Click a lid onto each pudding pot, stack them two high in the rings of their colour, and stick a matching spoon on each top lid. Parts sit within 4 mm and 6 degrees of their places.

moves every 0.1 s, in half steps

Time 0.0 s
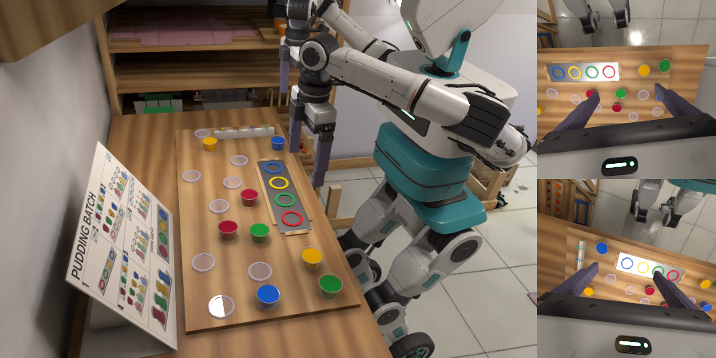C537 R525636529500600500534500406128e545581600 L530633441500600500534500406128e594579404

hold
B505500494
B518500479
B534499462
R494504501 L492504501 B546498450
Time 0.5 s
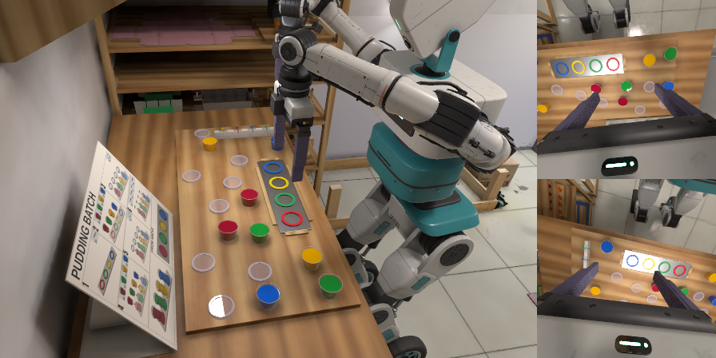C537 R520636533499600500528500404128e544581603 L520633445499600500528500404128e581578404

B548498447
R500500503 B541498454
L504498501 B526499470
R503498500 B509499488
L507496497
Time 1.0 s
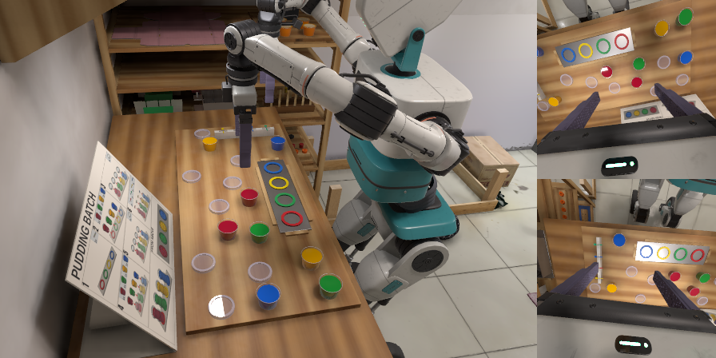C537 R506636544500600500515500401128e540581610 L494634457501600500515500401128e549579408

R504498498
hold
hold
hold
L500500500
hold
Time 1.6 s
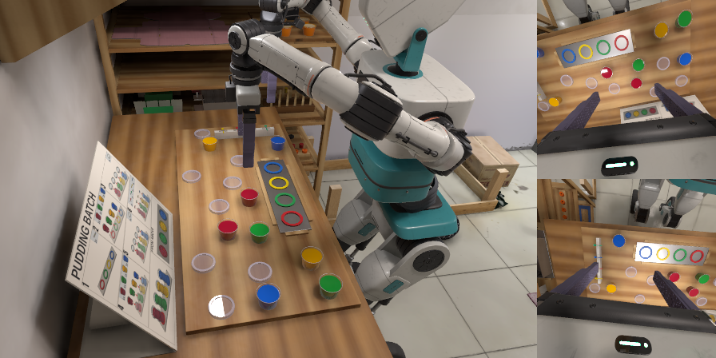C537 R507636544500600500515500401128e540581610 L495633456500600500515500401128e550578408

hold
hold
R492508504500500500460 L498508489500500500460
R479516509500500500460 L498518476500500500460
R463528517500500500460 L494530456500500500460
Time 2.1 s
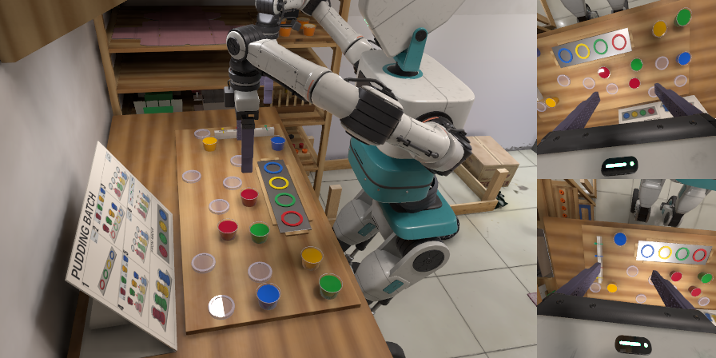C537 R504638545500600500515500401107e540582610 L494636453500600500515500401123e551580406

R451538524500500500460 L493540441500498500500
R440548528500502500472 L491552427500498500460
R431556531 L491558417500498500479
R425558535e484524498 L492562413500498500500e521532454
R425558535e482522494 L489562413500496500500e521530461
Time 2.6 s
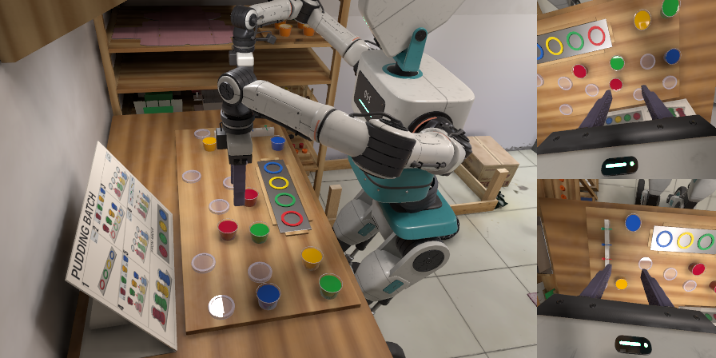C537 R486652554501600500514500401069e535589610 L492651432500600500517500401069e555588394

R425558535e480524490 L489562413e519532464
R425558535500502503500 L489560413
R425558532 L490560411499498502500
R427558533 L492562413499496502500
R425558535 L489562413500496500500
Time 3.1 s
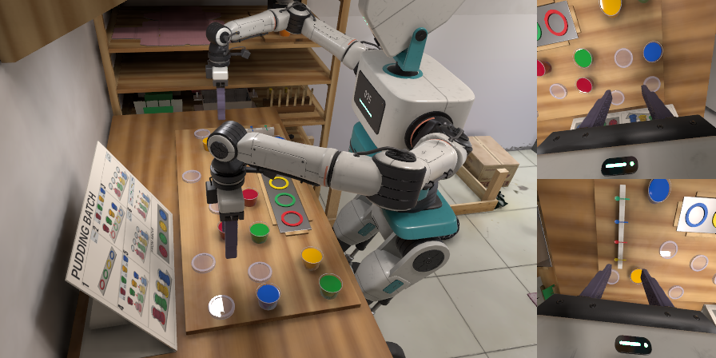C537 R466669563501600500513500401069e529597606 L489668408500600500519501402069e560598385

R427556533 L490560414
R432554530500502503500 L490556421497498500500
R440548525 L492552430497496500500
R453540520 L493544448
R466532513 L497534463
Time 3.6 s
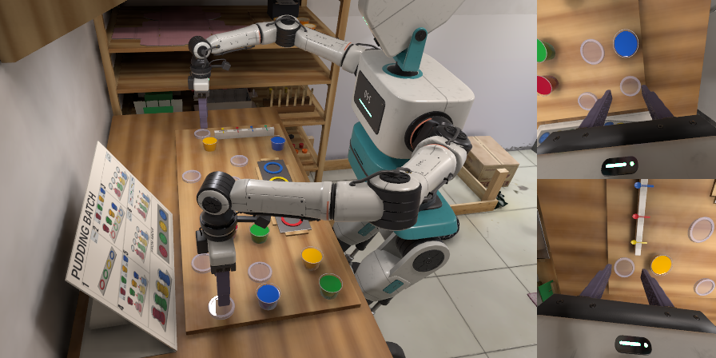C537 R451682570500600500512500401069e521606598 L486682390501600500522500402069e560606382

R481522506 L498522479
R492512504 L498514489e499498502
R497506500500500500500
L499500502
hold
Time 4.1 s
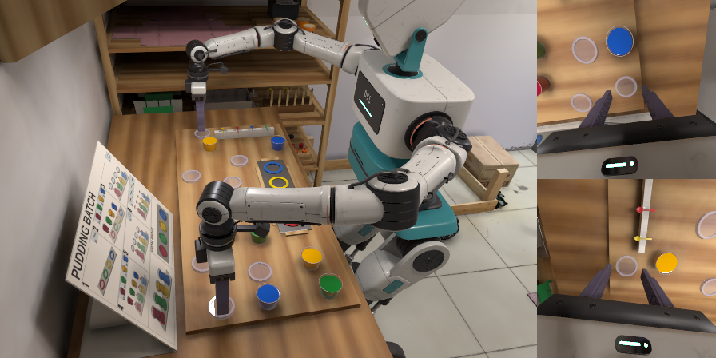C537 R449684571500600500512500401069e520608596 L486684388500600500522500402069e560606382

hold
hold
L500520500
L502538501
L502544501
L499538502
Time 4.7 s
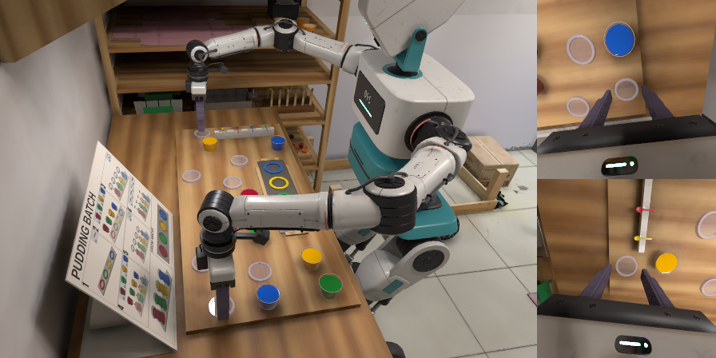C537 R449684571500600500512500401069e520608596 L486689388500600500522500402069e560609382

L497524500
L500512500
L501504498
hold
hold
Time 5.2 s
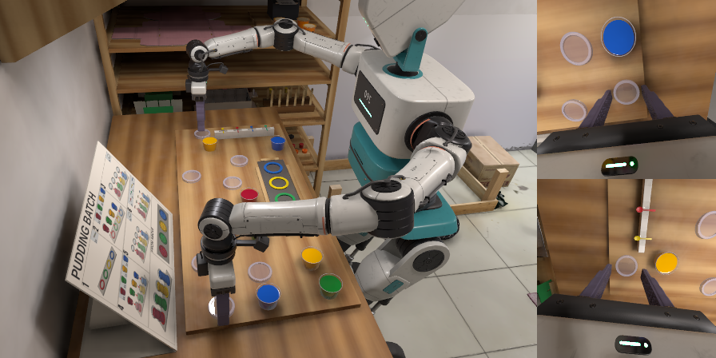C537 R449684571500600500512500401069e520608596 L486694388500600500522500402069e559611382

L500500500500500500476
hold
hold
hold
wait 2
L500494500
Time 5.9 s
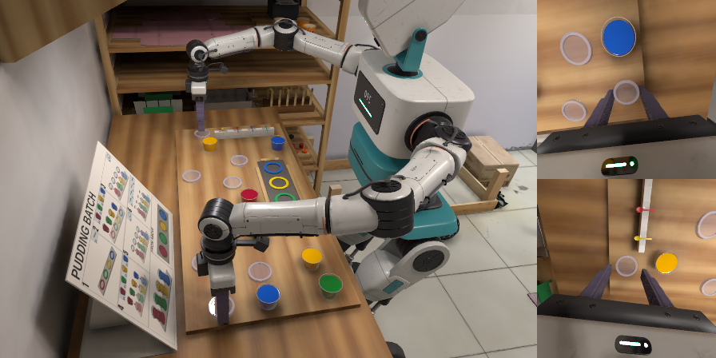C537 R449684571500600500512500401069e520608596 L486694388500600500522500402058e559611382

L500482500
L506464502
L516446505
L537442507
L565450512
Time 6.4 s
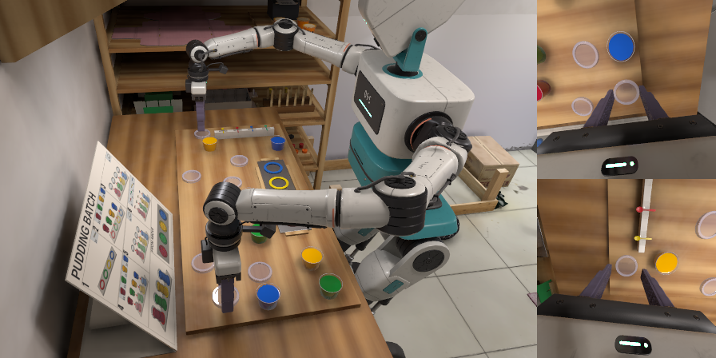C537 R449684571500600500512500401069e520608596 L490684389500600499522499402058e564606379

L580468516
L582486517
L570500516e558500475
L553506511
L537508507
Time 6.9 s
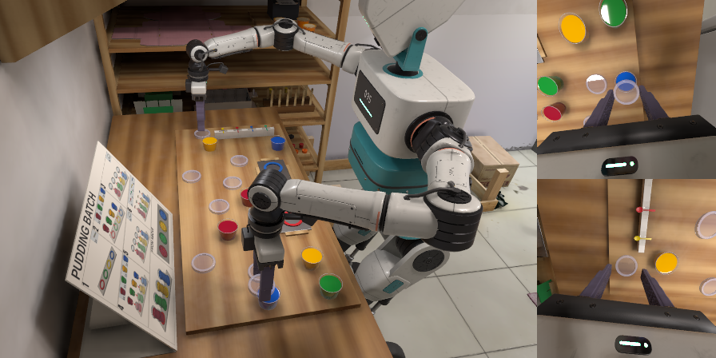C537 R449684571500600500512500401069e520608596 L509680392499600499522500402058e581605371

L521508505
L509508501
hold
hold
hold
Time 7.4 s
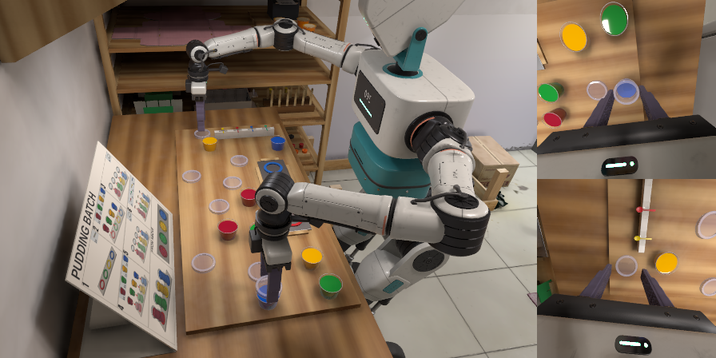C537 R449684571500600500512500401069e520608596 L512681393500600500522500402058e583606370

hold
hold
L500512500
L500524500
L500526500
L500522500
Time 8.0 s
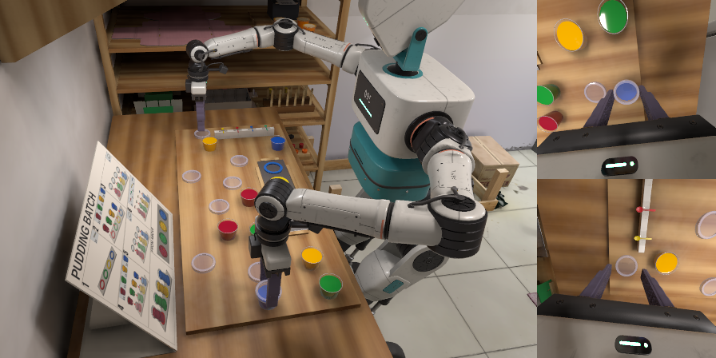C537 R449684571500600500512500401069e520608596 L512686393500600500522500402058e583608370

L500522500
L500524500
L501526498
L500522500
L500512500
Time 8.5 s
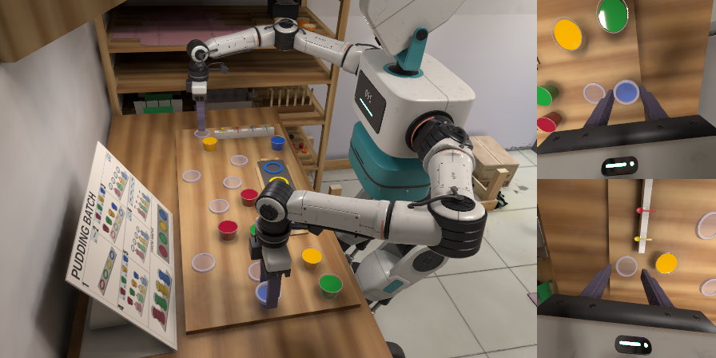C537 R450684571500600500512500401069e520608596 L512687393500600499522499402058e582608370

L502494501
L500468510
L500442527
L501440557e485468511
L502454583500500500500
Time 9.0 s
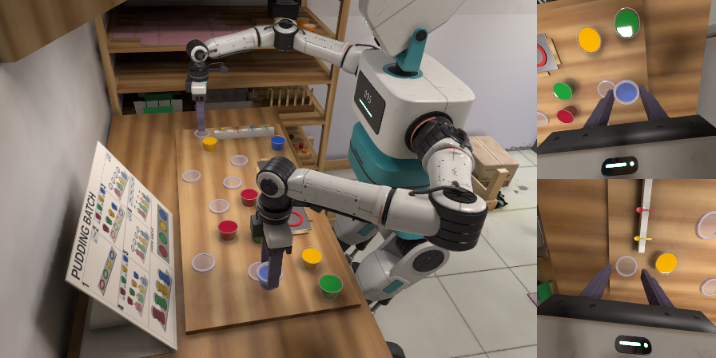C537 R449684571500600500512500401069e520608596 L512677399500600500522500402058e581605371

L500474599
L501488604
L502496607
L502500607e445478535
L502500607e444476541
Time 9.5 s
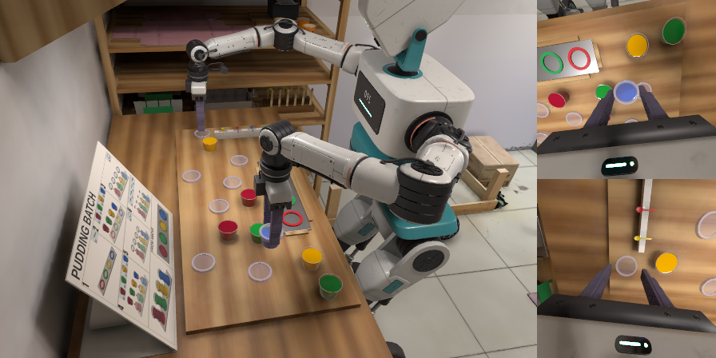C537 R449684571500600500512500401069e520608596 L513674427500600499522499402058e569598378

L503498606e443478545
L503500606e441482551
L500500606e441482558
L500500606e442484564
L500500606e445486569
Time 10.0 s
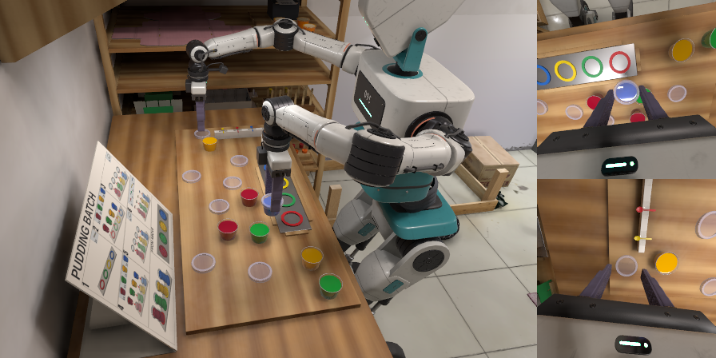C537 R449684571500600500512500401069e520608596 L513674459500600499522499402058e552593394

L503500606e447490573
L503500606e452492576
L501500604e456492582
L500500606e461496585
L500498606e466498589
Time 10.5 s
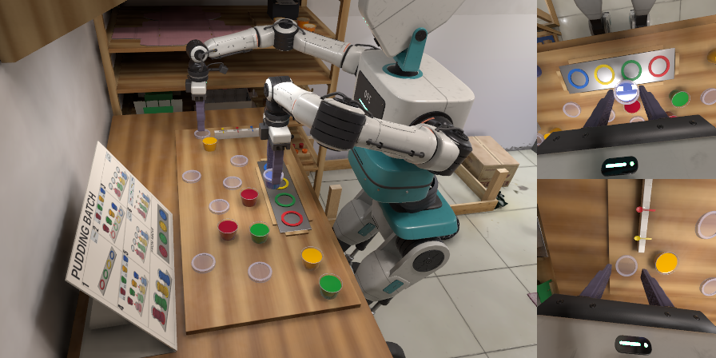C537 R449684571500600500512500401069e520608596 L514674488500600499522499402058e539591417

L503500606e472502591
L503500606e478504592
L501502604e483508592
L500508596e488512588
L500516582e492518576
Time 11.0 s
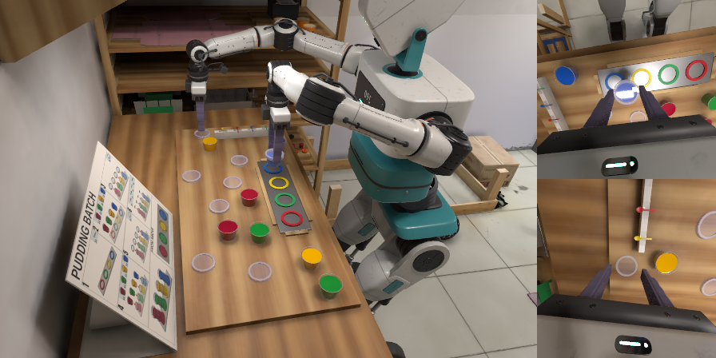C537 R449684571500600500512500401069e520608596 L515675515500600499522499402058e534592443

L501526557e496518554
L500530534
L498526516
L498516506
L500510500
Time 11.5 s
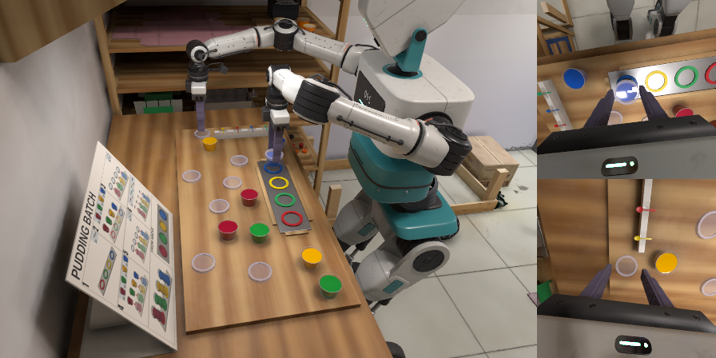C537 R449684571500600500512500401069e520608596 L515681522500600500522500402058e533596451

hold
hold
L498500499
hold
L500500500
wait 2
L500508500
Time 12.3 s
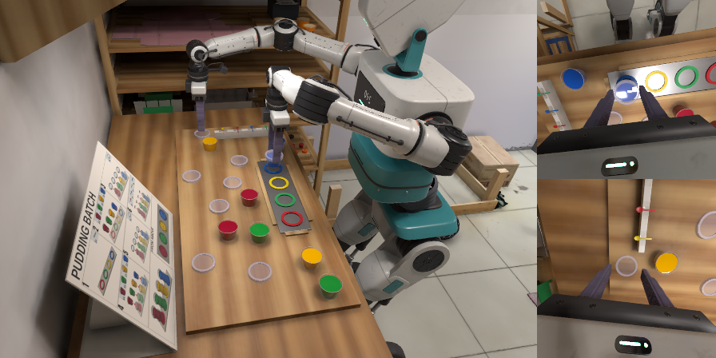C537 R449684571500600500512500401069e520608596 L515681522500600500522500402058e533597451

L500516497
L500516497
L498512499
L500508500
L500506500500500500511
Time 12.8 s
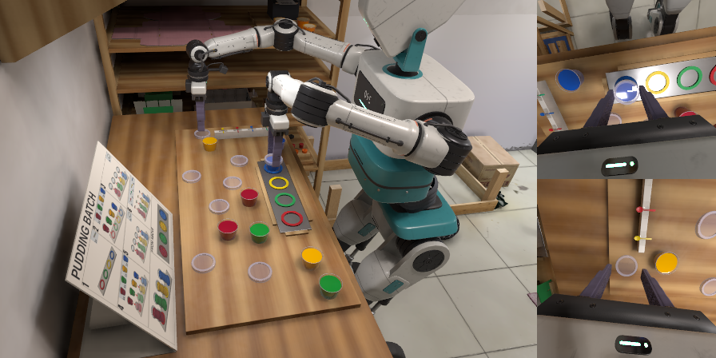C537 R449684571500600500512500401069e520608596 L514685522500600500522500402058e532599451

hold
hold
hold
hold
hold
L502498501
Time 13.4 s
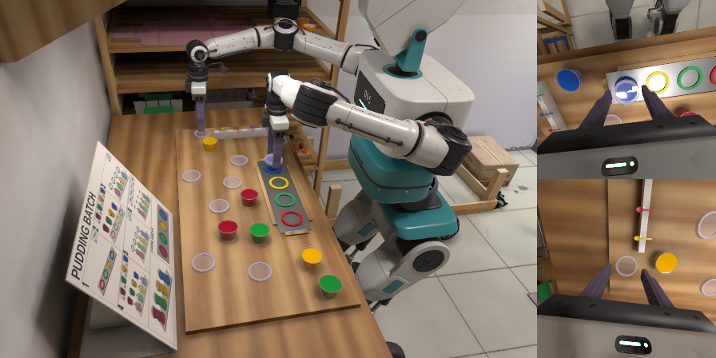C537 R449684571500600500512500401069e520608596 L514685522500600500522500402069e532599451

L500488500
L498474499
L491458496
L481448489
L459454471
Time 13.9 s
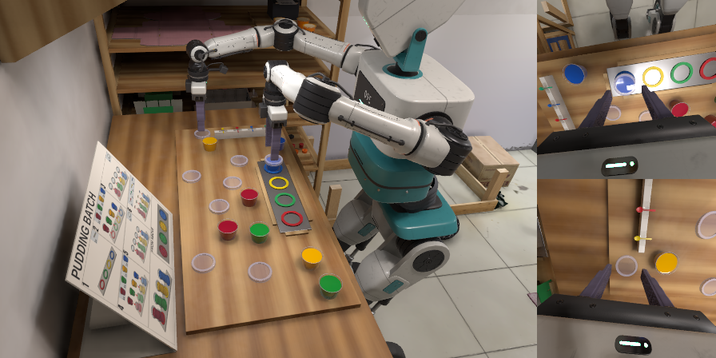C537 R449684571500600500512500401069e520608596 L512677521500600500522500402069e533595450

L438468455
L426484449
L424496448
L424502448
L424508448
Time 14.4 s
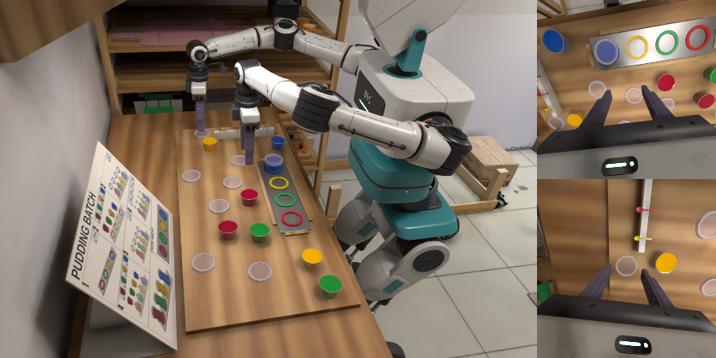C537 R449684571500600500512500401069e520608596 L493673508500600500522500402069e532598444

L437524457
L453540469
L475546484e495520504
L489540495
L497526500
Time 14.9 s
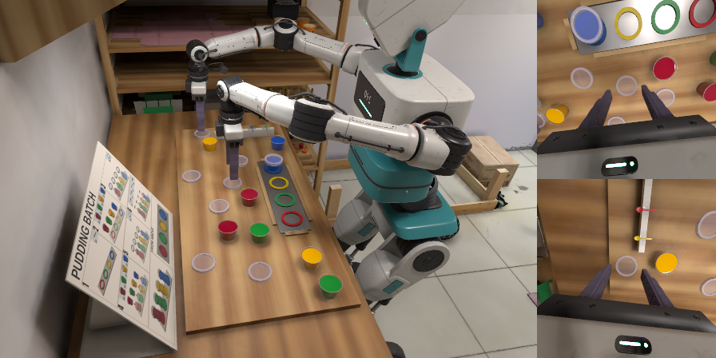C537 R449684571500600500512500401069e520608596 L483683500500600500522500402069e530604443

L500516500
L500508500
hold
hold
L501520498
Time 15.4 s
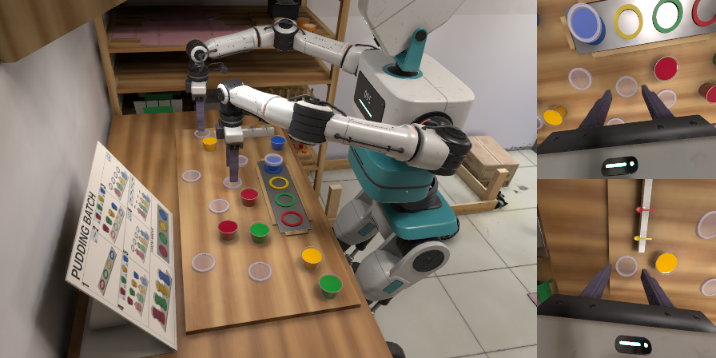C537 R449684571500600500512500401069e520608596 L483685500500600500522500402069e530605443

L501540498
L501546498
L500538500
L500526500
L499512502
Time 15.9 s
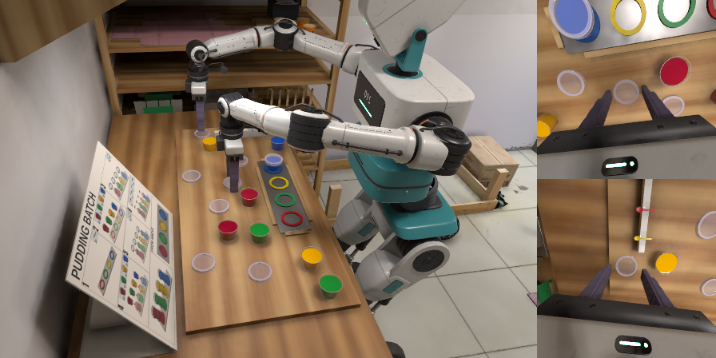C537 R449684571500600500512500401069e520608596 L483694500500600500522500402069e529610444

L499504502
L500502500
hold
L500500500500500500476
hold
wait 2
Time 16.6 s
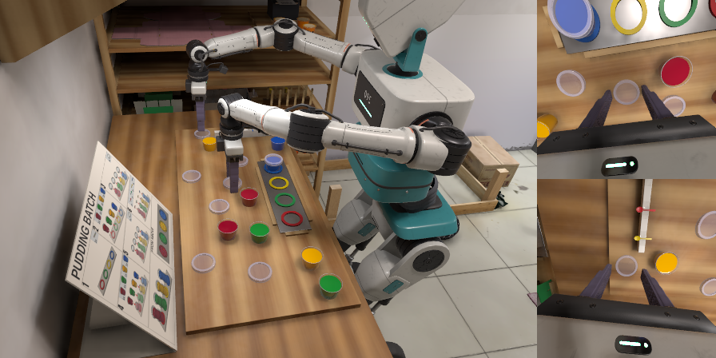C537 R449684571500600500512500401069e520608596 L483695500500600500522500402060e529611444

hold
hold
L501492498
L501480498
L503464492
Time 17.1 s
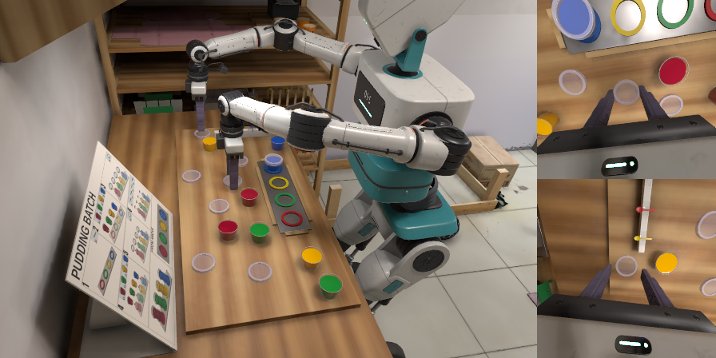C537 R449684571500600500512500401069e520608596 L483693500500600500522500402058e529609443

L507450480
L516444457
L528452434
L535466417
L538482409
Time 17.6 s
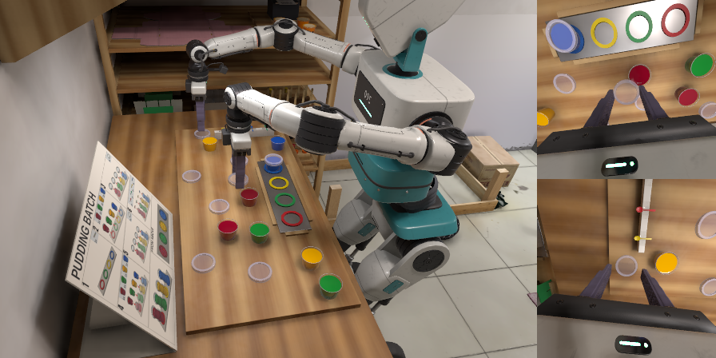C537 R449684571500600500512500401069e520608596 L489680484499600500522500402058e533600427

L538494407e533482410
L538500407e539486412
L539500405e543490417
L539500405e549494419
L537502411e548500426
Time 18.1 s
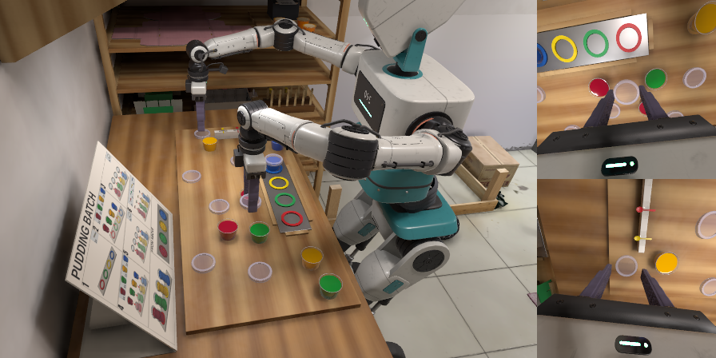C537 R449684571500600500512500401069e520608596 L499679459499600500522501402058e544597403

L533502417e547504435
L528502431e542502449
L523504448e534502463
L513508465
L507508480
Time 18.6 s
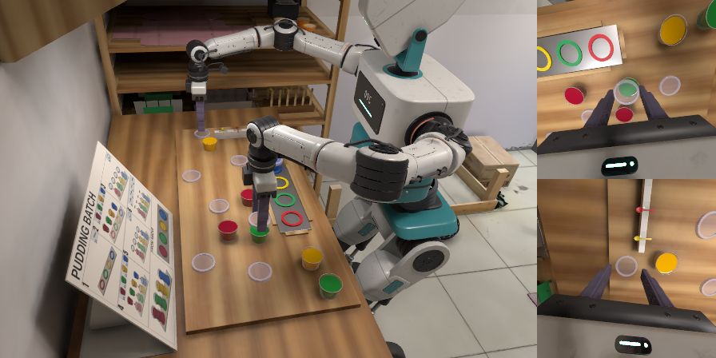C537 R449684571500600500512500401069e520608596 L505681444500600500522500402058e554598389

L504506491
L502504497
L500502500
hold
hold
hold
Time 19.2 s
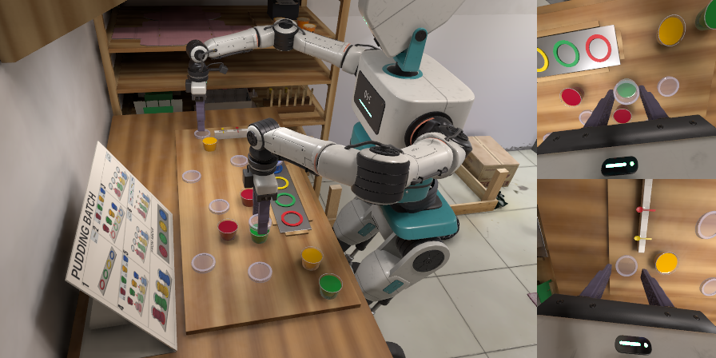C537 R449684571500600500512500401069e520608596 L506681443500600500522500402058e555598389

L498514499
L498526499
L500528500
L500524500
L500522500
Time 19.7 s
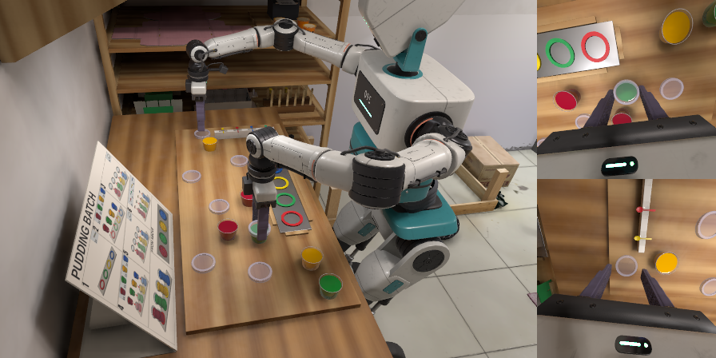C537 R449684571500600500512500401069e520608596 L505687443500600500522500402058e554601389

L500524500
L500526500
L500522500
L500512500
L500498500
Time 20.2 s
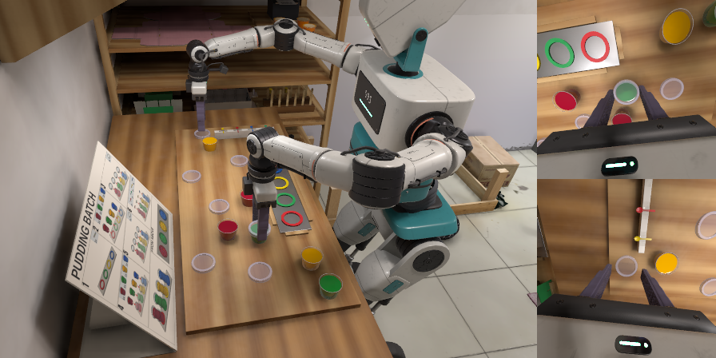C537 R449684571500600500512500401069e520608596 L505687443500600499522499402058e554601389

L503472507
L509446519
L520440544e497460518
L531450567
L536468580
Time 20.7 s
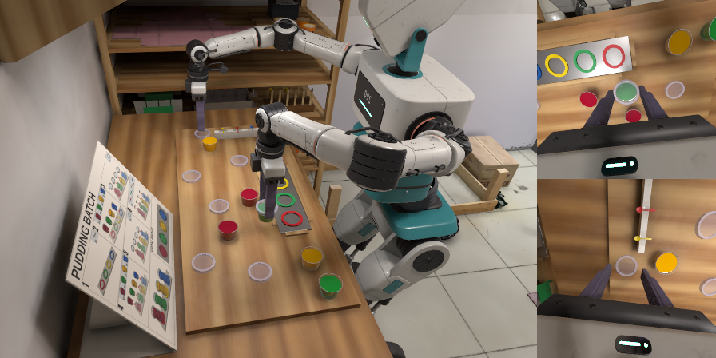C537 R449684571500600500512500401069e520608596 L510675454499600499522499402058e553594392

L538484587
L540496588
L540502588
L537512579e470490552
L532520568e472496549
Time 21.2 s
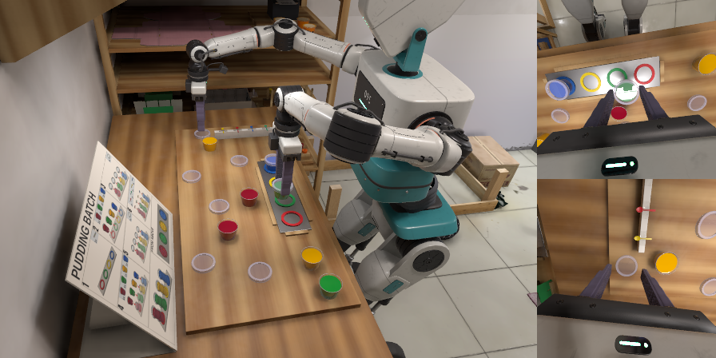C537 R449684571500600500512500401069e520608596 L521675477500600499522499402058e544590406

L522526548e479504536
L512530528e485510521
L503524512e491510509
L502516504e496506502
L500510500
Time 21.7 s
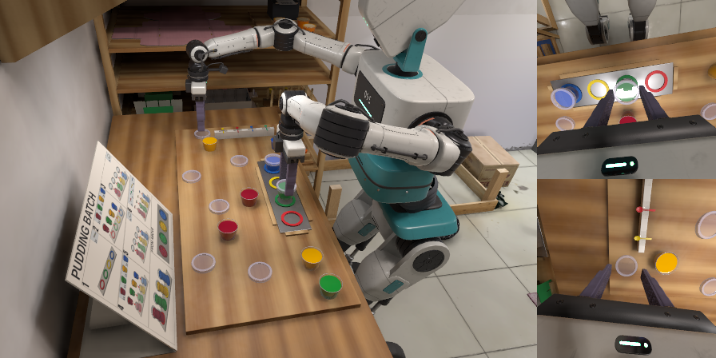C537 R449684571500600500512500401069e520608596 L524682482500600500522500402058e540592412

hold
hold
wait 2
R500520500 L498508499
R500538500 L500516497
R500544500e497514498 L501518498
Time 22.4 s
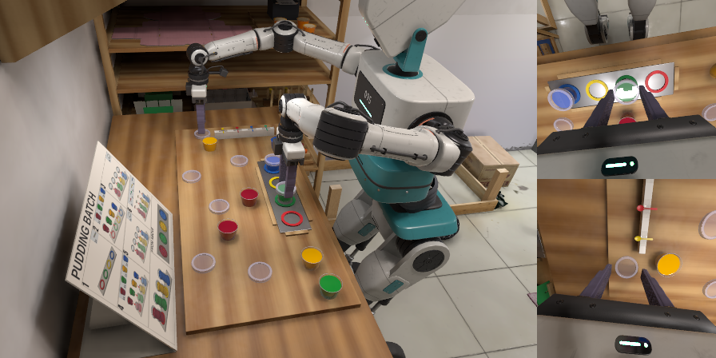C537 R449688571500600500512500401069e519610596 L523684482500600500522500402058e540593412

R500538500e496508495 L500514500
R500526500e500506497 L500510500
R500514500e498506499 L500506500
Re502500501
hold
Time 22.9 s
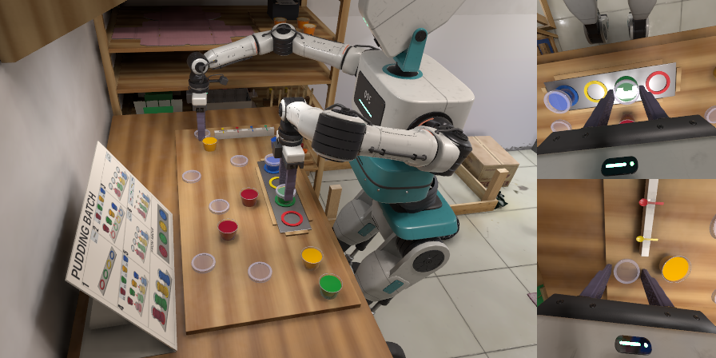C537 R449694571500600500512500401069e519611595 L523686482500600500522500402058e539594413

hold
R500500500500500500476 L500502500501500498511
hold
hold
hold
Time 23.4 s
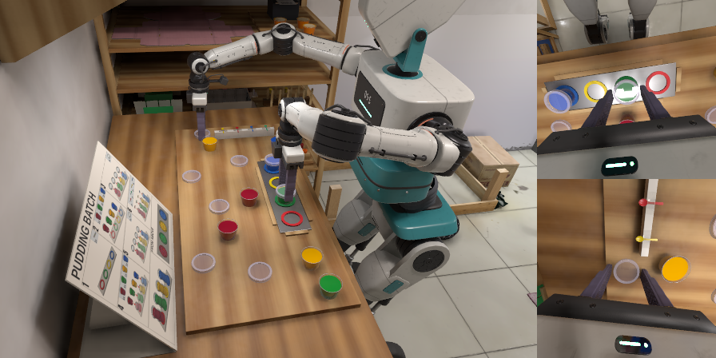C537 R449694571500600500512500401059e519611595 L523686482500600500522500402069e540594412

hold
R500500500
L500498500
R500494500 L500488500
R500486500 L498474499
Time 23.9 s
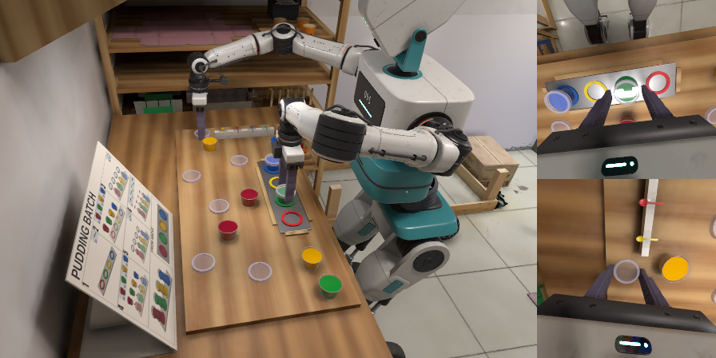C537 R449694571500600500512500401059e519611595 L523685482500600500522500402069e540594412

R500474500 L491458499
R501466498 L479446495
R503460492500498500500 L453452490
R508456486500496500500 L427466484e498494506
R512462474500494500500 L412484481
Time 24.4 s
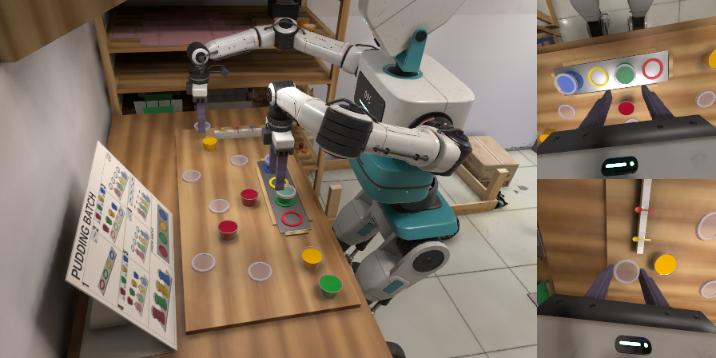C537 R450685570500600500514500401059e520606596 L513673480501600500522500402069e541591412

R516470465501494498500 L408496480
R519480460501496498500 L408502480
R520488455498496499500 L408502480
R521496454498496499500 L408502480
R521498454500496500500 L410506482
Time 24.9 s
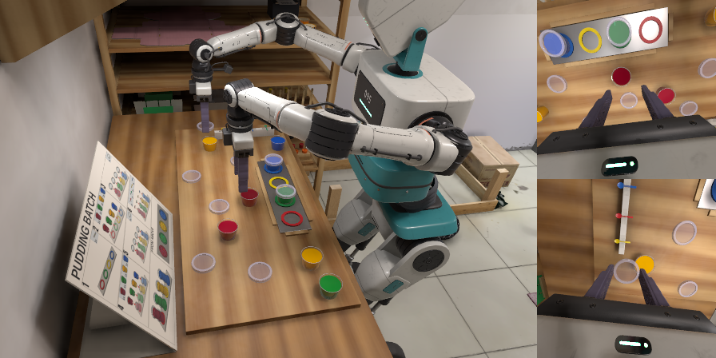C537 R455680559500600500518500402059e520603595 L488673475501600500522500402069e536597418

R520500458500496500500 L423524484
R518502461498496499500 L442540488
R514506471498496499500 L466544493
R510508480 L485540497
R504506491500498500500 L497528500
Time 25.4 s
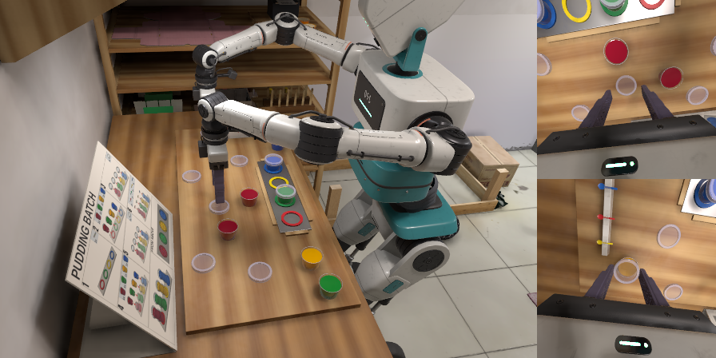C537 R459680550500600500521500402059e519602593 L476681472501600500522500402069e532605424

R502506497 L499518502
R500506500 L500510500e502494501
Le502492501
hold
L500500500
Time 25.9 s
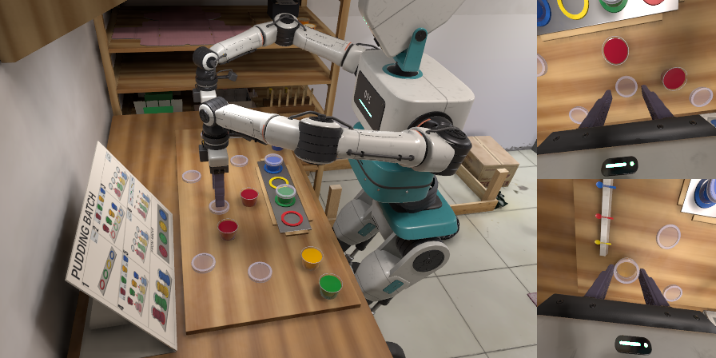C537 R459681549500600500522500402059e519603593 L475684472500600500522500402069e532605425

hold
hold
R500512500 L500520500
R500522500 L500538500
R500526500 L500544500
R500522500 L500538500
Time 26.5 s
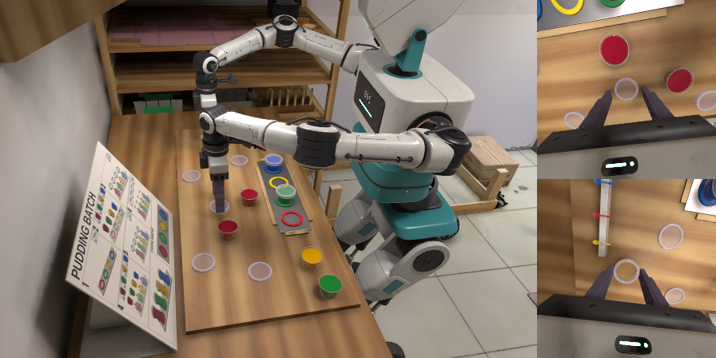C537 R459685549500600500522500402059e519605593 L475691472501600500522500402069e532608425

R500526500 L500526500
R500528500 L500512500
R500530500 L499506502
hold
L497504500500500500500
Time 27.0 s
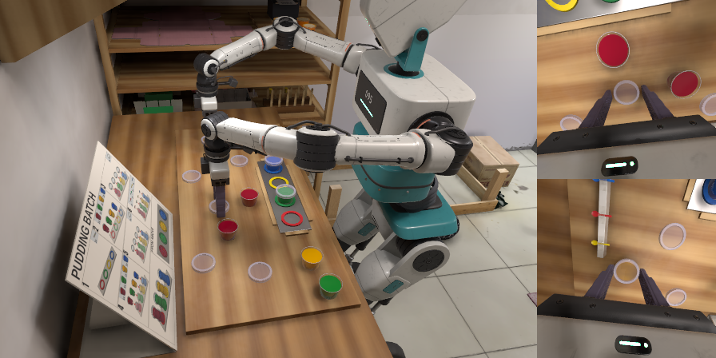C537 R459687549500600500522500402059e519606593 L476694472500600500522500402069e531610425

L497502500500500500476
hold
hold
hold
hold
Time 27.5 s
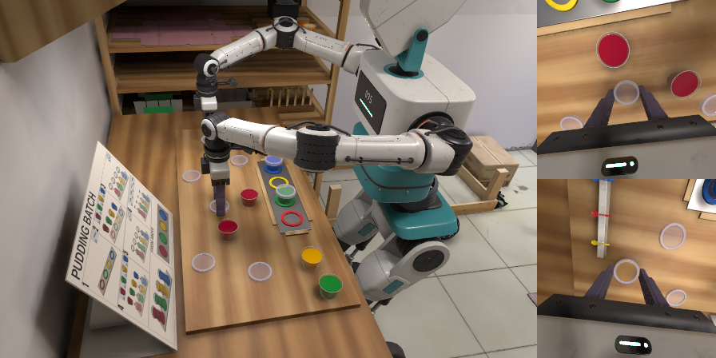C537 R459687549500600500522500402059e519606593 L476694472500600500522500402058e532610425

hold
R500526500
R500514500 L497496500
R502498501 L497490500
R503470500 L498480499
R506438495 L501472496
R529426477e512456504 L504464491
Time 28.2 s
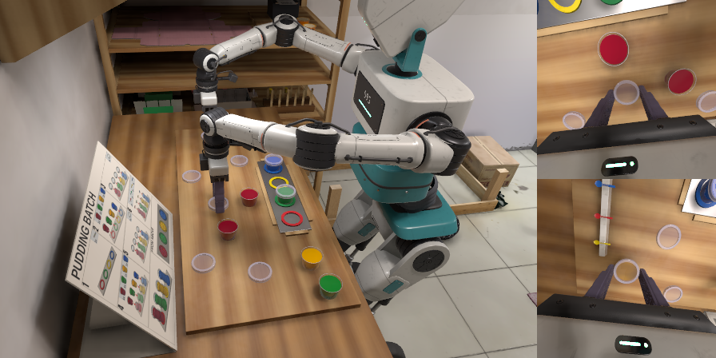C537 R460680549500600500522500402059e519603593 L475690471500600500522500402058e532608424

R554436460 L505464486
R571460446 L507466480
R580484437 L510470473
R584498435 L511476468
R584500435 L510482465
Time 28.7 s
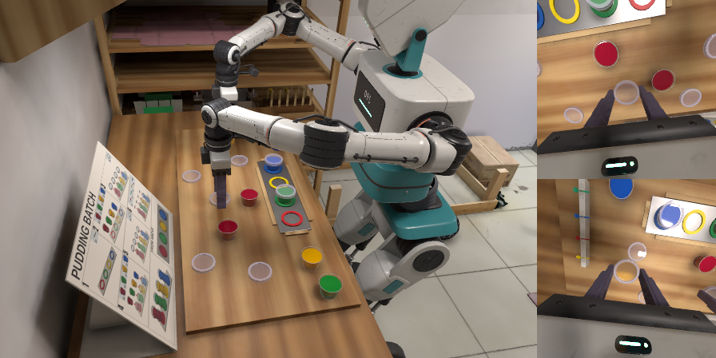C537 R479671534499600501522501402059e522595594 L477681465500600500522500402058e535603418

R585500433e498482482 L513488462
R585500433e497478473 L514492461
R584500435e495480469 L514496461
R584500435e493482463 L514500461
R584500435e493482455 L514502461
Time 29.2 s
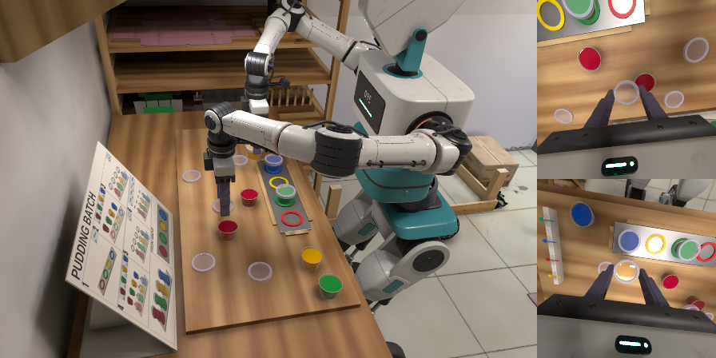C537 R501671516500600501522501402059e521589587 L481679455500600500522500402058e539601408

R582502434e492484453 L512502459
R574514442e492490450 L513502462
R560528455 L512502467
R537538473 L508506476
R517540487 L505506484
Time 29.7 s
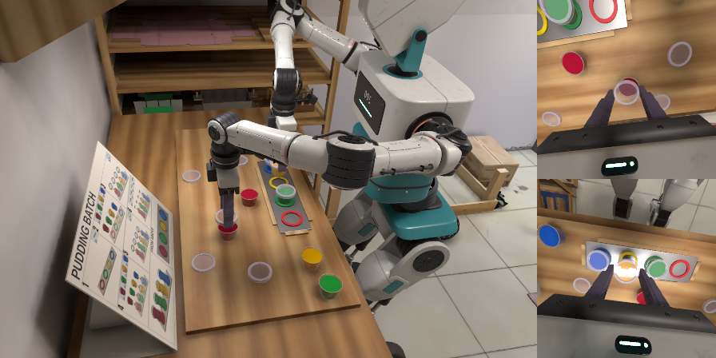C537 R518675503500600501522501402059e519587574 L484680446500600500522500402058e544601401

R502532497 L504508491
R500520500 L501506496
R500510500 L500504500
hold
hold
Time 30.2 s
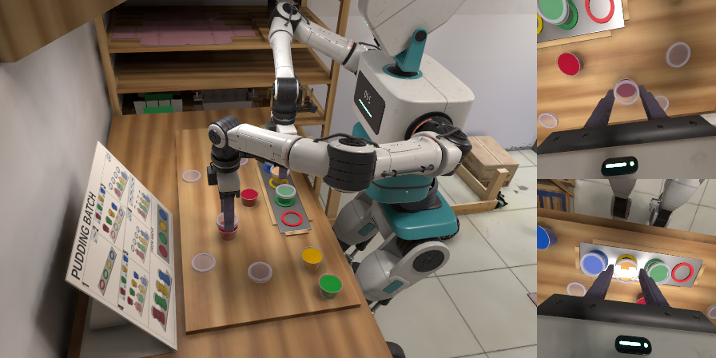C537 R519682502500600500522500402059e518590573 L484681444500600500522500402058e544602400

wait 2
R500508500 L502510501
R500518500 L503518502
R500518500 L502520501
R500514500 L500514500
R500510500 L500510500
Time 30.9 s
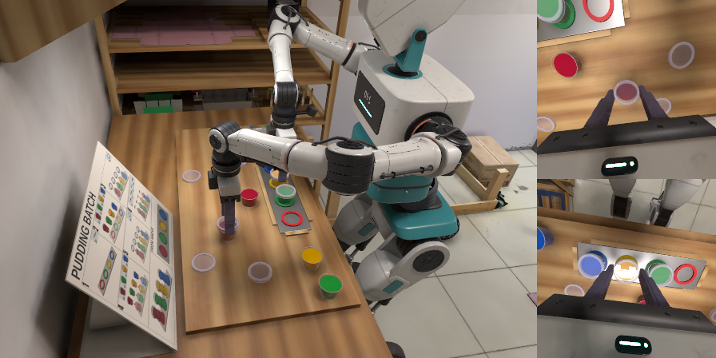C537 R519685502500600500522500402059e517592573 L485685445500600500522500402058e544604400

R500506500500500500510 L500508500
hold
L500502500
hold
hold
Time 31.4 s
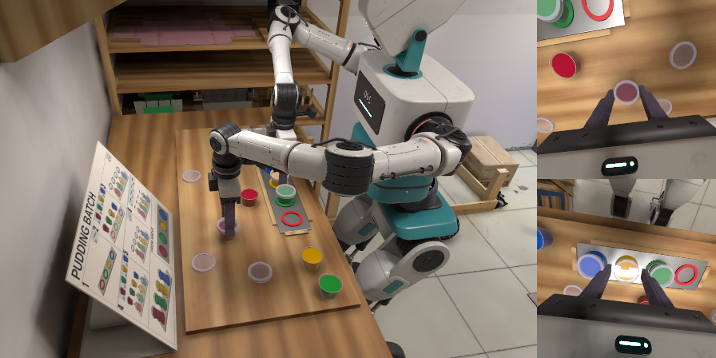C537 R519686502500600500522500402069e517592572 L485686445500600500522500402058e543604400

hold
R500498500 L500502500
R500492500 L500510500
R497482500 L500518500
R497468500 L500524500
R492460504e512476511 L500528500
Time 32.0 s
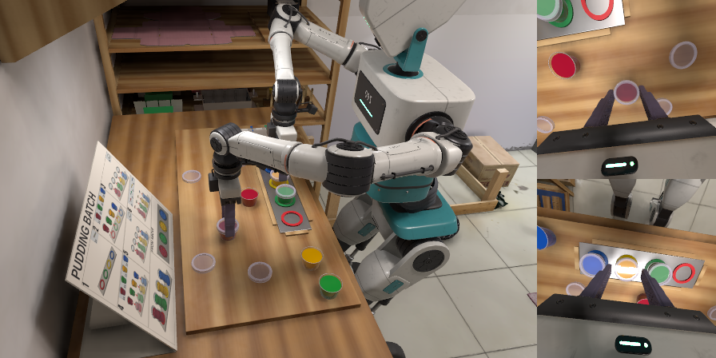C537 R519683502500600500522500402069e517590573 L485686445500600500522500402058e543604400

R479458515
R466462527 L500526500
R454474536 L500514500e499498502
R449486540 L502498501
R450494543 L509472504
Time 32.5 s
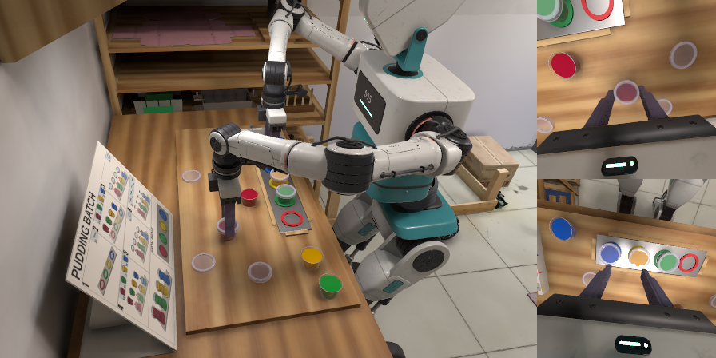C537 R512673509500600500522500402069e520588582 L485686445500600500522500402058e543603400

R451498544 L523444509
R451498544 L548438520
R450500543 L572452530
R448502544 L589472534e528472478
R448504544 L596486537e526476482
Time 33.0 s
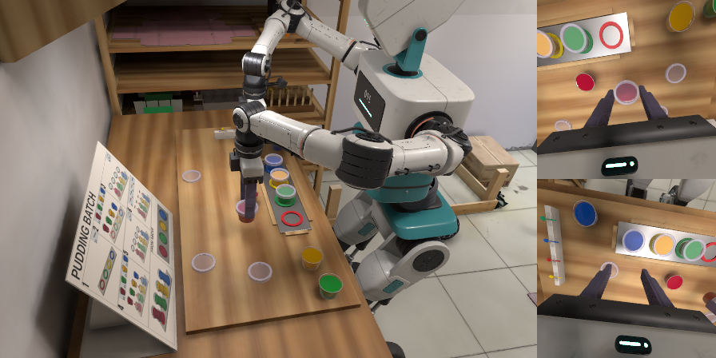C537 R498673520501600500522500402069e522592591 L497674450499600500522500402058e550596395

R452510542 L600496540e522480486
R455518539 L597502540e516484492
R466530530 L587512536e508490496
R477540518 L574518531
R489540509 L555526523
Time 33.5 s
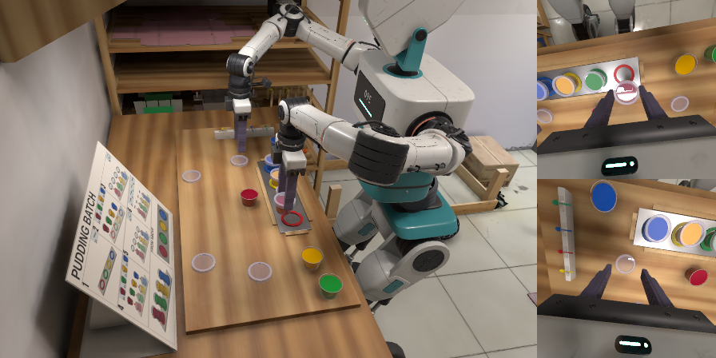C537 R487678530501600500522500402069e522596595 L522675460499600500522500402058e553592393

R496532502 L534530515
R500520500 L516526505
R501512498 L506518502
L502510501
R500502500 L500504500
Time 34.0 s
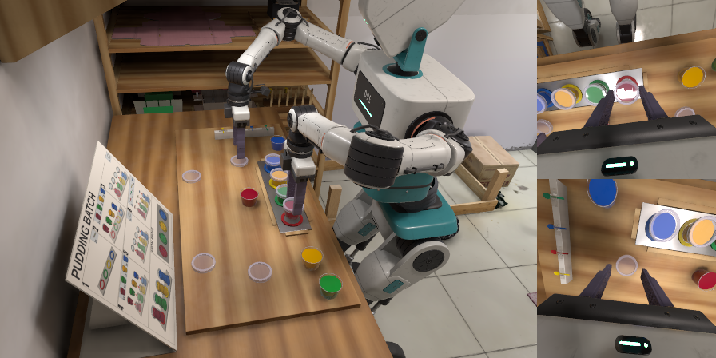C537 R486684531500600500522500402069e521599595 L528681462500600500522500402058e552594394

hold
hold
hold
R501520498 L498508499
R503538500e495510494 L498516499
R502544501 L498518499
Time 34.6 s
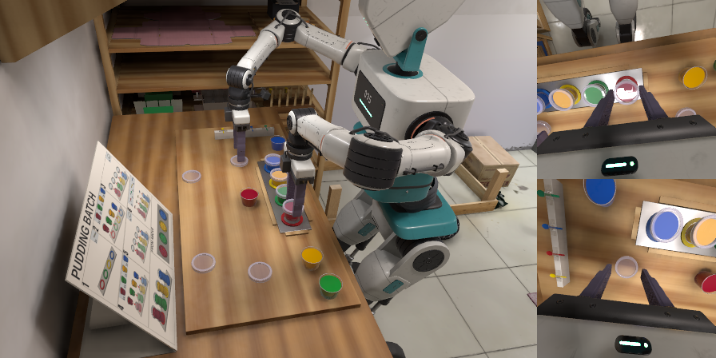C537 R486688531500600500522500402069e520600594 L528683462500600500522500402058e552595394

R500538500 L500514500
R500526500 L502510501
R500514500
L500502500
hold
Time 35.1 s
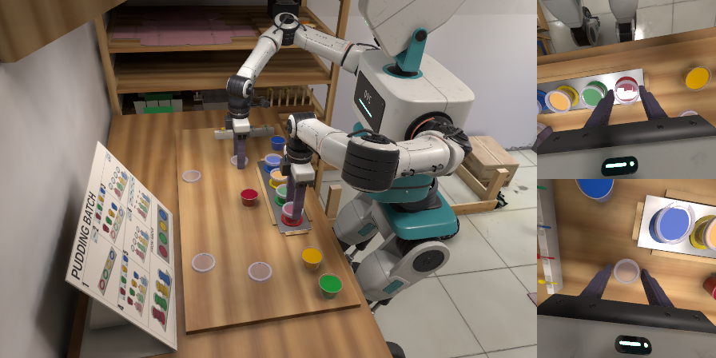C537 R486694531500600500522500402069e520603594 L528685462500600500522500402058e551596394

R500500500500500500477 L500502500500500500511
hold
hold
hold
R500498500 L500498500
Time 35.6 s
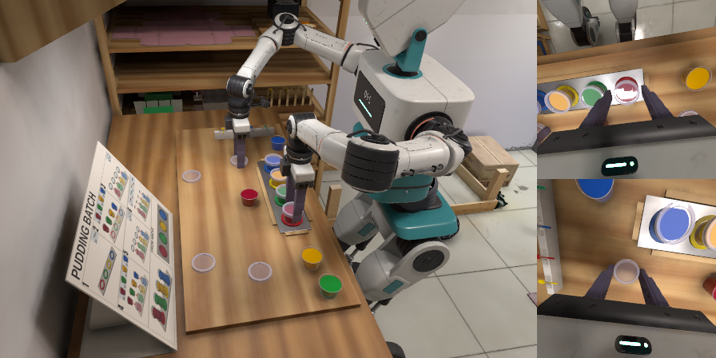C537 R486695531500600500522500402058e520603594 L528685462500600500522500402069e551596394

R498488499 L500488500
R500476497 L500472497
R503460490 L495456489
R508450476 L490446476e526478484
R510448453 L477454449e538486471
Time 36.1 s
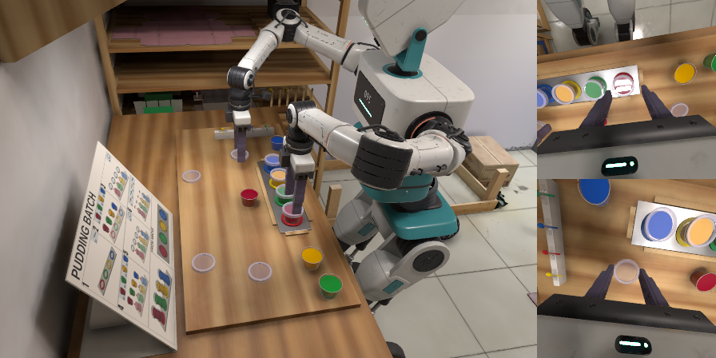C537 R487685527500600500522500402058e520599593 L526675458500600500522500402069e555593391

R515456435 L466470424e545504458
R517472421 L461488410e546514457
R518486417 L462498409
R519494412e486492428 L462500409
R519498412e490492429 L461500407
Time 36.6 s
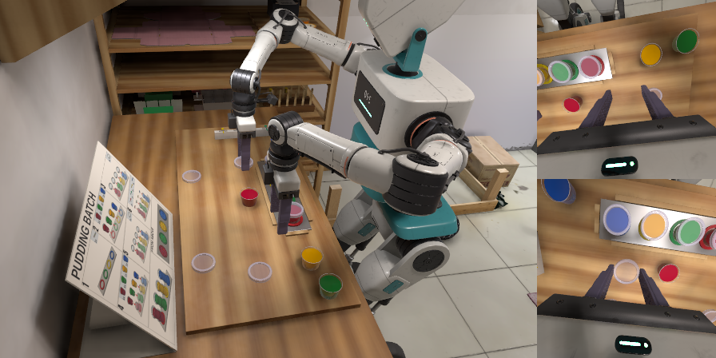C537 R491679508500600501522501402058e516595576 L517673437500600501522501402069e567596380

R520500414 L460502409
R519502415 L460506412
R517502421 L466520424
R516502430 L476538441
R513504445 L485544467
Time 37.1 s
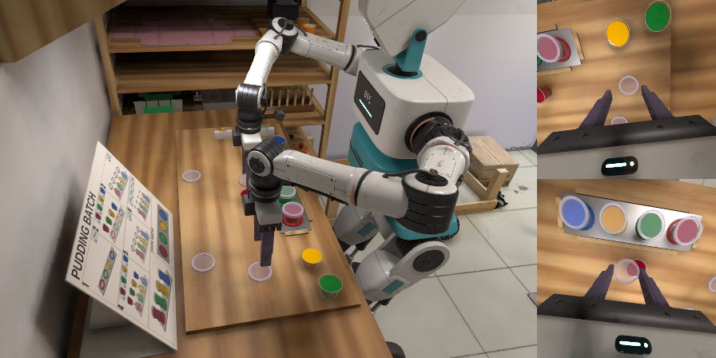C537 R496680484500600501522501402058e515596556 L507678414500600501522501402069e571602376

R509504460 L494540488
R505506476 L498528499
R501506488 L500518500
R500506497 L500510500e499496502
hold
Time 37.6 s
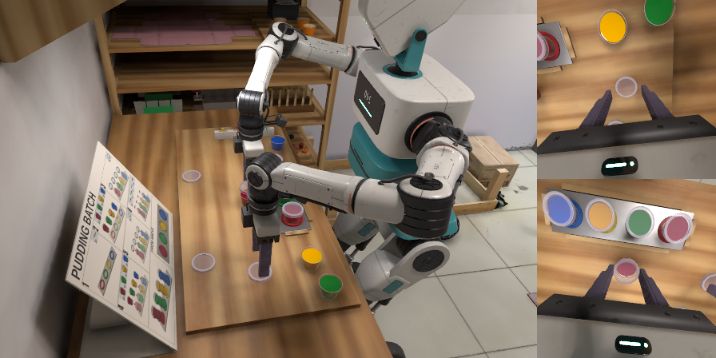C537 R497681479500600500522500402058e515598551 L507684413500600500522500402069e571604376

R500502500
hold
L500500500
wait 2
R500512500 L500520500
R498524499 L500538500
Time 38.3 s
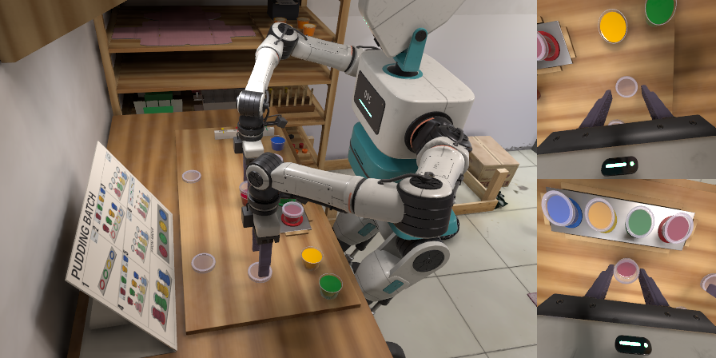C537 R497682479500600500522500402058e515599550 L507686414500600500522500402069e570604376

R498526499 L498544499
R500522500 L500538500
R500524500 L500526500
R500528500 L500512500
R500528500e500506497
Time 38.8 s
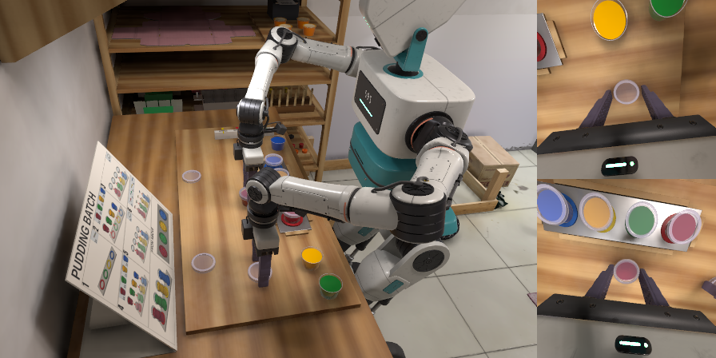C537 R497687479500600500522500402058e514601550 L507694414500600500522500402069e569607376

R500528500 L497504500
hold
L498502499500500500476
hold
hold
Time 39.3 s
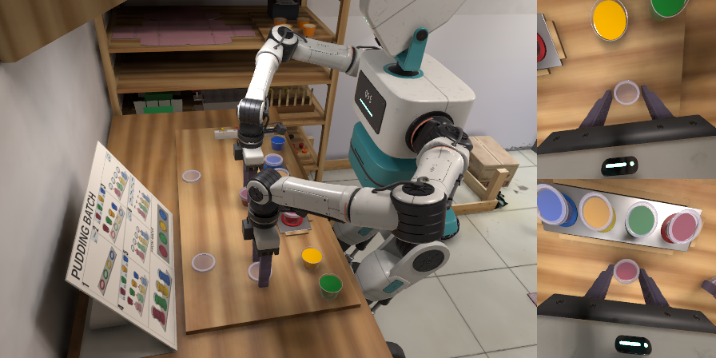C537 R497687479500600500522500402058e514600549 L507694414500600500522500402069e569607376

hold
hold
hold
R500526500 L498500499
R500514500 L498488499
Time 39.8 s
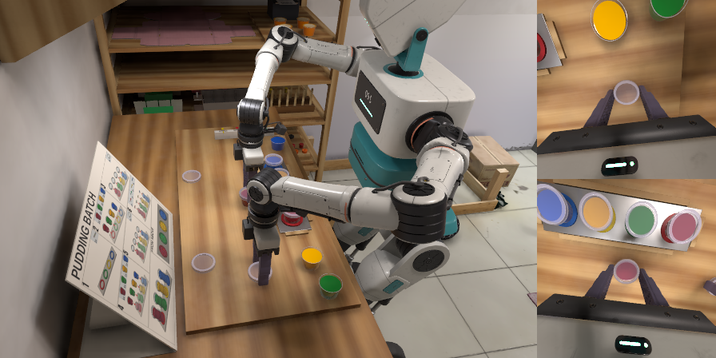C537 R497687479500600500522500402058e514600549 L507694414500600500522500402058e569607376

R500498500 L501474498
R504470498 L516456495
R513442492 L535442489
R537428480 L563446484
R559436469 L586462476
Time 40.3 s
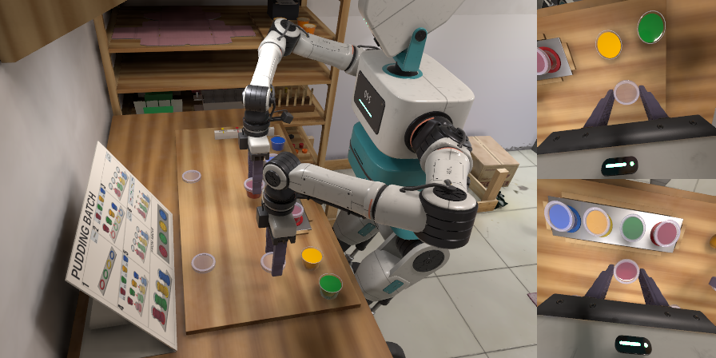C537 R502675476500600500522500402058e516595549 L517681411499600500522500402058e579605372

R576458459 L600480471e597518469
R586478453 L603492471e599528475
R582492455 L596500473e597540481
R572500458 L586504476e589544490
R558502468 L568506480
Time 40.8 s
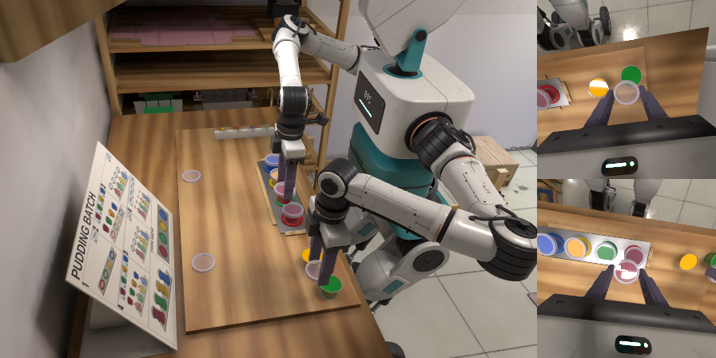C537 R523671465500600501522501402058e521589539 L542680403499600500522501402058e606614365

R544506477 L551506485
R525508486 L531508491
R513508492 L515508496
L506508499
R500504500
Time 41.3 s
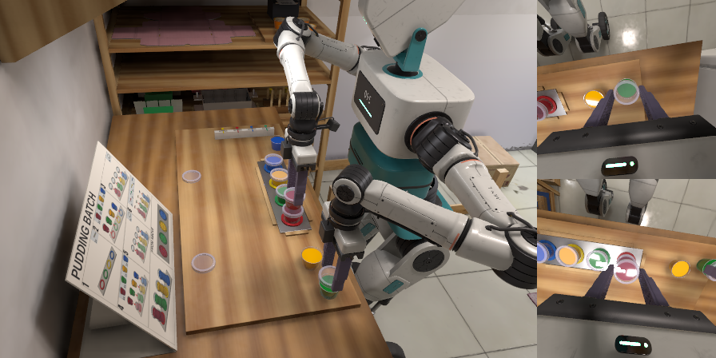C537 R528672462500600500522500402058e522590535 L548681402500600500522500402058e614619366

hold
hold
hold
R500508500 L503510500
R500516503 L503518500
R500516503e500500500 L503520500
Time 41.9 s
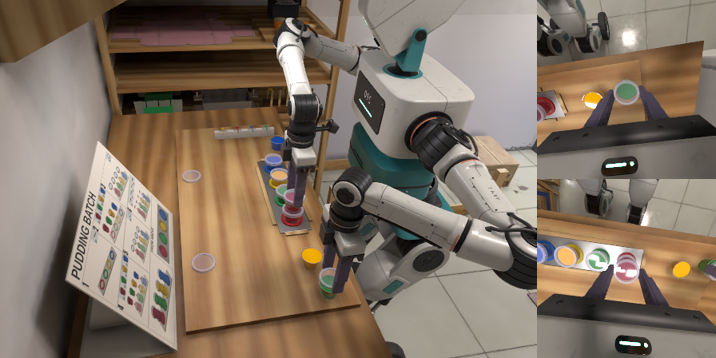C537 R528674462500600500522500402058e522591535 L548683402500600500522500402058e614619366

R500512500 L500516500
R500508500 L500512500
R500506500500500500511 L500508500
hold
hold
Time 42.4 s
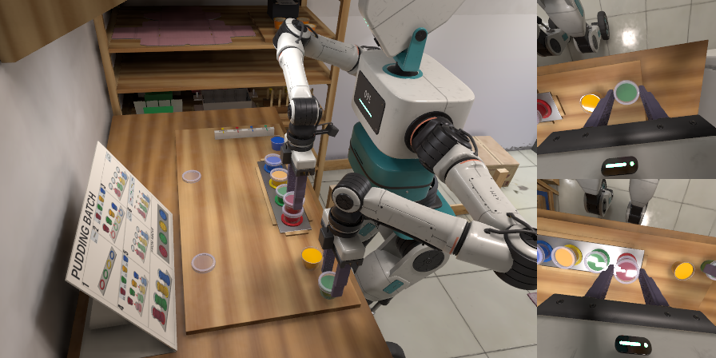C537 R528676462500600500522500402058e522591535 L548686402500600500522500402058e614619366

hold
hold
hold
R500498500 L500502500
R500490500 L500508500
R500478500 L500514500
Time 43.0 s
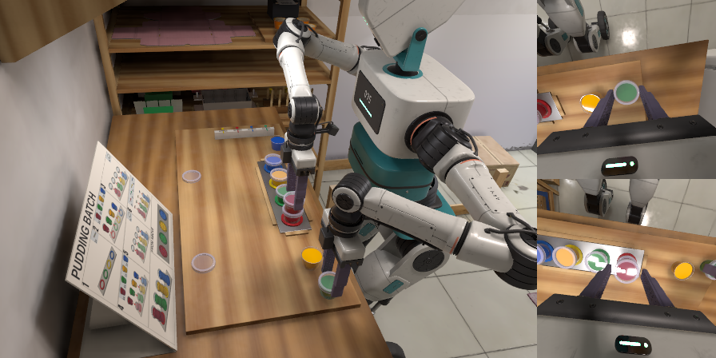C537 R528676462500600500522500402069e522590535 L548686402500600500522500402058e614619366

R498462499 L500518500
R493450503 L500520500
R473454513
R450464525
R434482534 L500508500
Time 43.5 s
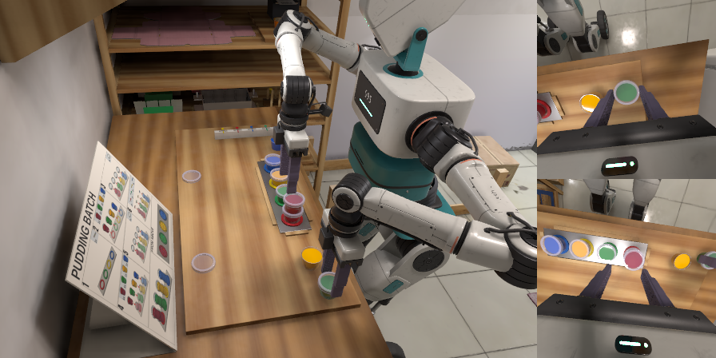C537 R523664465500600500522500402069e522587540 L548686402499600500522500402058e614619366

R430494536 L500490500
R430500538 L500462500
R429500540e490504535 L502434501
R429500540 L499414504
R430500538 L496408512
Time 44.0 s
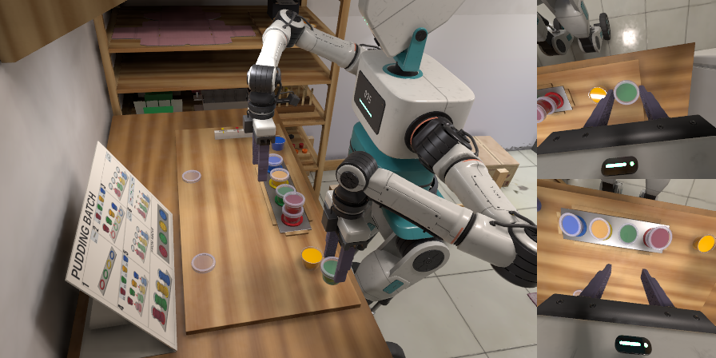C537 R502663477501600500522500402069e518589549 L548671402499600500522500402058e613618366

R429502540 L487422538
R429500540 L479444566
R429500540 L472472586e421434510
R429500540 L470492597e418432517
R430500538 L469500598e414436527
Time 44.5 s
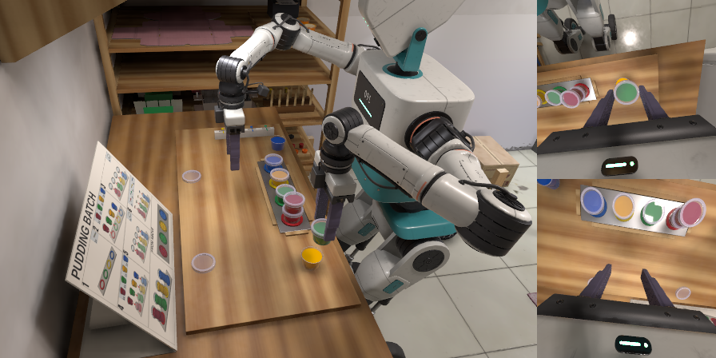C537 R483663488501600500522500402069e516593555 L542661423500600499522499402058e595603368

R430502538 L470502599
R430502538 L470502599
R430500538 L467500600
R429500540 L467500600e411458562
R430502538 L467500600e416462568
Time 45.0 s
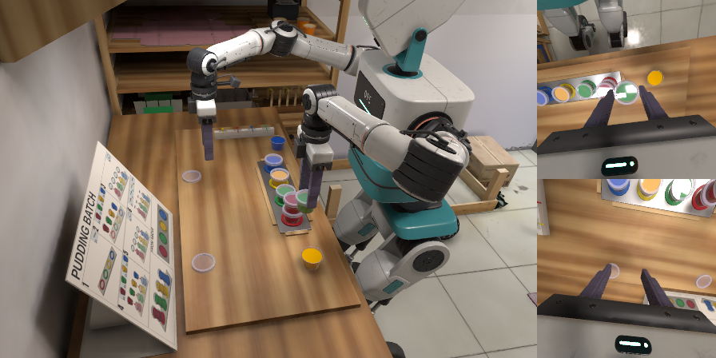C537 R464664499501600500522500402069e514598554 L534661449500600499522499402058e570589381

R430502538 L467502600e422468574
R433510535 L467502600e427476578
R450534528 L467500600e433482582
R467560518 L469502598e440488583
R481568509 L473518582e450498572
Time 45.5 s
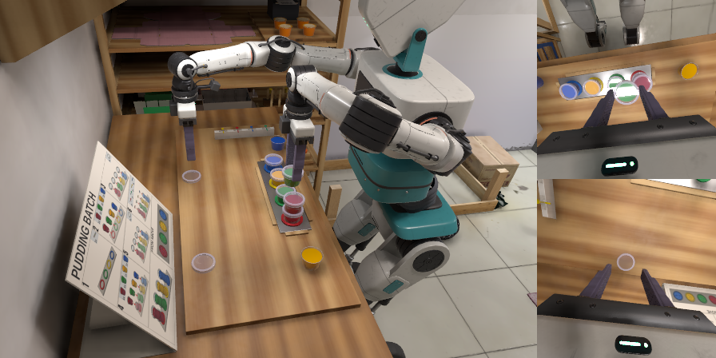C537 R451673507501600500522500402069e514606546 L526662476500600499522499402058e550582404

R493564503 L477534562
R500552497 L488542533
R500538497 L495540511
R500524500 L498532499
R499514502 L498520499
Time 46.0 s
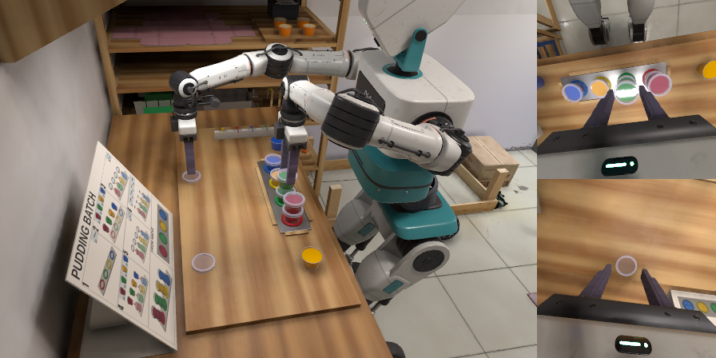C537 R450684506500600500522500402069e513612547 L524671482500600500522500402058e544586412

L500510500
R500504500
hold
hold
hold
R501518498 L500508500
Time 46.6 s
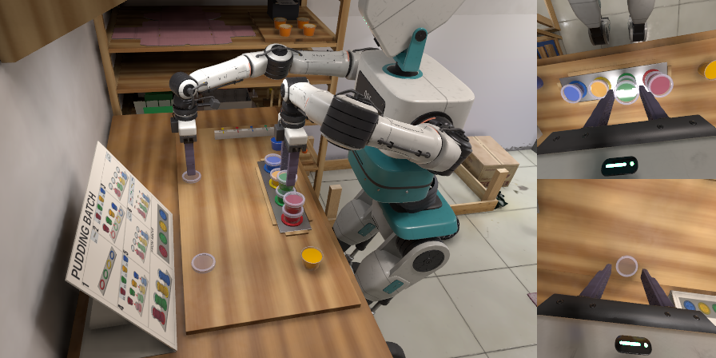C537 R450684507500600500522500402069e513613547 L524672482500600500522500402058e543587412

R500538497 L498516499
R498546499 L498516499
R500538500 L501512498
R500524500 L503508500
R500512500 L500506500
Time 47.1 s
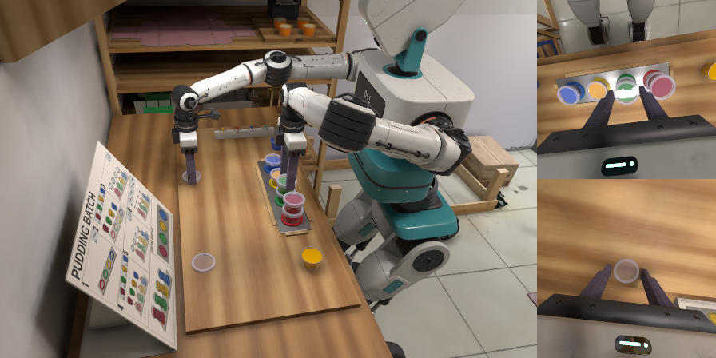C537 R450694506500600500522500402069e513618547 L524676482500600500522500402058e542588412

R500506500
hold
hold
R500500500500500500476 L500502500500500500511
hold
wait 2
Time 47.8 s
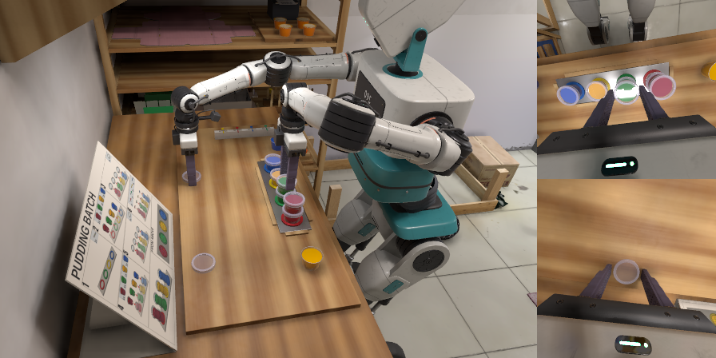C537 R450695506500600500522500402059e513618547 L524676482500600500522500402059e542588412

hold
hold
R500498500 L500498500
R500488500 L500486500
R502474501 L498472499
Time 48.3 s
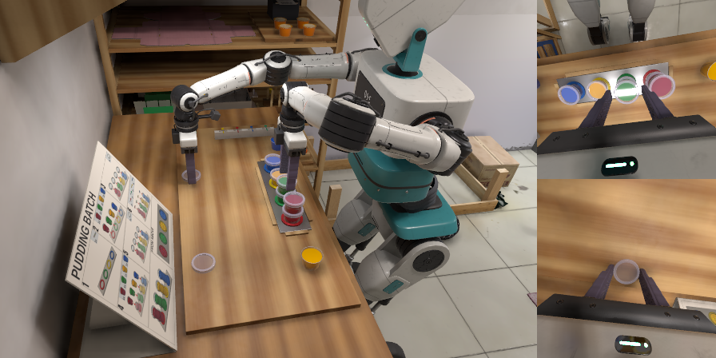C537 R450693506500600500522500402059e513618547 L524674482500600500522500402069e542588412

R510458507 L493460490e514480491
R521448515 L482456477e519482484
R539450528 L462470453e519498470
R557458541e503442601 L443488432e518514458
R568472549 L436498422e516520457
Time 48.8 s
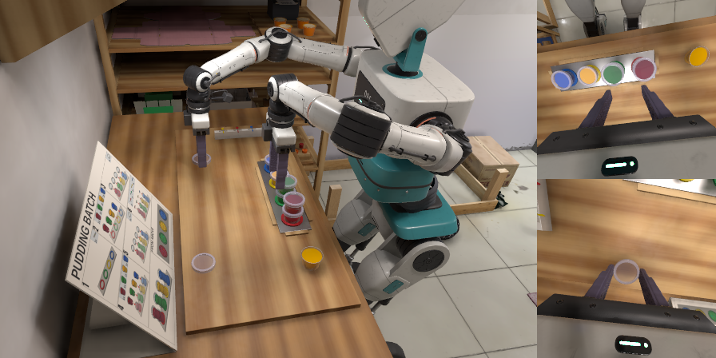C537 R458682512499600500522501402059e512606564 L516667472500600500522500402069e547586405

R575484554 L434502420e514520463
R576494555 L435502419e514516471
R575498554 L435500419
R575502554 L436500422
R573502556 L436500422
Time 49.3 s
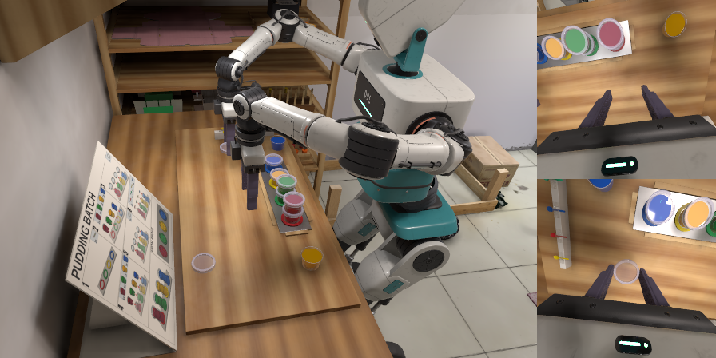C537 R480679528499600500522500402059e519599589 L496667449500600501522501402069e550592397

R573502556 L434500420
R575500554e538490567 L436500422
R575502554 L436500422
R573500556 L436502422
R573502556 L436510424
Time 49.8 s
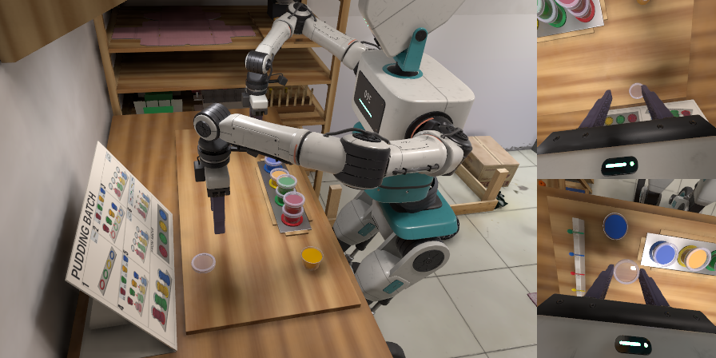C537 R500679542499600500522500402059e530598608 L479667427501600501522501402069e548597397

R573502553 L443520432
R567502551 L463546459
R559502545 L486568485
R547504534e539508535 L496564499e497520498
R536506526 L499548502
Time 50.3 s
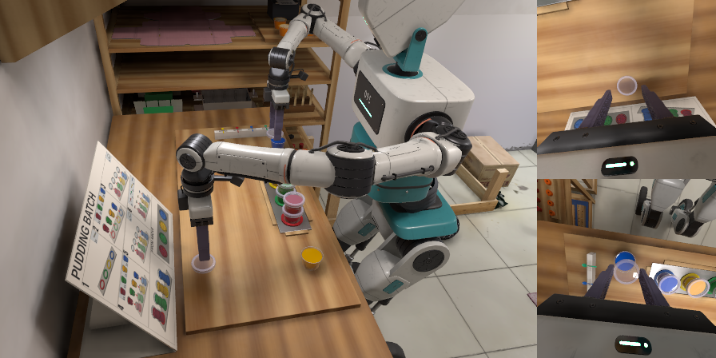C537 R516680554500600500522500402059e543601622 L472680419500600500522500402069e544604399

R521506515 L499530502
R509508509 L500520500
R503506502 L498510499
R502504501 L500504500
hold
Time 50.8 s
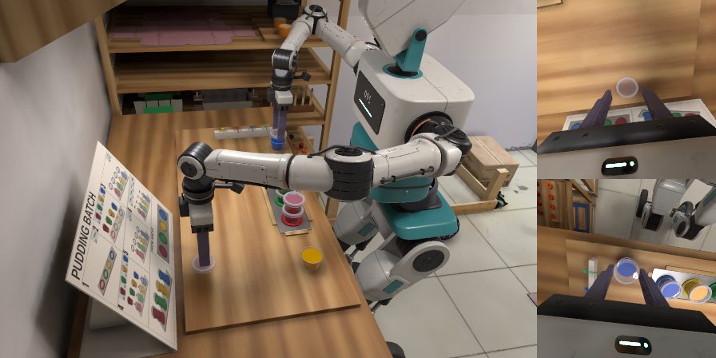C537 R518681555500600500522500402059e545603624 L472684419500600500522500402069e544606399

hold
hold
R500512500 L497520498
R503526500 L496538495
R503528500 L498546496
R500522500 L500538500
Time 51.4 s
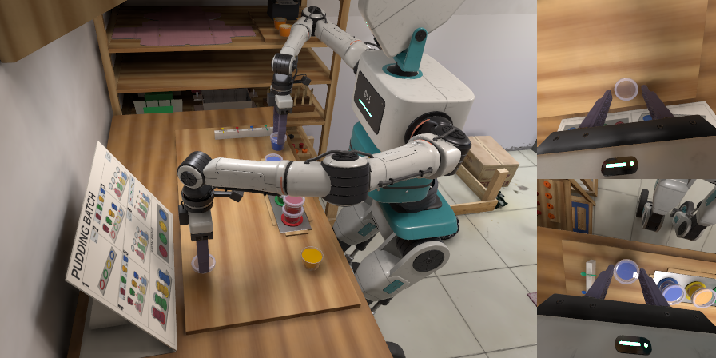C537 R519686555500600500522500402059e545604624 L472691419500600500522500402069e543610399

R500520500 L500524503
R500520500 L499512502
R500520500
hold
L497502500500500500476
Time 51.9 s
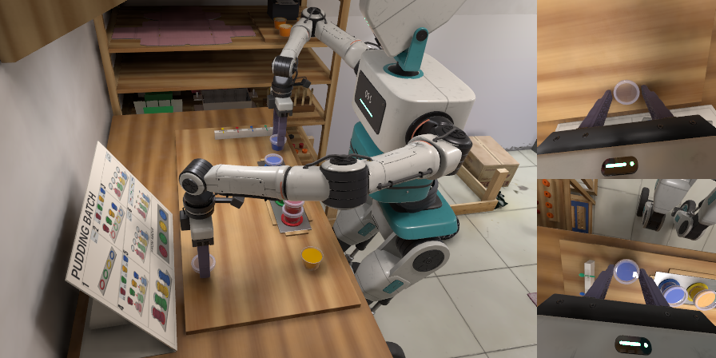C537 R519687555500600500522500402059e544605624 L472694419500600500522500402069e543611400

hold
hold
hold
R502518501 L500498500
R502510501 L500486500
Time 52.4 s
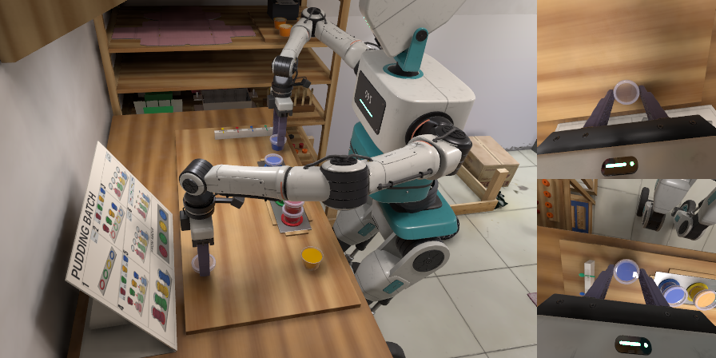C537 R519687555500600500522500402059e544605624 L472694419499600500522500402058e543611399

R502500501 L503472500
R500482500 L516454502
R501462496 L538442503
R499446484e497468490 L566446504
R496444472 L591460504
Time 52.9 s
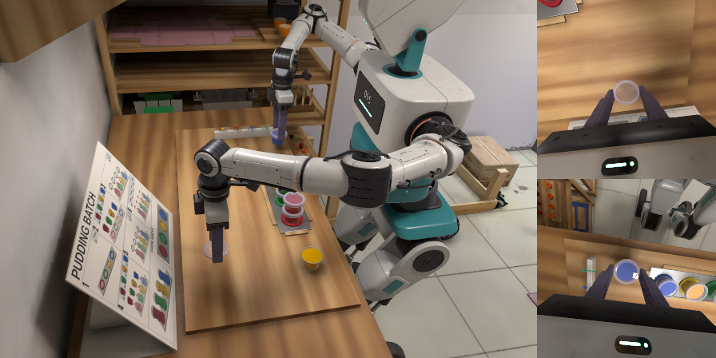C537 R518678553500600500522500402059e544602624 L482681419498600499522500402058e550604392

R494452456 L604480506e568472443
R494464446 L609492507
R492476440 L611500506
R492486435 L611502506
R494494434 L611502506
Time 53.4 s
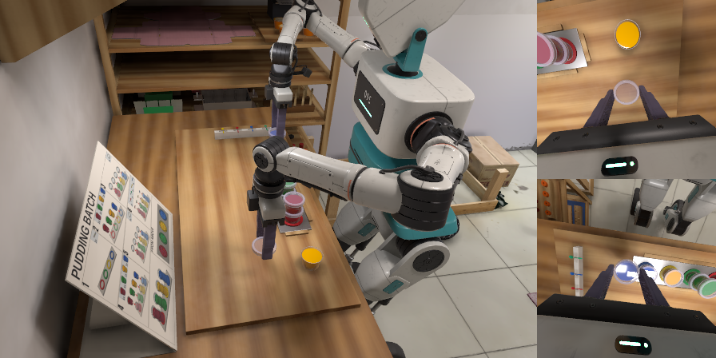C537 R517671540501600501522501402059e534593611 L509679421498600500522500402058e570601377

R492498435 L610502508e569508466
R493500438 L601502507e564510472
R494502444 L590504506e558514478
R496506458 L572506503
R497506470 L552506503
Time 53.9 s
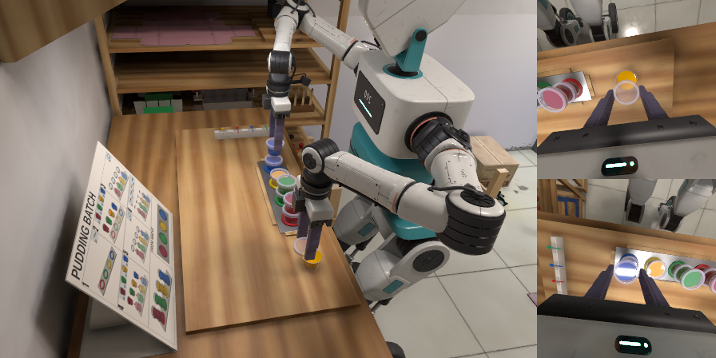C537 R515672523501600501522501402059e526590597 L535680422499600500522500402058e587604369

R496506482 L533508502
R497506493 L518508503
R500504497 L507508500
R500502500
L500502500
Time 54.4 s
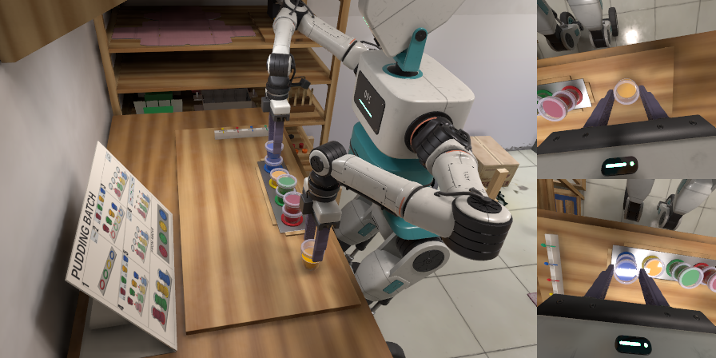C537 R514673522500600500522500402059e524590595 L539681423500600500522500402058e590606368

hold
hold
R502510501 L500510500
R502516501 L501518498
R502516501e498500499 L501520498
R500512500 L500516500
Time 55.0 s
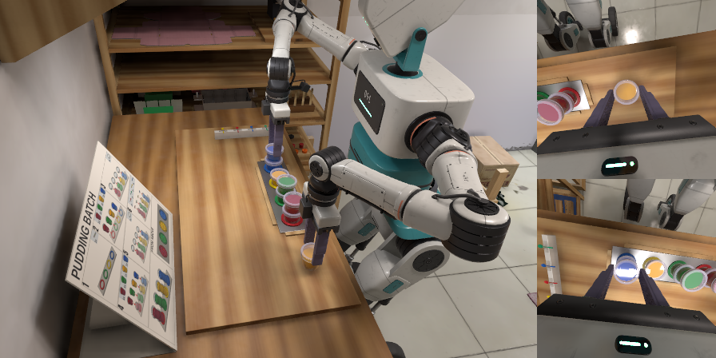C537 R515676522500600500522500402059e524591595 L539685422500600500522500402058e590607368

R498508499 L500512500
R499506502500500500511 L500508500
L500504500
hold
hold
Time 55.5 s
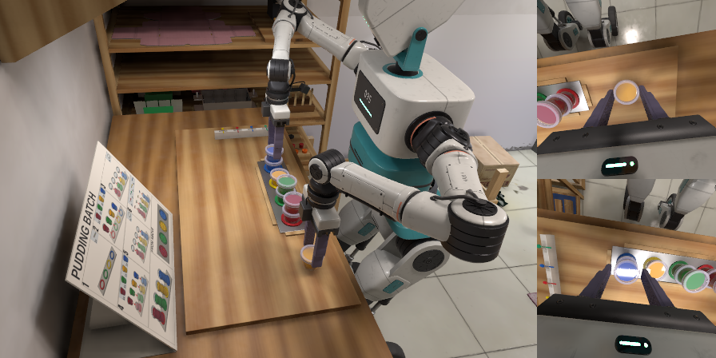C537 R515677522500600500522500402070e524591594 L539686422500600500522500402058e590607368

L500502500
R500492500 L500508500
R500484500500500500483 L500514500
R498472499 L500518500
R498462499 L500520500
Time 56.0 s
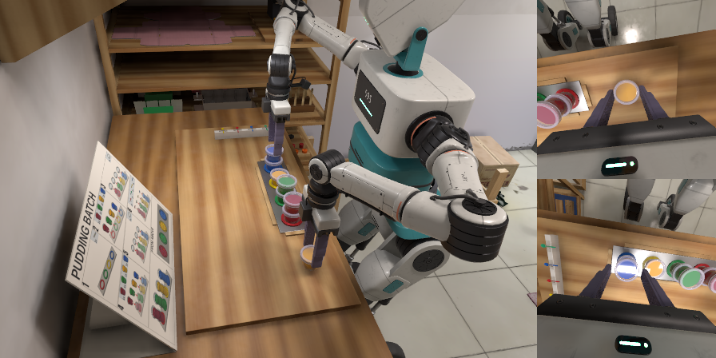C537 R515673522500600500522500402070e524590595 L539687422499600500522500402058e589608368

R497456510
R495456524 L500518500
R492470539 L501506498
R491486550e529502545 L500488500
R492494556e531506549 L500458500
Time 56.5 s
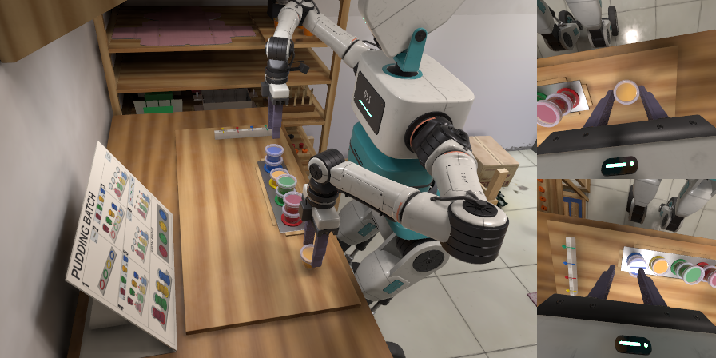C537 R513664532500600500522500402053e530589603 L539685422500600500522500402058e590608368

R492496559e531512549 L500426503
R491500560e531516549 L500406507
R492502559 L496402519
R491500560 L485424551e450444528
R491500560 L477456582e422436543
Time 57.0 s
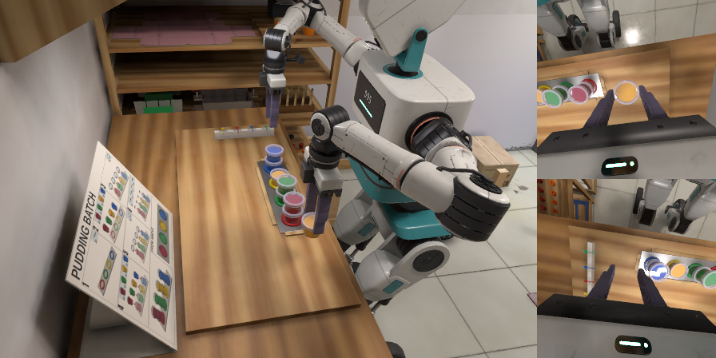C537 R511664548500600500522500402053e539593616 L537663430500600500522500402058e586599371

R491502560 L472482603e409440555
R492502559 L473496609e407450564
R492500559 L475502610e410462570
R492500559 L472500611e415466580
R492500559 L472500611e422472584
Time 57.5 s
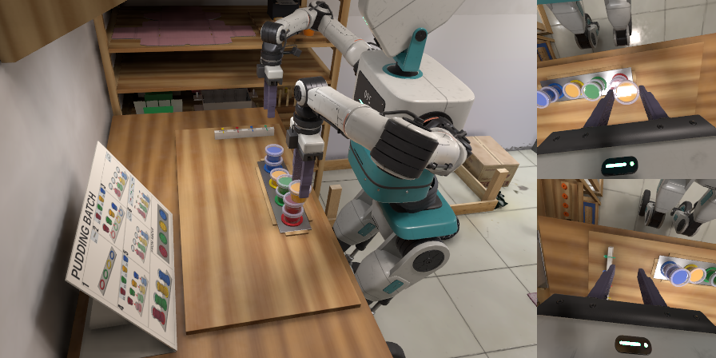C537 R509664564500600500522500402053e549600626 L530661459500600499522499402058e562585390

R489502559 L472500611e428478589
R490510555 L472502611e435484594
R494522550 L469502611e443490597
R495540534 L470502609e449496599
R497552518 L473504606e457502597
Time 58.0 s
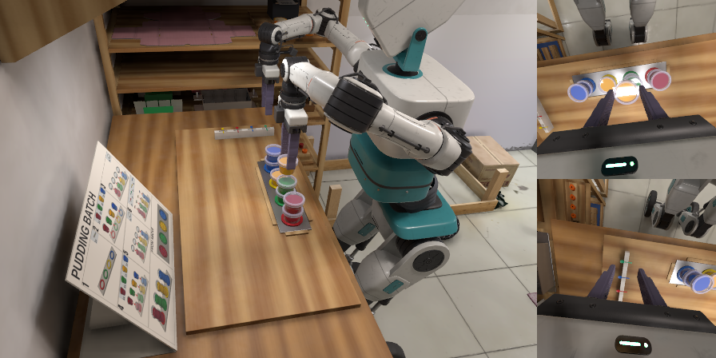C537 R507670576501600500522500402053e557606632 L523661489500600499522499402058e544580416

R499552504 L475516593e465510586
R500548500 L479530574e472518569
R500538500 L485540541e481520540
R500528500 L495544514e488518513
R501516498 L499534502
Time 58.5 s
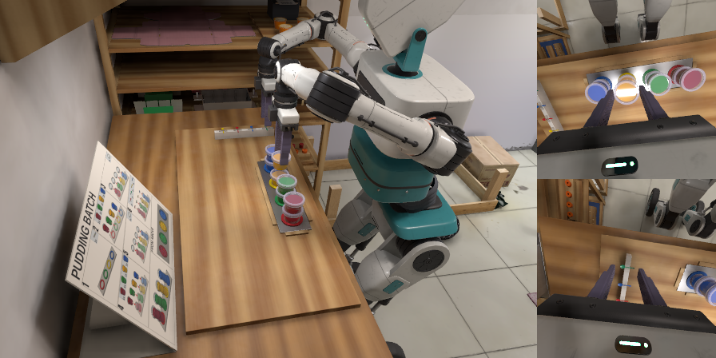C537 R507681576501600500522500402053e557609632 L519670502500600500522500402058e538584432

R500510500 L500522497
L498510499
R500502500
hold
hold
L500500500
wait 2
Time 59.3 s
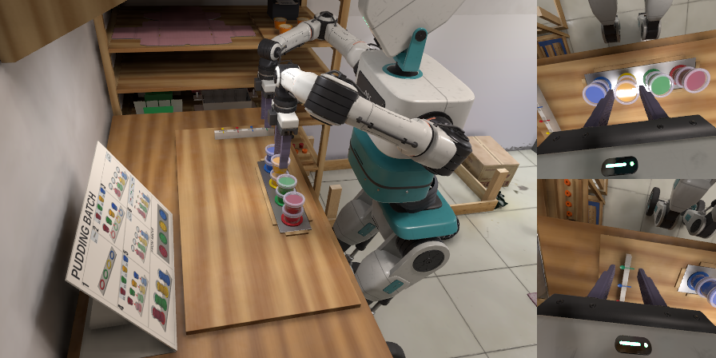C537 R507682576500600500522500402053e557610632 L519672502500600500522500402058e537586432

R501512498 L501508498
R502524497 L501516498
R501526498 L500516497
R500520500 L500512500
R500512500 L500508500
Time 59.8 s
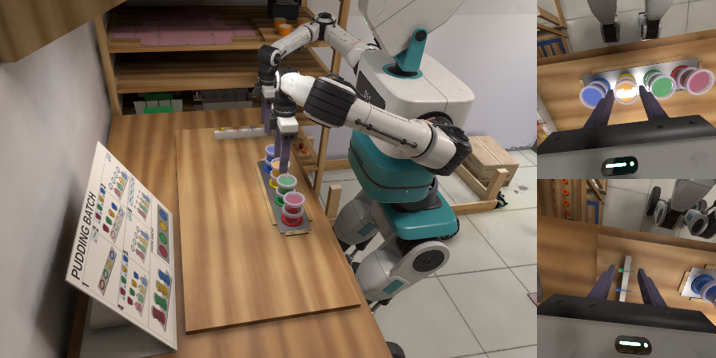C537 R508687576501600500522500402053e556611632 L519675502500600500522500402058e537587432

L500506500
R500502500
hold
R500500500500500500481 L500502500500500500511
hold
hold
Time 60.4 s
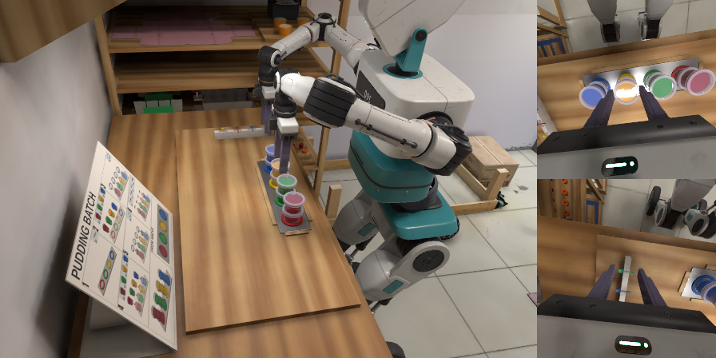C537 R508687576500600500522500402053e556611632 L519676502499600500522500402058e536587432

hold
hold
hold
R500494500 L500492500
R500482500 L500480500
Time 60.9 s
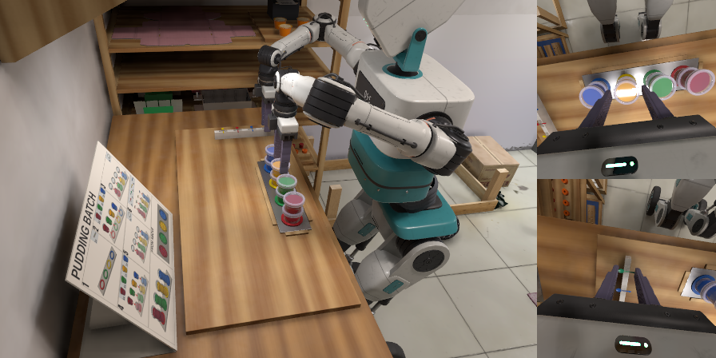C537 R508686576500600500522500402037e556611632 L519675502500600500522500402069e536587432

R501464496 L500462497500500500521
R504448488 L501442496
R504440471 L502424487
R507438449 L506414475e527460473
R513450428 L512416457e534462460
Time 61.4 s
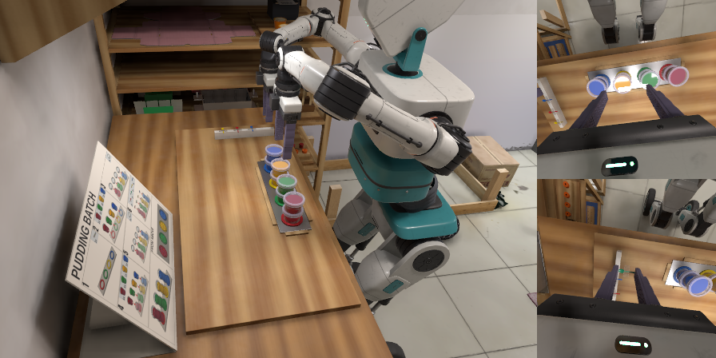C537 R509672568500600500522500402037e553606630 L520656498499600500522500402090e541580427

R517468416e450452459 L516426437e537470443
R517484408e446454451 L519448420e538484427
R515492407e444460445 L522470408e543496417
R516500406e446468439 L524488402e545506414
R516500406e448470433 L524496402e549514415
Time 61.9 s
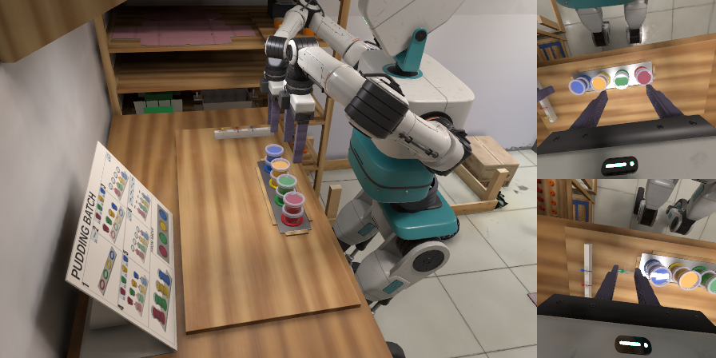C537 R513669545500600501522501402037e538594615 L525646477499600501522501402090e552577407

R516500406e449472426 L524500402e551518419
R516500406e452476423 L524500399e557524421
R516500406e457478420 L523500400e561528426
R518500407e464482417 L524500402e565532431
R515498407e469484413 L525500400e568536436
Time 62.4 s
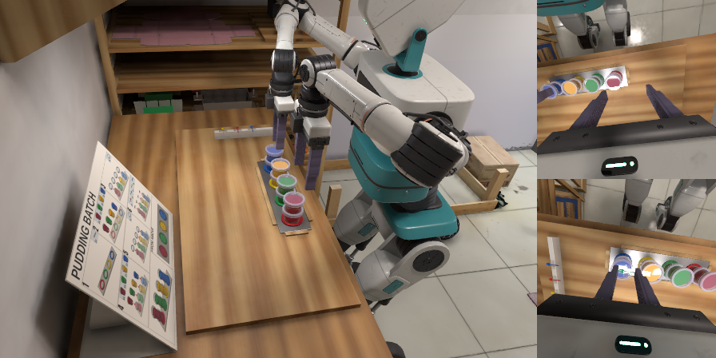C537 R517669517500600501522501402037e525587593 L532646447499600501522501402090e569584385

R515500407e473488411 L525500400e571540443
R516500406e478492410 L523500400e572542448
R516500406e484494409 L523500400e572544456
R516500410e490496414 L524500406e567544465
R514502419 L522502412e560542475
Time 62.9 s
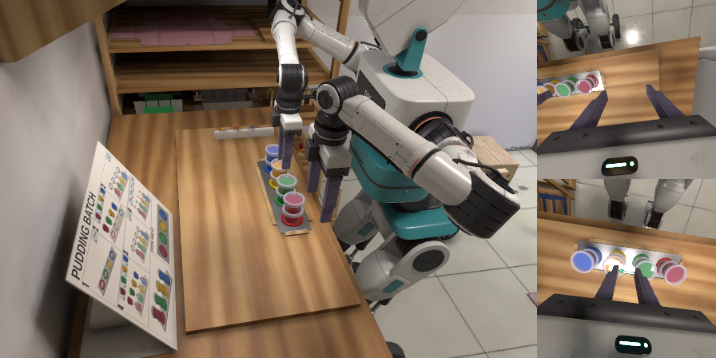C537 R521669494500600501522501402037e519585567 L538646423499600501522501402090e589596371

R511504434 L517504426
R507504449 L511504444
R506506465 L507504463
R503508482 L505506479
R500506493 L503506490
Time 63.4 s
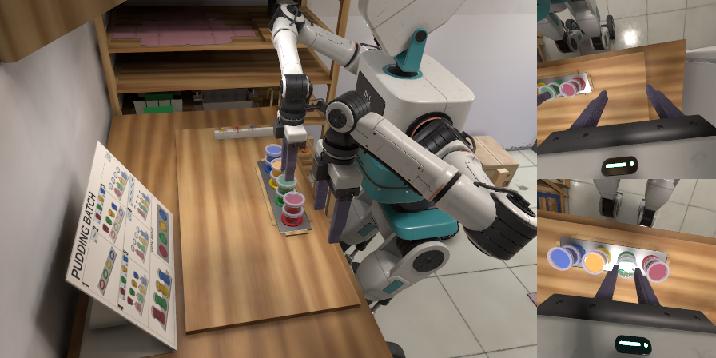C537 R523670482500600501522501402037e519586555 L541648410500600501522501402090e599604367

R500504497 L500504497
hold
hold
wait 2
R500508503
R500516503
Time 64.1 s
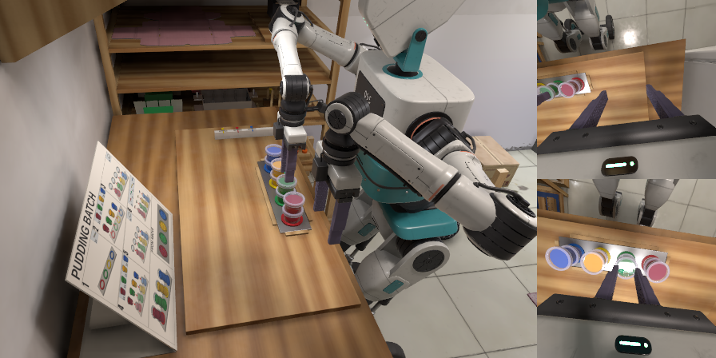C537 R523671482500600500522500402037e518587555 L541648409500600500522500402090e599604367

R502516501 L500502500
R500512500
R500508500
R500504500500500500510
R500502500500500500509
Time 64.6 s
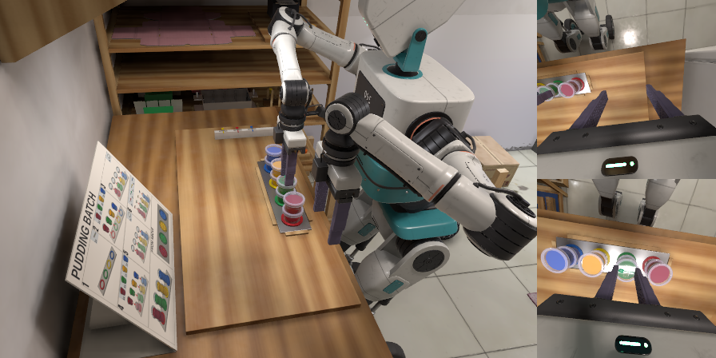C537 R523674482500600500522500402037e518588555 L541648409500600500522500402090e599604367

hold
R500500500
hold
hold
R500498500
R500492500
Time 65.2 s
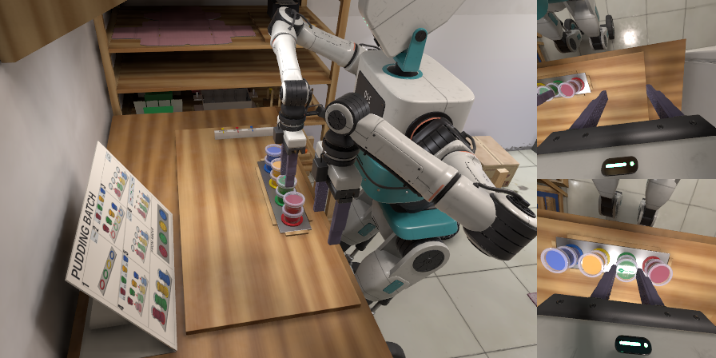C537 R523674482500600500522500402046e518588555 L541648409500600500522500402090e599604367

R500486500
R500488500
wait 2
R500500500500500500460
R500500500500500500460
R500500500500500500460
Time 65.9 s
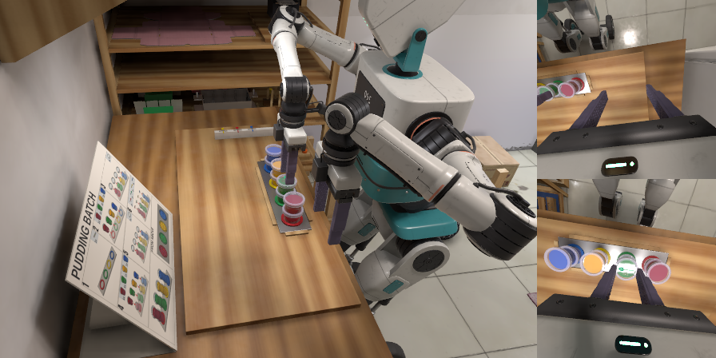C537 R523672482500600500522500402046e518587555 L541648409500600500522500402090e599604367

hold
hold
R500500500500500500472
hold
hold
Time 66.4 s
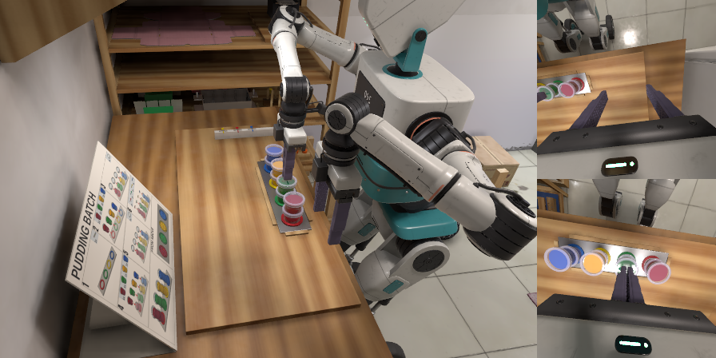C537 R523672482500600500522500402003e518587555 L541648409500600500522500402090e599604367

R500502500
R500506500
R500512500
R500514500
R500514500
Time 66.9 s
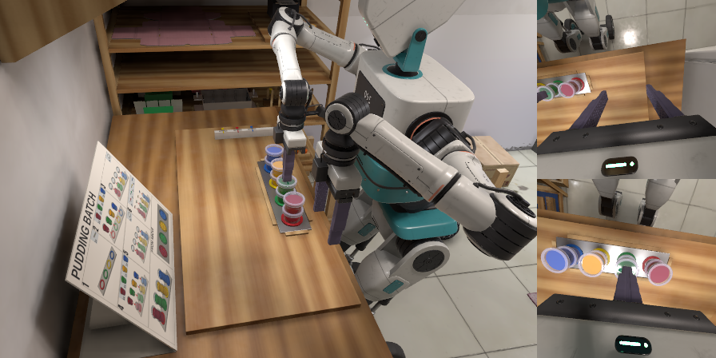C537 R523674482500600500522500402000e518588555 L541648409500600500522500402090e599604367

R500510500
R500508500 L500500500
R500498500
R499482504500500500540
R493464517500500500540e507478525
R483456537500500500540e508474543
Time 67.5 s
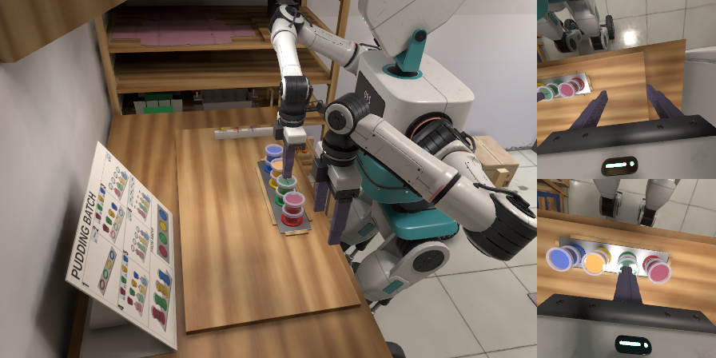C537 R523670483500600500522500402000e518586557 L541648409500600500522500402090e599604367

R470468562500500500540
R459484581500500500538
R456494592
R455498593
R455500593e515510585
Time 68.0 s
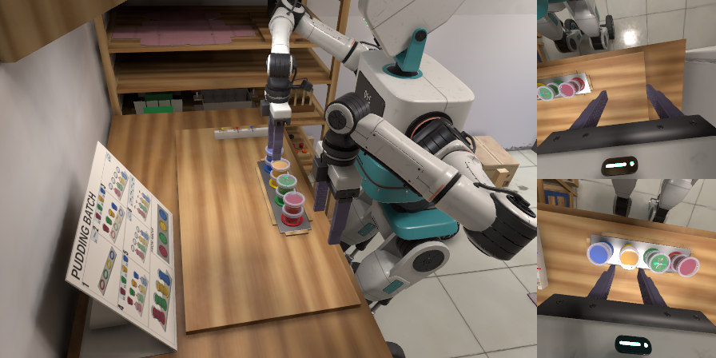C537 R514666502500600499522499402052e520587579 L541648409500600500522500402090e599604367

R455502593e520510581
R456500592e524514576
R455500593e526518573
R455500593e530516568
R453500592
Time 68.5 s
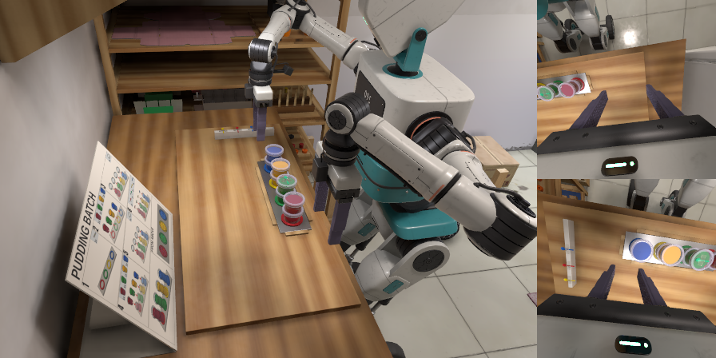C537 R501666530500600499522499402052e527591600 L541648409500600500522500402090e599604367

R454500590
R456500592
R455500593
R455502593e529514538
R456508592
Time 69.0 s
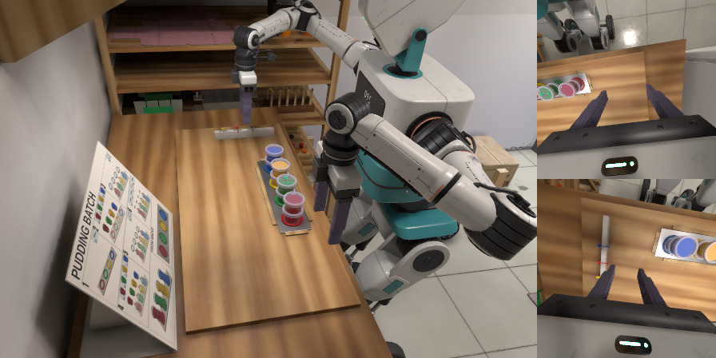C537 R488666555501600500522499402052e535597614 L541648409500600500522500402090e599604367

R459518584
R470542562
R479560539
R492558519502498501500
R498546506
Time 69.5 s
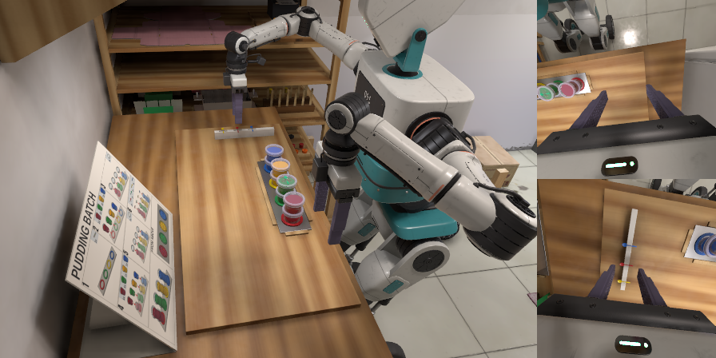C537 R482676570501600500522500402052e538603619 L541648409500600500522500402090e599604367

R500532500
R498518499
R500508500
hold
hold
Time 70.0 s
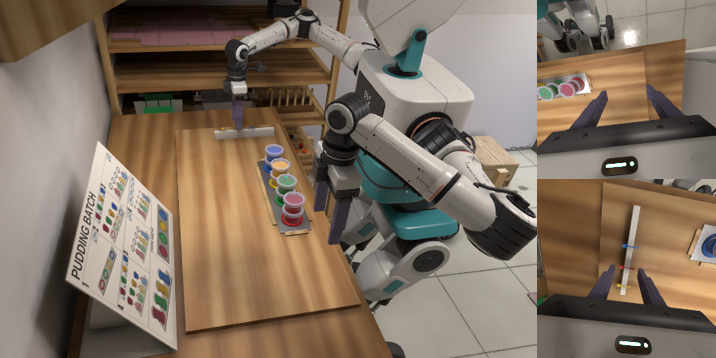C537 R481682570500600500523500403052e538605619 L541648409500600500522500402090e599604367

hold
R501512498
R503524500500502500500e498500499
R503526500
R500520500
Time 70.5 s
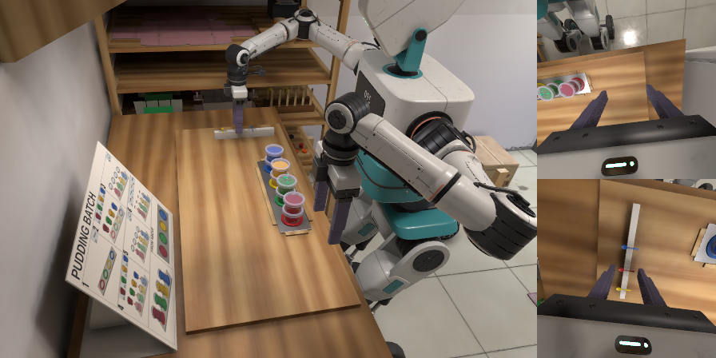C537 R482686570500600500522500402052e537605619 L541648409500600500522500402090e599604367

R500512500
R500506500
hold
hold
R500500500500500500481
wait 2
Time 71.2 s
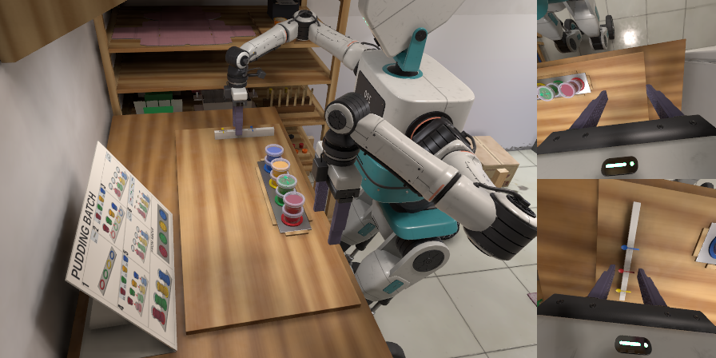C537 R482687570500600500522500402052e537606619 L541648409500600500522500402090e599604367

hold
hold
hold
R500498500
R500486500
R501470498
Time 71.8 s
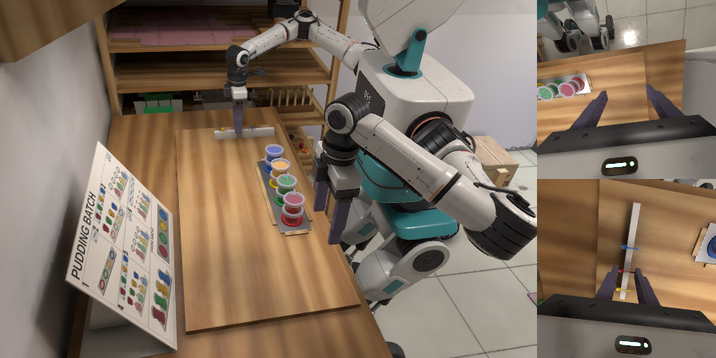C537 R482685570500600500522500402037e537606619 L541648409500600500522500402090e599604367

R504452491
R508438479
R520436455
R530442431
R537462415e477468466
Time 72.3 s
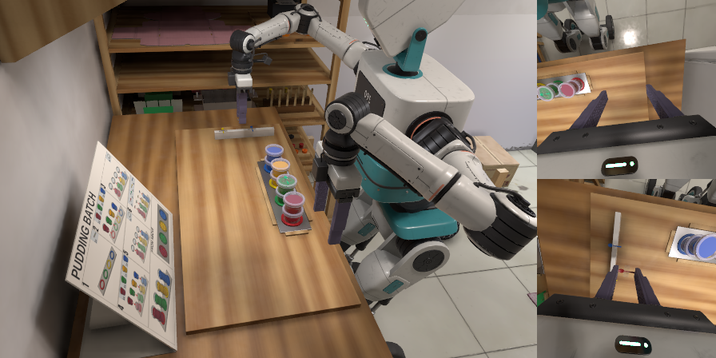C537 R486671561500600500522500402037e536600616 L541648409500600500522500402090e599604367

R540480408e472470457
R541494406e472476457
R542498404e469480451
R542500404e468480445
R542500404
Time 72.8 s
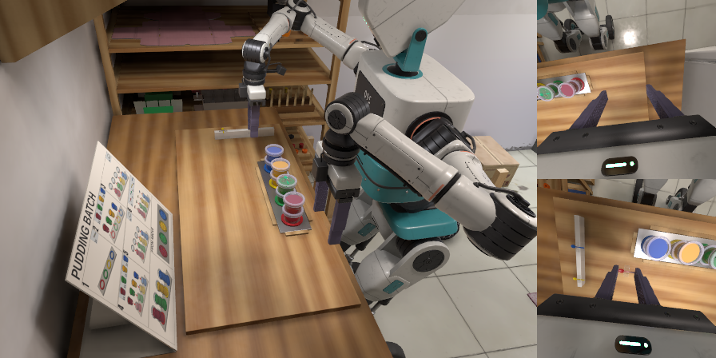C537 R497669535500600501522501402037e528593603 L541648409500600500522500402090e599604367

R542500404
R542500404
R540500403e475484422
R542500404e480484419
R542500404e484486417
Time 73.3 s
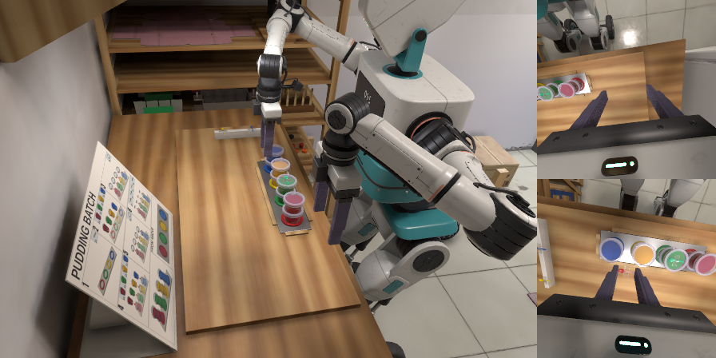C537 R508669509500600501522501402037e520589582 L541648409500600500522500402090e599604367

R540500403e486492413
R542500404e491494410
R542500404e498496410
R542500404e504498409
R541500406e508500410
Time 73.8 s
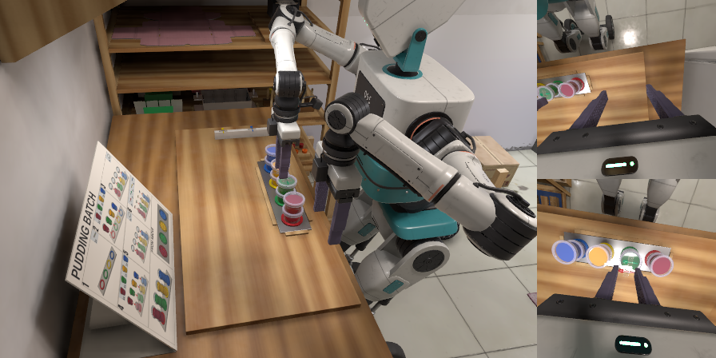C537 R520669480500600501522501402037e518587556 L541648409500600500522500402090e599604367

R538500414e513502418
R533502423e516504427
R527504438
R518504454
R510506473
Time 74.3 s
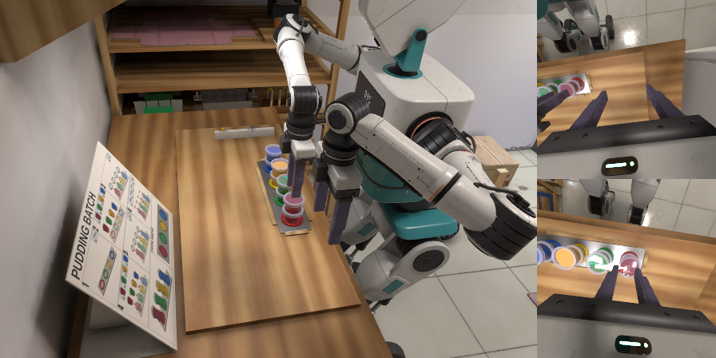C537 R527669463500600501522501402037e522588537 L541648409500600500522500402090e599604367

R505508486
hold
R500504500
R500502500
hold
hold
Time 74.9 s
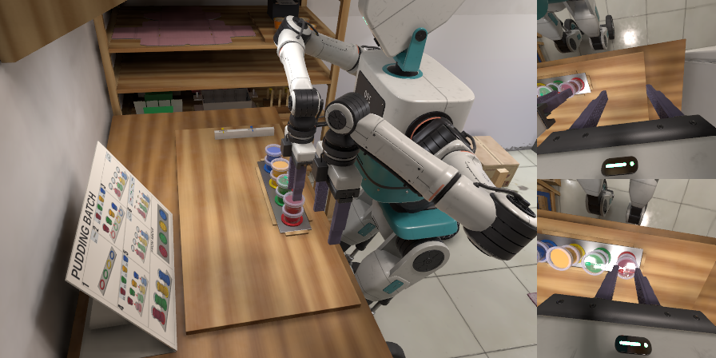C537 R528671462500600500522500402037e522589536 L541648409500600500522500402090e599604367

R500508500
R500516500
R500518500
R500512500
R500506500
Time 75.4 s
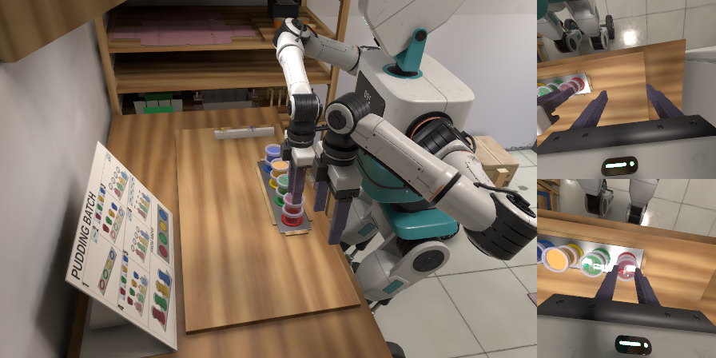C537 R528674462500600500522500402037e522591535 L541648409500600500522500402090e599604367

R500504500500500500510
R500502500500500500509
hold
hold
hold
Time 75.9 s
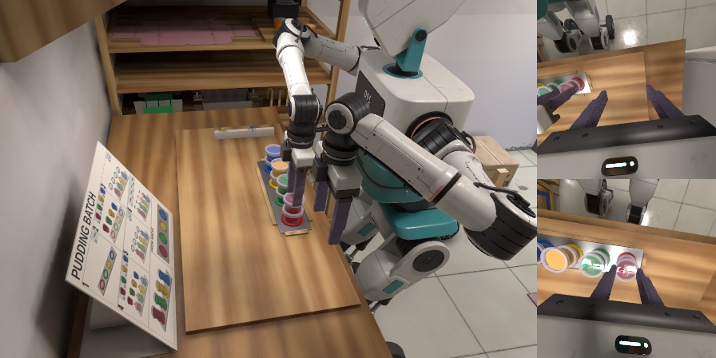C537 R528674462500600500522500402046e522591535 L541648409500600500522500402090e599604367

R500492500
R500486500500500500460
R500488500500500500460
R500496500500500500474
hold
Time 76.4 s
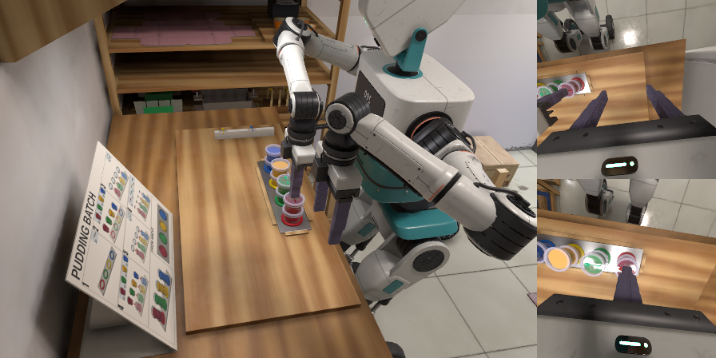C537 R528672462500600500522500402000e522590535 L541648409500600500522500402090e599604367

hold
R500506500
R500512500
R500514500
R500514500
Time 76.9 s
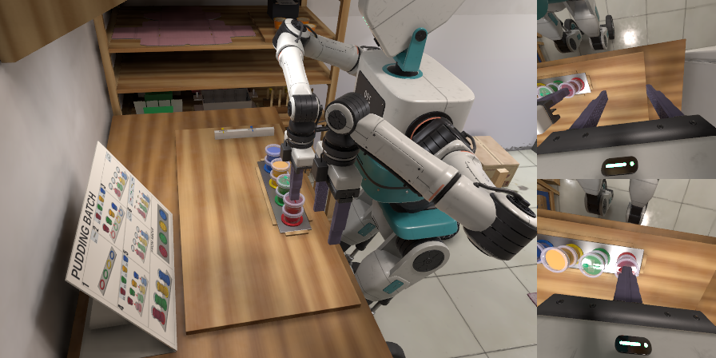C537 R528674462500600500522500402000e521591535 L541648409500600500522500402090e599604367

R500510500
hold
R500498500
R500484503500500500540
R493462513500500500540
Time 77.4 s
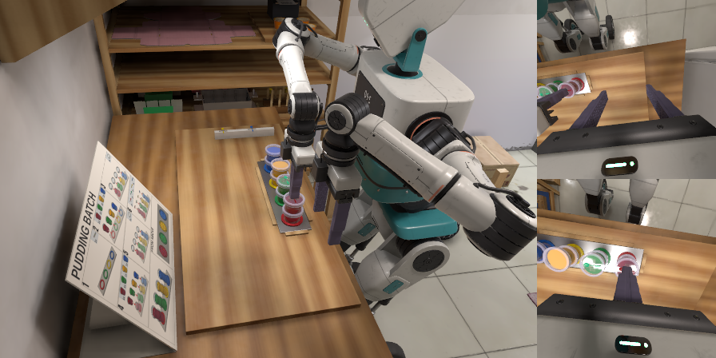C537 R528672462500600500522500402000e522590536 L541649409500600500522500402090e599604367

R483452530500500500540
R466466557500500500540
R454486580500500500536e483488582
R449496591e484494590
R449500591e489500591
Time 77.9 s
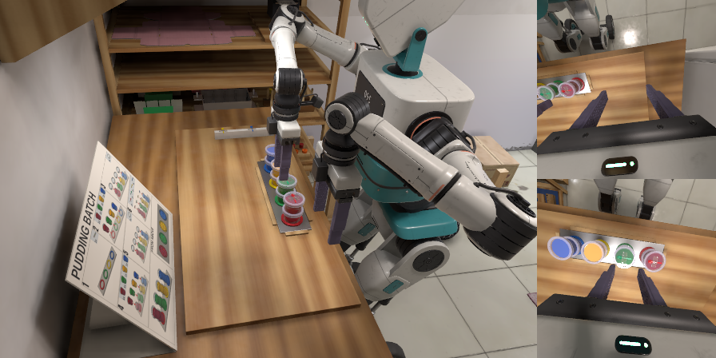C537 R517666481500600499522500402052e519586553 L541648409500600500522500402090e599604367

R447502590e494504587
R446500592e498506585
R448500593e503508584
R449500591e507510579
R447500590e511512577
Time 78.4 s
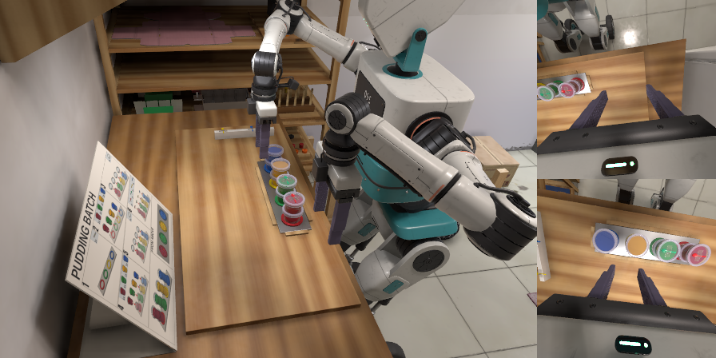C537 R503666506500600499522499402052e519588577 L541648409500600500522500402090e599604367

R448500593e514512572
R448502593e517514569
R447500590e519514563
R447500590e521516557
R447500590e521516552
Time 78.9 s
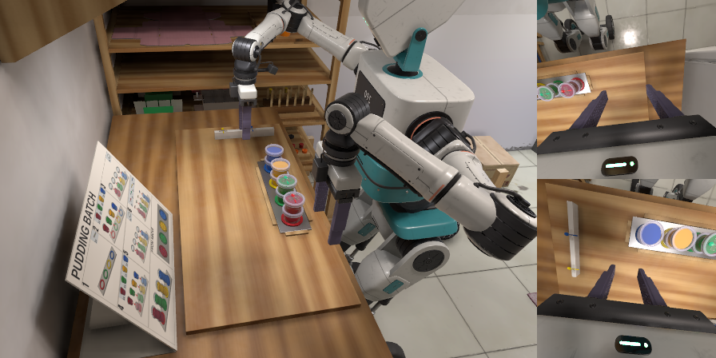C537 R490666529500600499522499402052e524593596 L541648409500600500522500402090e599604367

R448500593e520514547
R448500593e520514541
R447500590e519514536
R447502590e516514529
R447504590
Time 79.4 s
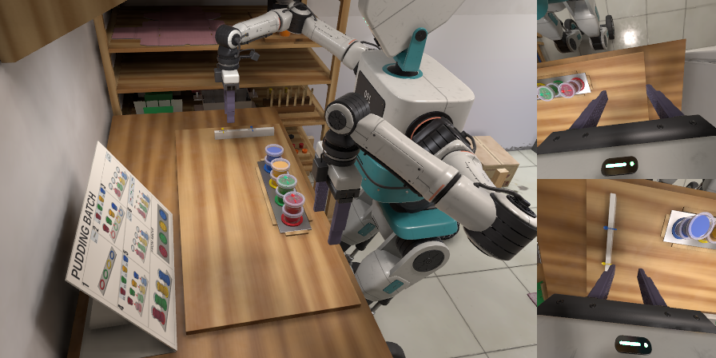C537 R476666554500600499522499402052e529597607 L541648409500600500522500402090e599604367

R451512585
R467538560
R483564530
R493564513
R498548503
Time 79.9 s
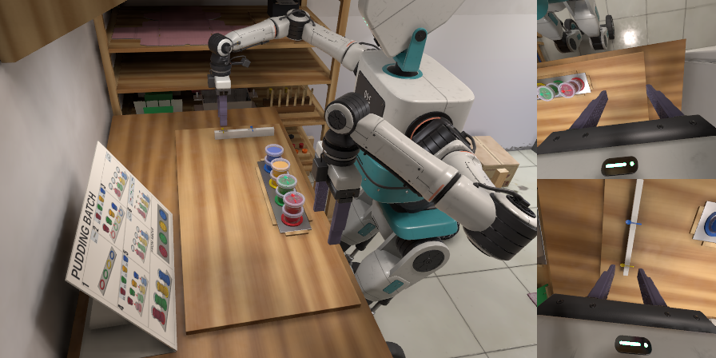C537 R469677568500600500522500402052e530603611 L541648409500600500522500402090e599604367

R500532500
R501520498
hold
R498502499
hold
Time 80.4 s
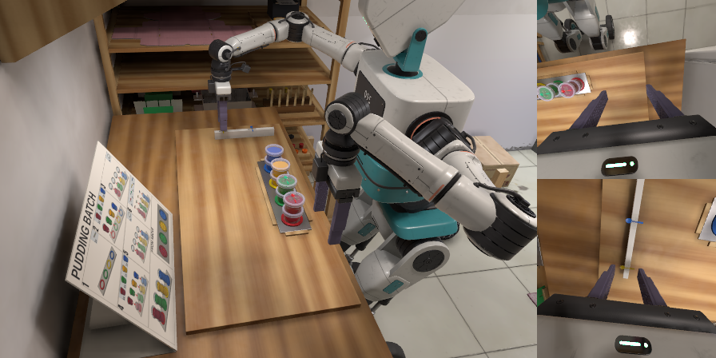C537 R469682568500600500522500402052e530605611 L541648409500600500522500402090e599604367

hold
hold
R501512498
R501524498
R501526498e498504499
R500520500e497502498
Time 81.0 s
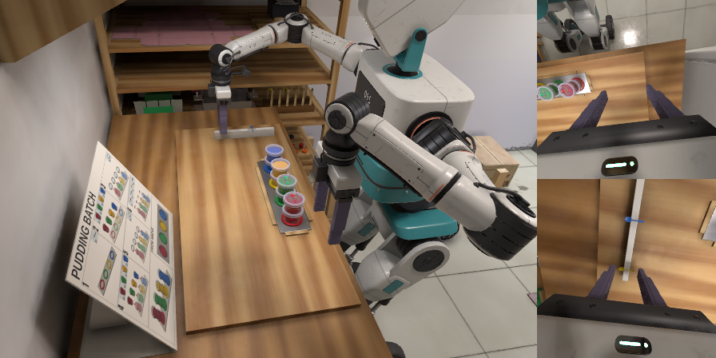C537 R469686567500600500522500402052e529606610 L541648409500600500522500402090e599604367

R498510499e500502500
R500506500e498502499
Re500500500
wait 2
R500500500500500500481
hold
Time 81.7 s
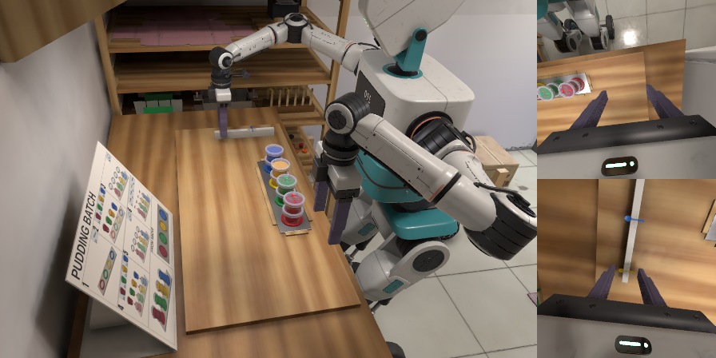C537 R469687567500600500522500402052e529607610 L541648409500600500522500402090e599604367

hold
hold
hold
hold
R500492500
R500480500
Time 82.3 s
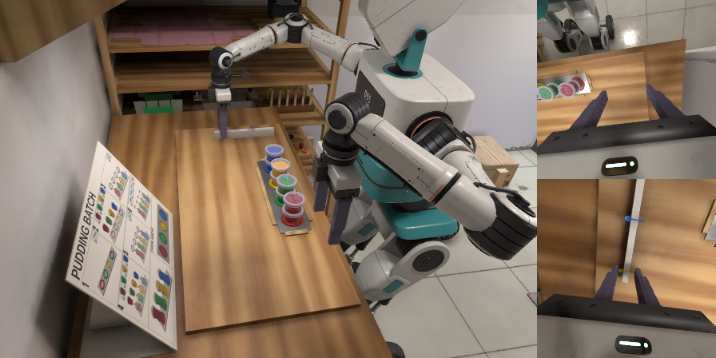C537 R469687567500600500522500402037e529606610 L541648409500600500522500402090e599604367

R504462495
R508444489
R522436474
R538438451
R551452433e501468488
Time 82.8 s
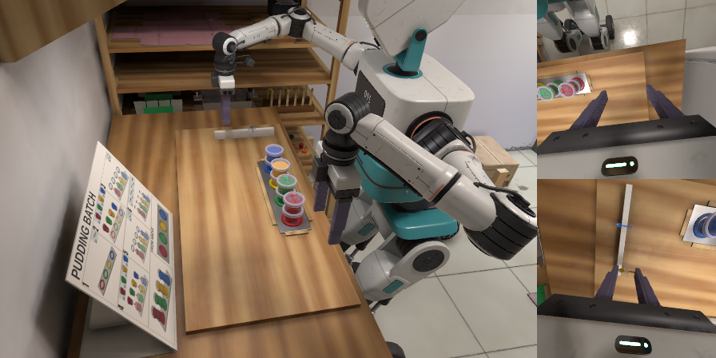C537 R473673561499600500522500402037e530601610 L541648409500600500522500402090e599604367

R558470423
R562486421
R565496421
R564500418
R564500418e483482463
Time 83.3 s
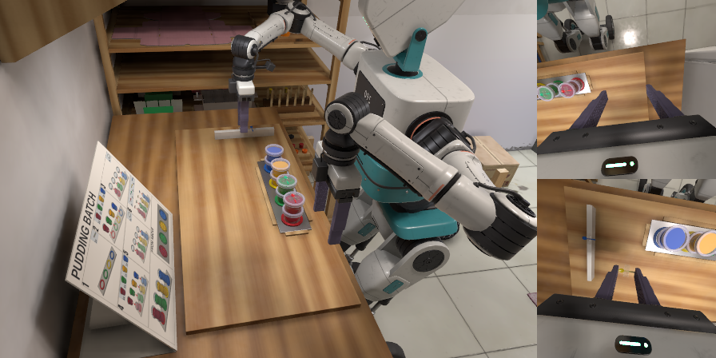C537 R488669542499600501522501402037e528596604 L541648409500600500522500402090e599604367

R564500418e482478457
R563500420e481480452
R564500418e478484445
R564500418e479484440
R561500423e483484438
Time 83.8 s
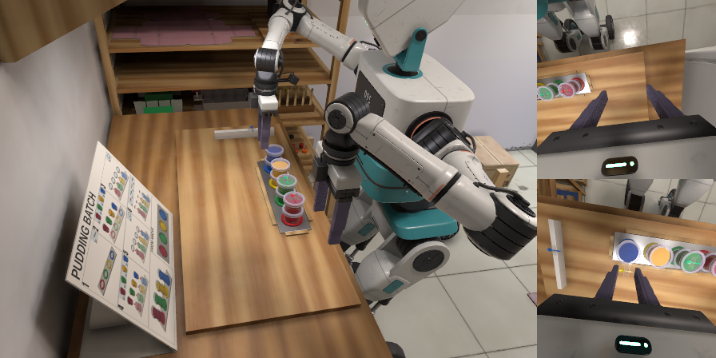C537 R507669517499600501522501402037e522590590 L541648409500600500522500402090e599604367

R556502429e486486438
R546502440e489490447
R534504456498500499500e492494457
R524506470
R513508482
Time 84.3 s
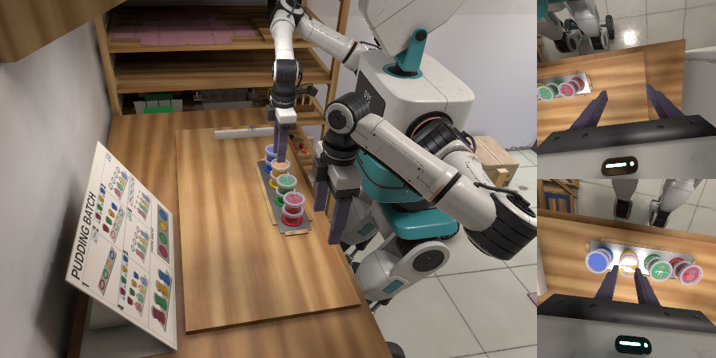C537 R518670503500600500522500402037e519587576 L541648409500600500522500402090e599604367

R506506492
R501504498
hold
R499502502
hold
hold
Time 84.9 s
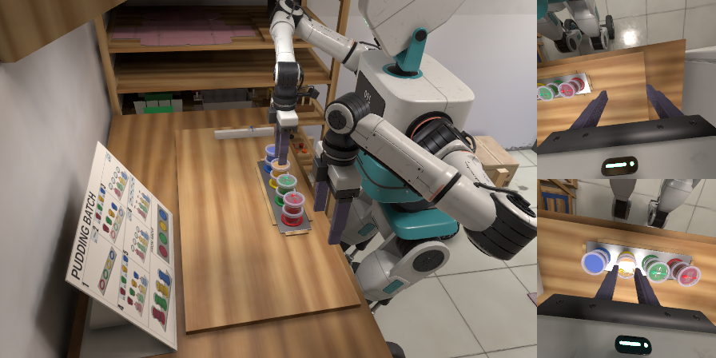C537 R519671502500600500522500402037e519588576 L541648409500600500522500402090e599604367

hold
R502508501
R502516501
R502516501
R500512500
R500508500
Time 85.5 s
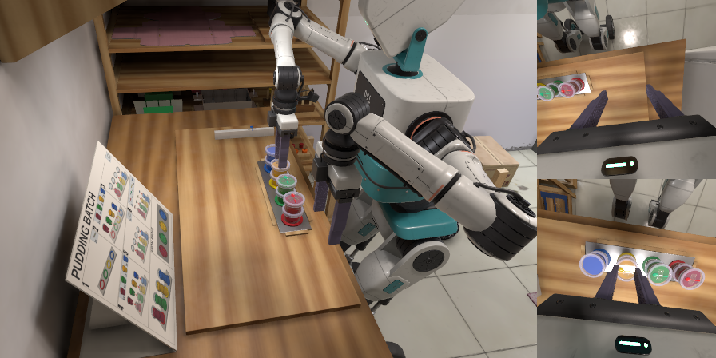C537 R519674502500600500522500402037e518589575 L541648409500600500522500402090e599604367

R500504500500500500510
R500500500500500500509
hold
hold
hold
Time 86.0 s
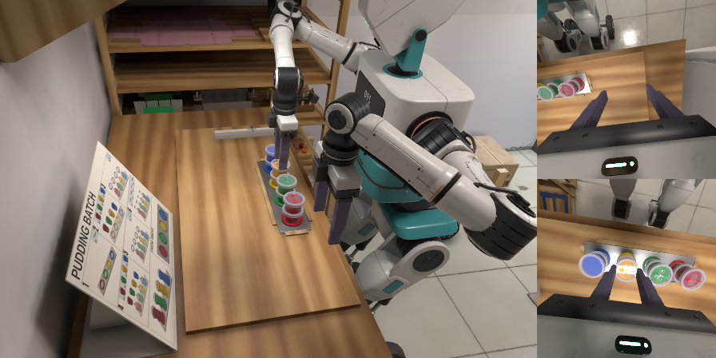C537 R519674502500600500522500402046e518590575 L541648409500600500522500402090e599604367

R498492499
R500486500500500500460
R500488500500500500460
R500496500500500500474
hold
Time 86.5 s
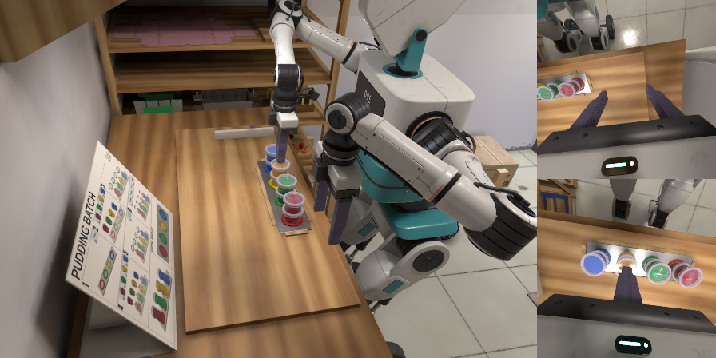C537 R519672502500600500522500402000e518589576 L541648409500600500522500402090e599604367

hold
R500506500
R500512500
R500514500
R500512500
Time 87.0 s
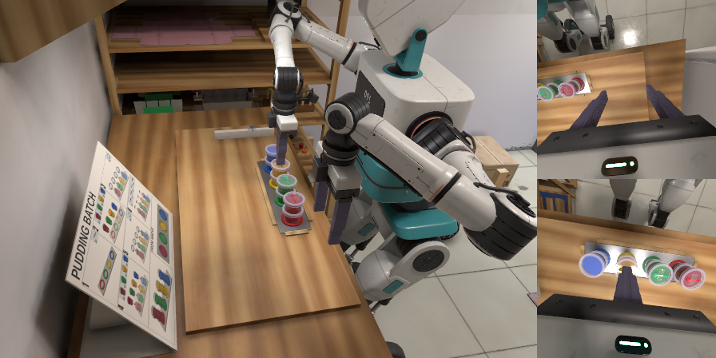C537 R519674502500600500522500402000e518590575 L541648409500600500522500402090e599604367

R500510500
R500508500
R500496500
R500482503500500500540
R494462515500500500540
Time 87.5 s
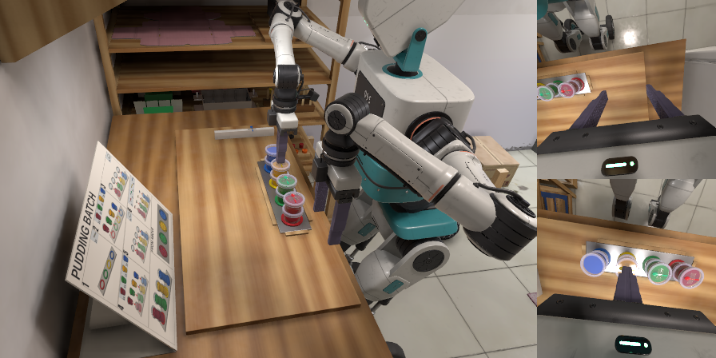C537 R519672503500600500522500402000e518589576 L541648409500600500522500402090e599604367

R488454533500500500540e518480540
R477468562500500500540e522490565
R468486588500500500521e527504586
R465498600
R465500600
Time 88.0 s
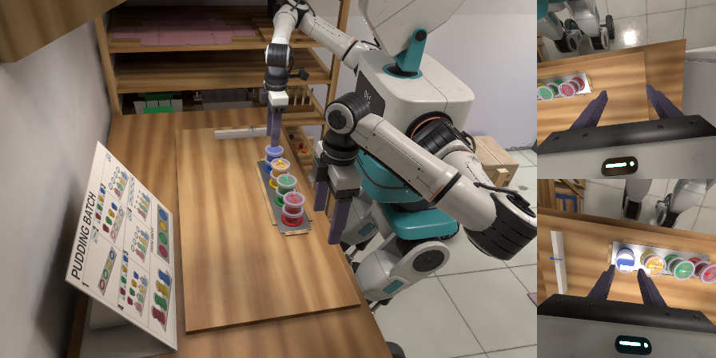C537 R513666520500600499522499402052e525589595 L541648409500600500522500402090e599604367

R465500600
R465500600
R465502600e546522570
R465500600e547520561
R465500600e546524556
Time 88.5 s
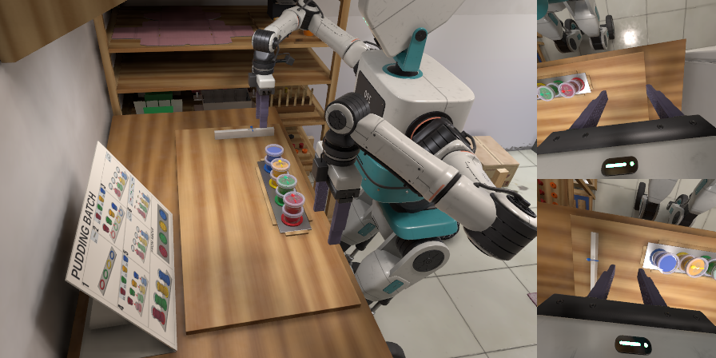C537 R502666551500600499522499402052e537596616 L541648409500600500522500402090e599604367

R465500600e544526549
R465504600e541522539
R466514591e535524533
R476538564
R488564533
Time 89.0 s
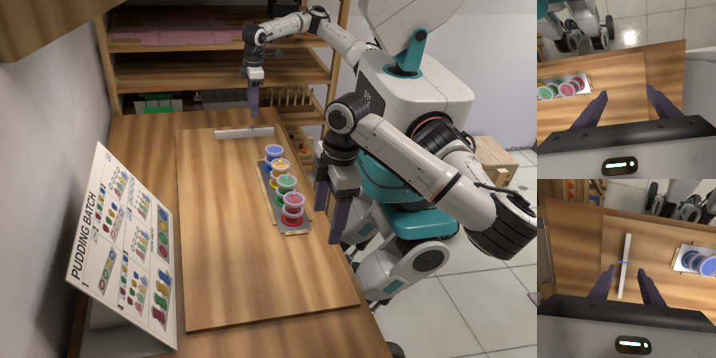C537 R495672573500600499522499402052e547603626 L541648409500600500522500402090e599604367

R496564512
R498548503
R500530500
R500518500
R500510500
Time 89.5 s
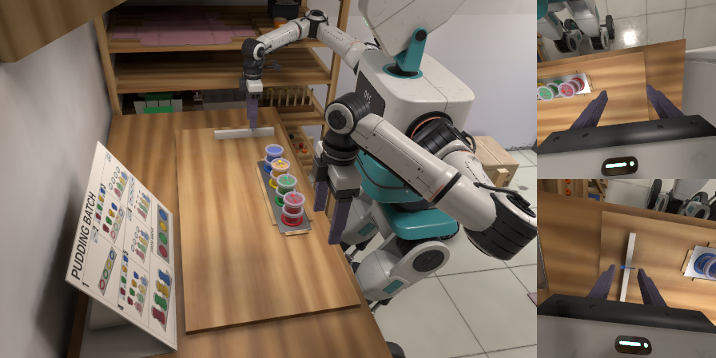C537 R494682574500600500522500402052e547607627 L541648409500600500522500402090e599604367

R500504500500498500500
hold
R500500497500500500500
hold
R500500500
hold
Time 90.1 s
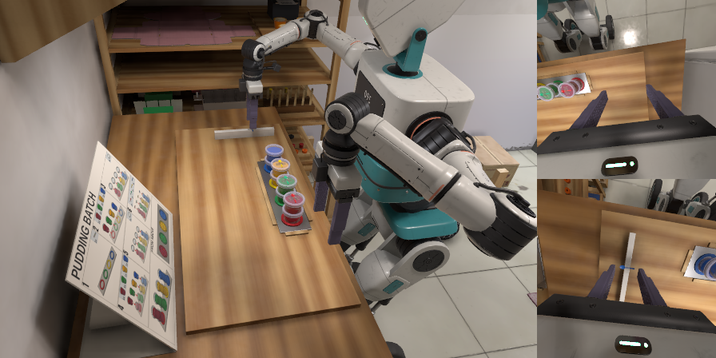C537 R494682573500600500522500403052e547607627 L541648409500600500522500402090e599604367

R501512498
R504522495
R504524495
R501520498
R500512500
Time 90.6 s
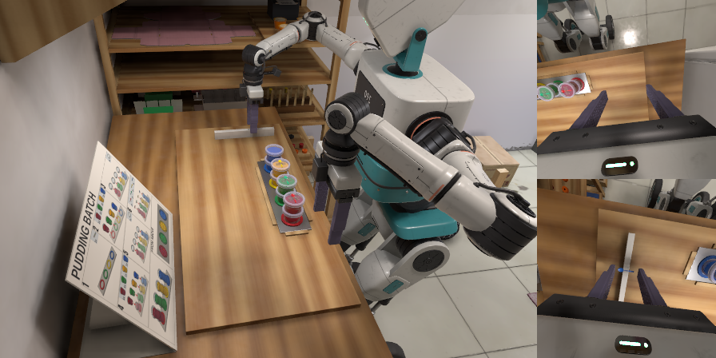C537 R495687573500600500522500403052e546609626 L541648409500600500522500402090e599604367

R498506499
hold
hold
R500500503500500500481
hold
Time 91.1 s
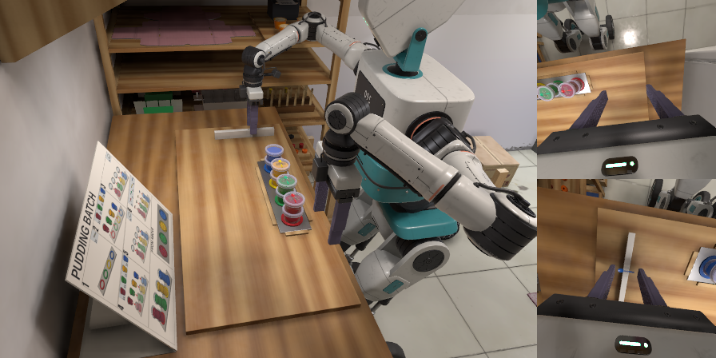C537 R495687573500600500522500403052e546609626 L541648409500600500522500402090e599604367

R500500500
hold
hold
hold
R501498498
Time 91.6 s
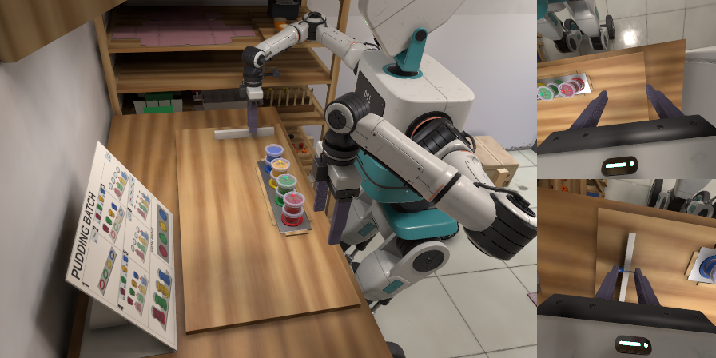C537 R495687573500600500522500403037e546609626 L541648409500600500522500402090e599604367

R501488498
R501472498
R503454492
R506442482e497474493
R515440462
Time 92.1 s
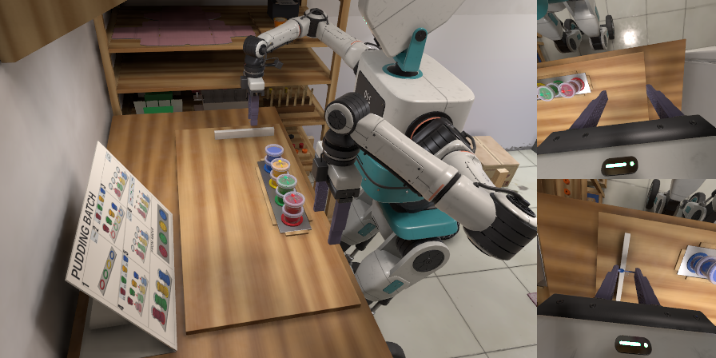C537 R495678571500600500522500403037e547606626 L541648409500600500522500402090e599604367

R523442440
R529458425
R533476417
R535490414
R536498410e459470451
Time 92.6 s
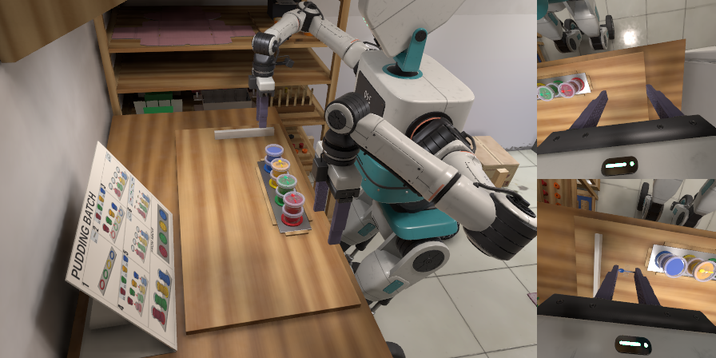C537 R503669551500600501522501403037e538598617 L541648409500600500522500402090e599604367

R536500410
R534500411
R531502419
R529502429
R524504443e478484455
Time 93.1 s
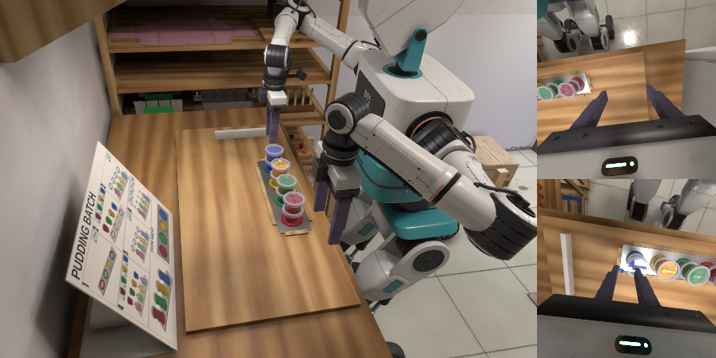C537 R513669527500600501522501403037e527592601 L541648409500600500522500402090e599604367

R518504458
R509506474
R504508488
R501506496
hold
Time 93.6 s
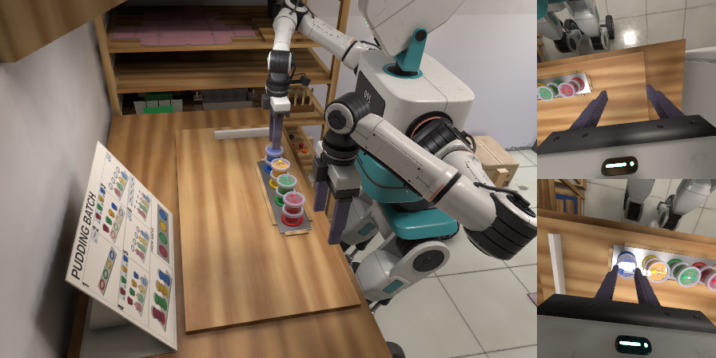C537 R514671522500600500522500403037e524591596 L541648409500600500522500402090e599604367

R500500500500502500500
hold
hold
R500508500
R501516498
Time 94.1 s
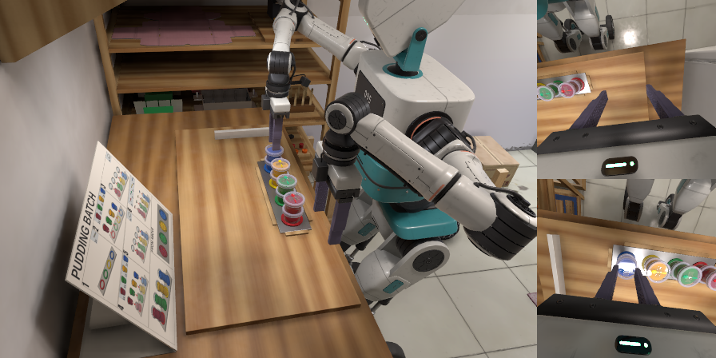C537 R514672522500600500521500402037e524591595 L541648409500600500522500402090e599604367

R501518498
R500514500
hold
R500504500500500500510
R500502500500500500509
hold
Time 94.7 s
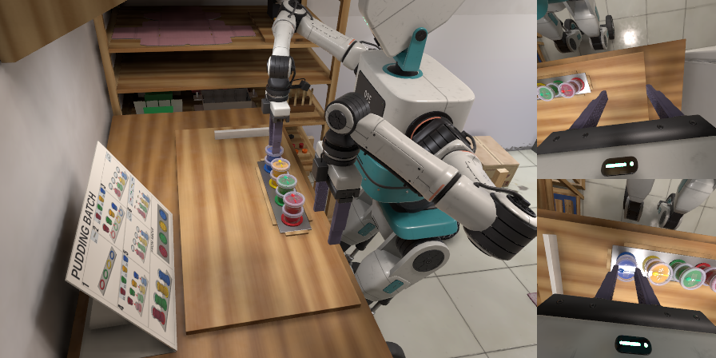C537 R514674522500600500521500402037e523593595 L541648409500600500522500402090e599604367

hold
hold
hold
R500500500
R500492500
R500486500500500500460
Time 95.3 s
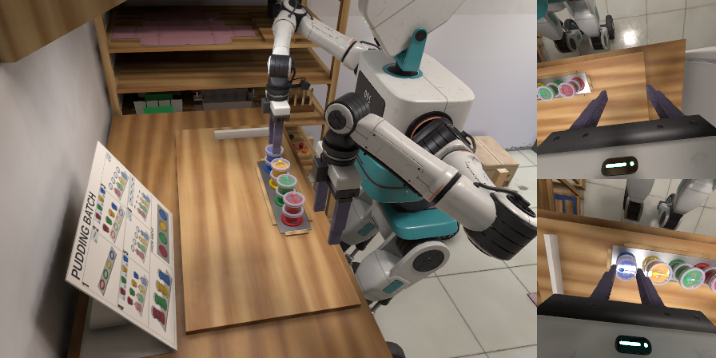C537 R515674522500600500522500402046e524592595 L541648409500600500522500402090e599604367

R500488500500500500460
R500496500500500500474
hold
hold
R500506500
R500512500
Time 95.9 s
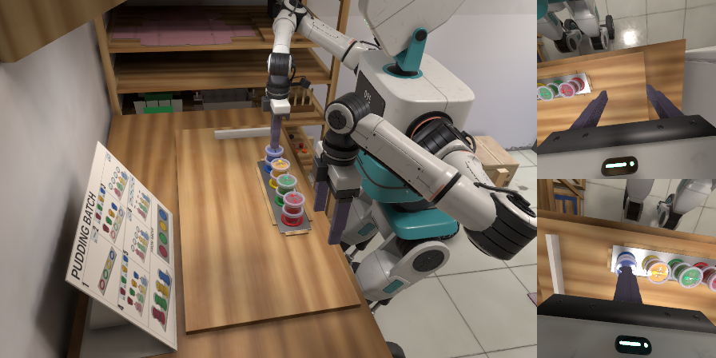C537 R514673522500600500521500402000e524592595 L541648409500600500522500402090e599604367

R500514500
R500512500
R500508500
hold
R500496500
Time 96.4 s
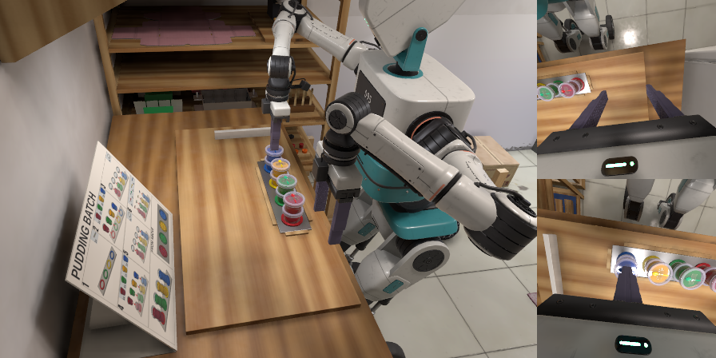C537 R514674522500600500522500402000e523593595 L541648409500600500522500402090e599604367

R500480500500500500540
R500454503500500500540
R503432507500500500540e520468510
R504416515500500500540e527464517
R504410528500500500540e531468525
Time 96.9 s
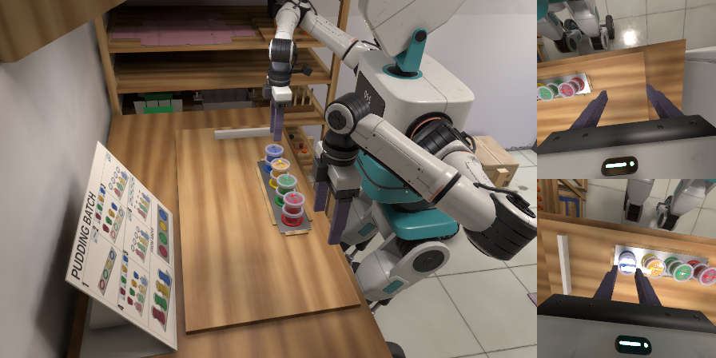C537 R515660523500600500522500402048e527587598 L541648409500600500522500402090e599604367

R509420549500500500540
R514438569501500498522
R517464579
R515488578
R513502564
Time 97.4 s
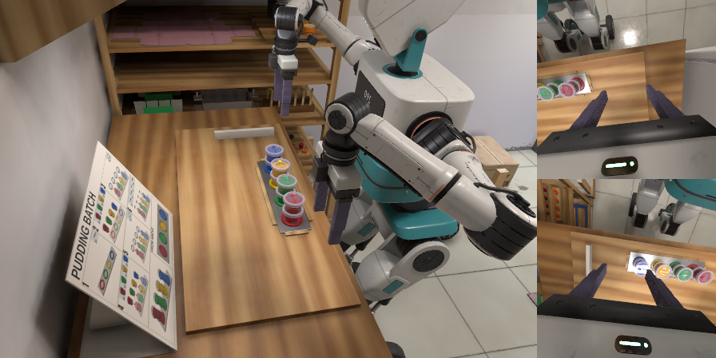C537 R518646539500600500522500402090e539588613 L541648409500600500522500402090e599604367

R510506547e530516537
R504508528
R502508514
R501508506
R500504500500500500500
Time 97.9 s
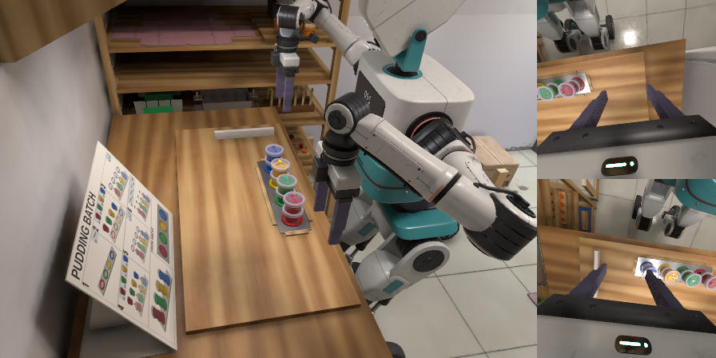C537 R520648548500600500522500402090e543591619 L541648409500600500522500402090e599604367

hold
hold
hold
hold
hold
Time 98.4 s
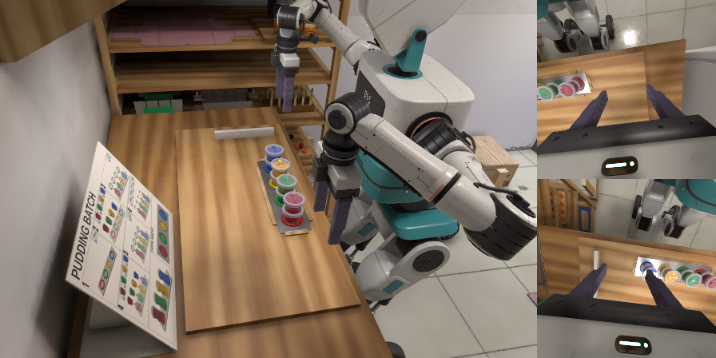C537 R520648548500600500522500402090e543591619 L541648409500600500522500402090e599604367

hold
hold
hold
hold
hold
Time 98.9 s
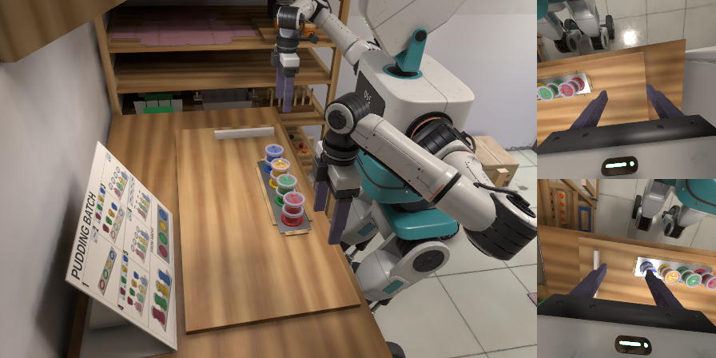C537 R520648548500600500522500402090e543591619 L541648409500600500522500402090e599604367

done
